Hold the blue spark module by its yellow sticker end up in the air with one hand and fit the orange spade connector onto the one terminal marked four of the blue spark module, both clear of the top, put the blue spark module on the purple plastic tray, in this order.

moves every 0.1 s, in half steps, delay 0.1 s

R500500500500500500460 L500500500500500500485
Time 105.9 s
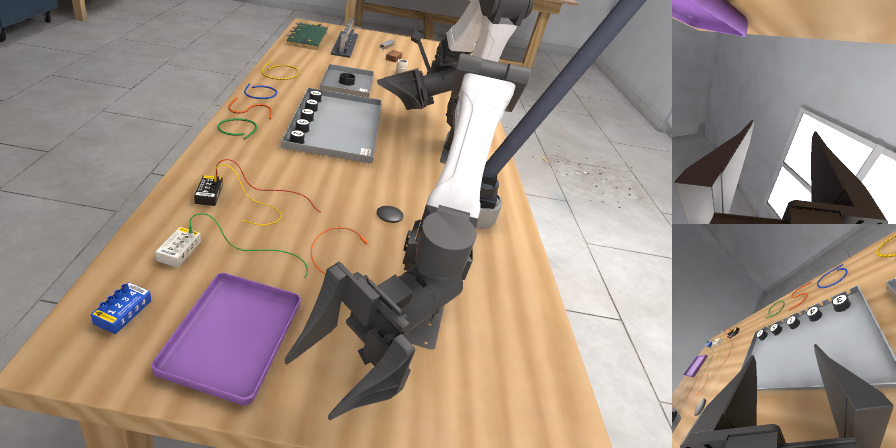C535 R544608575407528477489538592075 L505611336424516436565513425075

R499498494506492499460 L495490503493508495500
R499494485517480498460 L486474507484518486500
R498486465534462500467 L477462512474532475500
R497474443553446502500 L467450519463546463500
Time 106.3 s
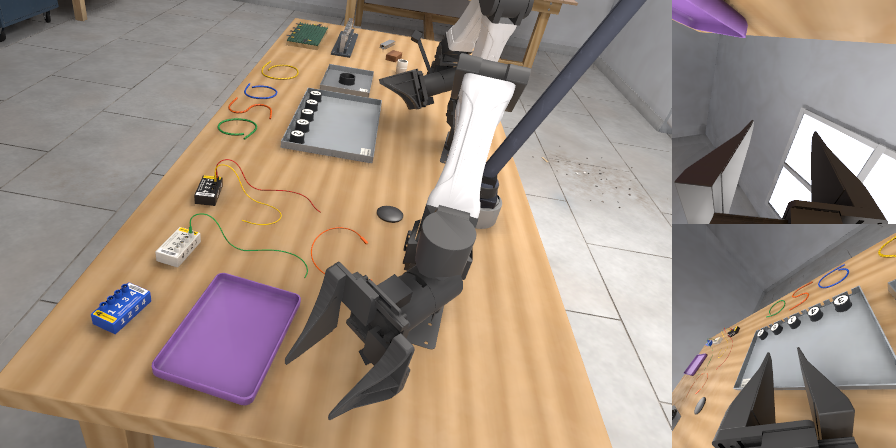C535 R544608574407528476487536592023 L505612336424516437564511424066

R499474406566432502500 L457450525457556452500
R502480368569424503500 L448470534457564443500
R502492343571422502500 L443494543460564435500
R503498336572424501500 L445510546460562431500
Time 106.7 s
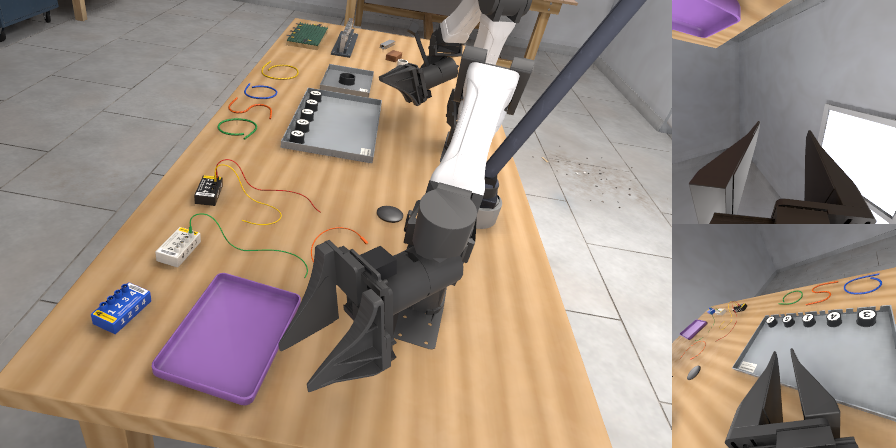C535 R542605565415535461463513592018 L499603337415518450548487414060

R501504337571430502500 L442514548459560429500
R500514340567436499500 L438516550456560428500
R497520346564442498500 L434514550453558427500
R493524355560448498500 L430514552450558429500
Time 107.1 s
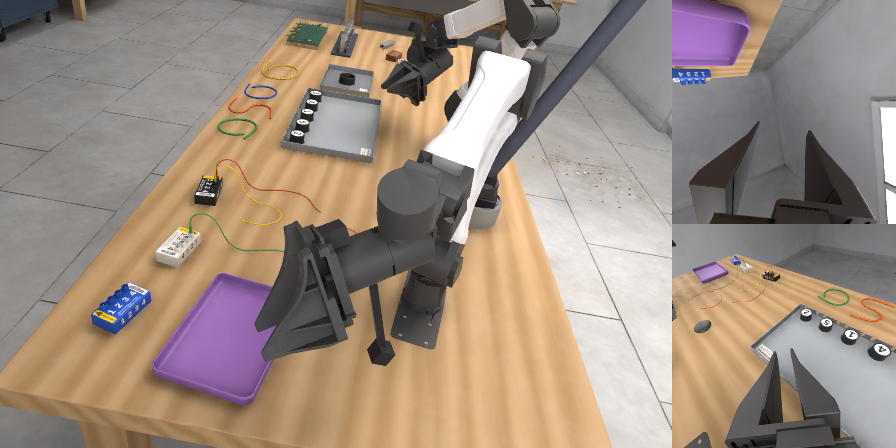C535 R542602541430547446433482572018 L489602344411533469518462409060

R481522363556456496500 L427516551448558430500
R467520371552464496500 L429520550448558430500
R459518373553470497500 L430522548446556431500
R453514374554474504500 L429522546446556431500
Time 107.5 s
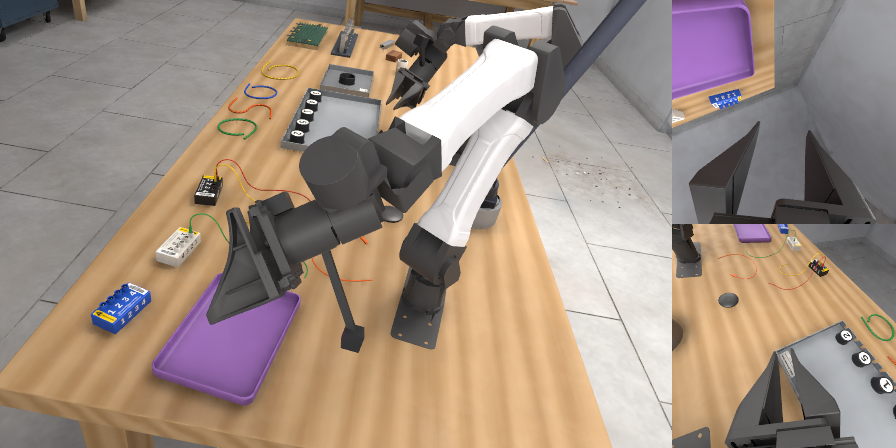C535 R544605515452562438412468535018 L475602353416553486477443421060

R446506375556474512500 L428522544444556432500
R439500369557472518500 L424524544444558432500
R445508364557470518500 L423528542444558432500
R455524361560466516500 L424532544444560432500
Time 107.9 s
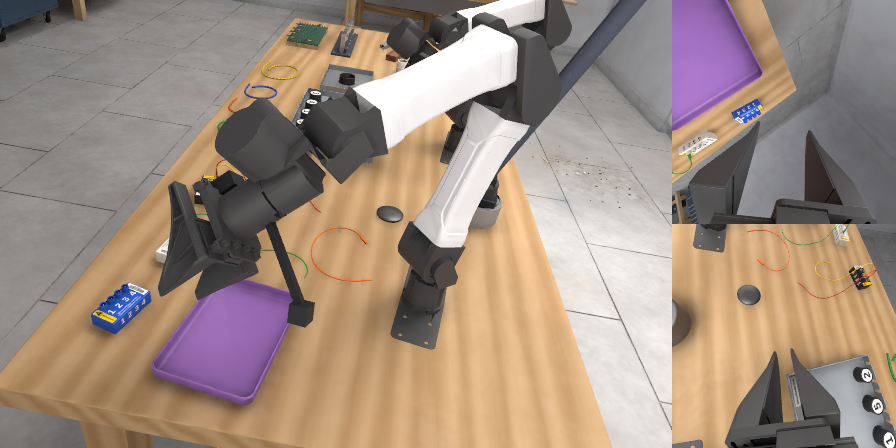C535 R543607498464574443408463510018 L465604360427568492448438441060

R464530361560462516500 L427536542444560432500
R470534360560460516500 L432538542444560432500
R473536361559456514500 L434542539445562434500
R476542362561450513500 L440544536445562434500
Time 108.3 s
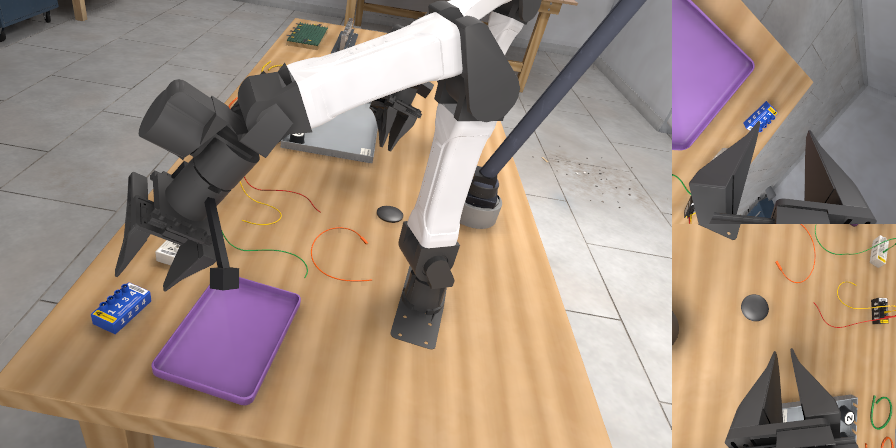C535 R539610477470584455410459483018 L452608367444583492422445471060

R479548364565444512500 L445548533445562434500
R481558368570438509500 L450552530444564432500
R488570380574432509500 L456558527444564432500
R498584400580428506500 L463564524444566432500
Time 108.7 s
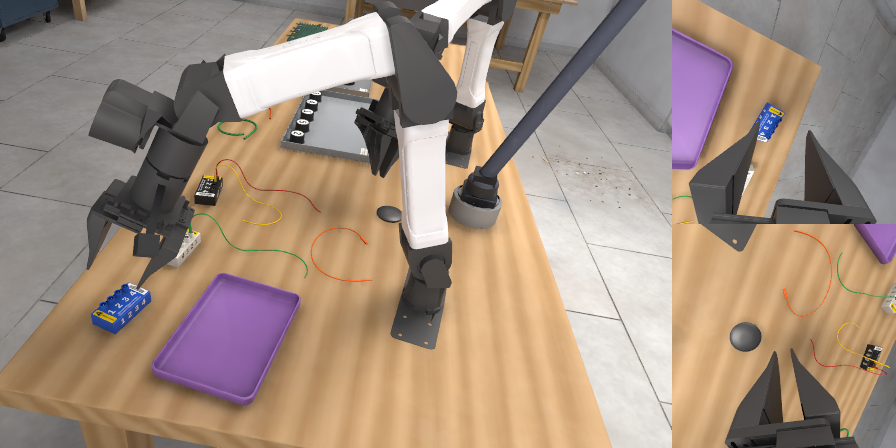C535 R534614455474591469420462454018 L441613373463592486407463503060

R507590431579432504500 L474564516449560436500
R516590469572440501500 L487558509454552443500
R519576502561452500500 L496544502464540456500
L501526497
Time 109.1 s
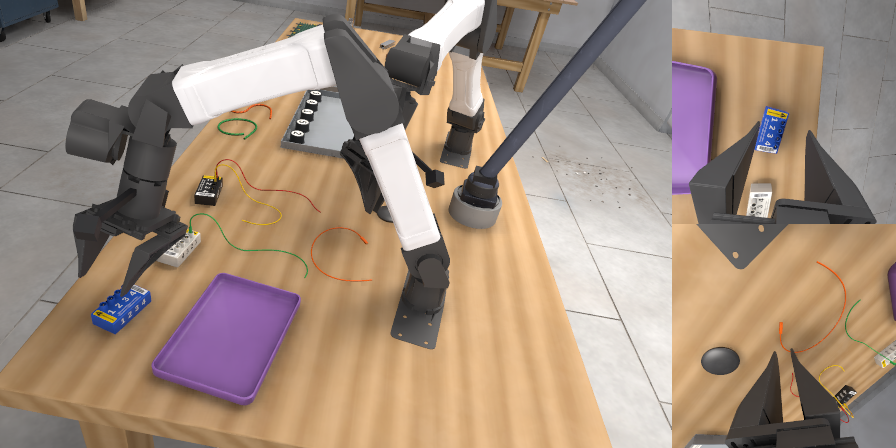C535 R533624438476596489440476424018 L436623377482595473406492533060

R513532529
L499502494487512489500
R502508512513492500500 L495498496492508493500
R501508506
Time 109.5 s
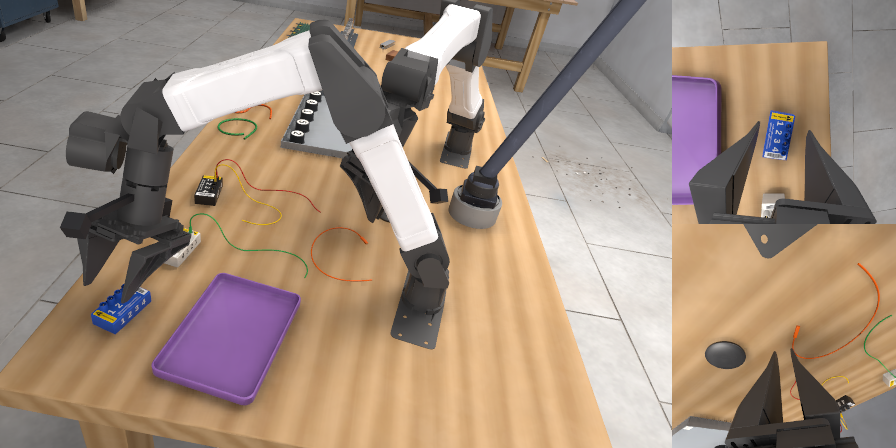C535 R534627441477597497445485418018 L437624376487594469408500538060

hold
hold
R502514499506498499500 L498508501
R498522483504502500500 L498524501494500489500
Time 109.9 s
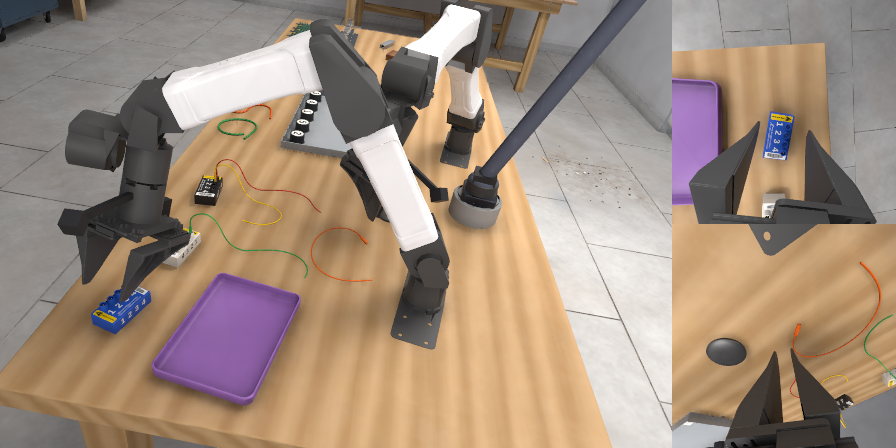C535 R534627442478597499446486417018 L437623376487594468408500539060

R493534465503504501500 L501542502494498485500
R481548456499504498500 L504564495494498480500
R476558454496504497500 L509580491494498480500
R478552466 L512570489
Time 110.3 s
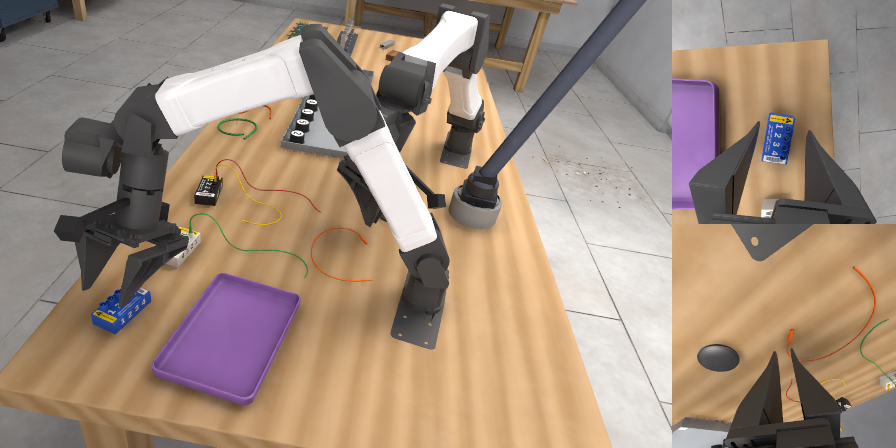C535 R532630438477597498445486417018 L437628376492594467408505539060

R484540477
hold
R492510484495502498500
hold
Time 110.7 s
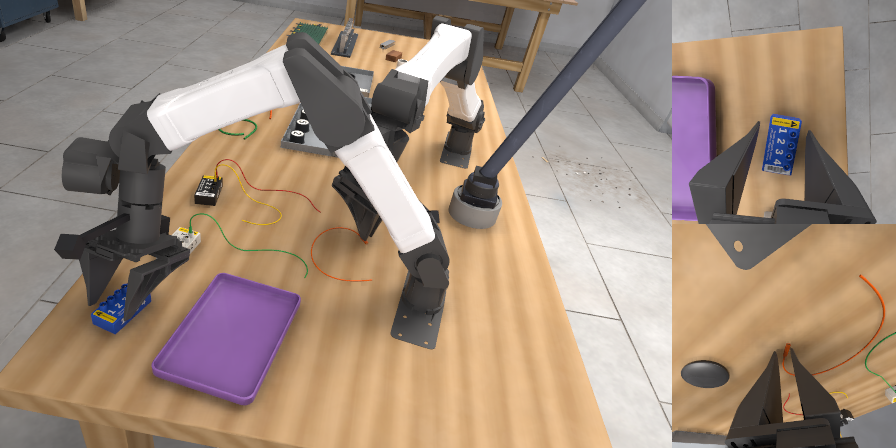C535 R531634436479598499445487418018 L437632375495594467408508539060

hold
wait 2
R479508507497516504500 L504514498502496504500
R467510519497526506500 L504512498506494508500
R465514523 L506530499
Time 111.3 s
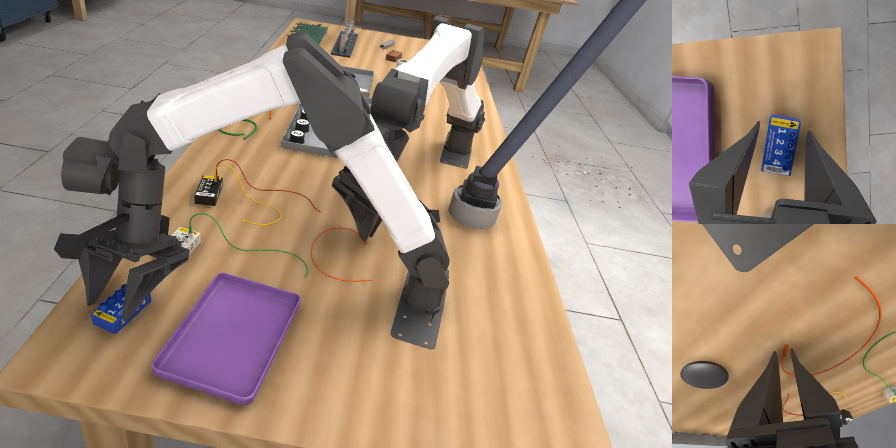C535 R531634436479598498445487418018 L437632375494594467408508539060

R468518526497520504500 L506542499507492505500
R472516524499514503500 L504538498
R471520522501508502500 L498526496505494504500
R473522521
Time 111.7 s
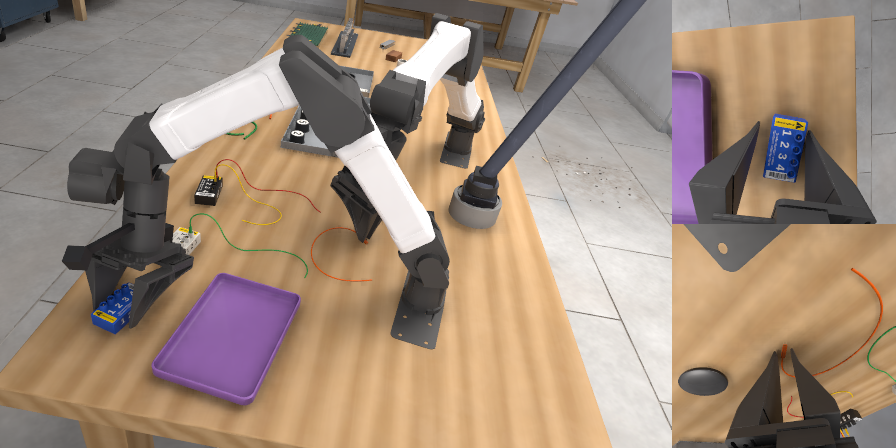C535 R530635436479598497439485422018 L439636375495595468408508538060

hold
hold
R473522523505506504500 L498516496504496503500
hold
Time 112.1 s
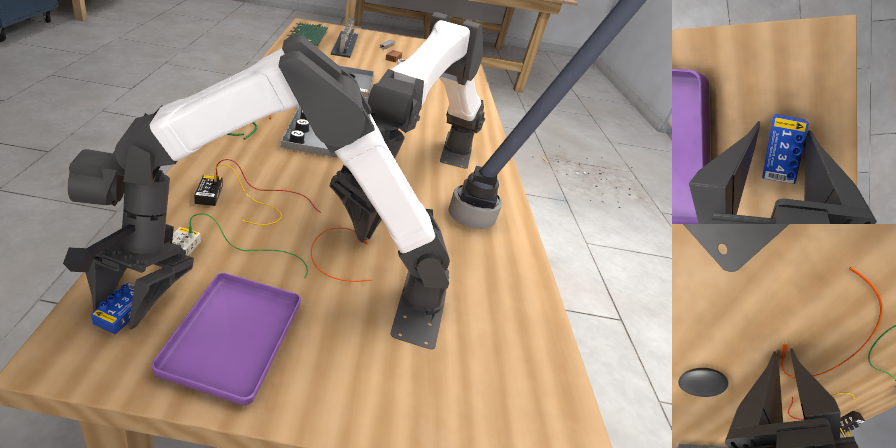C535 R530635436480598496439484422018 L439637375494595468407507537060

hold
R478498518505498509500 L490508494498498501490
R481480516505492513500 L486500494495502498479
R484492517509490513500 L485498492492502497500
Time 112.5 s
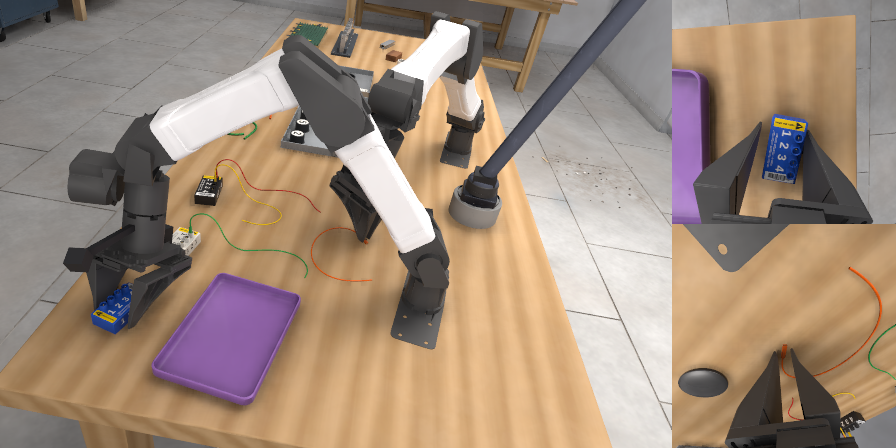C535 R530635436480598495439484422018 L438637375494595468407507537041

R487510518512490510500 L487498493494500497500
R488520520514492509500 L495502494504488495500
R490524521514494506500 L506504495517474493500
R489526522 L512504496528456490500
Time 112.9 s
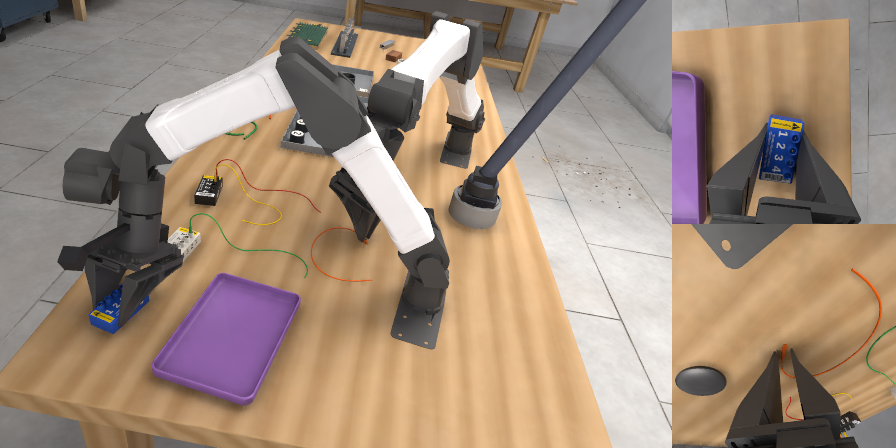C535 R530635436479598495442484420018 L437636375495595468407507536040

R489528522 L517502498542440490500
R489528522 L525504501550428488500
L534506505556422487500
L544510511559420488500
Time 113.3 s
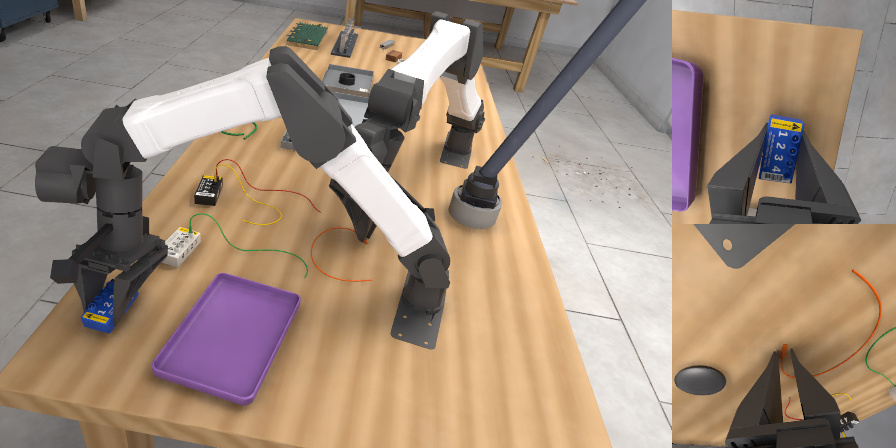C535 R530635436479598495443484420018 L435635373500599483401502515040

L546510519562420488500
L541504524563420496500
L532496526563420504500
L523494527560420512500
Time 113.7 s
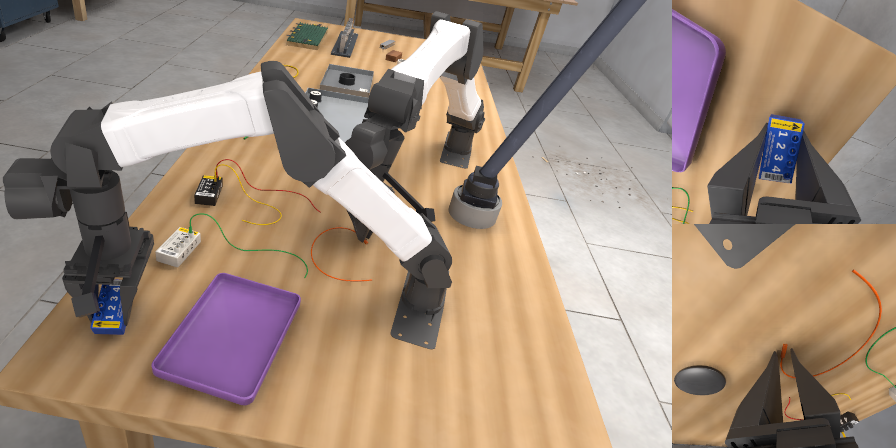C535 R530635436479598495443484420018 L439635373503600505401504488040

L517494529560420516500
L514494531561420522500
L512496532560420525500
L505500531559420530500
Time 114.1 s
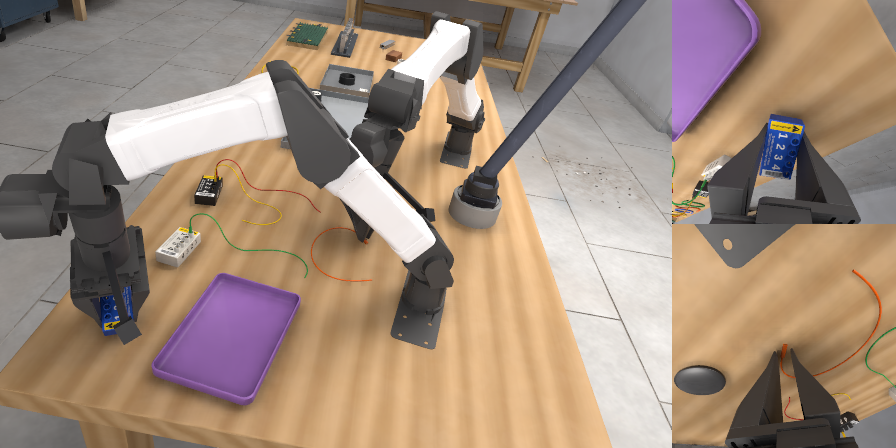C535 R530635436479598495443484420018 L442635374491596526409503459040

L498502530556422534500
L492504529552422539500
L487504527548424540500
L484502522543432539500
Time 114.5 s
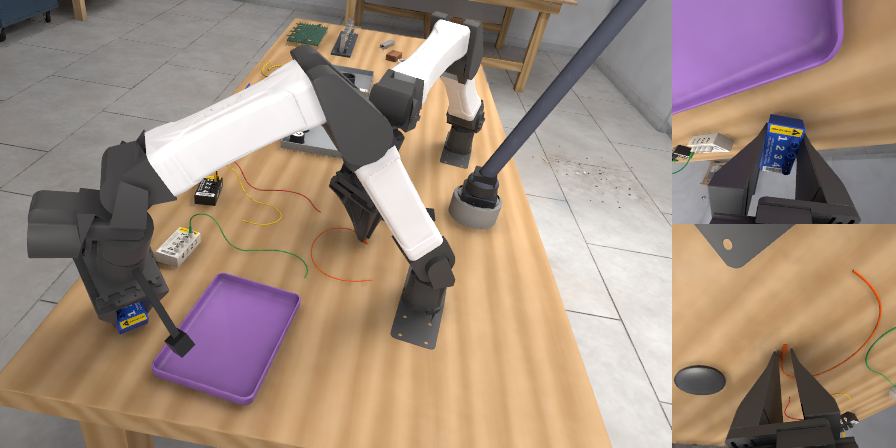C535 R530635436479598495443484420018 L444635377469587539426503433040

L481500516535442533500
L481500512526456525500
hold
hold
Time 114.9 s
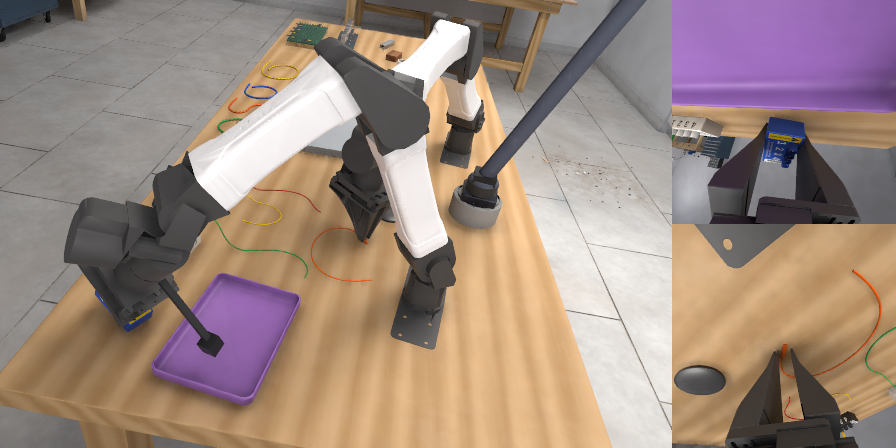C535 R530635436479598495443484420018 L443636379448576539443504418040

hold
hold
hold
hold
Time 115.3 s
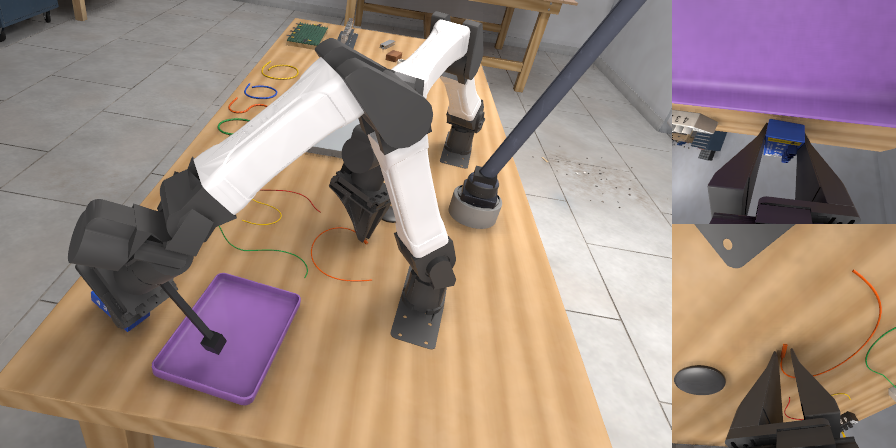C535 R530635436479598495443484420018 L442636379444574538448505415040

R489528522513500504500
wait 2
R487494518509502509500 L497508504501500502500
R486470516504504512500 L497522504499498498500
R489478517506504511500 L497526504
R490494521508504507500 L497526504500498496504
R493504522510504506500 L498526501500498496500
R495512521511504503500
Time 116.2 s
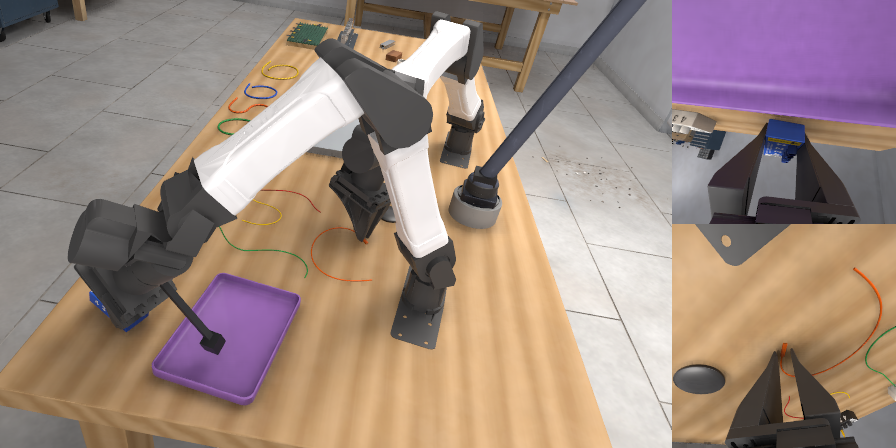C535 R530635437478597496443484420018 L441637379444573538448505415044

R496520522
R497526524512504501500
R497528524
R499528523513504500500
R499528523
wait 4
R498496517506502503500 L500504500499498503505
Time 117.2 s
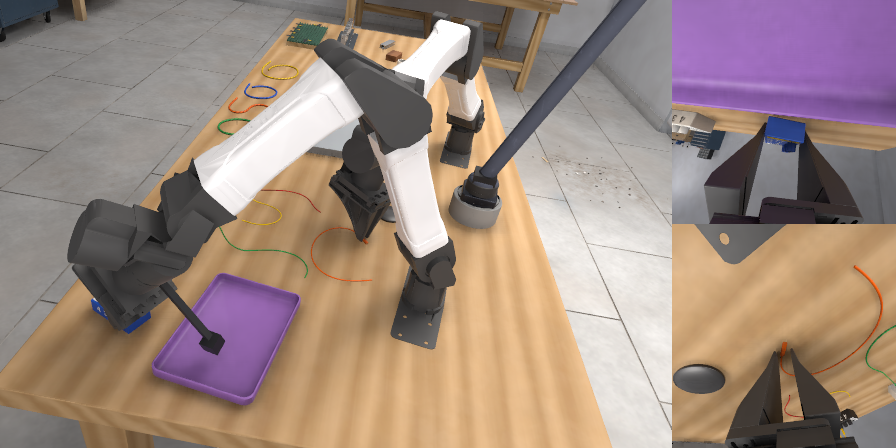C535 R530635437478597496442484420018 L441637379444573538448505415044

R495470512501502506500 L496486497500500509500
R497464511499502507500 L497482495499500512500
R497466511 L497482495498500514500
R498484514503502505500 L498484496
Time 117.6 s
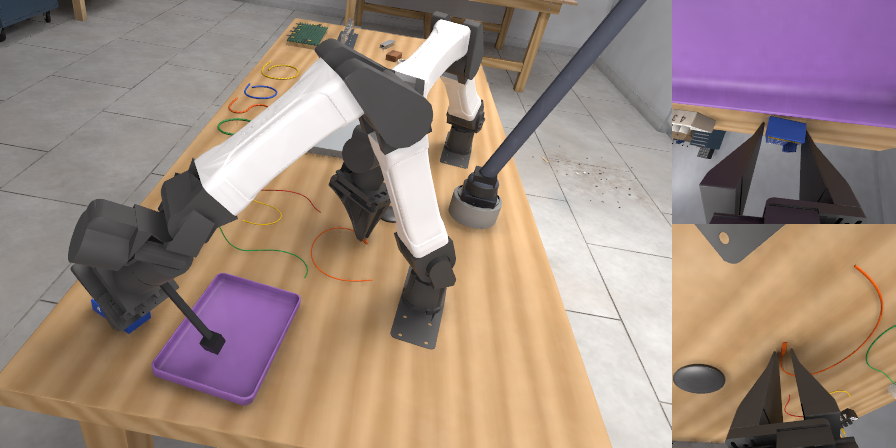C535 R530635437477597496442484420018 L441637379443573538448504414049

R501506515505502502500 L499484498498502514500
R502522517508502498500 L501484497498502513500
R502532517510502497500
R500532513510502497500
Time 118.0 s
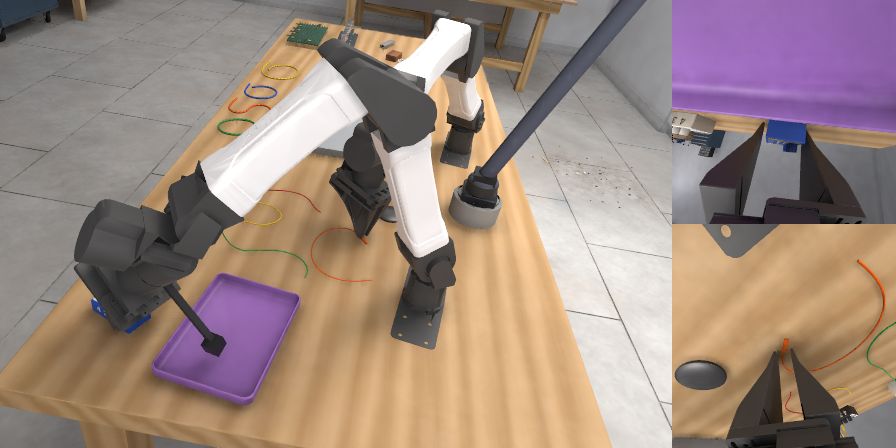C535 R530635438477597497442484420018 L442637379441571537448502414049

R500534513
R499534512510502497500
hold
hold
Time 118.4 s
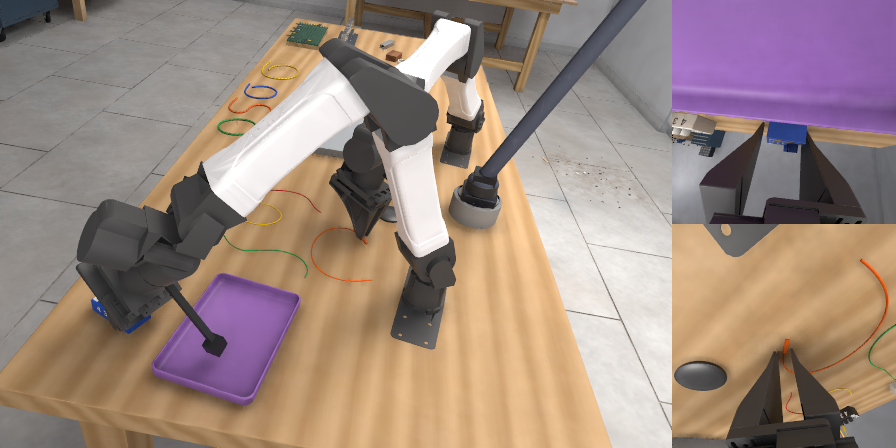C535 R530635438477597498442485420018 L442637379441571537448502414049

hold
hold
R502534512510502497482 L498484496499502507460
R504536516512502496500 L498484496499502507460
R503538514 L498484496499502507460
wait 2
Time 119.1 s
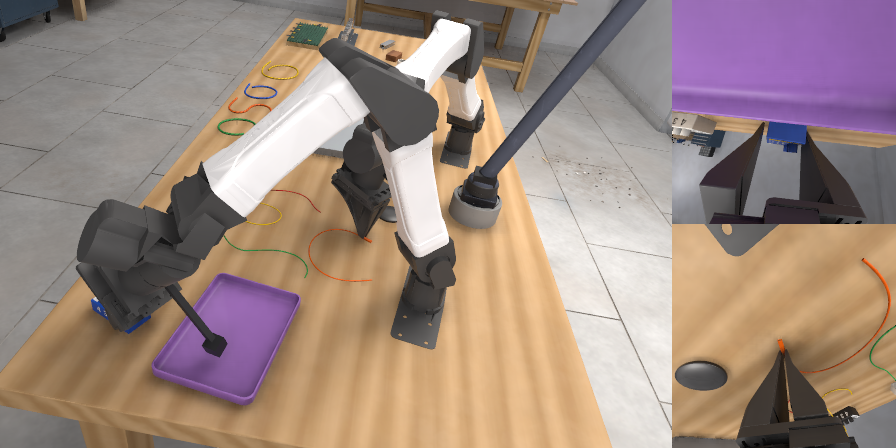C535 R530635438477597498442485420004 L442637379441571537448502414049

L499484498499502507460
L499484498499502507490
L499484498499502507490
L499484498499502507490
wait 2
R499502512499498498500 L500454504500498500500
R496472509489494501500 L506424511500494491500
R495448512484486504500 L516388523502492481500
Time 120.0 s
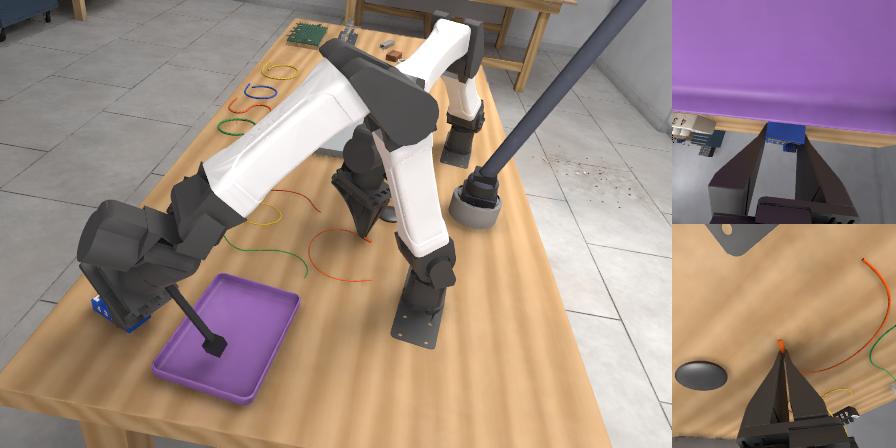C535 R530635438477597498442485420004 L442637379441571537448502414039

R492426515478480505500 L527352535503488471500
R488406520474474507500 L541332553503486467500
R478392518467470510500 L565336577507484461500
R474392520464466512500 L595360597509484452500
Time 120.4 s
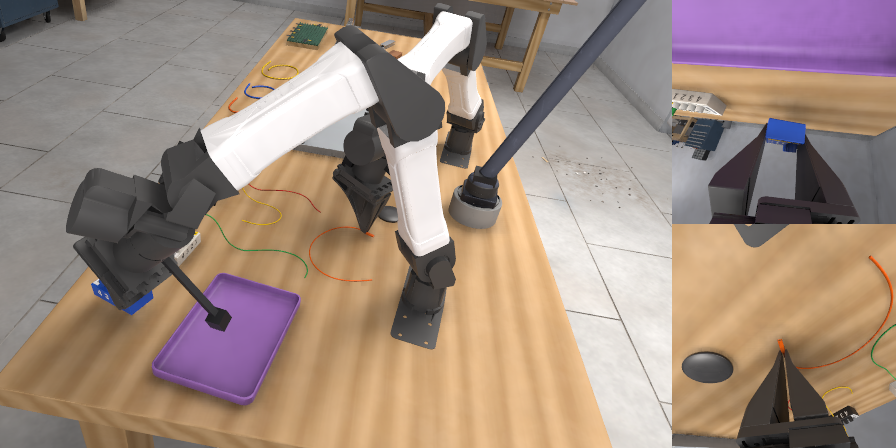C535 R530632441478597494446483418004 L442625381445575536451506413039

R474402529464464512500 L620390609513482446500
R475418538465462511500 L632410616513480442500
R473430543465460511500 L637422616512480444500
R468434548465458511500 L639430620510480445500
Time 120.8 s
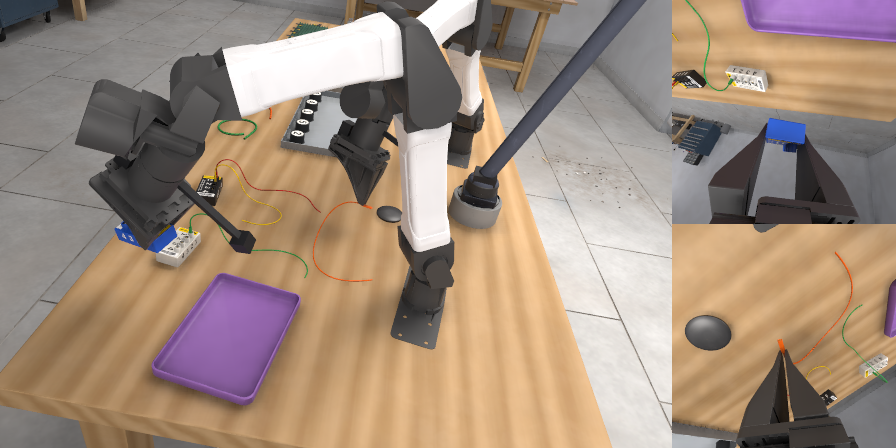C535 R527620445475595479456469416004 L451609394457582537456517412039

R465436550464458514500 L640438621508478446500
R466438551463458515500 L637442621507478449500
R469440552463456515500 L633446622508478451500
R472446555463456515500 L632448625509478452500
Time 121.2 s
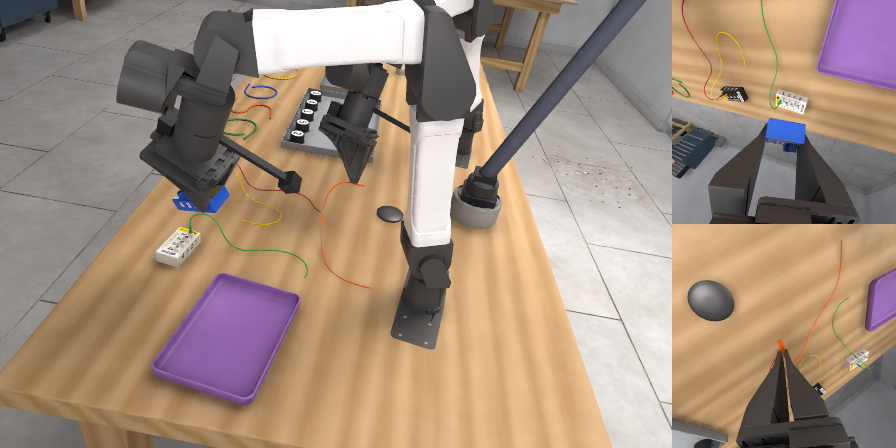C535 R521613455476590463470457415004 L469602412476589540466531411039

R473452557463456515500 L632452630512480453500
R476456558464456517500 L633458627512480453500
R478462558463456515500 L632464623511480452500
R479474560465456511500 L630468624511478452500
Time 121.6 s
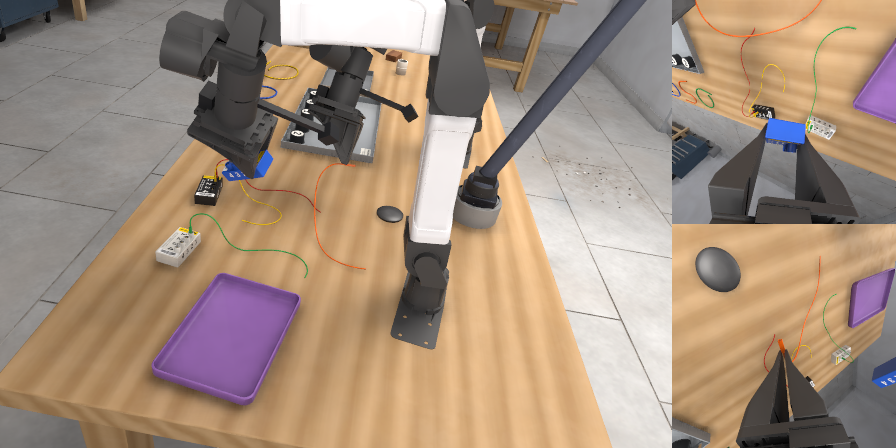C535 R517610463479583449483445418004 L484596429490590542476539411039

R480484562465456507500 L627472628509478452500
R476482562464454509500 L621476633513478455500
R471478562463454510500 L613478640514476457500
R473482561461452511500 L608482640514476457500
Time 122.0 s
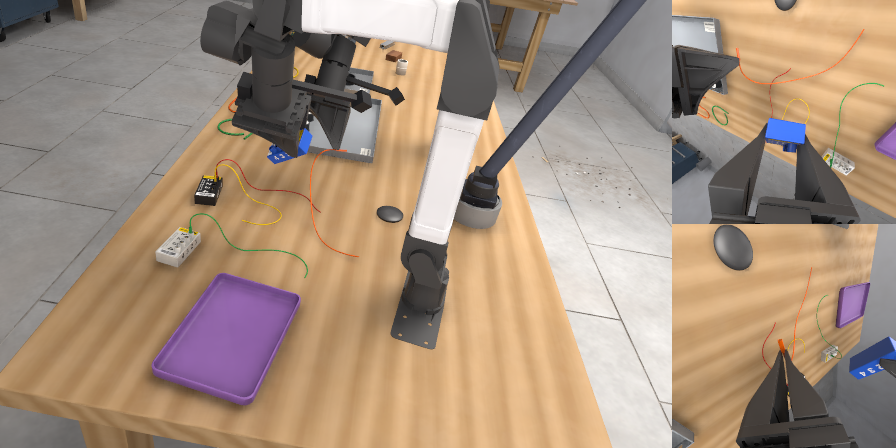C535 R512607473484575436496435424004 L499594445504590544486544411039

R475486560460450510500 L601486643513474455500
R478486557458450510500 L600490649511474452500
R485486553458450510500 L599494652509474448500
R493488544456450511500 L599496652511472443500
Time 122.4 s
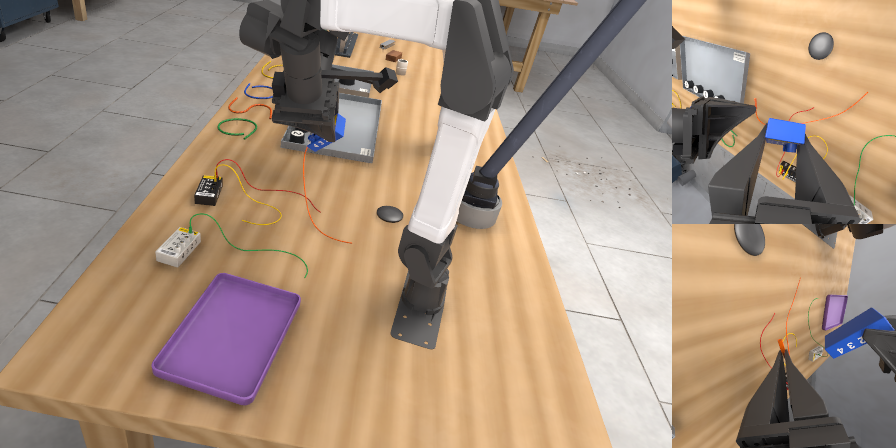C535 R507606482492565424511425435004 L514593462517587547499547412039

R502490530458452510500 L593500650511472438500
R509492518462456509500 L577504636511472438500
R515492508465464507500 L559502618509474444500
L537496589509478457500
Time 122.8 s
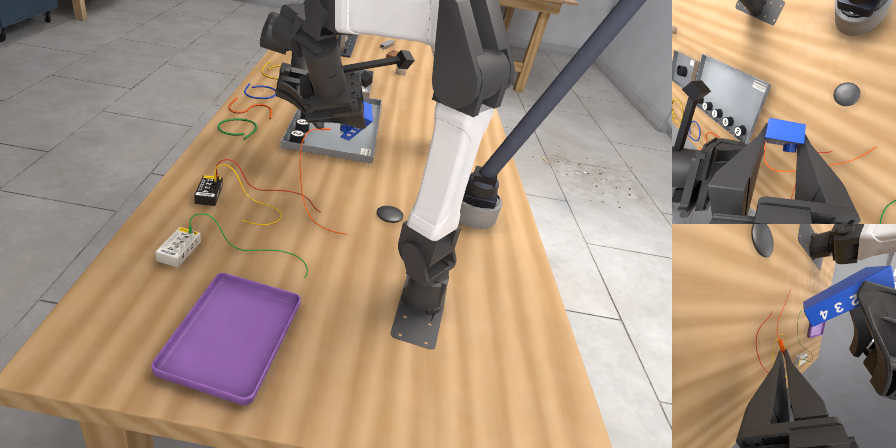C535 R505605486504553415526418450004 L526594479532580550516547413039

R513492500480482501500 L521492561508484469500
hold
hold
hold
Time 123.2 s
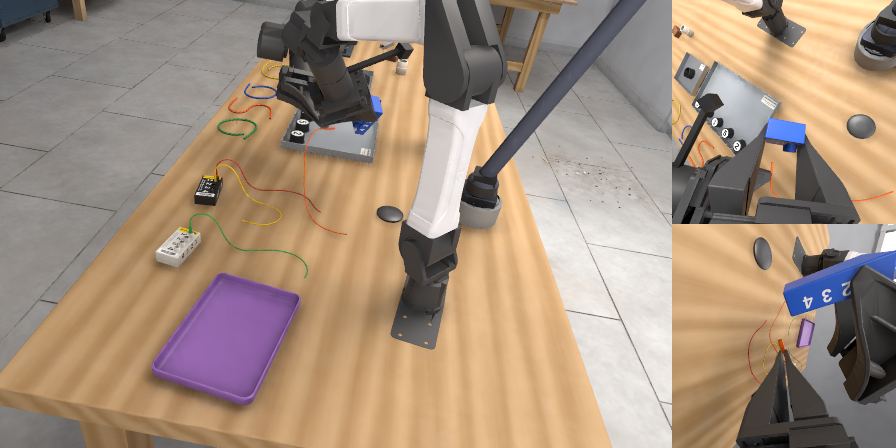C535 R507605486511547412531415458004 L529594486537575554527547416039

hold
hold
hold
R503490494492500502500
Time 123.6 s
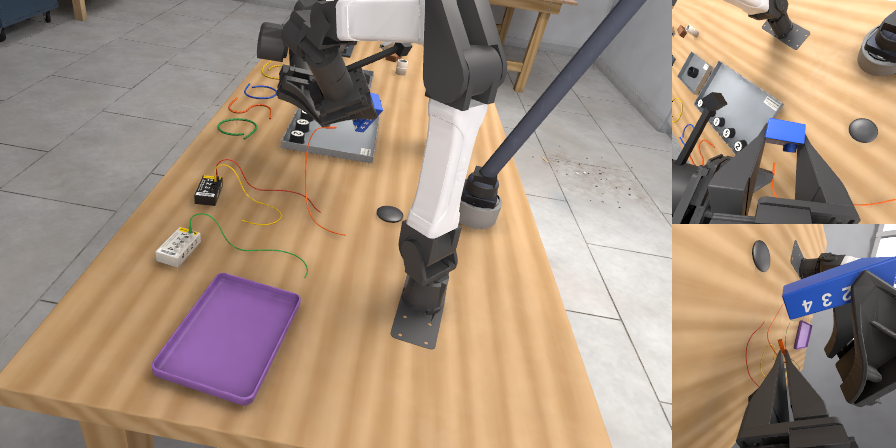C535 R508604486512546412532414459004 L529593487538575555530547417039

R513480486489500506500
R522472482487498509500
R531464477482498514500
R536448474481498519500
R536436470476498524500
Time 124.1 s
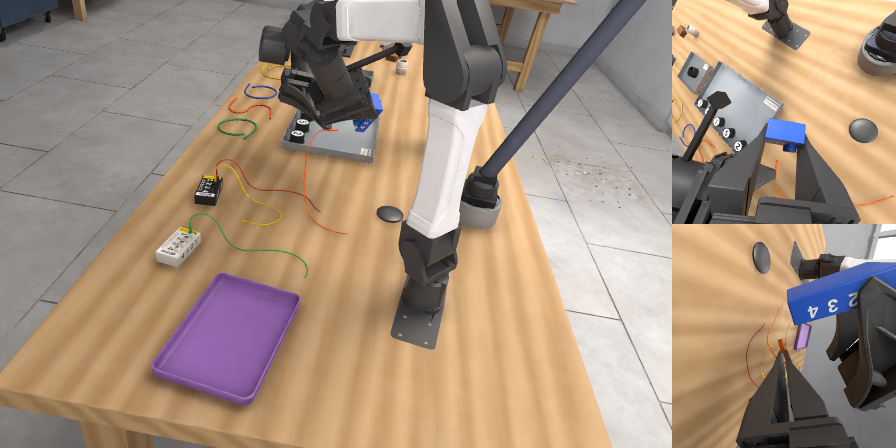C535 R509605486512545411531414461004 L529593487538574555530547417039

R536440470
R529450474481498516500
R521464480
hold
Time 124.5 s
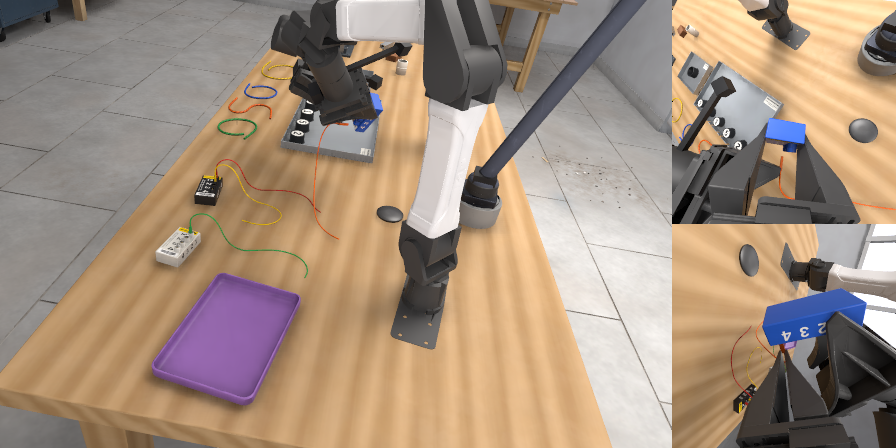C535 R514599483509539409539414467004 L529593487538574555530547417039

R508480489
hold
hold
hold
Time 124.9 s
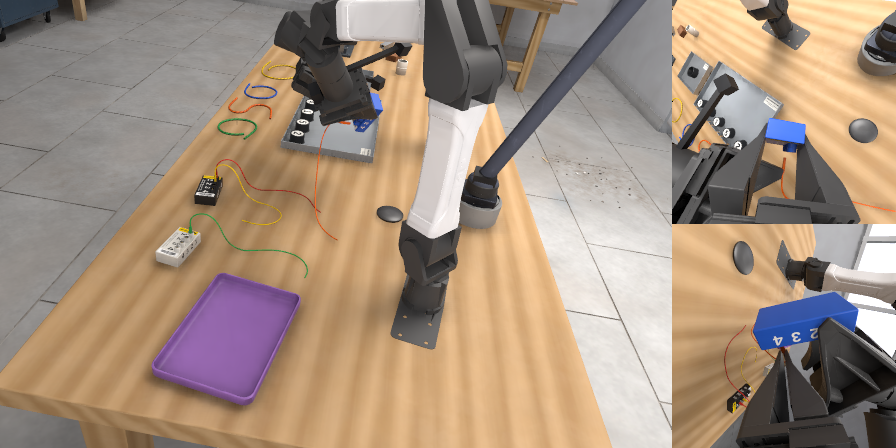C535 R515598482508538408540414468004 L529593487538574555530547417039

hold
R509482495493496504500 L497498506503496494500
R509484495490494507500 L488494502503492496500
hold
L489494501
R507486496492494506500 L490494503503494496500
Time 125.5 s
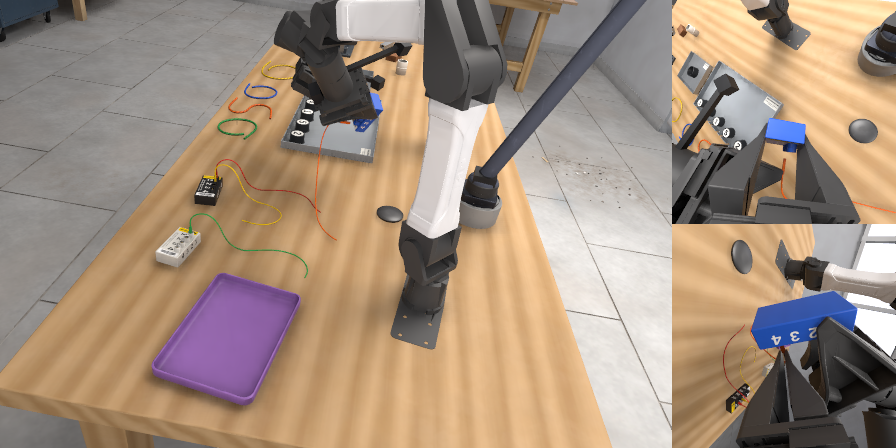C535 R515598482508537407541414470004 L528593487537575555531546417039

hold
hold
hold
hold
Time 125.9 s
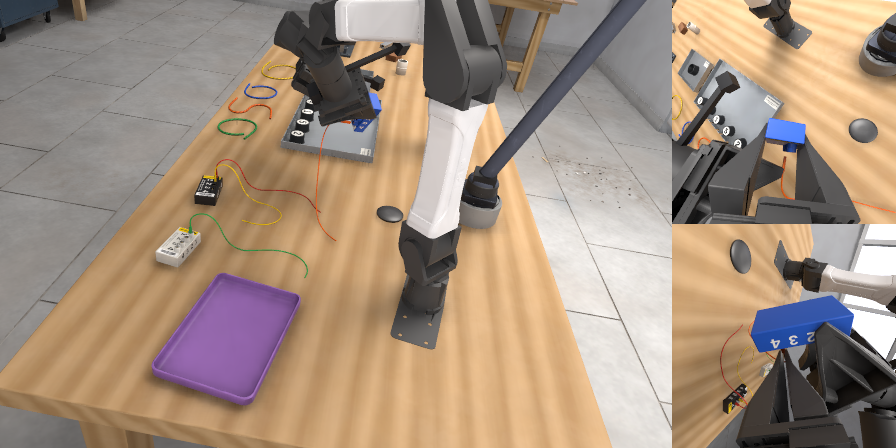C535 R515598482509536407542414471004 L528593487537575556532546417039

R505494497497498504500 L486494498506498503500
R506500499499498503500 L475494495506498508500
R510502502502498499500 L467494492506498512500
R513504502503498496500 L462496493507496514500
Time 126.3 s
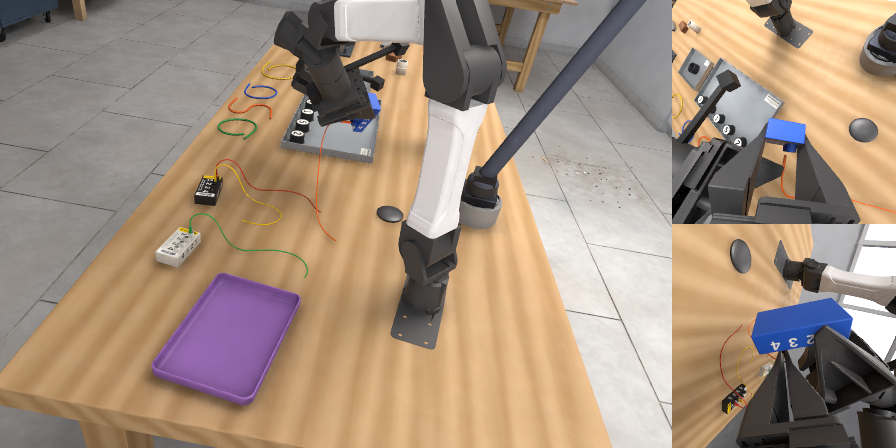C535 R515598482509536407542414471004 L527593486536575556533546418039

R520506503503498492500 L459500494505496518500
R527508504504496487500 L454502494504494521500
R528508506 L453502495504494521500
hold
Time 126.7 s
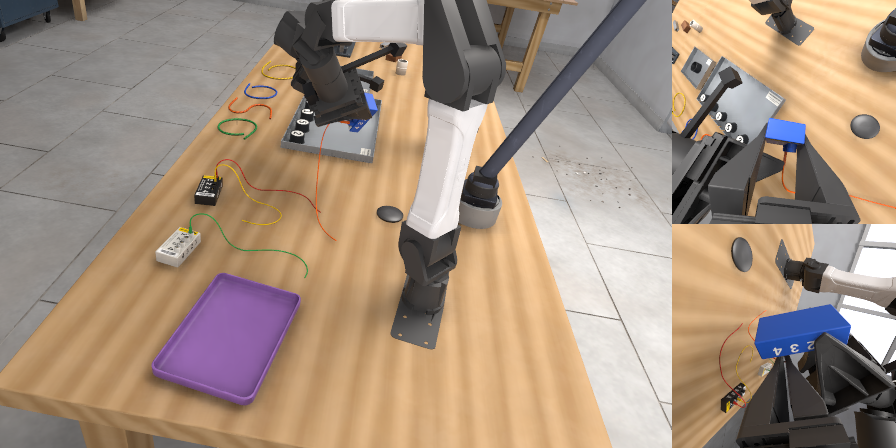C535 R515598482509536407544415471004 L525593486535574557532548418039

R528508506
hold
hold
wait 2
R535502507510500479500 L445500499503490523500
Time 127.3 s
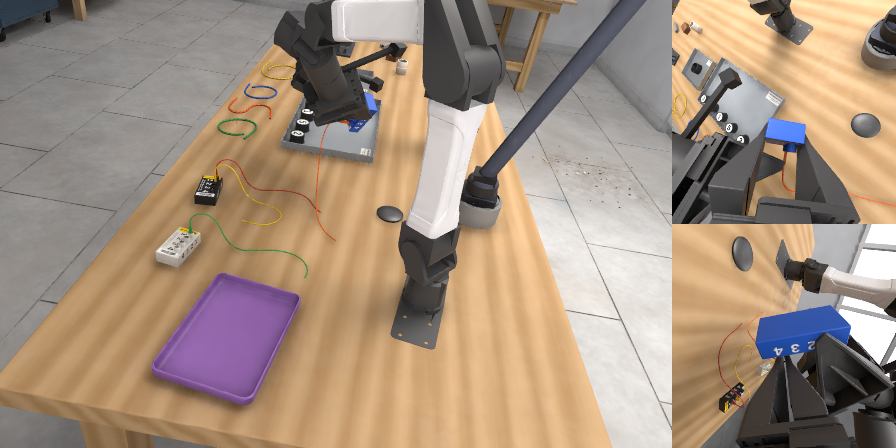C535 R515598482509536407544415472004 L525593486535575557531548418039

R544498507514500475500 L436500502504488529500
R555500510517500468500 L422500502505486536500
R565504513522500459500 L411502501503484541500
R578508516525500453500 L396504500503480546500
R590512517526500446500 L382506498502478551500
R600516518527498439500 L368506494500474556500
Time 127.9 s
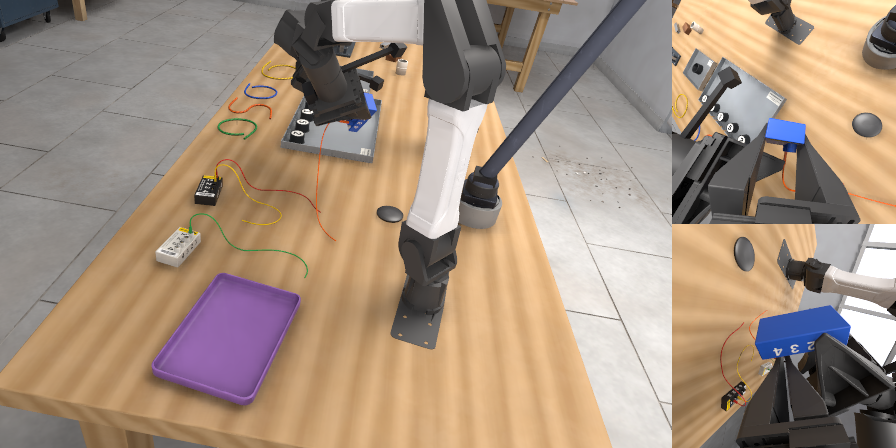C535 R515598482509538408543415470004 L525594486534575557530549418039

R609516518527498434500 L359506492500472561500
R611516519526498433500 L358506490
hold
hold
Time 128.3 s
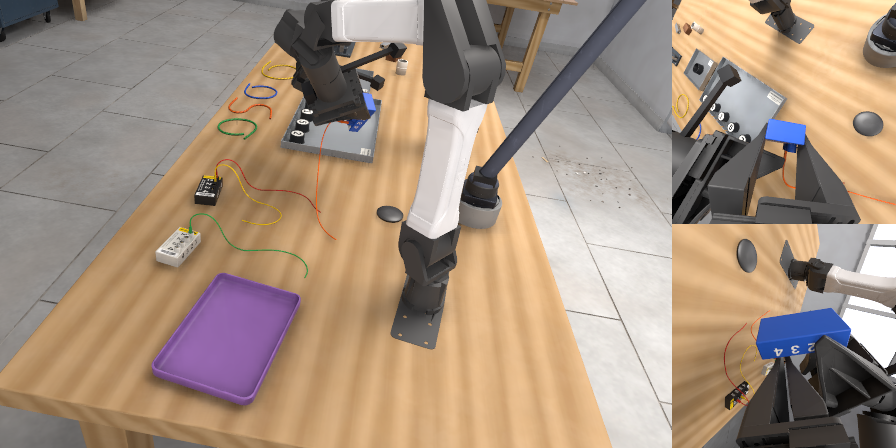C535 R515598482508540409542415467004 L524594486533575558530550418040

L363504492499472559500
hold
hold
R618510515516494431500 L369502491497470556500
R629510514513492426500 L375500488496468554500
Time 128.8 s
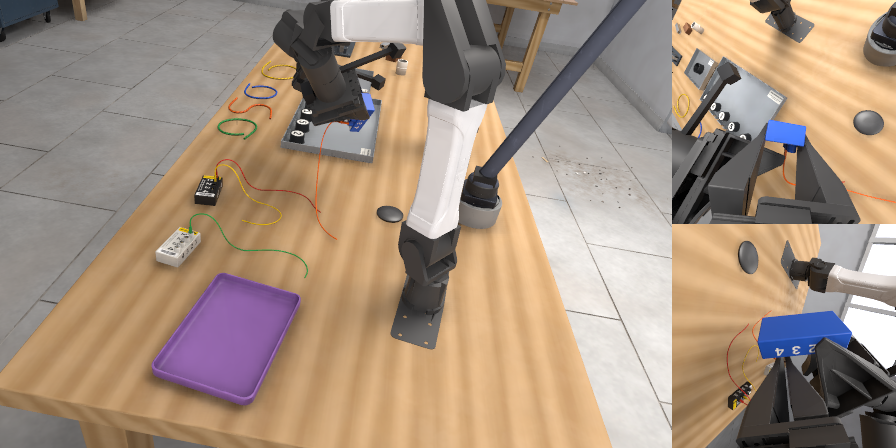C535 R515599483508541409541415466004 L523594486533575558530550419039

R631510513512492424500 L376498487
hold
hold
L374498491
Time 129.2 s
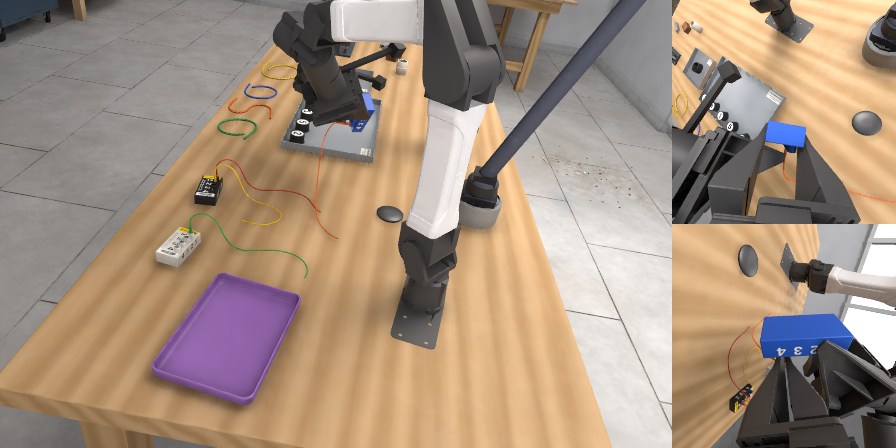C535 R517599483509540409539414466004 L524594485533575557531549418040

L372498492500470556500
hold
L372498492
hold
L370498493
R616500512514492427500 L356502496501468563500
R617498509513492426500 L340506500500466565500
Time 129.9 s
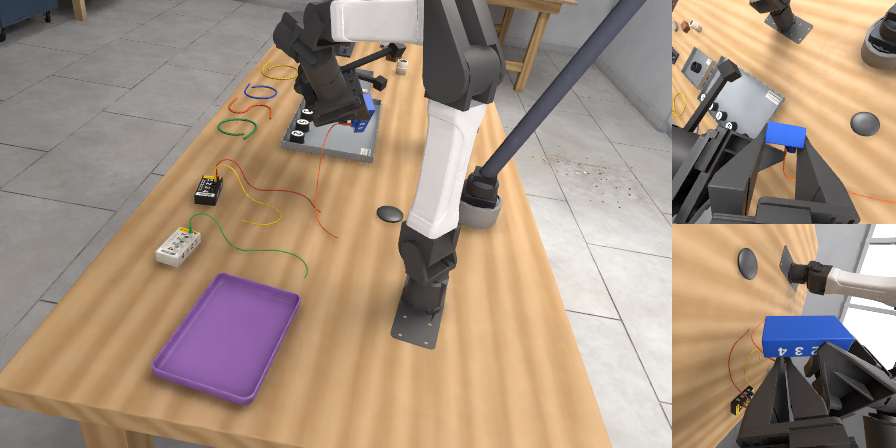C535 R517600483510540409538414467004 L524594485533575557531548418039

L338506501
L338506501499466568500
L338506501
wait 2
R595498509512498428500 L351508499499468564500
R573500510512502433500 L365510496498472557500
R552504509513508439500 L389506499500478547500
R530508509514512445500 L415500501501484538500
R512510510515514454500 L443494503505490527500
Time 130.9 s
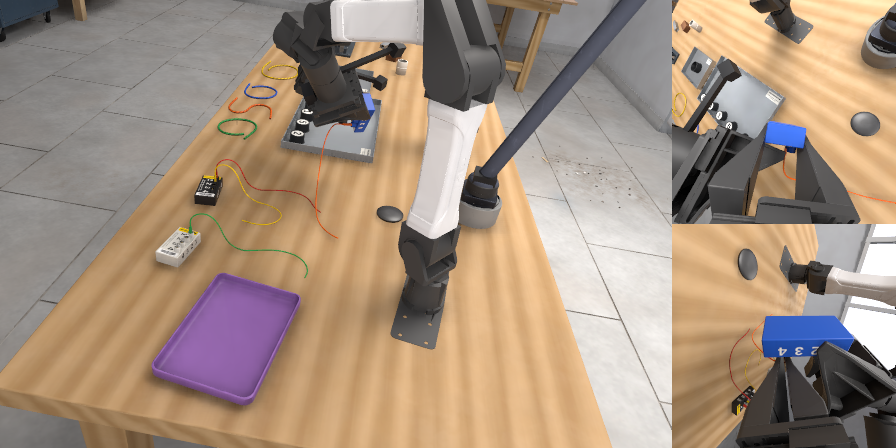C535 R517600483510540409536413465004 L524594485533575557531548418039

R496512509514516466500 L468488503506494515500
R481512503511512478500 L488482504508498507500
R472510494509508491500 L506478503509502500500
R468508490 L515484503506502499500
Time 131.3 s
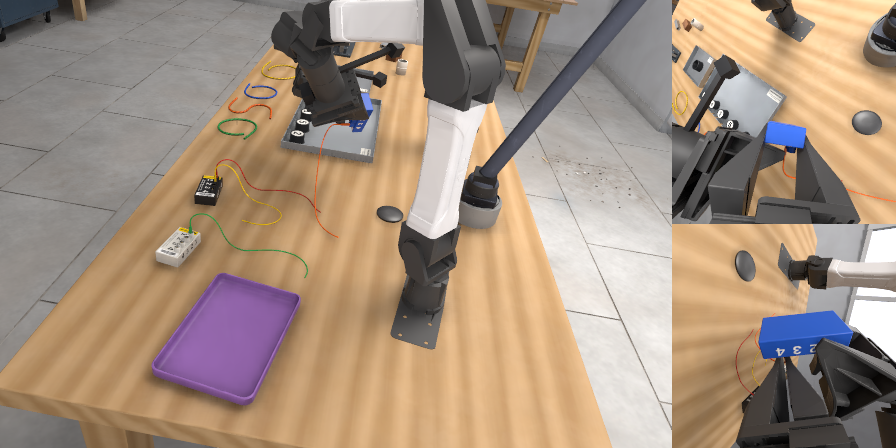C535 R515600483508543410527412461004 L524594485533575557531549418039

R466506486504504495500 L523490501504500500500
R461502493499502498500 L525488505503500501500
R462498501495498498500 L522486502503498505500
R460500514496496500500 L506472481501502520500
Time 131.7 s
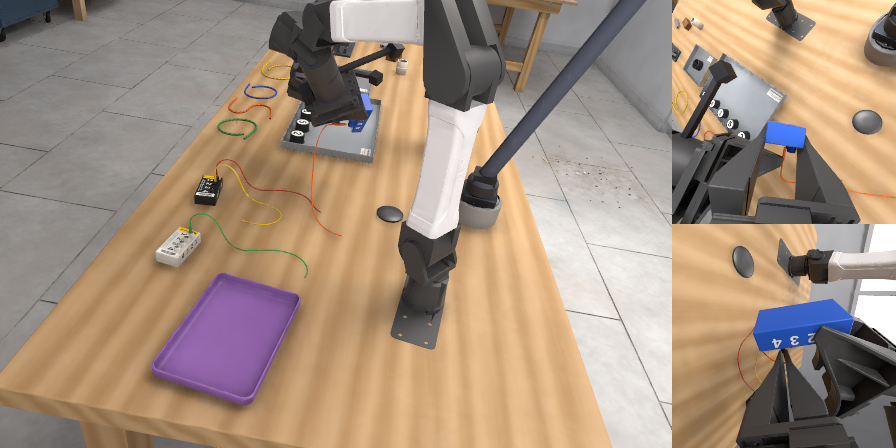C535 R512600482508543410526412460004 L525594485534575557531549418039

R459500526494494501500 L485458454500506534500
R459502539493494504500 L459456417496510549500
R460502550493494504500 L439456383490516559500
R465504554492494506500 L420460359488518565500
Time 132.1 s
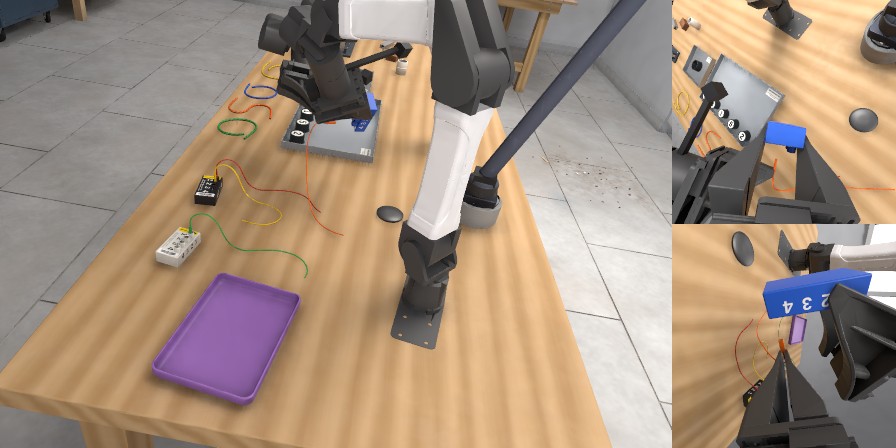C535 R505600484508542410528412461004 L524591481528578556526550417039

R471504553 L415474344486520564500
R482504548493492504500 L416490338484522560500
R489504540493494504500 L414502339481524555500
R496502527 L407514346481526550500
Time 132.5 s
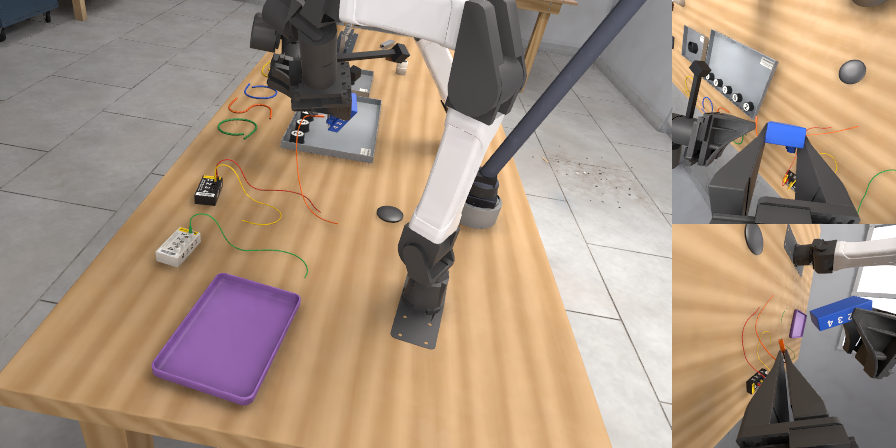C535 R501600491507542409532413462004 L513588466510584553513552415039

L397524353482528548500
L387524356485528549500
L384526359485528549500
L382528363486528548500
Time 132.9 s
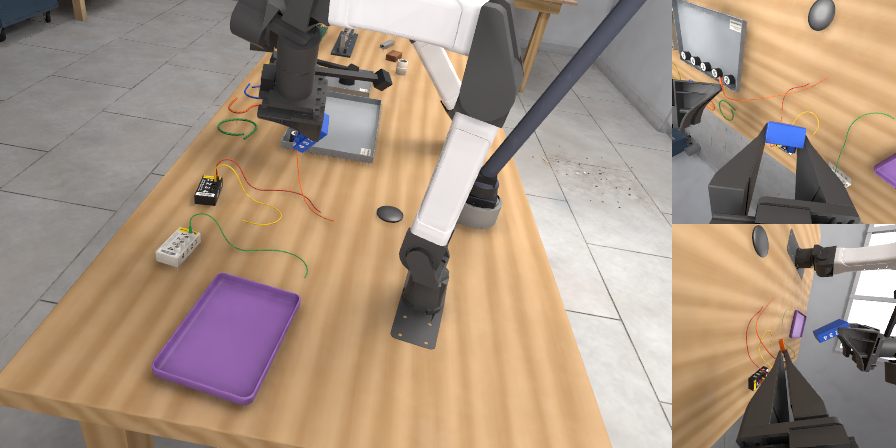C535 R501600494508541409533413464004 L500591447496589546499546411039

R494502501 L382528368488528547500
L377526372492528549500
L374524374493528551500
L369528374493526551500
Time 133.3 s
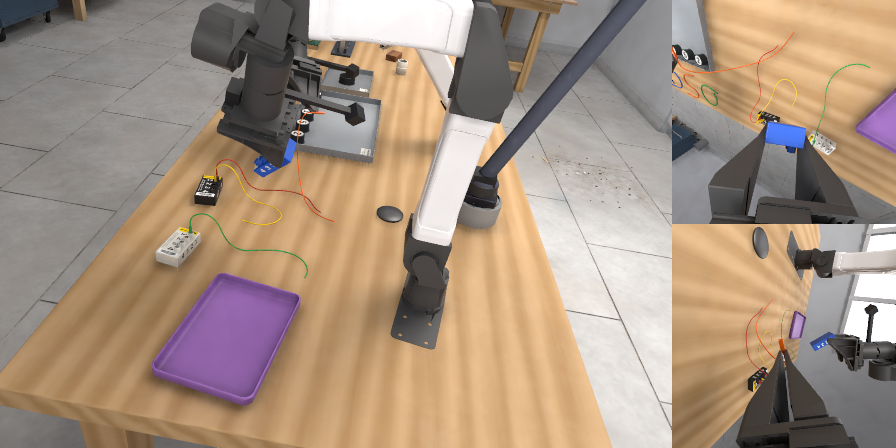C535 R501600494509541409534413464004 L485596427484590541486539409039

L368530375493526551500
L366536376492526554500
L367542378492526554500
L374556383491526552500
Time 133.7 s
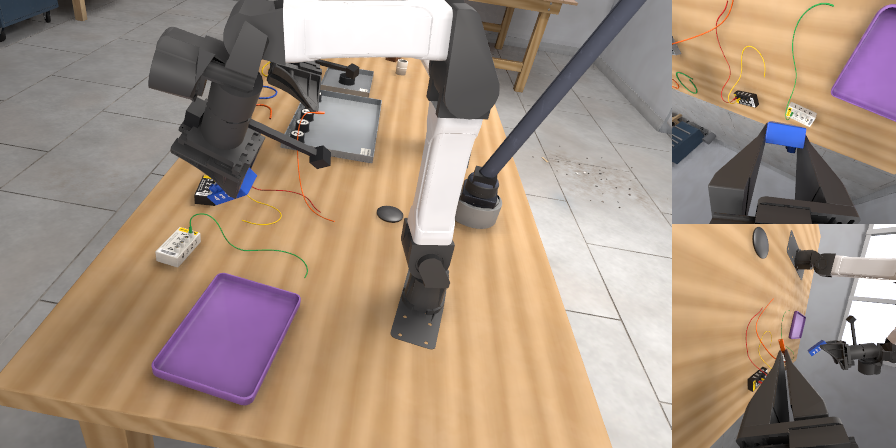C535 R501600494509541409534413464004 L473600411474588539476533409039

L380566386493526551500
L382576390491526552500
L386584393490526555500
L391598399488526556500
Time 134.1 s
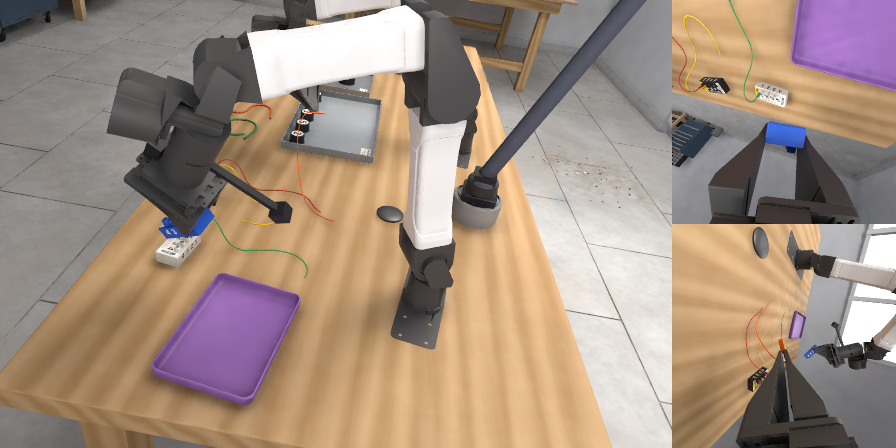C535 R501600494509541409534413464004 L460608396462584538465525410039

L398606408489524557500
L410600427490524555500
L425586447492520549500
L440566466493518542500
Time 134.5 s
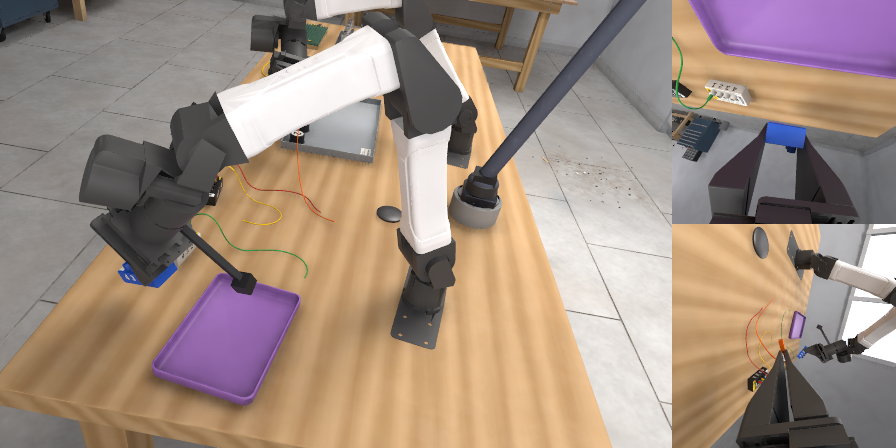C535 R501600494509541409534413464004 L449624382450578538454513412039

L451548480494514532500
L461534491
L469526493
L478522496
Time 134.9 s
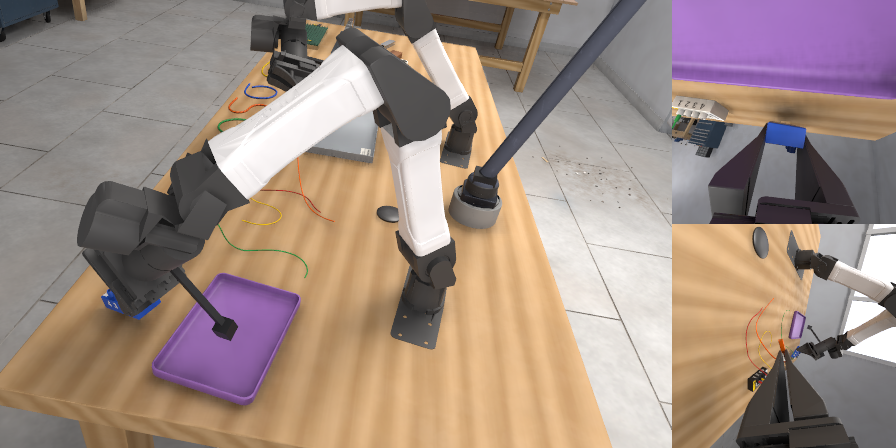C535 R501600494509541409534413464004 L445631379443573538449506414039

hold
hold
hold
hold
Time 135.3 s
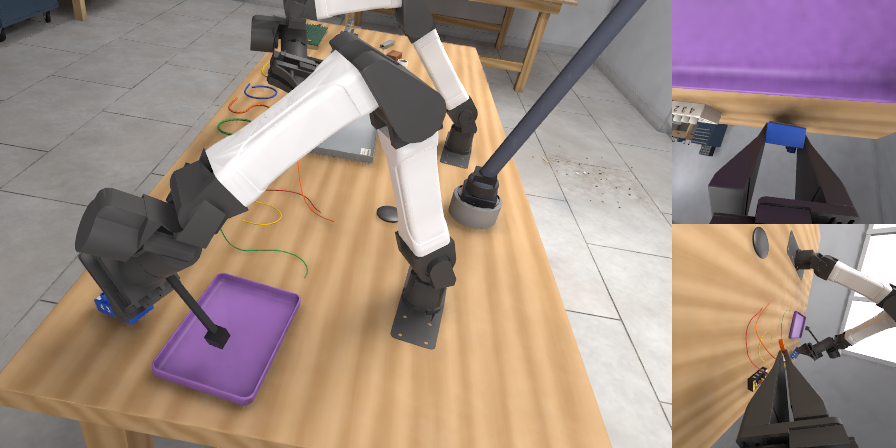C535 R501600494509541409534413464004 L443632378441572538448503414039

hold
hold
L496496500500504509509
L493488499500504513500
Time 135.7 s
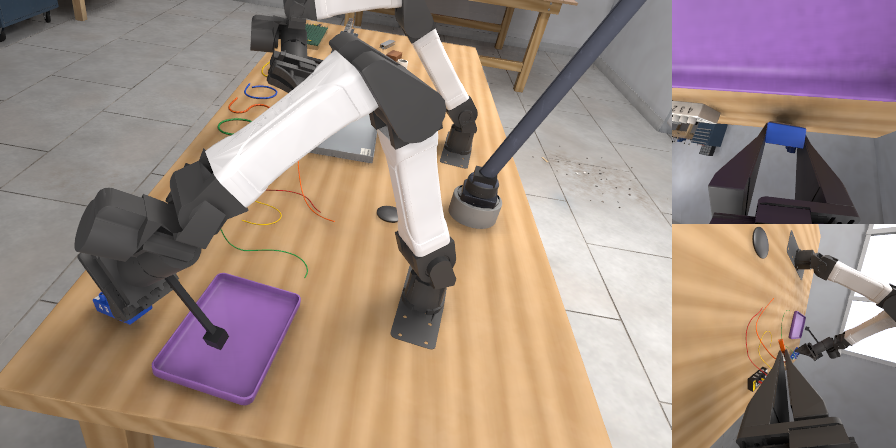C535 R501600494509541409534413464004 L442632378441571538448502414039

L496504500501504511500
L496522500504502507500
L495526498503502505500
L497528499
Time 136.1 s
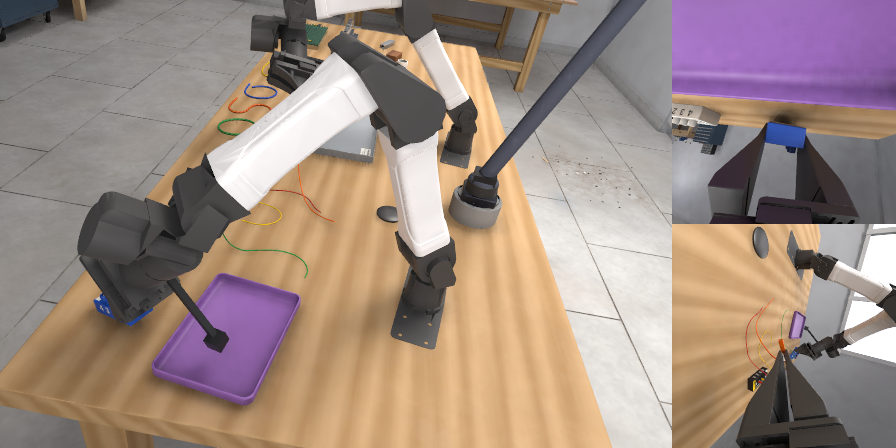C535 R501600494509541409534413464004 L442633379440570538448502415040

L499528498
L500528500503502501510
L504526498502502499508
hold
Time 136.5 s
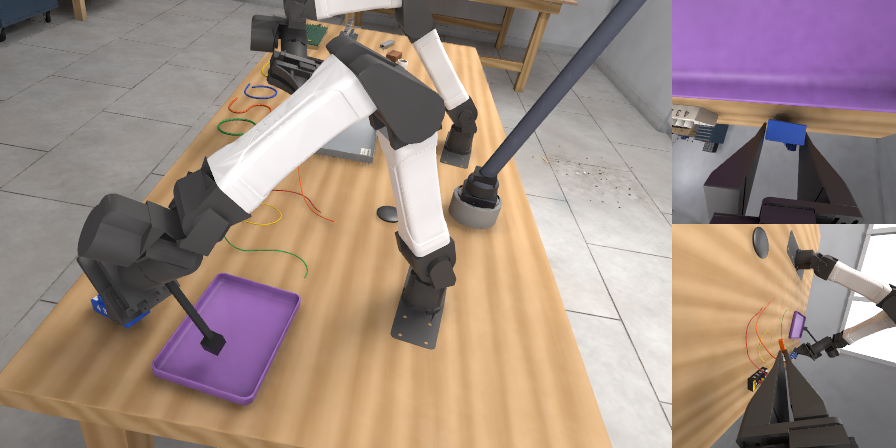C535 R501600494509541409534413464004 L441634378439569539447501415050

hold
L502520499
L493514499500498500500
L484508499498496501500
L482512500497496499500
L485518501
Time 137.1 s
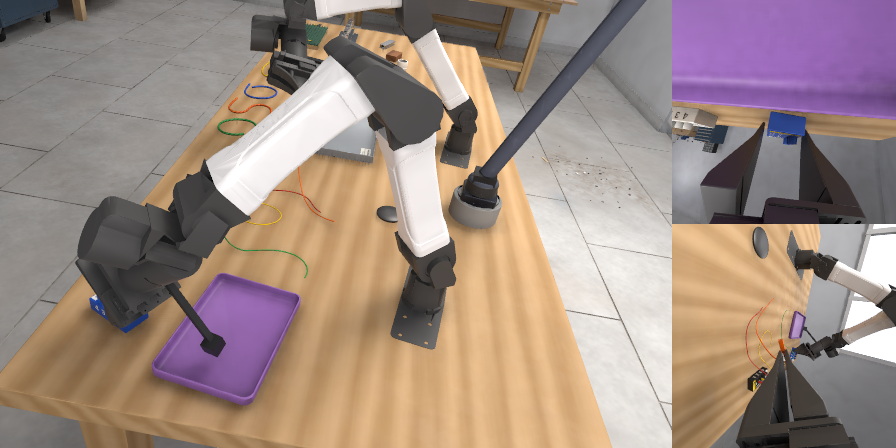C535 R501600494509541409534413464004 L441634379439569539447501415048

L488520499498496496500
hold
hold
hold
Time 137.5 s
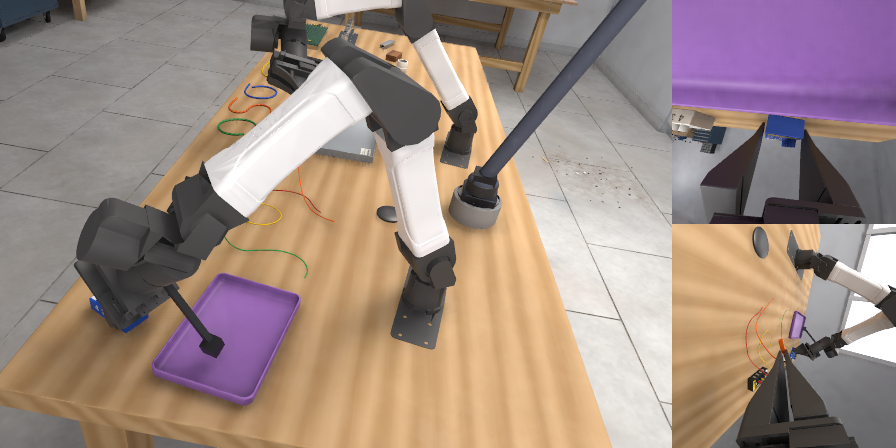C535 R501600494509541409534413464004 L441636379439569538448501415048

hold
L488506499497502499500
L486504503496504497500
L485506506496506497500
L483508507
L485510506496506497500
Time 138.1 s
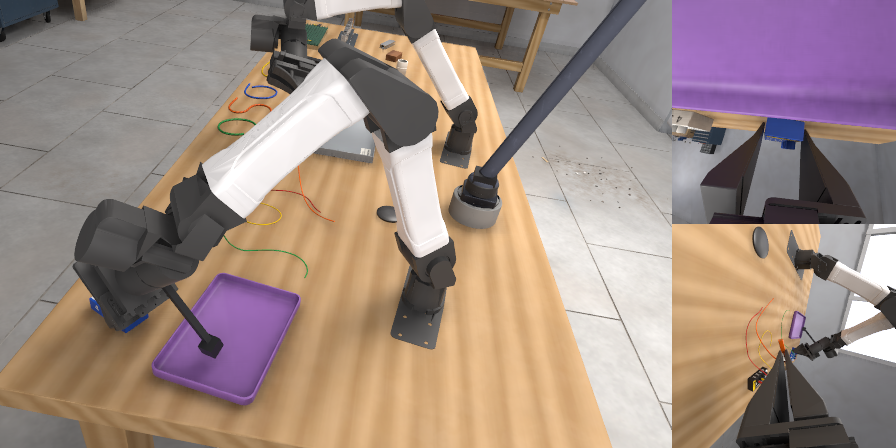C535 R501600494509541409534413464004 L440636379439570538447501415048

L488514504495504498500
L491516500
hold
hold
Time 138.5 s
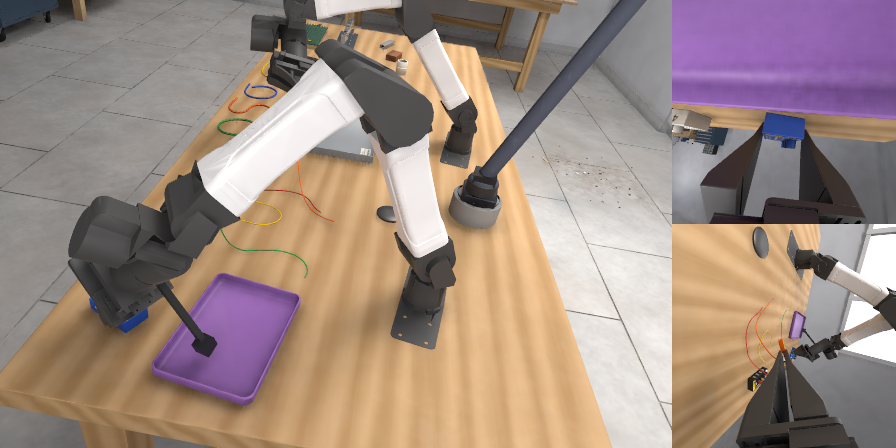C535 R501600494509541409534413464004 L439636380440570539446500416048

L493510499497502499500
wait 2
L503516501498502496500
L513524502499502494500
L514524502
L514524502499500494460
L514524502501500493460
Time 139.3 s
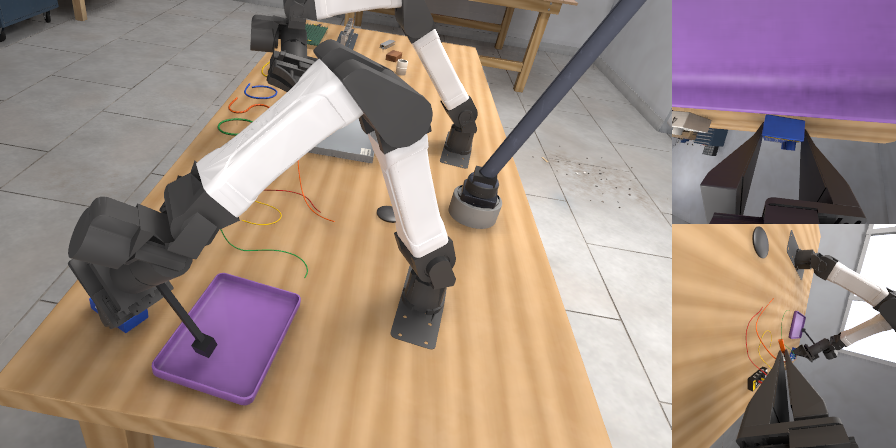C535 R501600494509541409534413464004 L439636380440570538446500416048

L515524503501500493460
L515524503501500493490
L513524504501500493490
L513524504501500493490
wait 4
L511474508502496490500
L511426517502492486500
L528388533504488473500
L548354554507482462500
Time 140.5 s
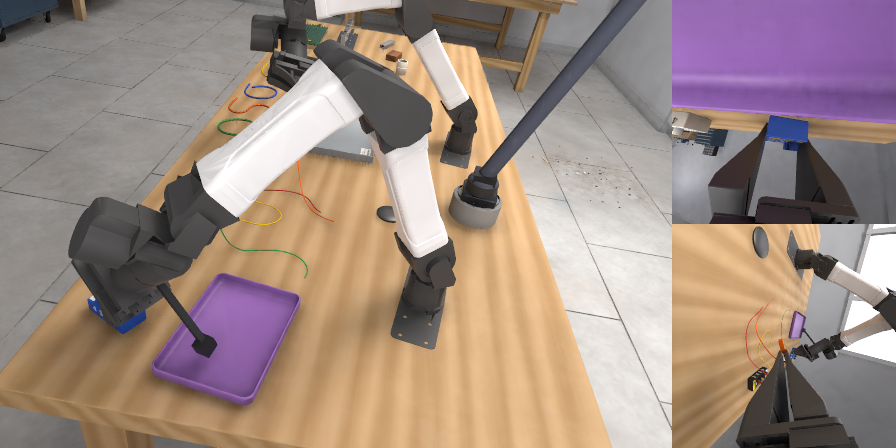C535 R501600494508541409534413464004 L439636380441571539446501416039

L568334575507480458500
L593338592508480455500
L620366605509478448500
L641400616513478442500
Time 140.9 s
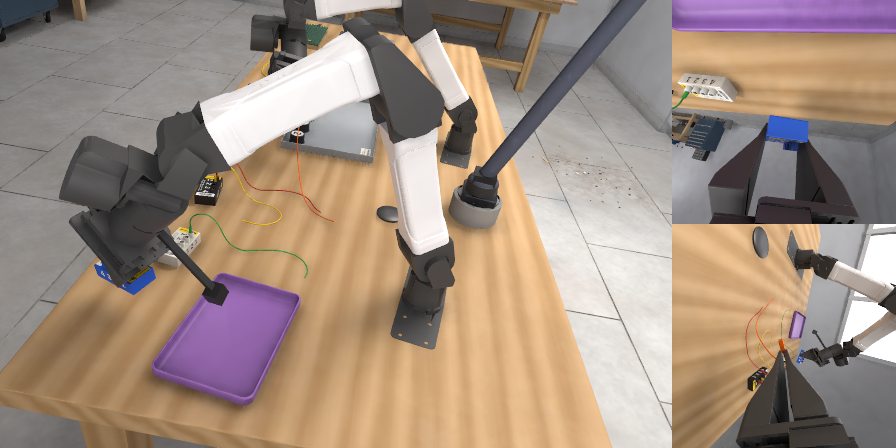C535 R501600494508541409534413464004 L442619387448577537451509413039

L656428622512476437500
L661440624512476435500
L659440625510476441500
L654440623507476444500
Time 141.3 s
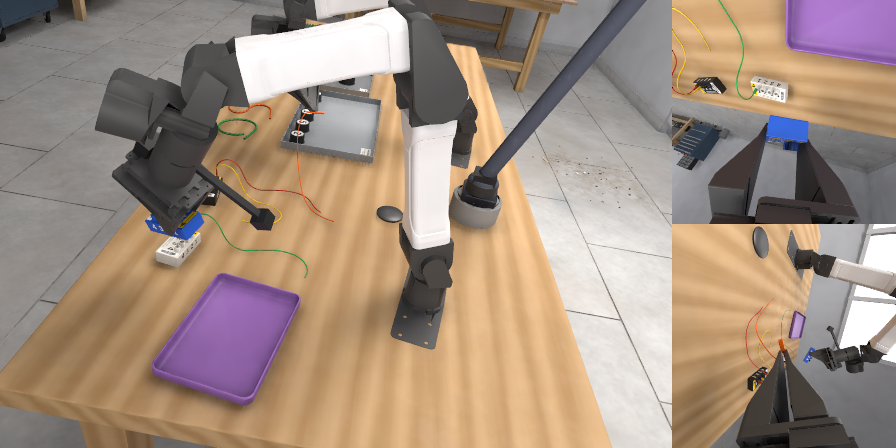C535 R501600494508541409534413464004 L458609402464585539460523411039

L650444625506476447500
L647452627507474449500
L646456629509476448500
R495502498 L643458633512476449500
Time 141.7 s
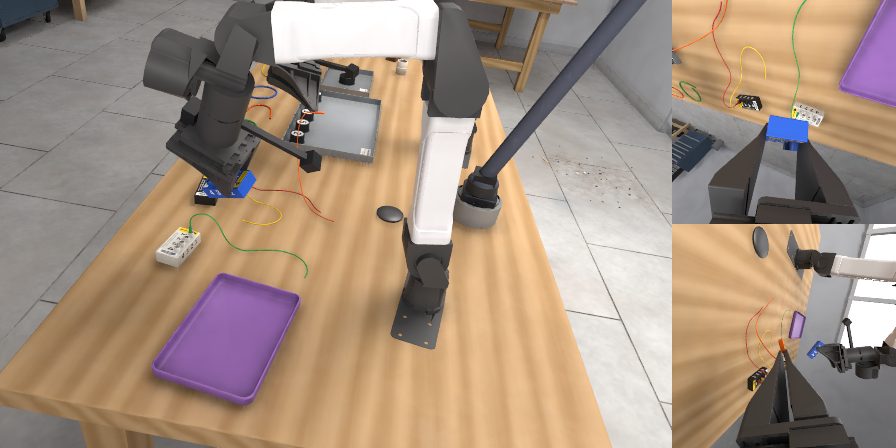C535 R501600494508541409534413464004 L475601419479589540470533411039

L641458632510474450500
L637460629510474450500
L633460631508474451500
R496500497 L629464631508474451500
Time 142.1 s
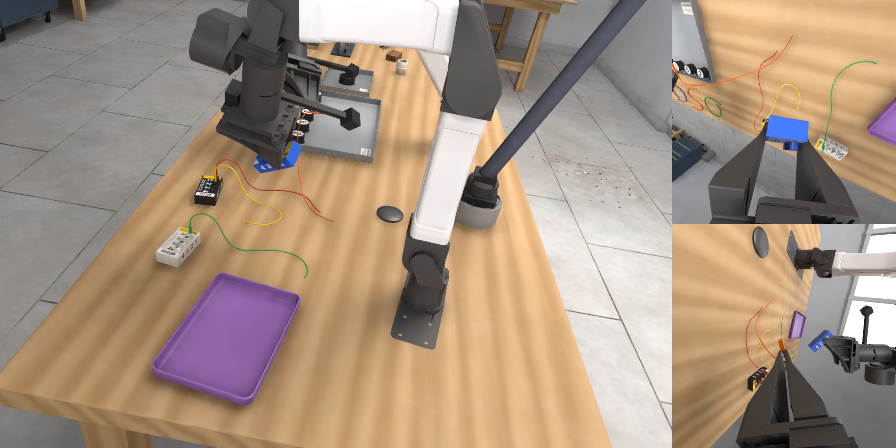C535 R501600494508541409534413464004 L491597437494590543481541411039

R507494487494498501500 L623468637510472450500
R517488476493496504500 L618474641510472450500
R528486463492496506500 L617484647510470445500
R539486453490496507500 L611492654508470442500
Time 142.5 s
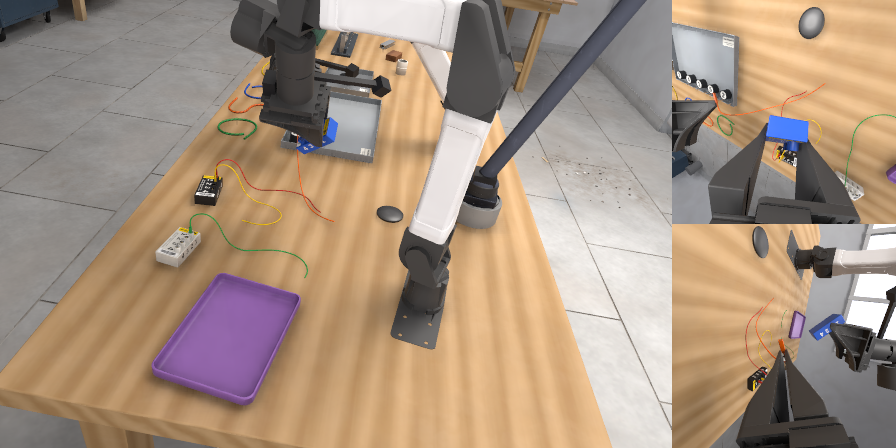C535 R501600493509541409534413464004 L507594454508589544494545411039

R546476445490494512500 L599500660509468439500
R545468443488494515500 L585508663510466436500
R542468447 L564520649508468437500
R539474453489498513500 L543524626509470444500
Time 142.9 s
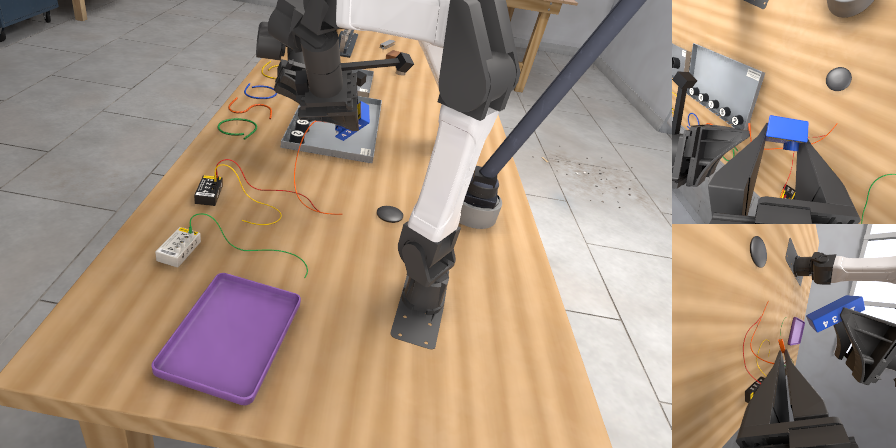C535 R508601487511539409536413467004 L523594474525584547513546412039

R533482463494500510500 L525516591509476457500
R526488471497502508500 L512506562
hold
hold
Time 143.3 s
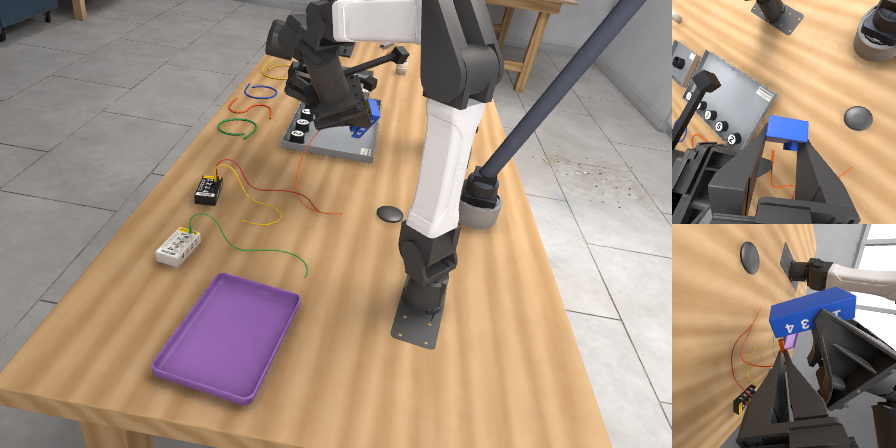C535 R512601483511538408538413468004 L527597485534579551528543414039

hold
hold
hold
L507500510503500492500
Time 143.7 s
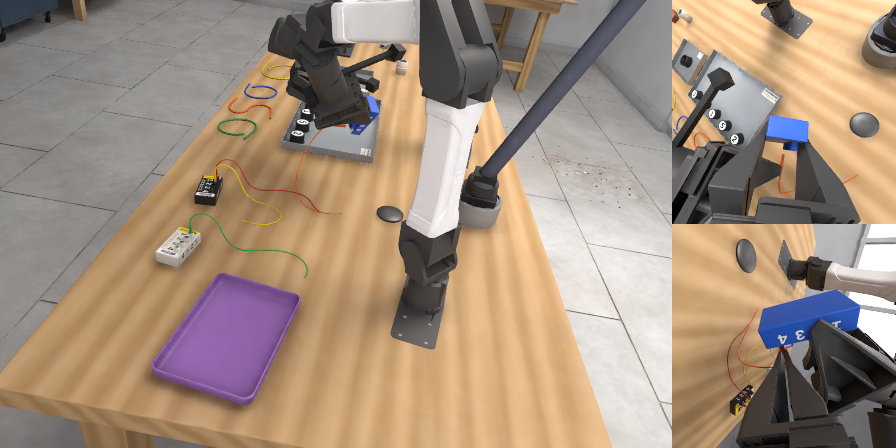C535 R512600482510537408539413469004 L526596487535577553532544416039

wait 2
R517490498498496501500 L513496511500498491500
R527486500494492497500 L518492513
R537484501493490495500 L524490517499496489500
R545482504492488493500 L530490518496494488500
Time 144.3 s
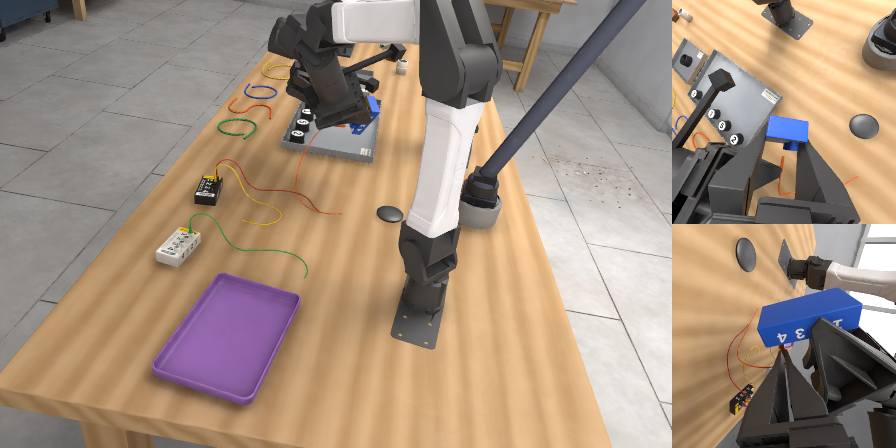C535 R513600482510537408539413469004 L527596487535577553532543416039

R549480504491486491500 L531490520495494487500
R549478504491486491500 L530490518495492487500
L523490515496494488500
hold
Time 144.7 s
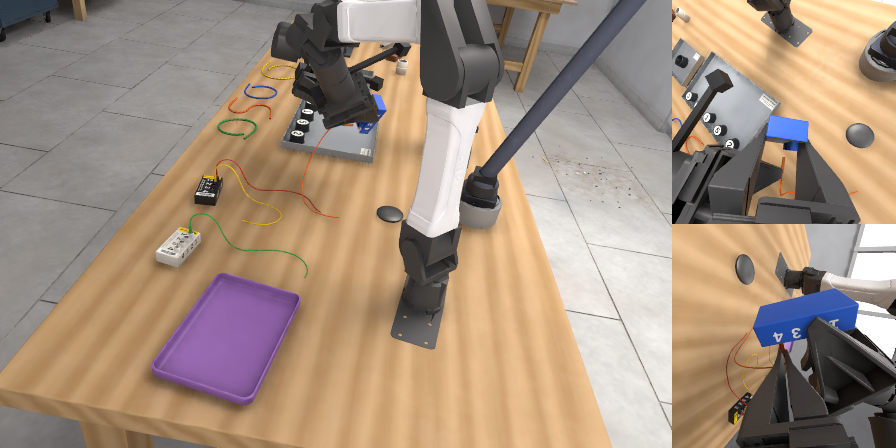C535 R517600483515535408537411472004 L530596489537577551535539415039

R521482498492494497500
hold
hold
hold
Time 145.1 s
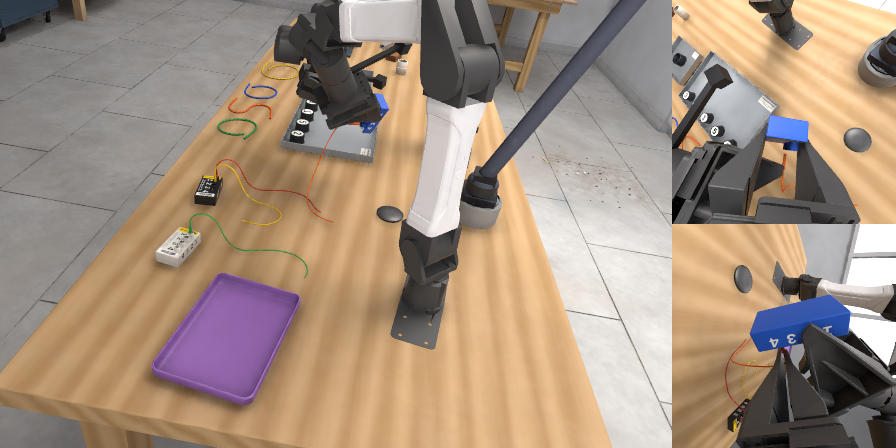C535 R519599483517534408536410474004 L531596489538577551537538415039

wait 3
R506496499499498503500 L494492501504496498500
R507502501 L481492498504494503500
R508504503501498502500 L473494496503492505500
R513504502502496499500 L468496494501490506500
R518506504504496495500 L461498493501490511500
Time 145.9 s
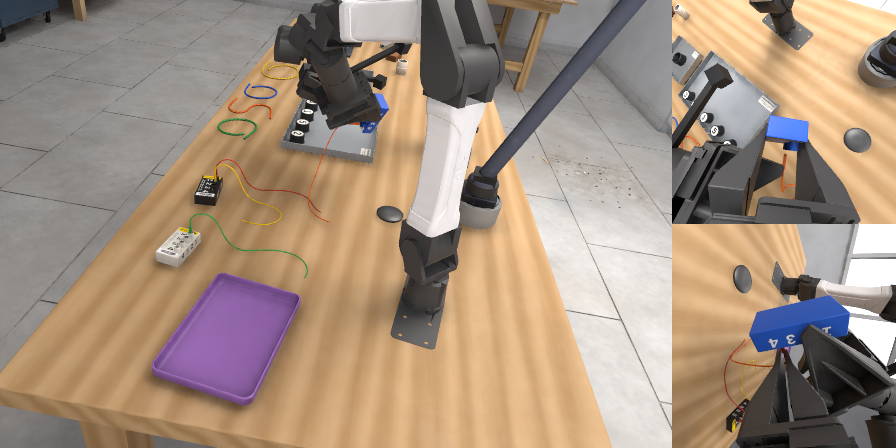C535 R519599483518534408536410474004 L530596489537577551538537416039

R523506506507496492500 L459500494500490513500
R523508506 L461500493500490513500
R523508506508498489500
hold
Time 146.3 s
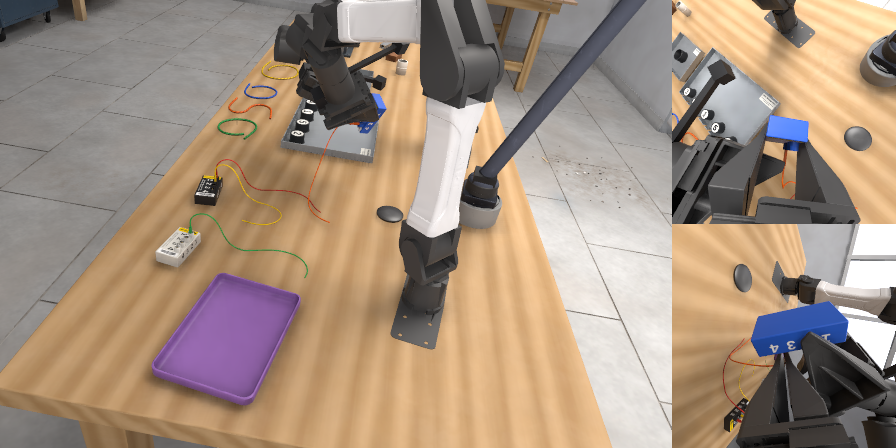C535 R519599483518533407537411475004 L529596489536578552540537416039

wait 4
R508502503502498499500 L484492499501492502500
R497496499497498508500 L502488504501494493500
R495494498497496511500 L505486504500492491500
R497496499 L503486505500490491500
R503498501500498504500 L496488505499490494500
R509500500502498499500 L490492503499490498500
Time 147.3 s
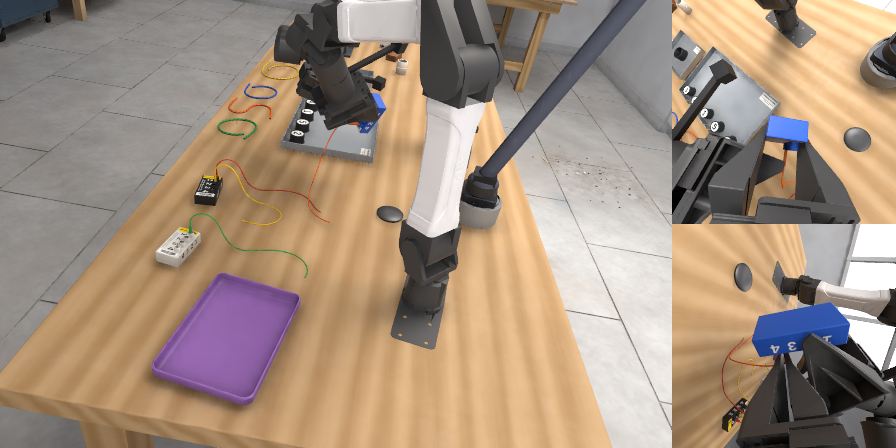C535 R519599483518533407540411476004 L529596489537577552542536417039

R514502502503498494500 L483494502499490503500
R517504502504498491500 L479498502499490507500
R522506504508498489500 L473500500498490510500
R525506505509498486500 L468500499498490513500
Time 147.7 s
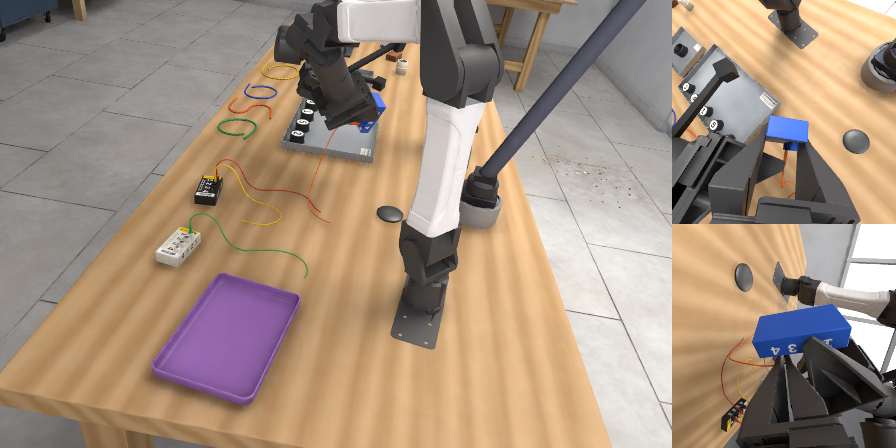C535 R519599483518533407540411476004 L529595490536577552544535417039

hold
R523506506
L470500498
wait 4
R525508509508496480500 L459500499500490518500
R530512514507494474500 L449502497499488523500
R539514518510492468500 L436506495499484528500
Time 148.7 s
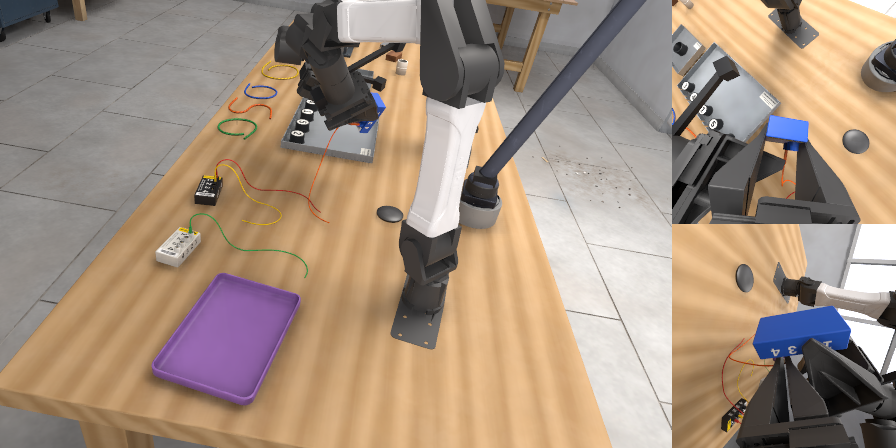C535 R520599484519534408540412476004 L528596490536578552544535417039

R549518520515490459500 L423508490497482533500
R559522523520490451500 L409512486493478538500
R571526528526490446500 L396514482491476543500
R580528533533490442500 L382516478489472548500
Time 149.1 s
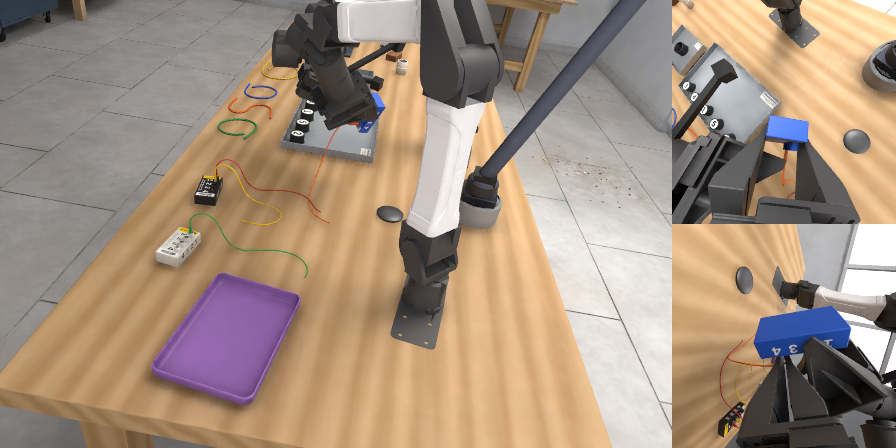C535 R520600484522532408539410478004 L528596490535578552544535417039

R586528536536490439500 L370518475488470551500
R586528536537492440500 L369518473487468554500
hold
hold
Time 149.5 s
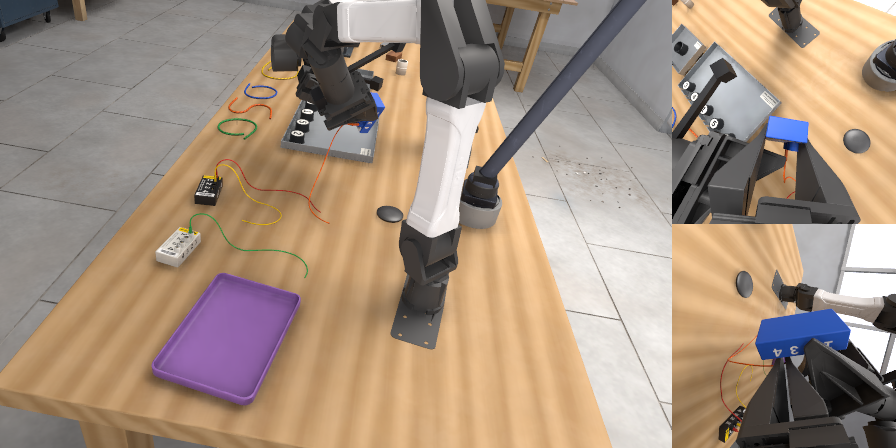C535 R521600484524532408537410478004 L527596490534578552544535418040

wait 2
R587526538541494436500 L364518472486468555500
R593526540546494431500 L356520469486466559500
R598526542549494425500 L347522466484464560500
R601526542552496421500 L342522465483462563500
R602526544 L342522465
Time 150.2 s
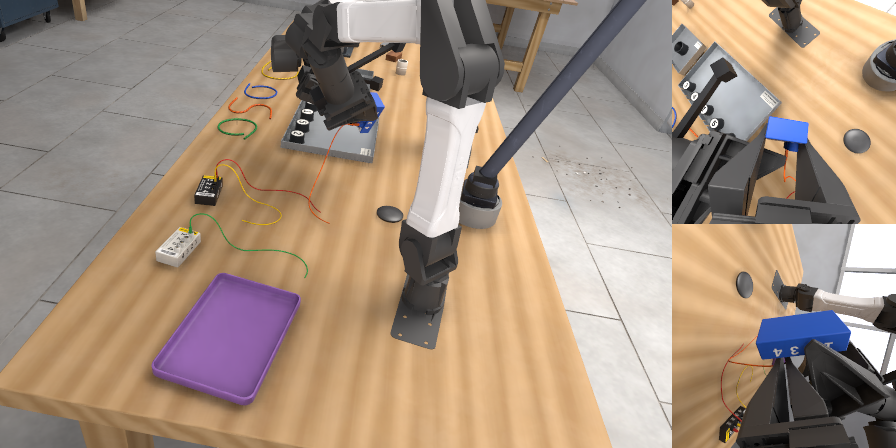C535 R521600484524532409537410478004 L527596490534579552545535418039

R601524542551494424500
R601524542
hold
hold
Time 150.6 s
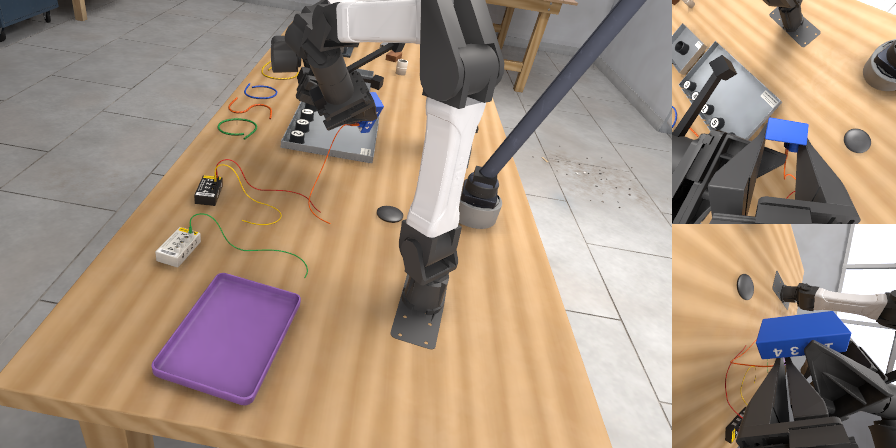C535 R521601484524534409533409475004 L527596490533579552545535418039

R600524541547494426500 L332524463480462571500
R599526539548496423500 L319526459477460577500
R598528537549496421500 L303528455476458584500
R597528535549498421500 L292528450474456590500
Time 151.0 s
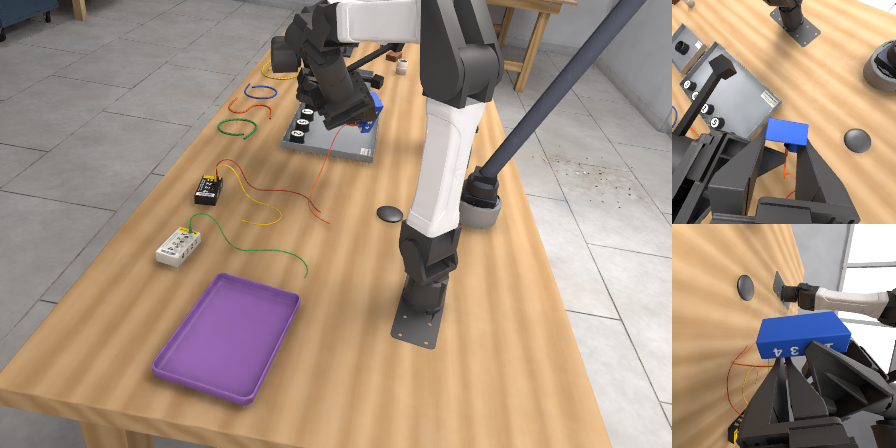C535 R521601484524534409532409475004 L526596490533579552545536418039

R597528535547498421500 L286528449472454593500
R598524533545496422500 L283526446473454595500
R599522534545496425500 L285524447
hold
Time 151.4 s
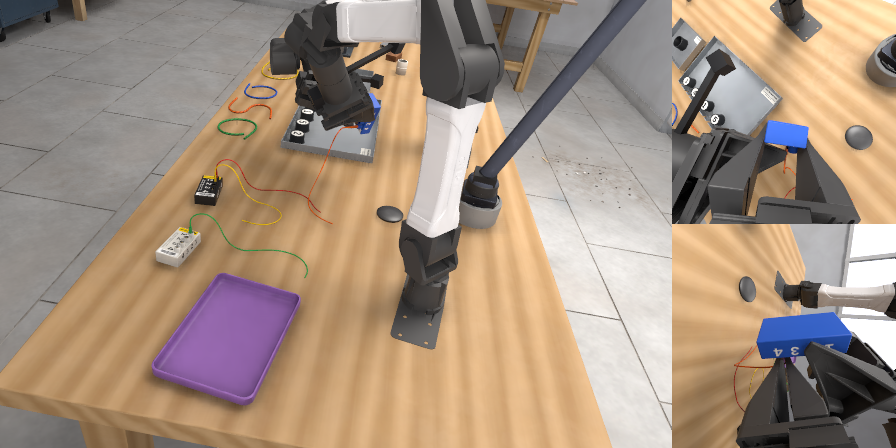C535 R520602485524535410526408471004 L525597489530581551544536418040

hold
L292520450
hold
hold
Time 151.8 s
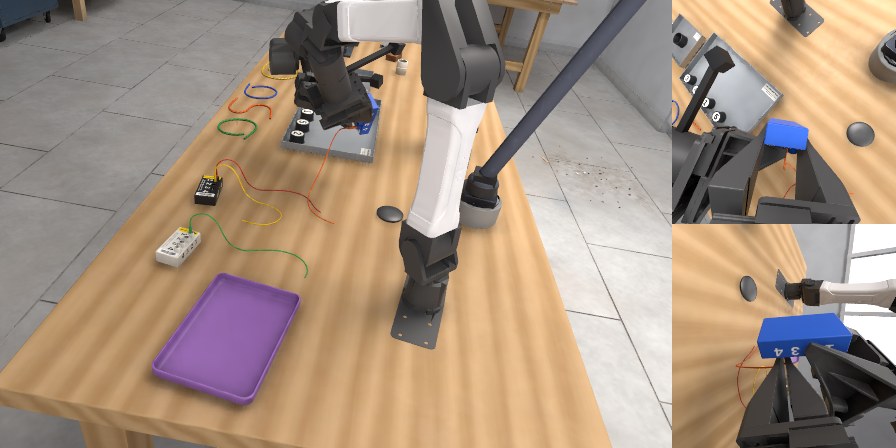C535 R520603485523536410524408469004 L524597489528581551544536418039

R604496527534492431500 L311532449473450584500
R605482524530494432500 L327540445472442584500
R603486525529494435500 L335540443471434587500
R600492527531492439500 L343538440472428589500
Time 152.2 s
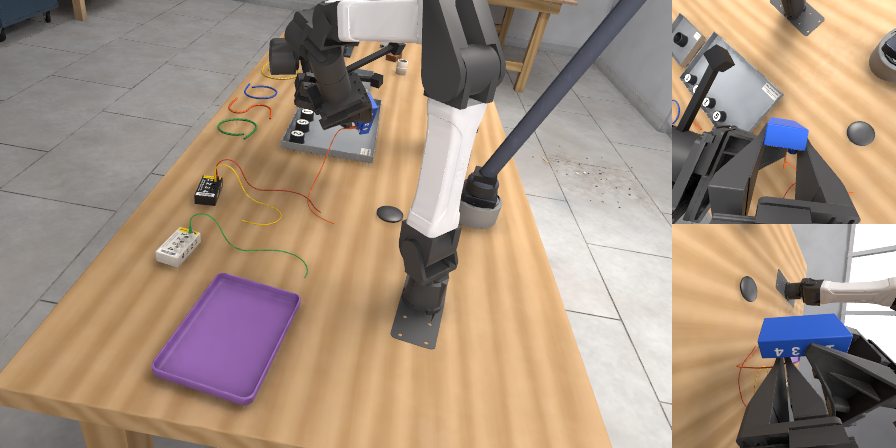C535 R520603485523537410523408469004 L524597489527582551544537418039

R599498530532492440500 L344534439470426590500
R597504531535492441500 L344532439469430588500
R597508531536490443500 L341530445465444585500
R597508531 L336528452462458583500
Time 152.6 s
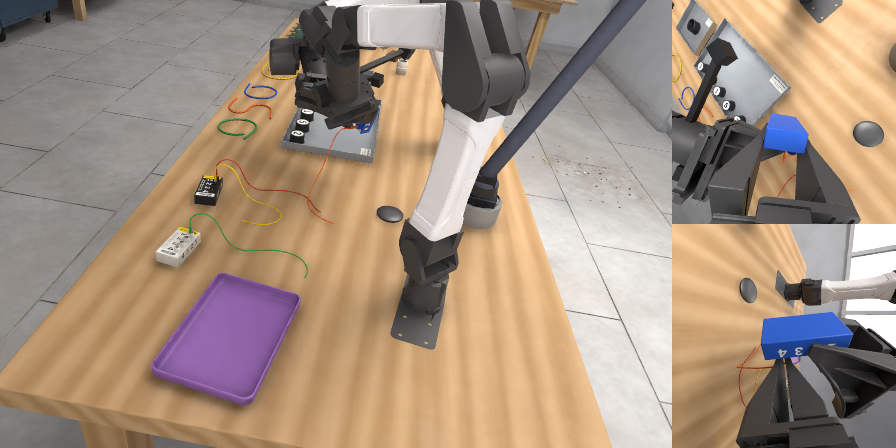C535 R520602485524536410523408469004 L524597488512583555547544424040

R598506528 L332526459459470573500
R601502524532490440500 L329524462461478563500
R601496522530492440500 L328524463461480554500
R603490521529492438500 L328526463467478549500
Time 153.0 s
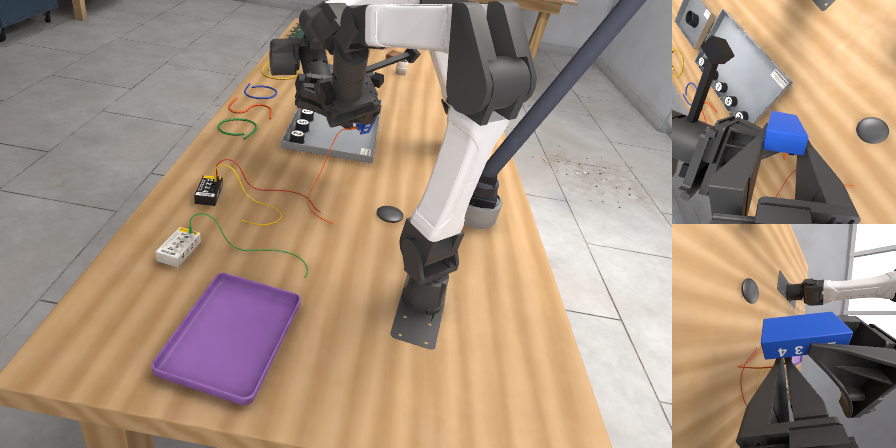C535 R520603485524538411523408467004 L524598488508586551543543421039

R603486521528492436500 L330526455476466549500
R605484520 L334524449485454549500
R604486523 L335524442485444557500
R603490525529492438500 L335526439484436565500
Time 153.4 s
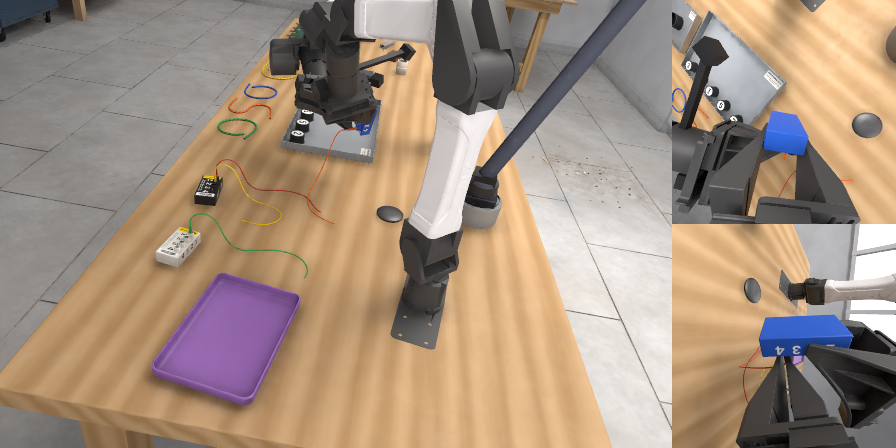C535 R520603485523538411522408467004 L524598489513587548542539418039

L337526438481434568500
R603490525
L334528440
hold
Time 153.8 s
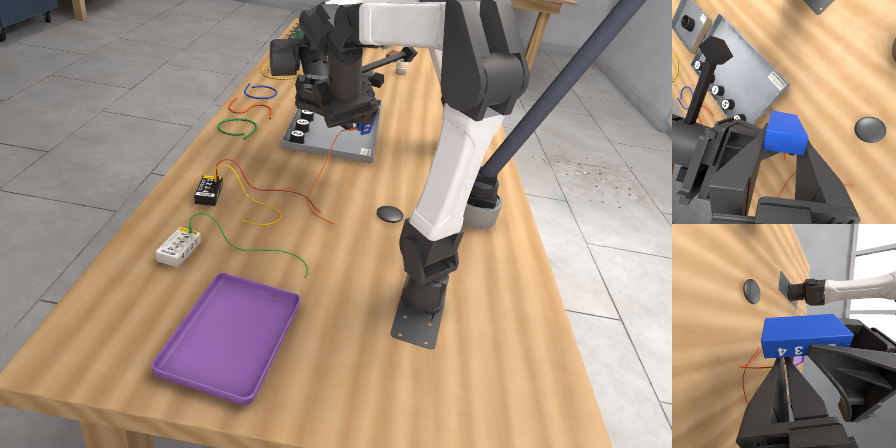C535 R521603485524538411522408467004 L524598488510584553545543422039

hold
R581492521526496441500 L350530449471452558500
R562492515523502445500 L370530457476458549500
R540496513520506451500 L396522468483468541500
R519500510518508461500 L423514481489476531500
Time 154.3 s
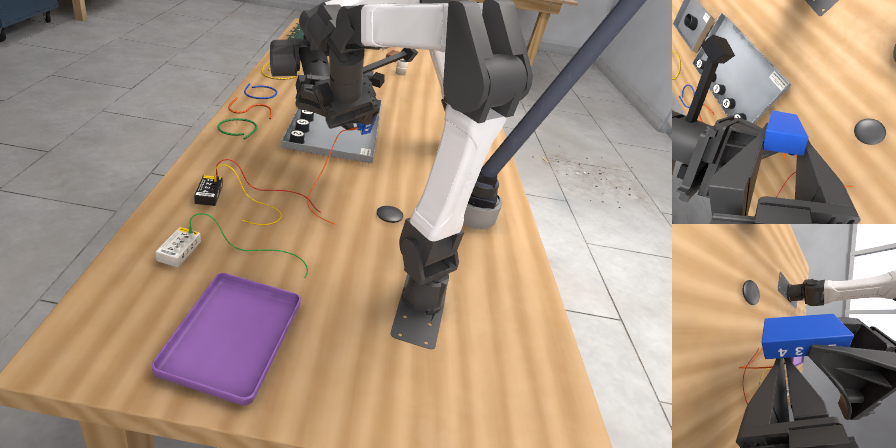C535 R521603485524538411520408466004 L524598488510584553546544422039

R500504509516510469500 L452506489494482519500
R483506507512510480500 L477496499500490509500
R474508498507508487500 L498488501505496502500
R471508488503506494500 L516480505509502495500
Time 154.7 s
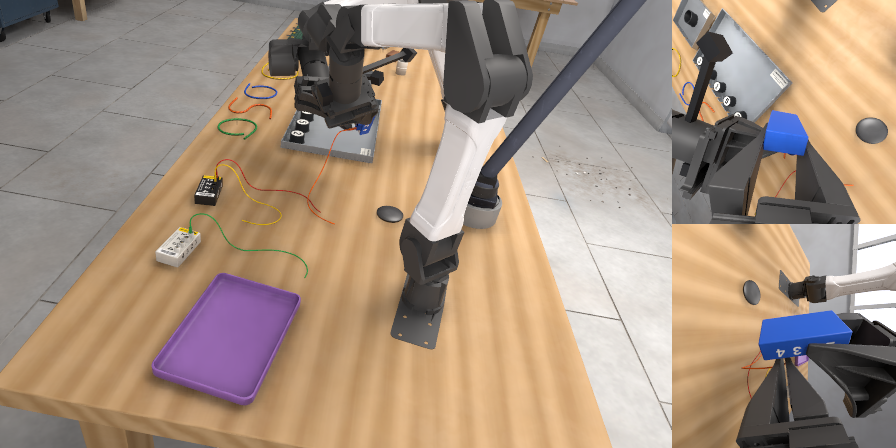C535 R519604485523540411515408463004 L524598488509584553546544423039

R468506483502504495500 L523478506
R468504481502502495500 L528478506507504496500
R462504488503504494500 L526470507507502501500
R461502498505508493500 L522466502504498503500
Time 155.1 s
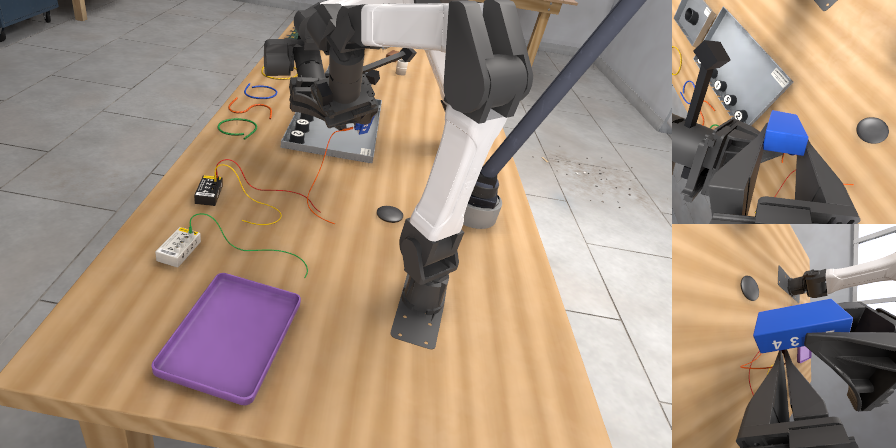C535 R515604484522540411514408462004 L526597489510584554545544423039

R456490507507512501500 L520470478496490500500
R449476515509516509500 L516478449486482494500
R448474522511522512500 L510484411479472490500
R448476529514526513500 L505490380473466487500
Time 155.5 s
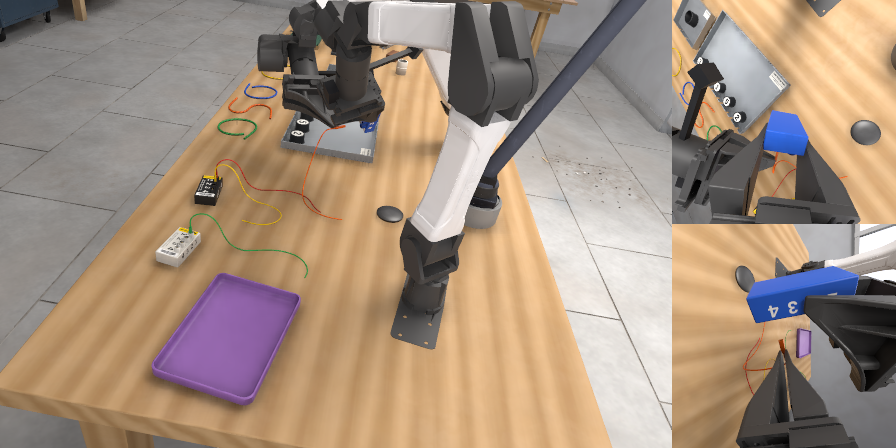C535 R511602484518542411512409460004 L528595486509585552548542423039

R451478532514526513500 L499502359469466484500
R461472529514524513500 L491518344467466483500
R473474523 L489530344466470482500
L488538346468474483500
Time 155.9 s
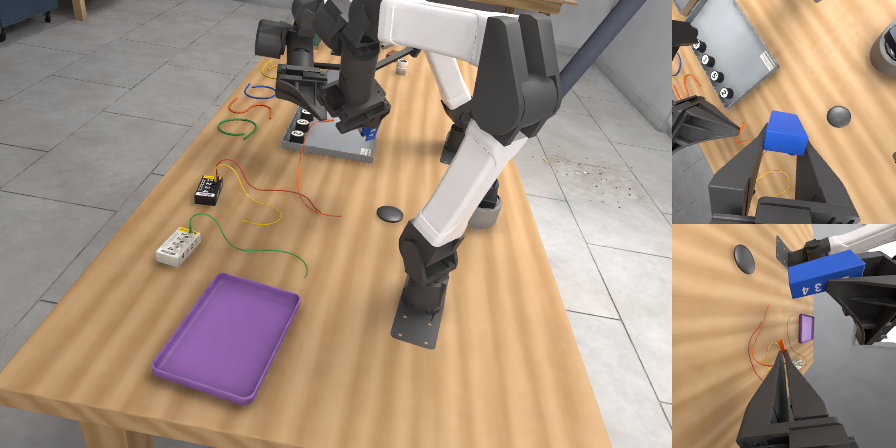C535 R505600487508546412512412455004 L525595469506590544562531428039

L489544348468478483500
L489548353471480483500
L489556357472482481500
L485566363471484479500
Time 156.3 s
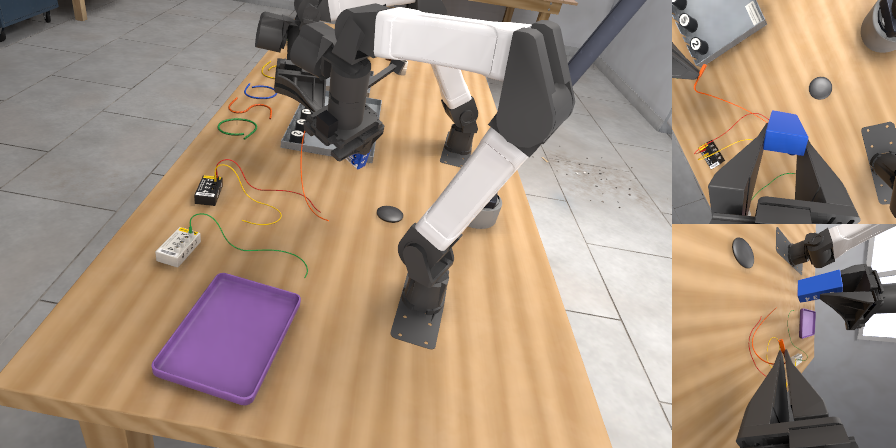C535 R504600488506547412512412453004 L521600453506594535573520434039

L480576371472484481500
L473582379474484484500
L472594389475484486500
L474602401475484486500
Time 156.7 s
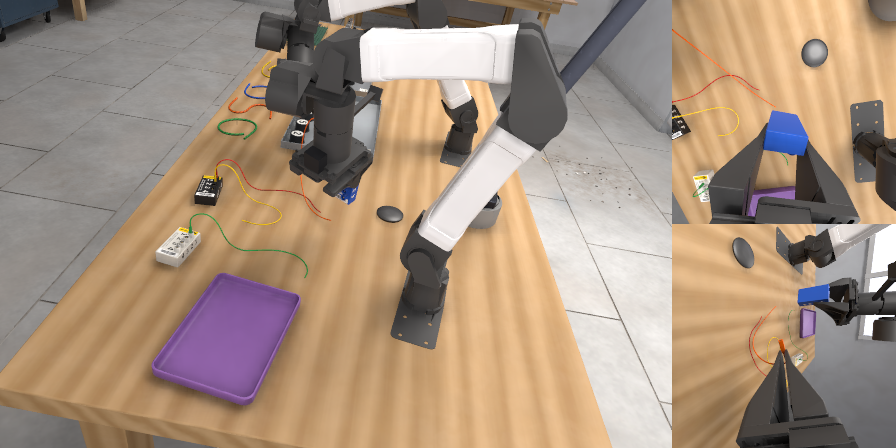C535 R504600488506548412511412453004 L517608437511596525582506443039

L476598423479486490500
L479588446481486494500
L483566466
hold
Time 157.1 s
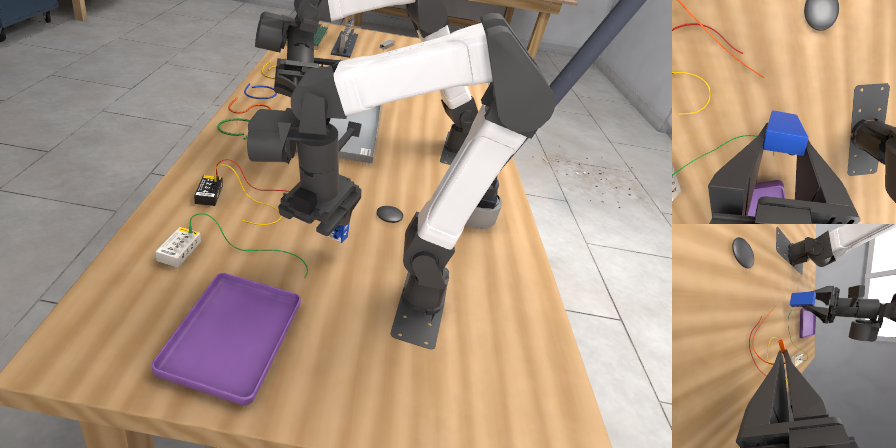C535 R504600488506548412511412453004 L514621426516597517587494450039

L487524489495496503500
L490514494
hold
hold
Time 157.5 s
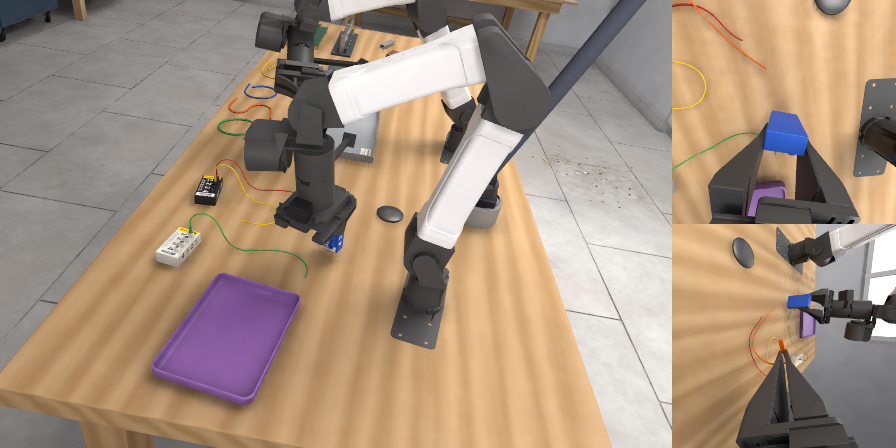C535 R504600488506548412511412453004 L513623425514598515587495451039

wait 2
L500506500502498504500
L499508503505500509500
L500512504507500510500
L501514506508502512500
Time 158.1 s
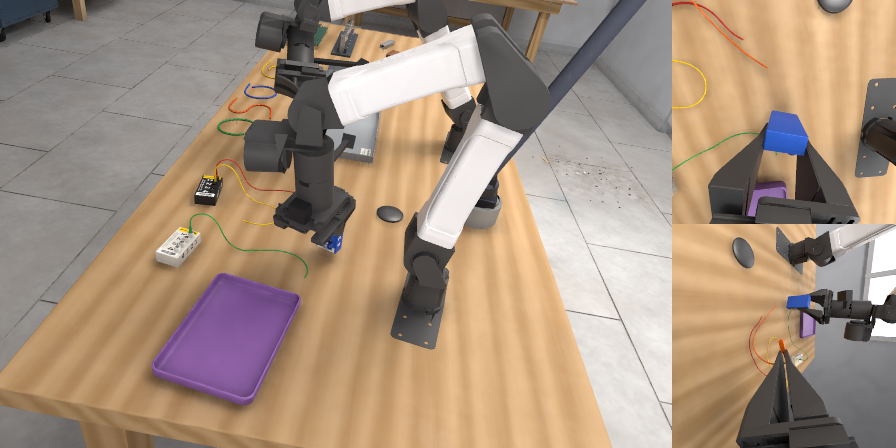C535 R504600488506548412511412453004 L513624425514598515587496451039

L499516507509502509500
L499520507507502505500
L499522507507500501500
L501522506506500499500
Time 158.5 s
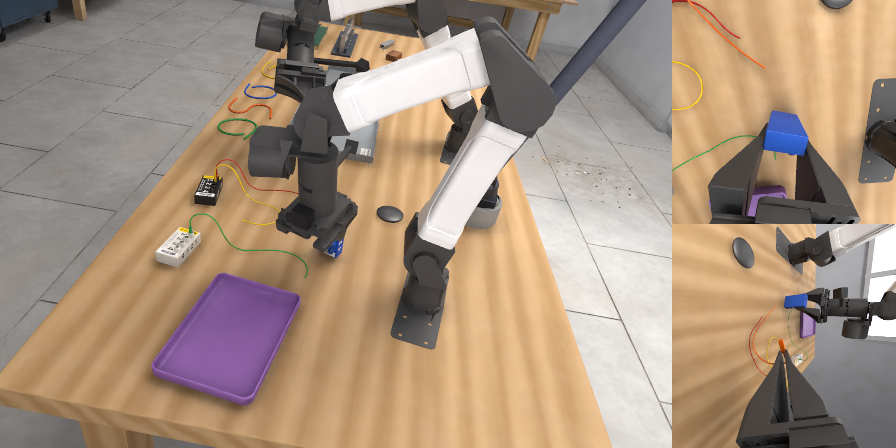C535 R504600488506548412511412453004 L513627425511598516587498450039

L501520506
L501516506505500497510
L500510504505500497507
hold
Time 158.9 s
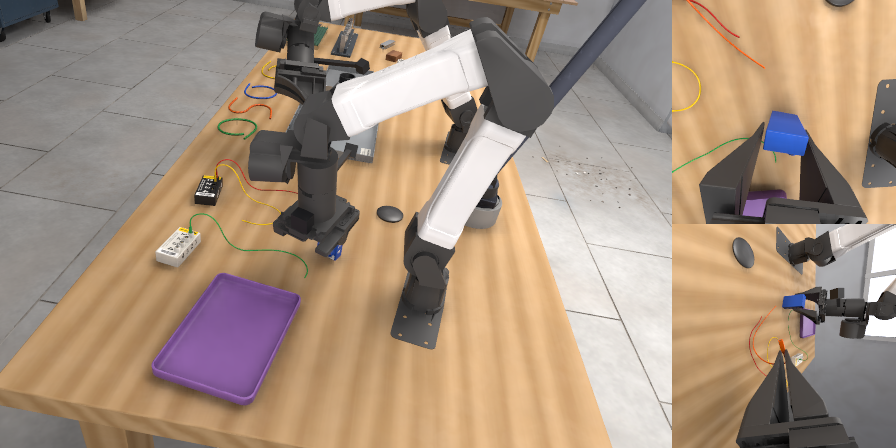C535 R504600488506548412511412453004 L513628425511598517587499450049

hold
L504506503504500498514
hold
hold
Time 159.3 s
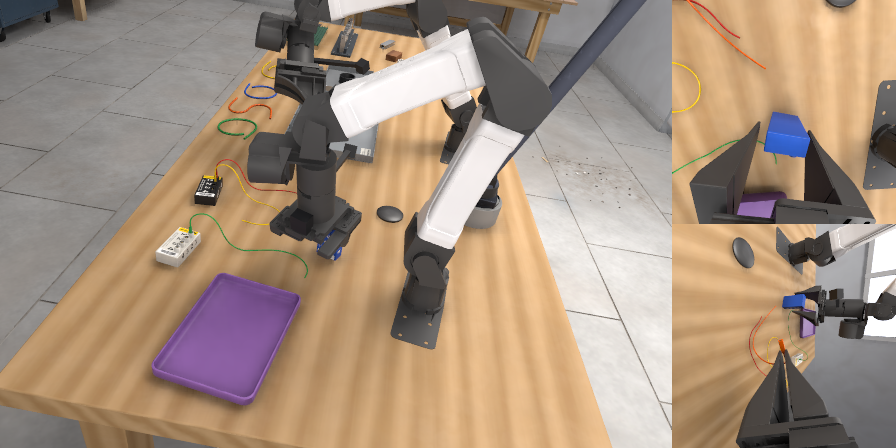C535 R504600488506548412511412453004 L513629426511598517587499451060

hold
L503506501502502499515
hold
hold
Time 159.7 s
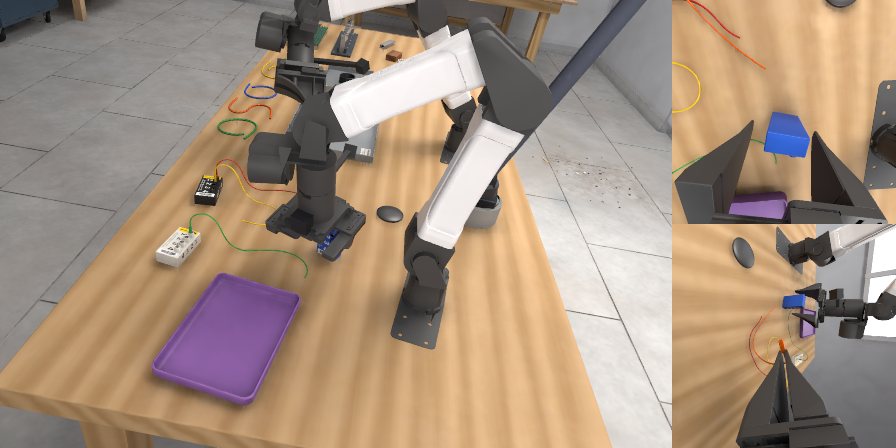C535 R504600488506548412511412453004 L513629426511598517587499450075

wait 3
L501494502501520502500
L501482502500542504500
L499474503497568508500
L496466502497592511500
L496464500496608513500
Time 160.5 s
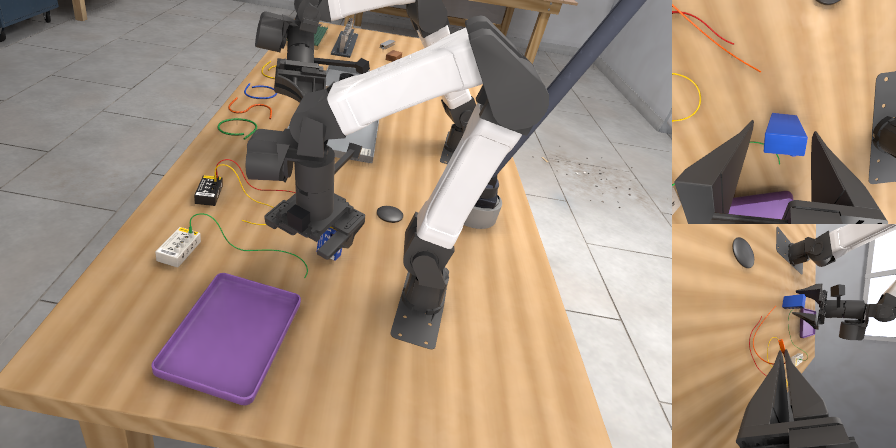C535 R504600488506548412511412453004 L513627426512598516580500440075

L502470495496618513500
L506478490495622512500
L508486489493626513500
L500494491493626517500
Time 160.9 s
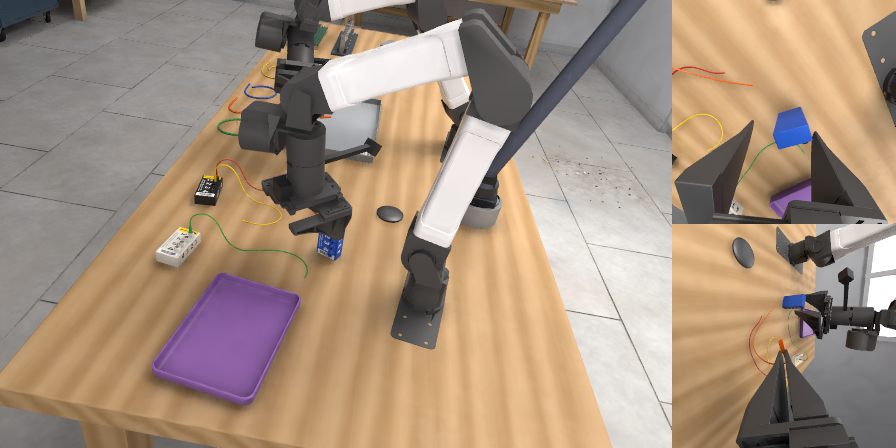C535 R504600488506548412511412453004 L513623428511599510545504411075

L492502493494628519500
L491510491495626521500
L492514488495624521500
L490516489497610520500
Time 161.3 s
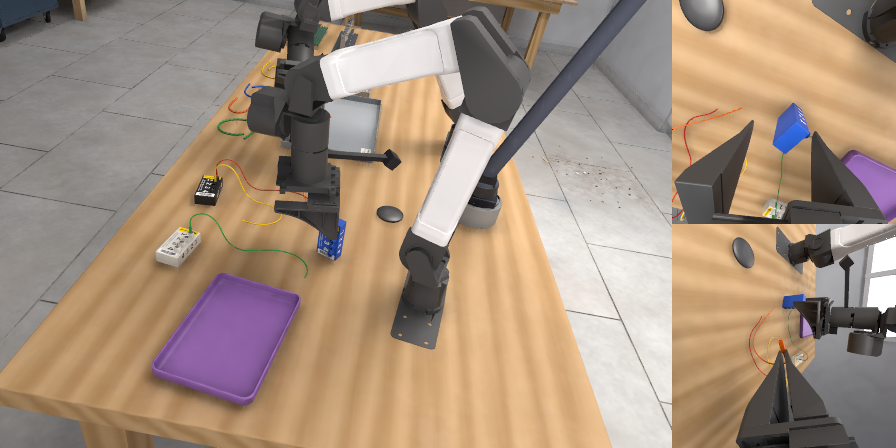C535 R504600488506548412511412453004 L514623427507600503489504401075

L488516490498594517475
L490514489498568513500
hold
hold
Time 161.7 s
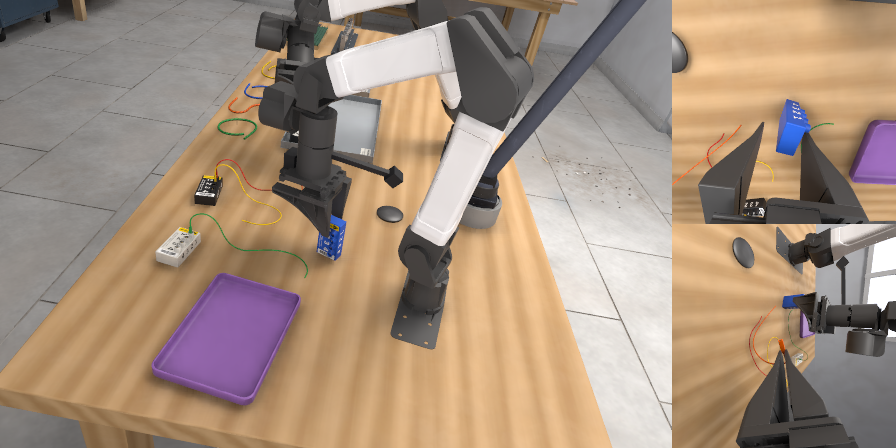C535 R504600488506548412511412453004 L513625427504600501457502410050

hold
hold
hold
hold
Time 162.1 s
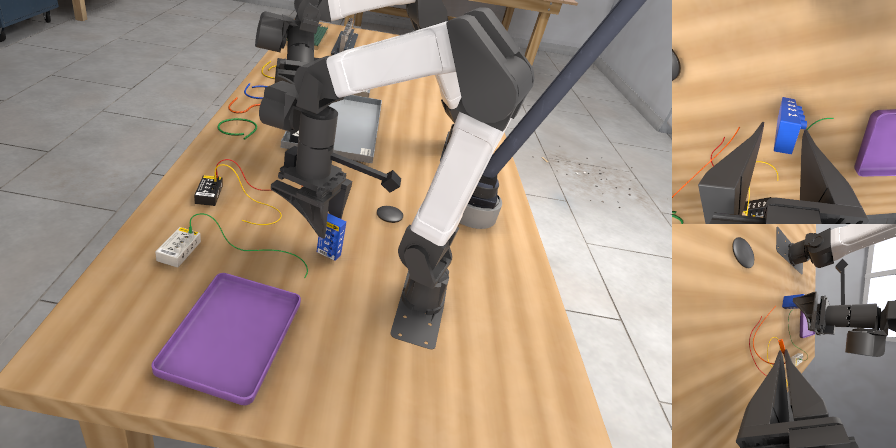C535 R504600488506548412511412453004 L513625427502600500451501413050

hold
hold
L503502496500504504496
L504504495499504503460
L504504495499504503460
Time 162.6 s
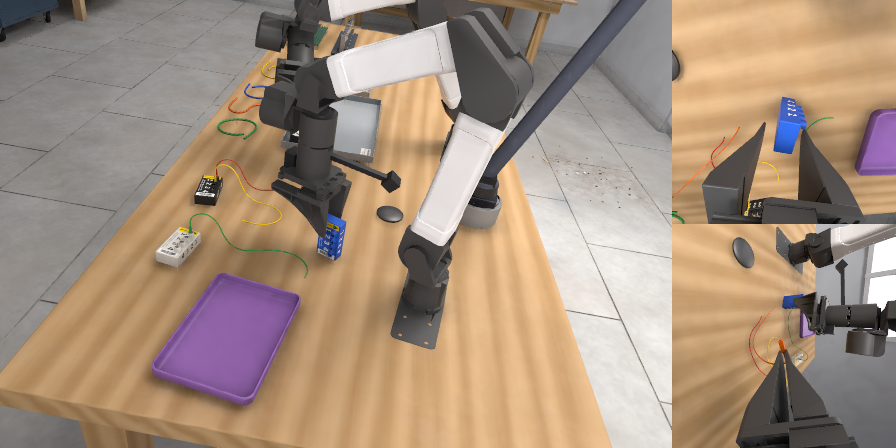C535 R504600488506548412511412453004 L513625426502600500451501413035

L504504495499504503476
hold
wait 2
L505474506505508504500
L510444515512512505500
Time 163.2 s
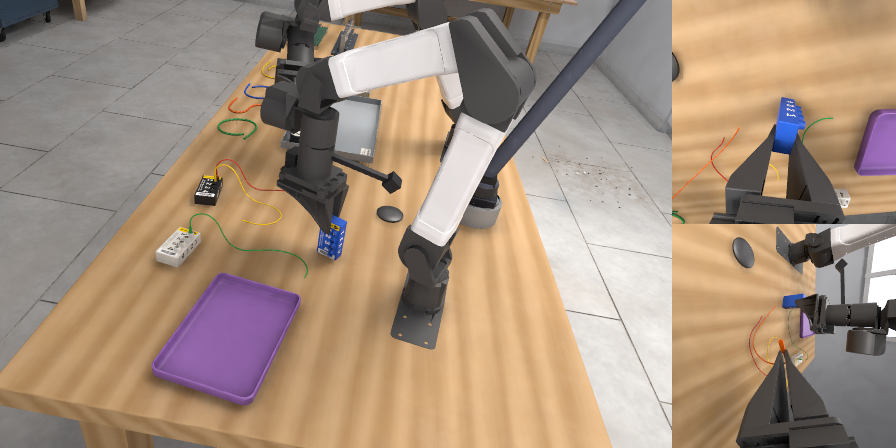C535 R504600488506548412511412453004 L513625426502600500451501413020

L516408523517520507500
R497494504502502504500 L523376531520524508500
R494496488496498502500 L532362544523528510500
R491498469493494499500 L548366554524528508500
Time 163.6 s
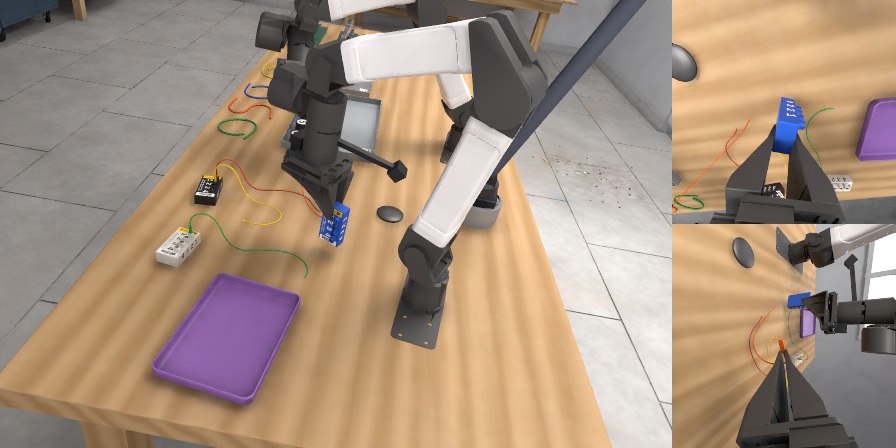C535 R504600488506548412511412453004 L513614430496600508444504417020

R490498451488492499500 L565380561522532504500
R489500436486490498500 L574396570521532501500
R493504425485486497500 L569412590521532501500
R497506420486486494500 L561428608522532502500
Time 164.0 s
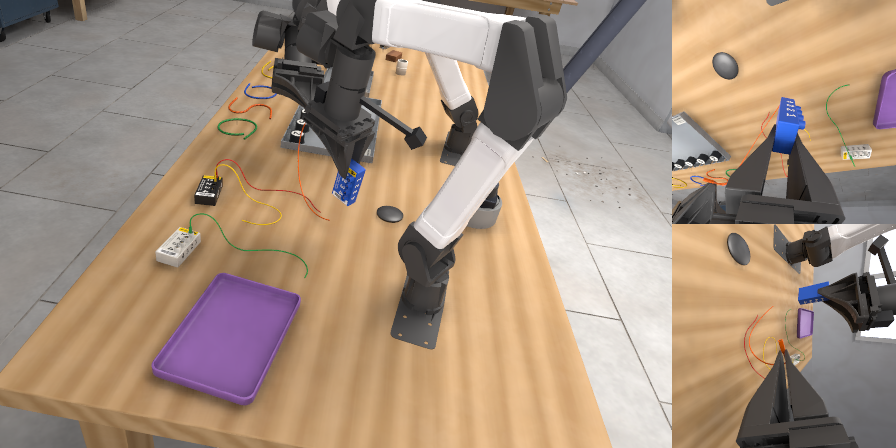C535 R504599484508546411513411455004 L518601438494598517432508427020

R498504422486486494500 L554442621523532506500
R499504424484488495500 L547456629525534505500
R509508426485488492500 L527472635527538509500
R517514428486490489500 L504482638531540511500
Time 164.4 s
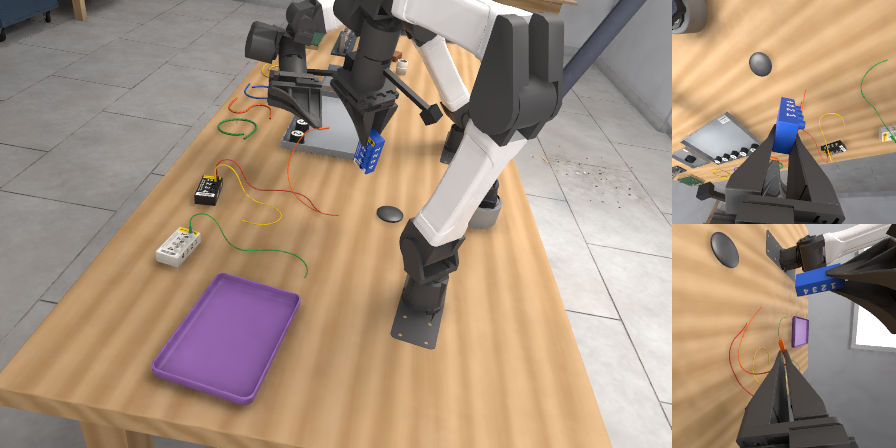C535 R504600474515541410514409461004 L527594453496596526419512443020

R526502433486490491500 L477488625531536513500
R533490438487490496500 L457494604530528514500
R535492450492494497500 L456494577524522512500
R531496464496498500500 L466492551
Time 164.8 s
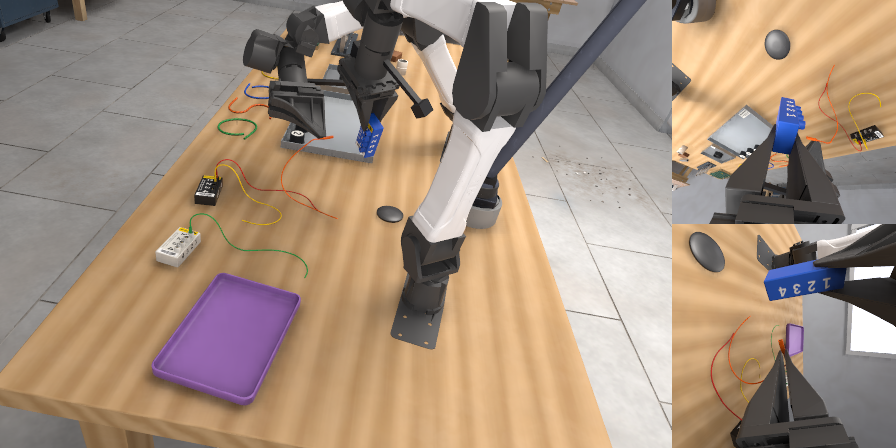C535 R507601466519538409514408465004 L526594465496594534413514453020

R522490477497500504500
hold
hold
hold
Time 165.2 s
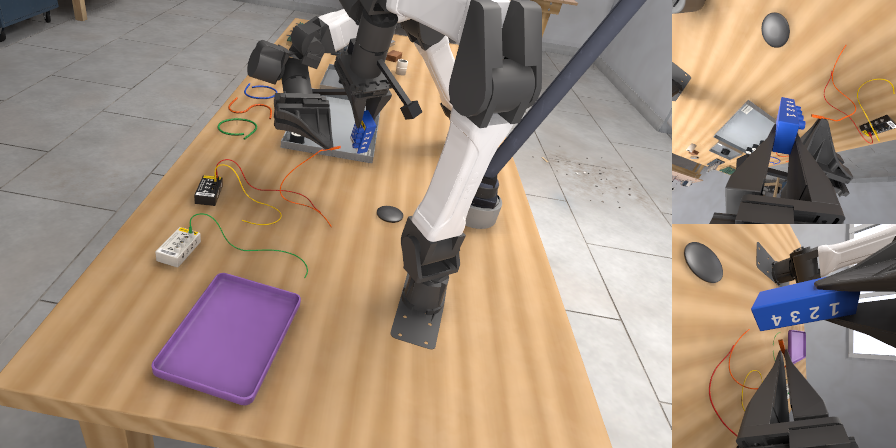C535 R510603463521537409512407465004 L523594468496593538410513458020

hold
hold
hold
R504490498504504498500 L488486511511504499500
R499494498505506493500 L485486506513508495500
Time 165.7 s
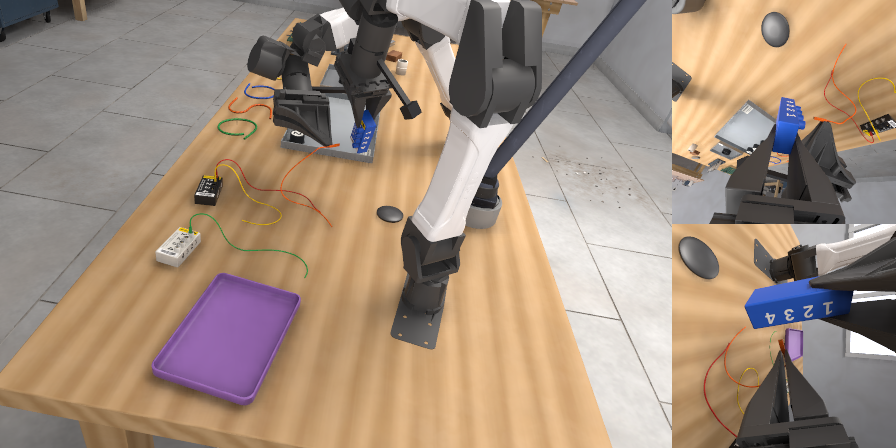C535 R510602463520537409514407466004 L523594468496592538410513458020

R498494496508508489500 L478484500519510493500
R496494497509510486500 L474480498520514492500
R495494496511512486500 L472480499523516493500
R495494496512512485500 L474478498525518492500
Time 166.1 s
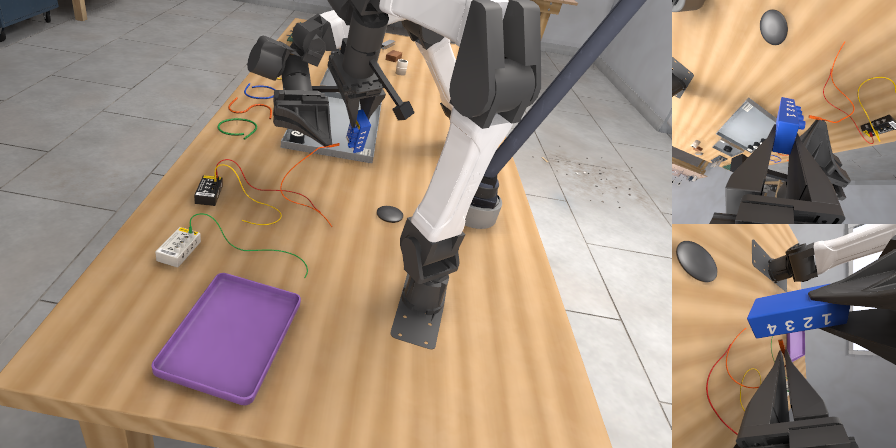C535 R510602463519537409509407464004 L520594467499591541410518459020

R494496497512514485500 L475476499528518492500
R494496497512514485500 L476476501529518494500
L483476502
hold
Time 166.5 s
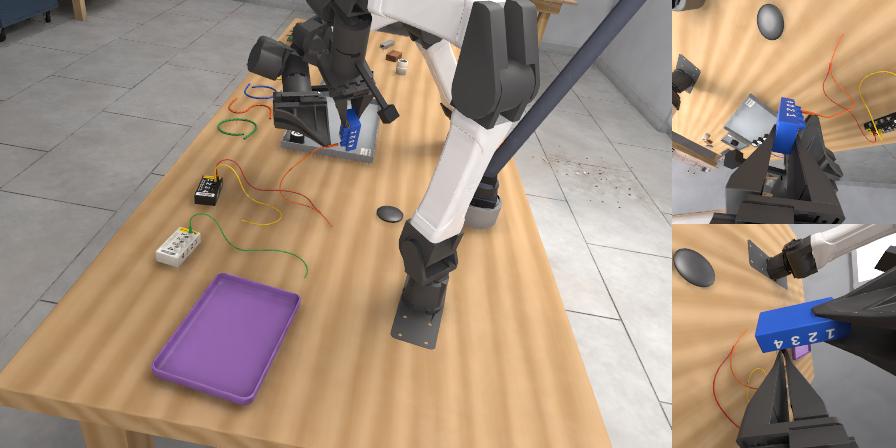C535 R509602463518540410500409459004 L516593465505588548410525465020

R498494496504506495500
hold
L500484509
hold
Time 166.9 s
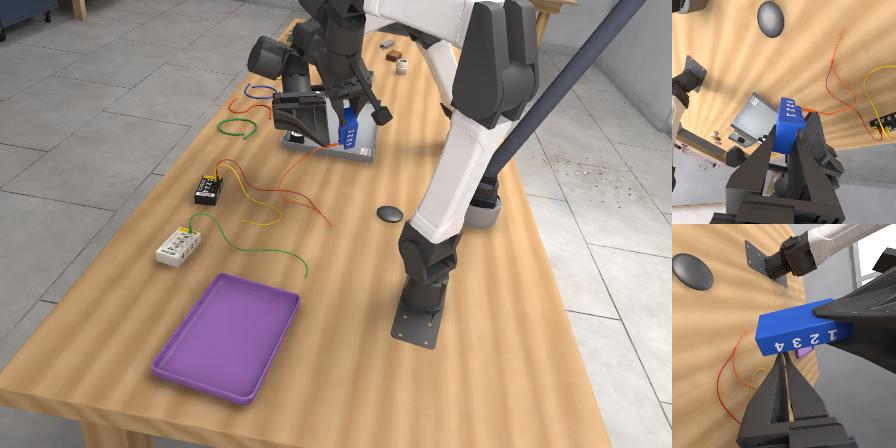C535 R509602463518541410497409458004 L516592465508586550409526469020

hold
R496494497502502499500 L505486504506500499500
R495492498501504497500 L508488503504496495500
R496490497500504496500 L508488503503496496500
R498490496501504493500 L504488503504496498500
R503488496500502491500 L494490501502494504500
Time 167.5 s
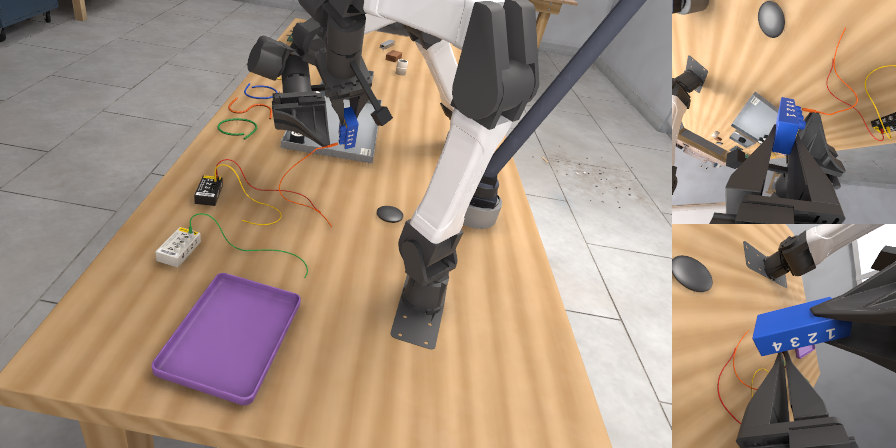C535 R509602463517541410495409458004 L516592465508586550409527469020

R510486497499500489500 L484492499500494509500
R516484496498498488500 L474494498500494513500
R523482497497496486500 L464494496498492517500
R528478497496496484500 L457494495498492522500
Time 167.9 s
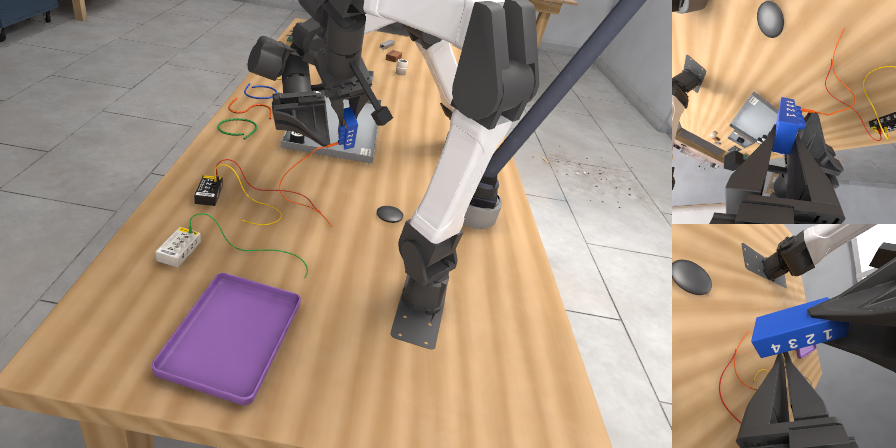C535 R509602463518541410492410458004 L516593465507587550409526468020

R530476498495494482500 L449494497499492523500
R532474497 L449494497499492523500
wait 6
R544472498495492487500 L430496491495492534500
R558468499497490486500 L407498485491490543500
R574462500497488481500 L385498478487486554500
R589454501496486475500 L364496472483484563500
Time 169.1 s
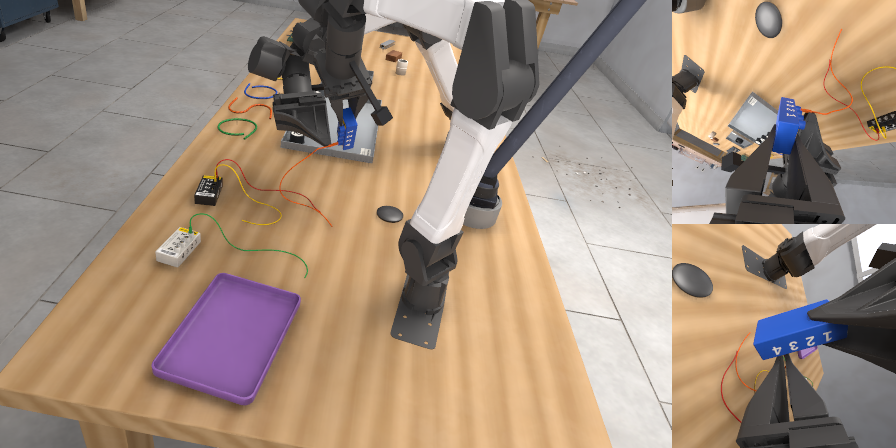C535 R510602463519541411491410457004 L515593465505587549409524467020

R602448501497484468500 L342494465480480574500
R615440501497480459500 L322492457477478582500
R626434500495478451500 L302488449473474591500
R638428501495476442500 L284484439468470600500
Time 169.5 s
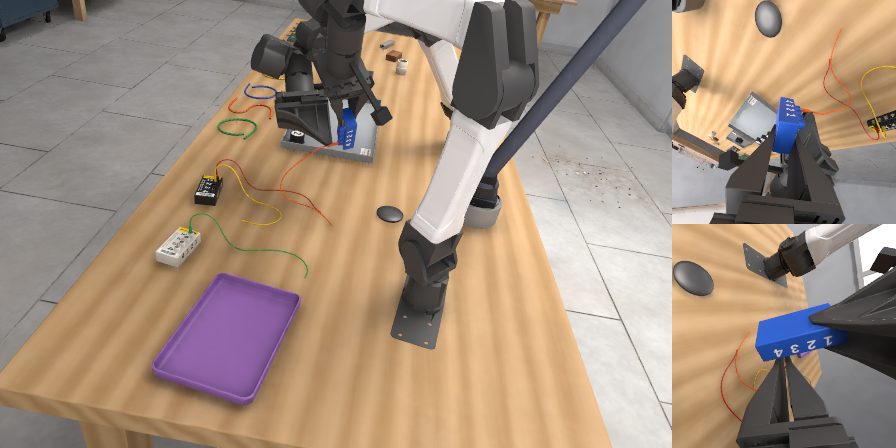C535 R511601463517541411493410457004 L514593465504587549409523467020

R648420500494476436500 L266480430463466607500
R654416501493474429500 L253476423460464613500
R653414500492476428500 L253476423460462613500
L253474423
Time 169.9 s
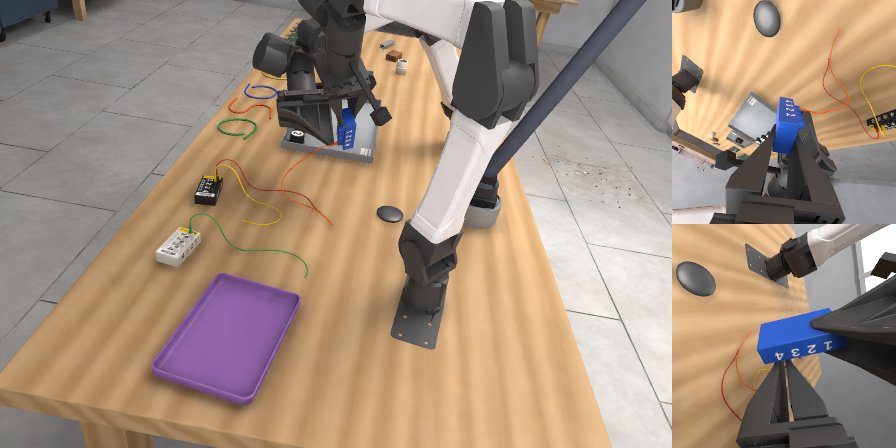C535 R512601463518542411494410457004 L513593465503587549408522466020

hold
R648416500
hold
hold
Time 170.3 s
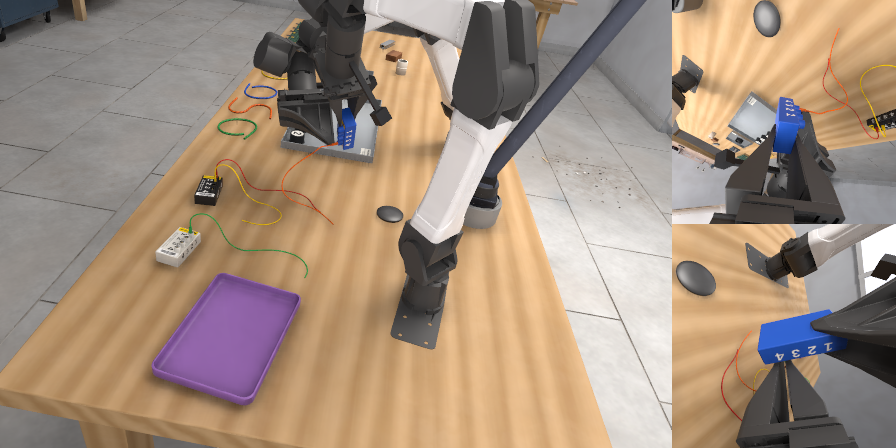C535 R512601463517542411495410457004 L513593464503587549408522466020

R631422495487476432500 L289480436466468599500
R612428494482476439500 L324486447473474584500
R593440492482478448500 L357490459480478569500
R576454494486480460500 L392492470485484553500
R556464496489484470500 L424494479491488539500
R537476497490488480500 L455494487495492525500
R517486498494492488500 L486492494498496510500
R497496499495496498500 L517490502503500496500
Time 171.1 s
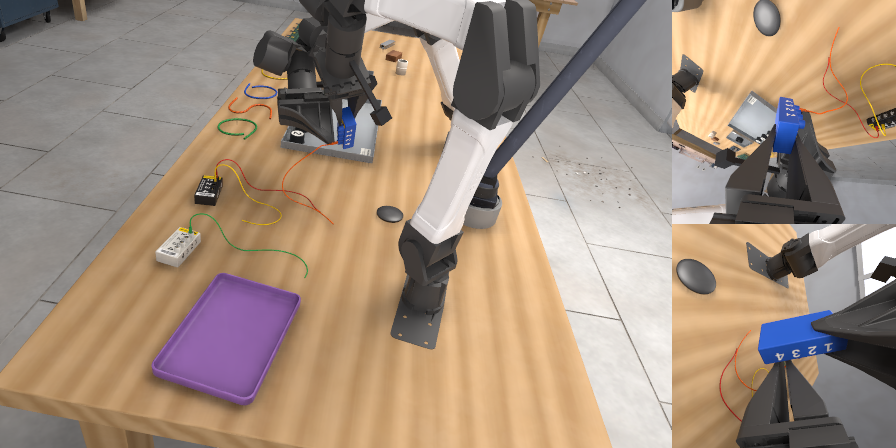C535 R511601463517542411497410457004 L514592465504587549408523467020

R475504499497500508500 L547482505506502481500
R458512502498502519500 L573476507510506468500
R455514501498504519500 L578476507509506466500
R457512500 L573476505
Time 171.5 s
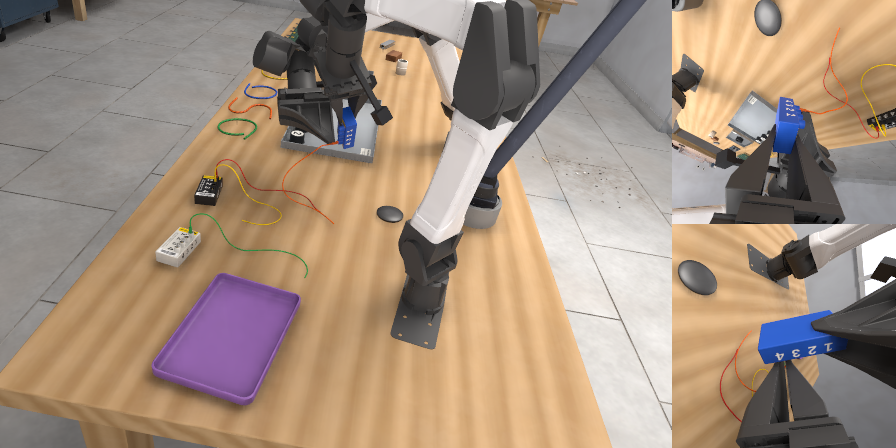C535 R511601464517542411498410457004 L516592465506587550409525468020

hold
R461512498500504518500
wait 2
R473508500500502513500 L544482502507502483500
R483506502500502509520 L522486500503502494500
R486506503499502507500 L517488498503500496500
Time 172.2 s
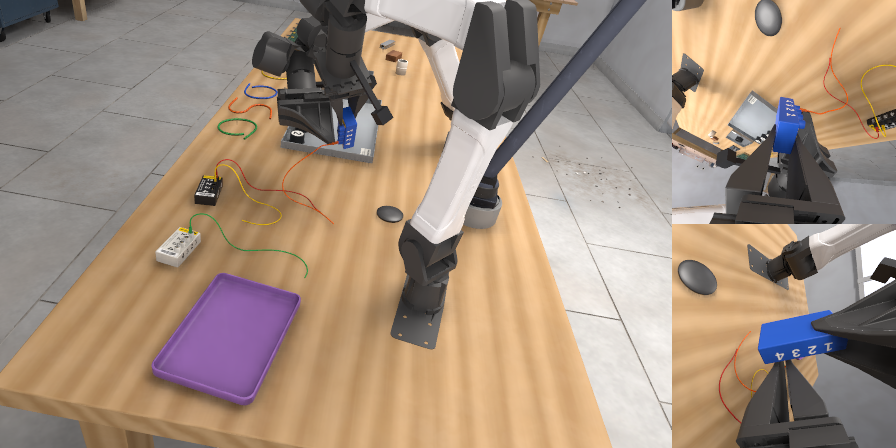C535 R510601464517542411498410457005 L516592465506586550409525468020

hold
R490506503
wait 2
R492504506
R490498521500500500500
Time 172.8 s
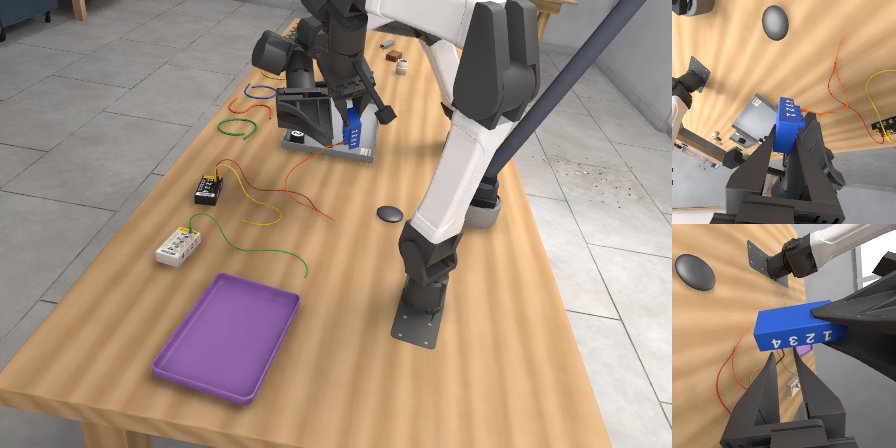C535 R510601464516542411500409458024 L518592465509586550409528468020

R488492538501500497500 L501490493502498504500
R481490564505502497500 L490492467493496513500
R475486587513504500500 L478494435482490523500
R477478604519506506500 L467496393469486532500
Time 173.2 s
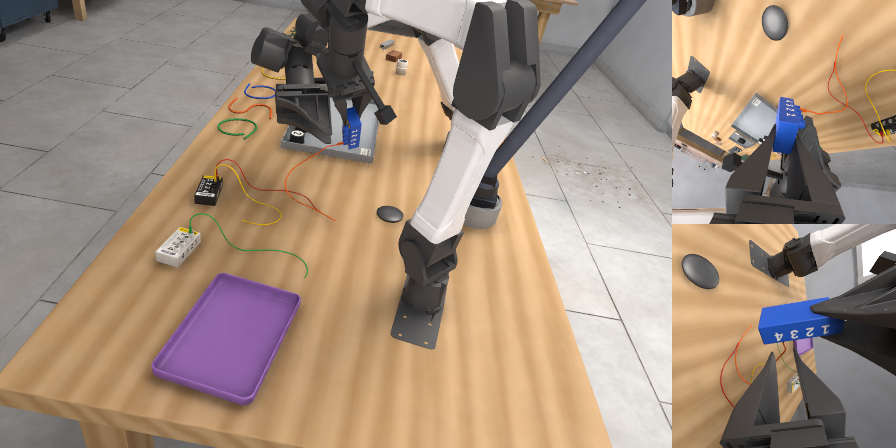C535 R508599469514543411500410457024 L517592464507587549409526467020

R489474614524508508526 L459502357459482537500
R505484619531508507500 L451508332450478539500
R520494620537510506540 L445514319448478538500
R527488621540510508527 L434516320448478538500
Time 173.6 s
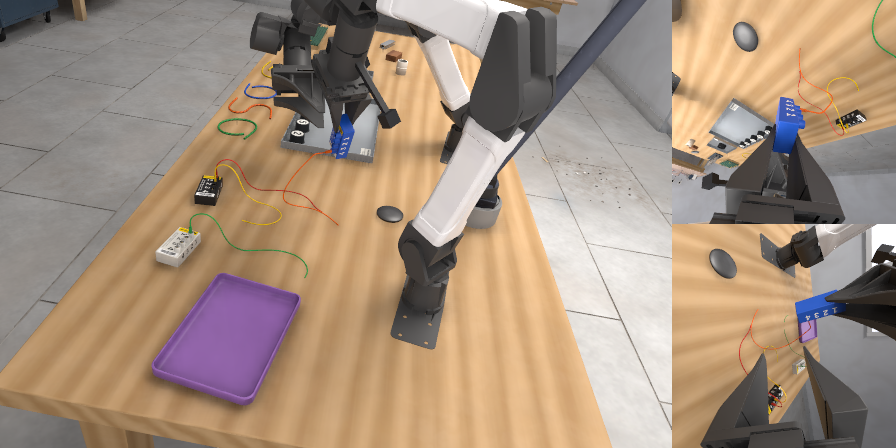C535 R505598483510551414499414449066 L511592448489593536410506456020

R530480622540510513500 L423516326449480540500
R534480622543510514500 L419514330450482539500
R534488622545512513500 L419514335451484536500
R538496620547512512500 L418516338451486536500
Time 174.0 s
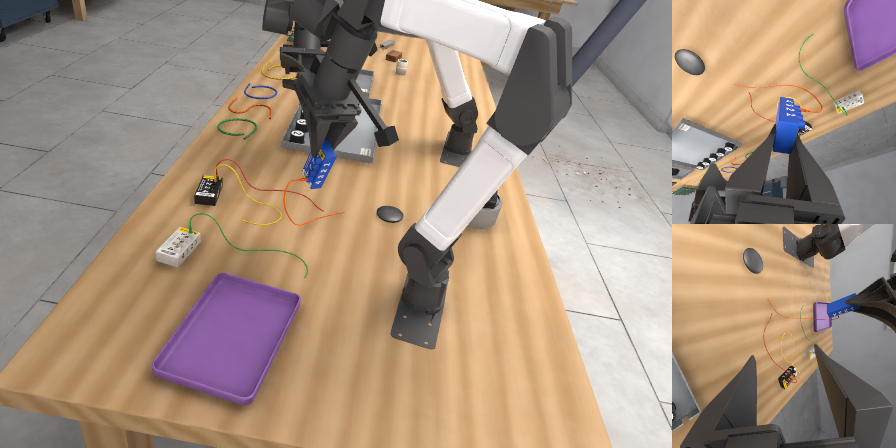C535 R507595495502562421500421438075 L503594429475595517416487447020

R540500621548514511500 L413518340452488538500
R542498620551514512500 L410520344452488538500
R543496622551514512500 L407522346452488538500
R544496624552514514500 L405530347450488537500
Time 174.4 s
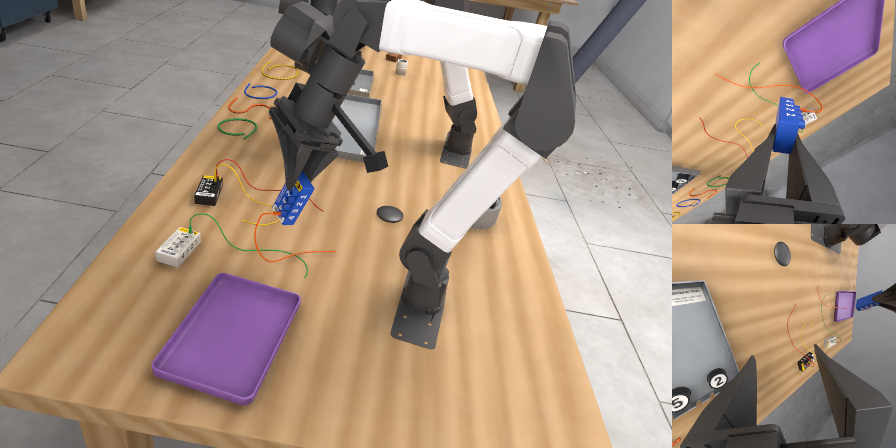C535 R510594509495575434498434425075 L495598409464593497424469444020

R543498622552514514500 L403540348449488536500
R535502610548514514500 L403548348447488537500
R524502594540512513500 L405554351446486539500
R515504569531508511500 L409566360443486543500
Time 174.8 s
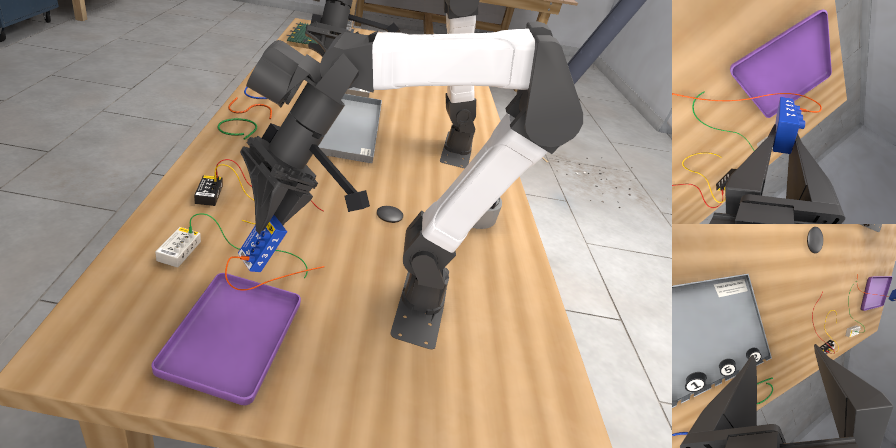C535 R515593524485586452496451413075 L485607388455586474433449446020

R509504547 L417576374443484546500
L430570399447486546500
L443554424454488542500
L450520447466490538500
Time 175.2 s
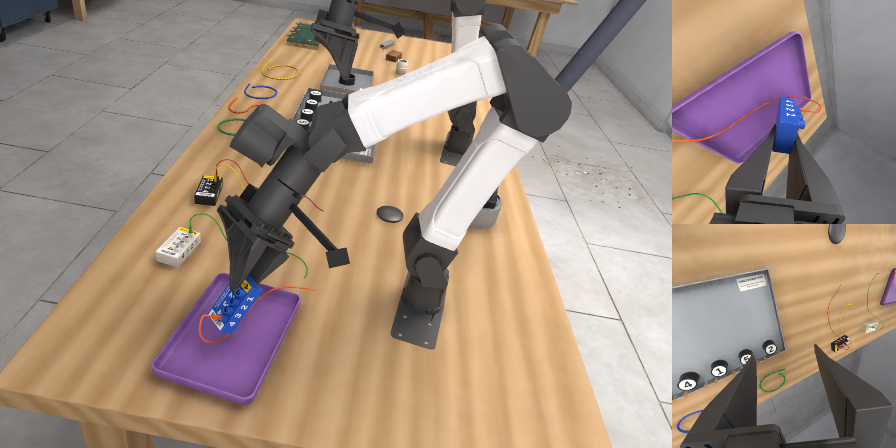C535 R516594529483589458495457410075 L481621375451576458440435453020

hold
L462474475482494530500
hold
hold
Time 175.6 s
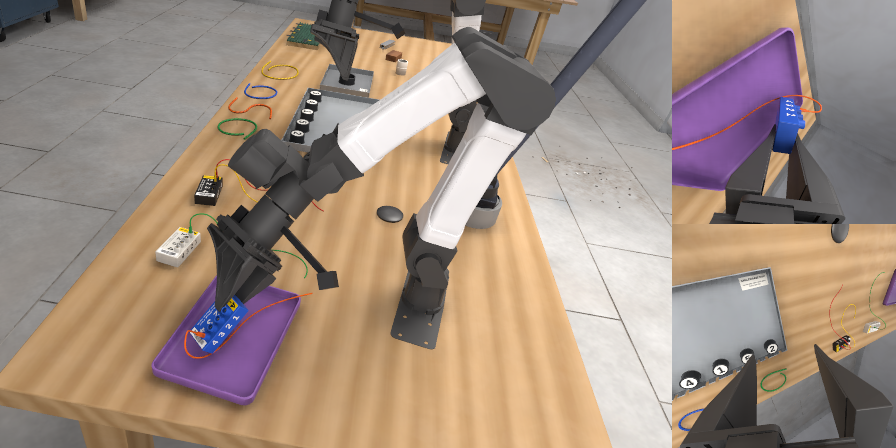C535 R516594529483589459495457410075 L476623372443566450449425459020

hold
hold
hold
L493494495496486505500
L484492499497476504500
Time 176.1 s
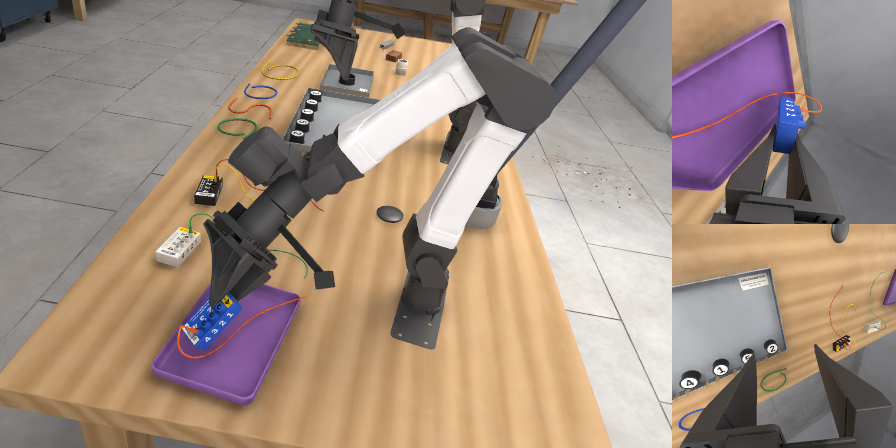C535 R516594529483589459495457410075 L474622371441563449452422459020

L474492502500460504500
L463488503499446507500
L460486505498436510500
L471492501497432508500
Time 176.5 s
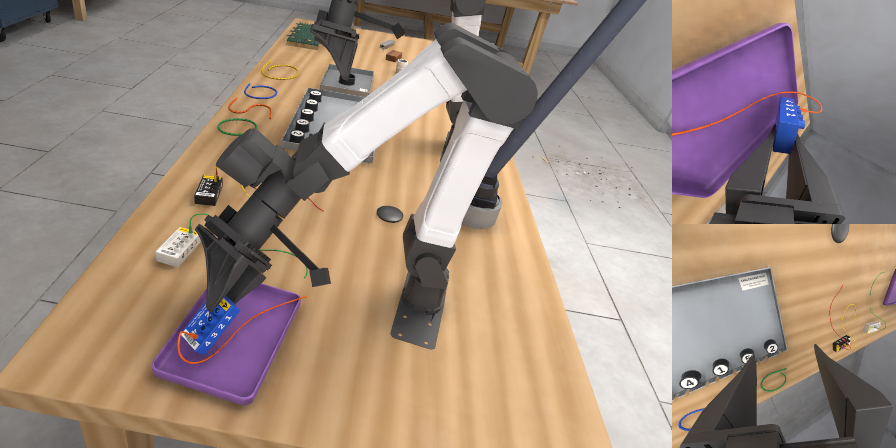C535 R516594529483589459495457410075 L471623372448564443456423453020

L487502498496434505500
L503510496496442500500
L515518494495456498500
L523524493
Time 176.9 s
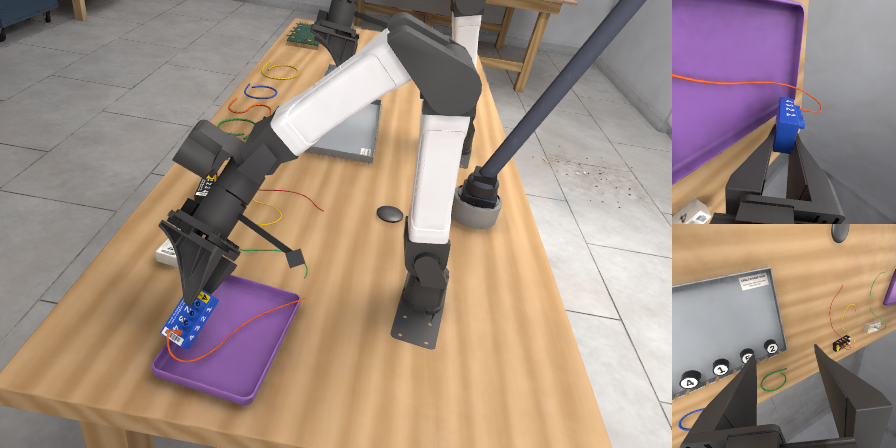C535 R516594529483589459495457410075 L466623373462563433471423444020

L527528495
L523532497
hold
hold
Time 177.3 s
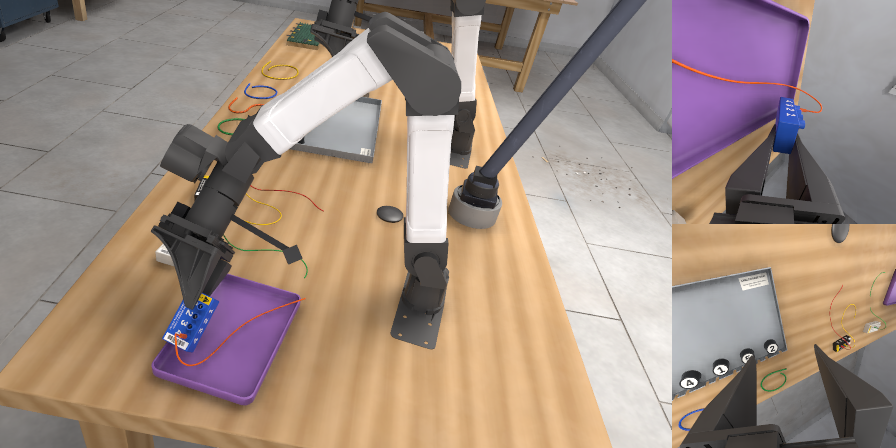C535 R516594529483589459495457410075 L467624372466561428478421443020

L517530502
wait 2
L501500502503498501500
L491476500505498509500
L495470498505496506500
L502474499507496501500
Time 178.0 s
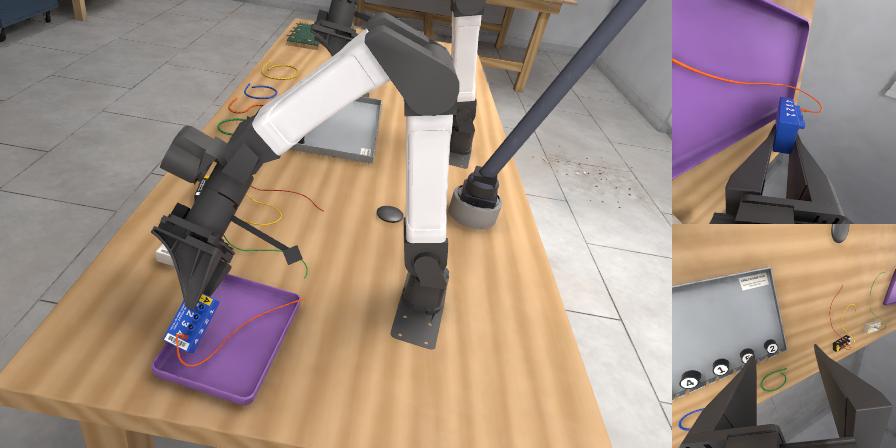C535 R516594529483589459495457410075 L467624372467560427480420443020

L511490499508496494500
L518510500507496487500
L517522498
L512528496503496494500
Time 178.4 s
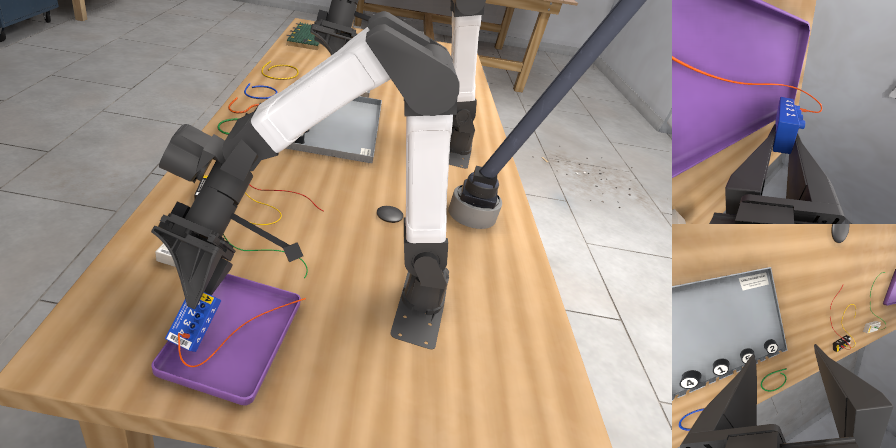C535 R516594529483589459495457410075 L468624372469563429478422441020

L505532497
L504536495
hold
hold
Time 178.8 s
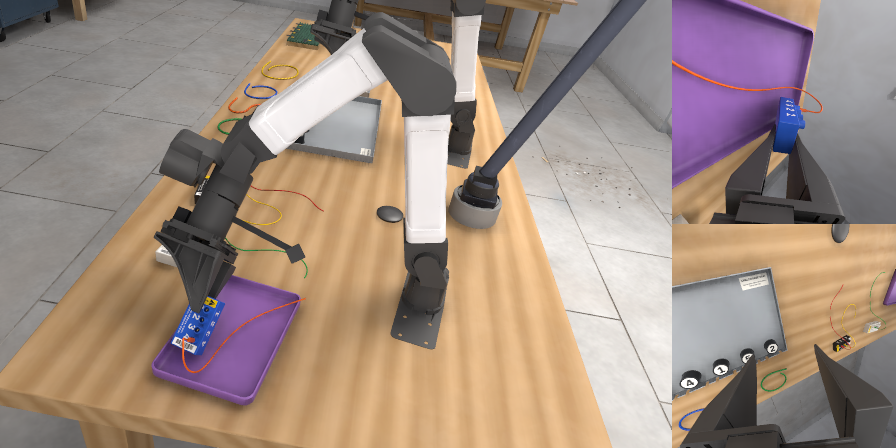C535 R516594529483589459495457410075 L469626372471564429476423440020

hold
hold
hold
L503518496503498501510
L503518496503498501508
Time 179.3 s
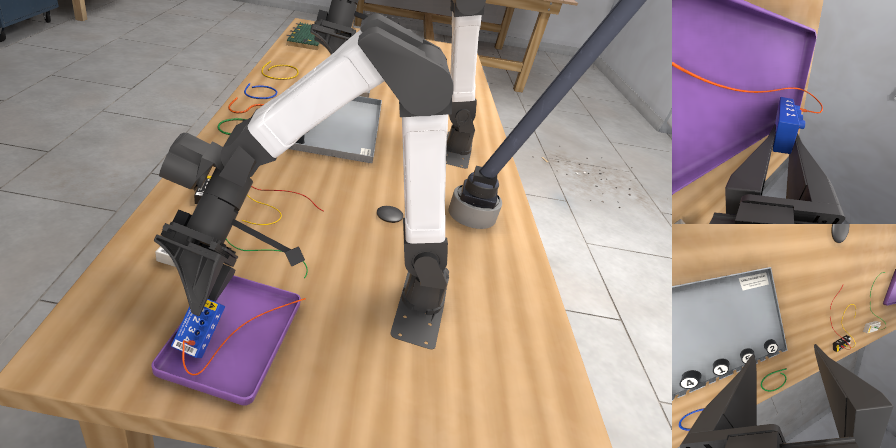C535 R516594529483589459495457410075 L469627372471564429477423441025

hold
hold
L505516497502498499515
L505516497
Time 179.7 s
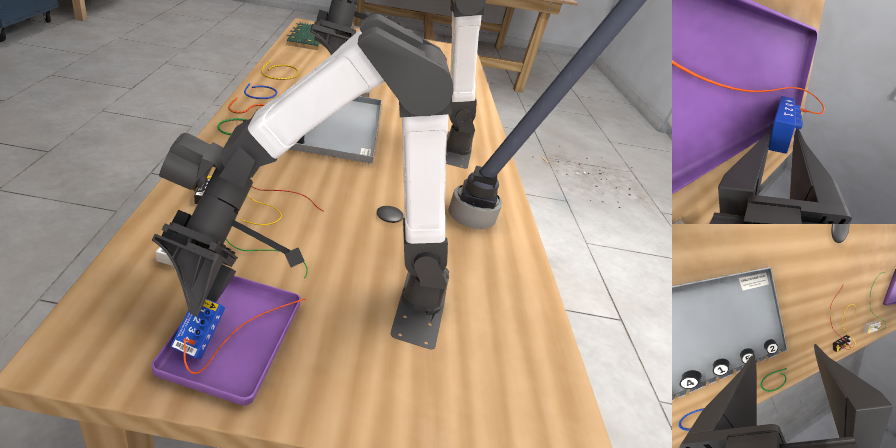C535 R516594529483589459495457410075 L468627372470564429477423441028

hold
hold
L505516497502498499517
hold
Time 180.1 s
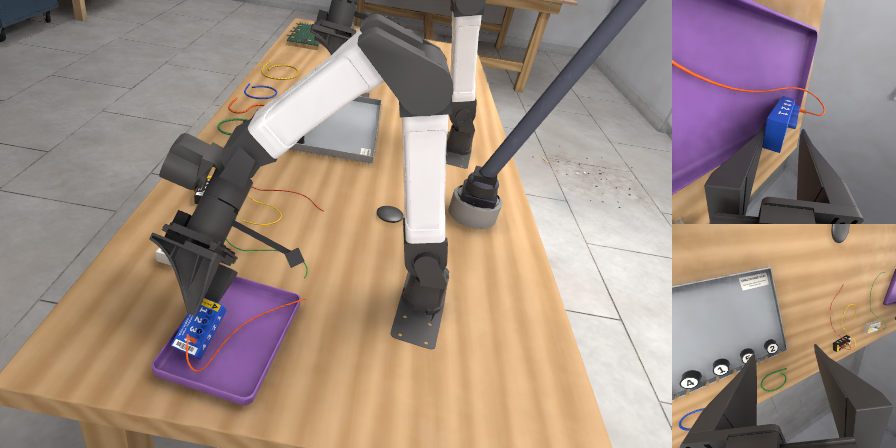C535 R516594529483589459495458410075 L468627372470564429477423440043

hold
hold
L504516498502498499515
hold
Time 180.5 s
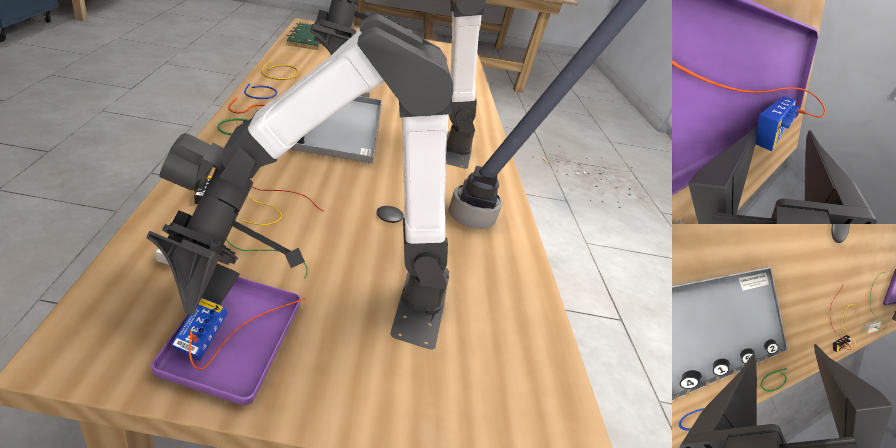C535 R516594529483589459495458410075 L469627372470564429477423440060

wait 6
L505510502499498498500
L508506507497498499500
L511506512495498498500
L514506518
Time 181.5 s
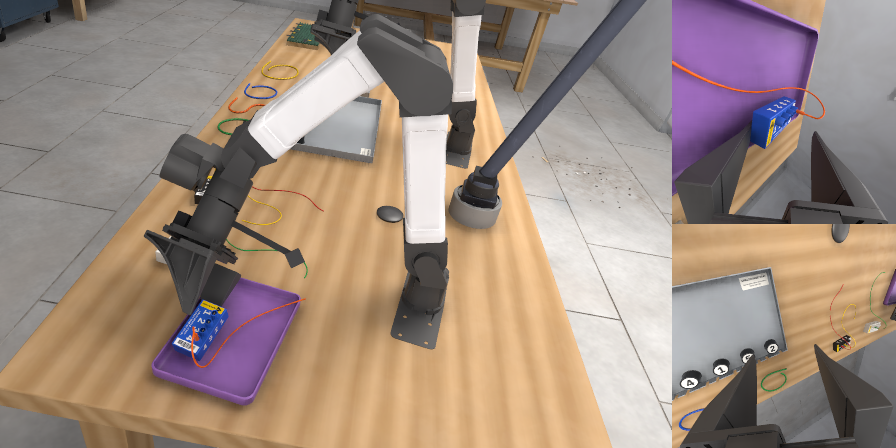C535 R516594529483589459495458410075 L468627372470564429478423440075

L516496521496498502500
L515488524496498505500
L511478526497498506500
L506468529498496510500
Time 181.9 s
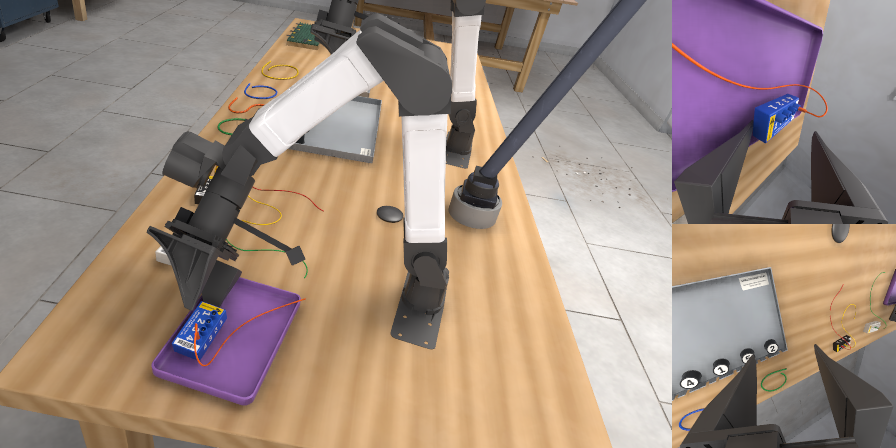C535 R516594529483589459495458410075 L468627375469563429478423440075

L507454535504498507500
L508438541512498505500
L510412540521498501500
L515388537530496498500
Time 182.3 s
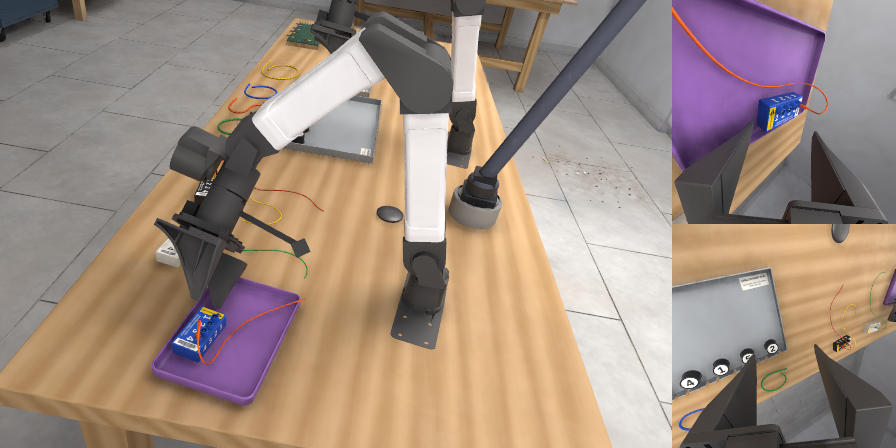C535 R516594529483589459495458410075 L470625379469564430478423440075

L522376534539500489500
L532372531545502479500
L539382527551504467500
L542400525551504460500
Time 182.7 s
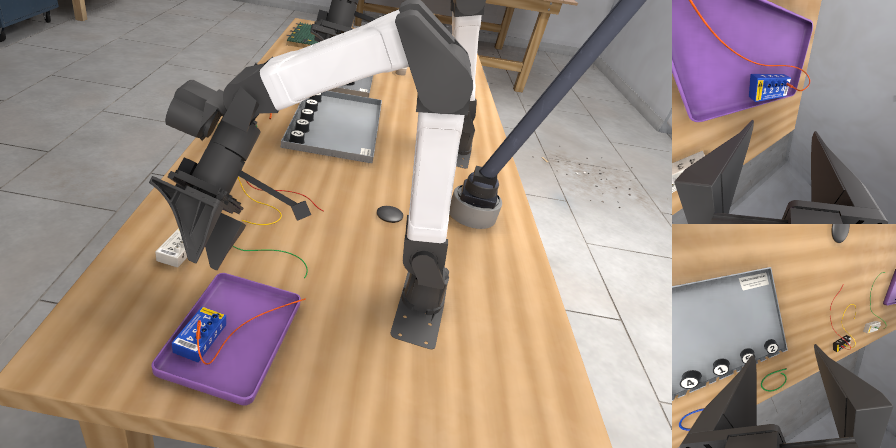C535 R516594529483589459495458410075 L468611383467571437480430432075

L546422519549504459500
L546442519542506460500
L542472516
L536496513522506468500
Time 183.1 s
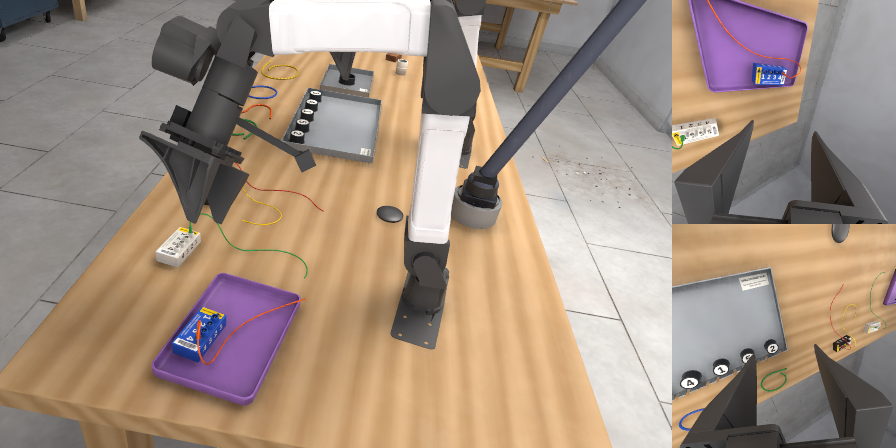C535 R516594529483589459495458410075 L470594385473585454474448419075

hold
hold
hold
hold
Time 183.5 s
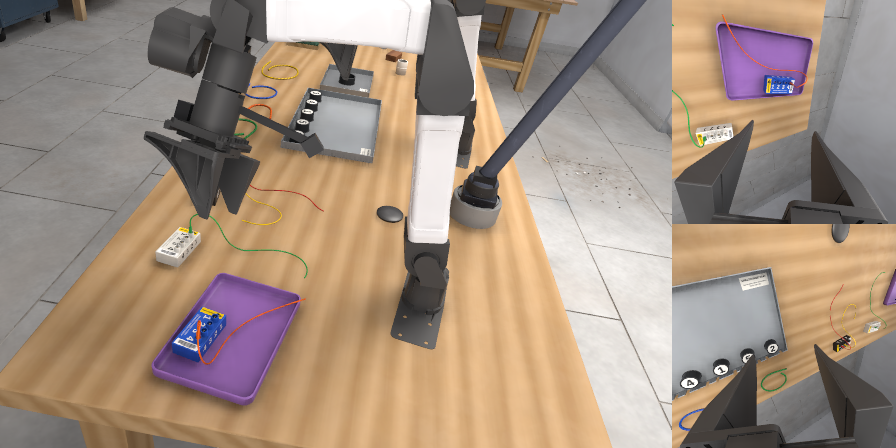C535 R516594529483589459495458410075 L474595386481590460468456416075

hold
hold
hold
hold
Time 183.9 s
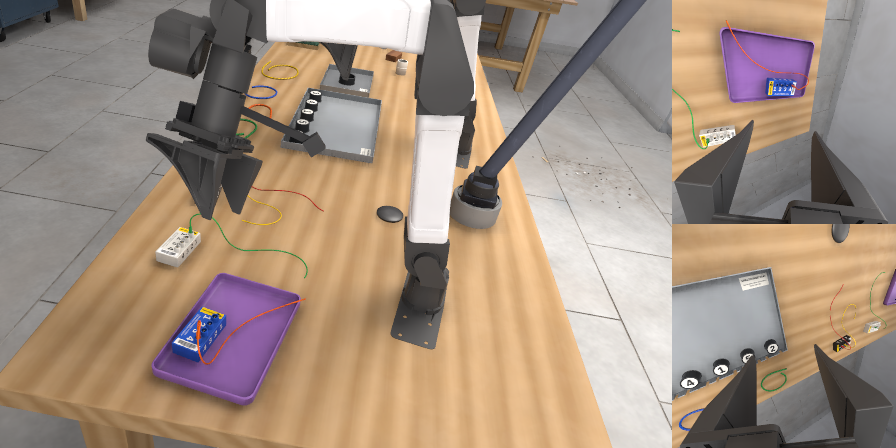C535 R516594529483589459495458410075 L474595386482590460468456416075

hold
hold
hold
hold
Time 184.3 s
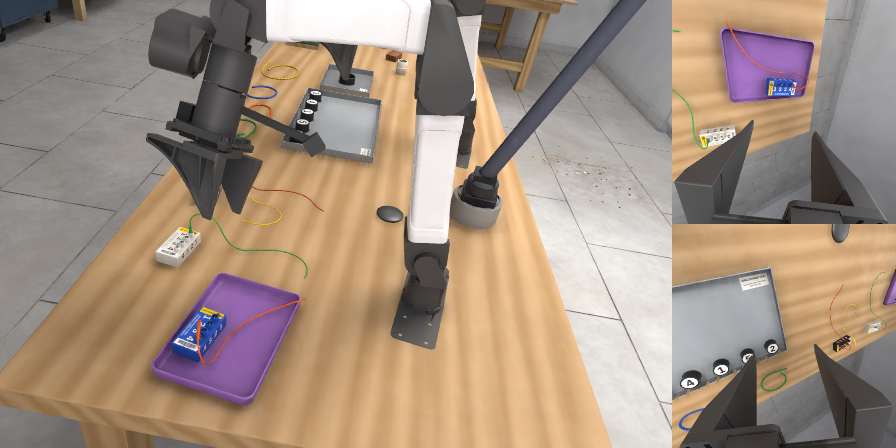C535 R516594529483589459495458410075 L474595386482590460468456416075

done
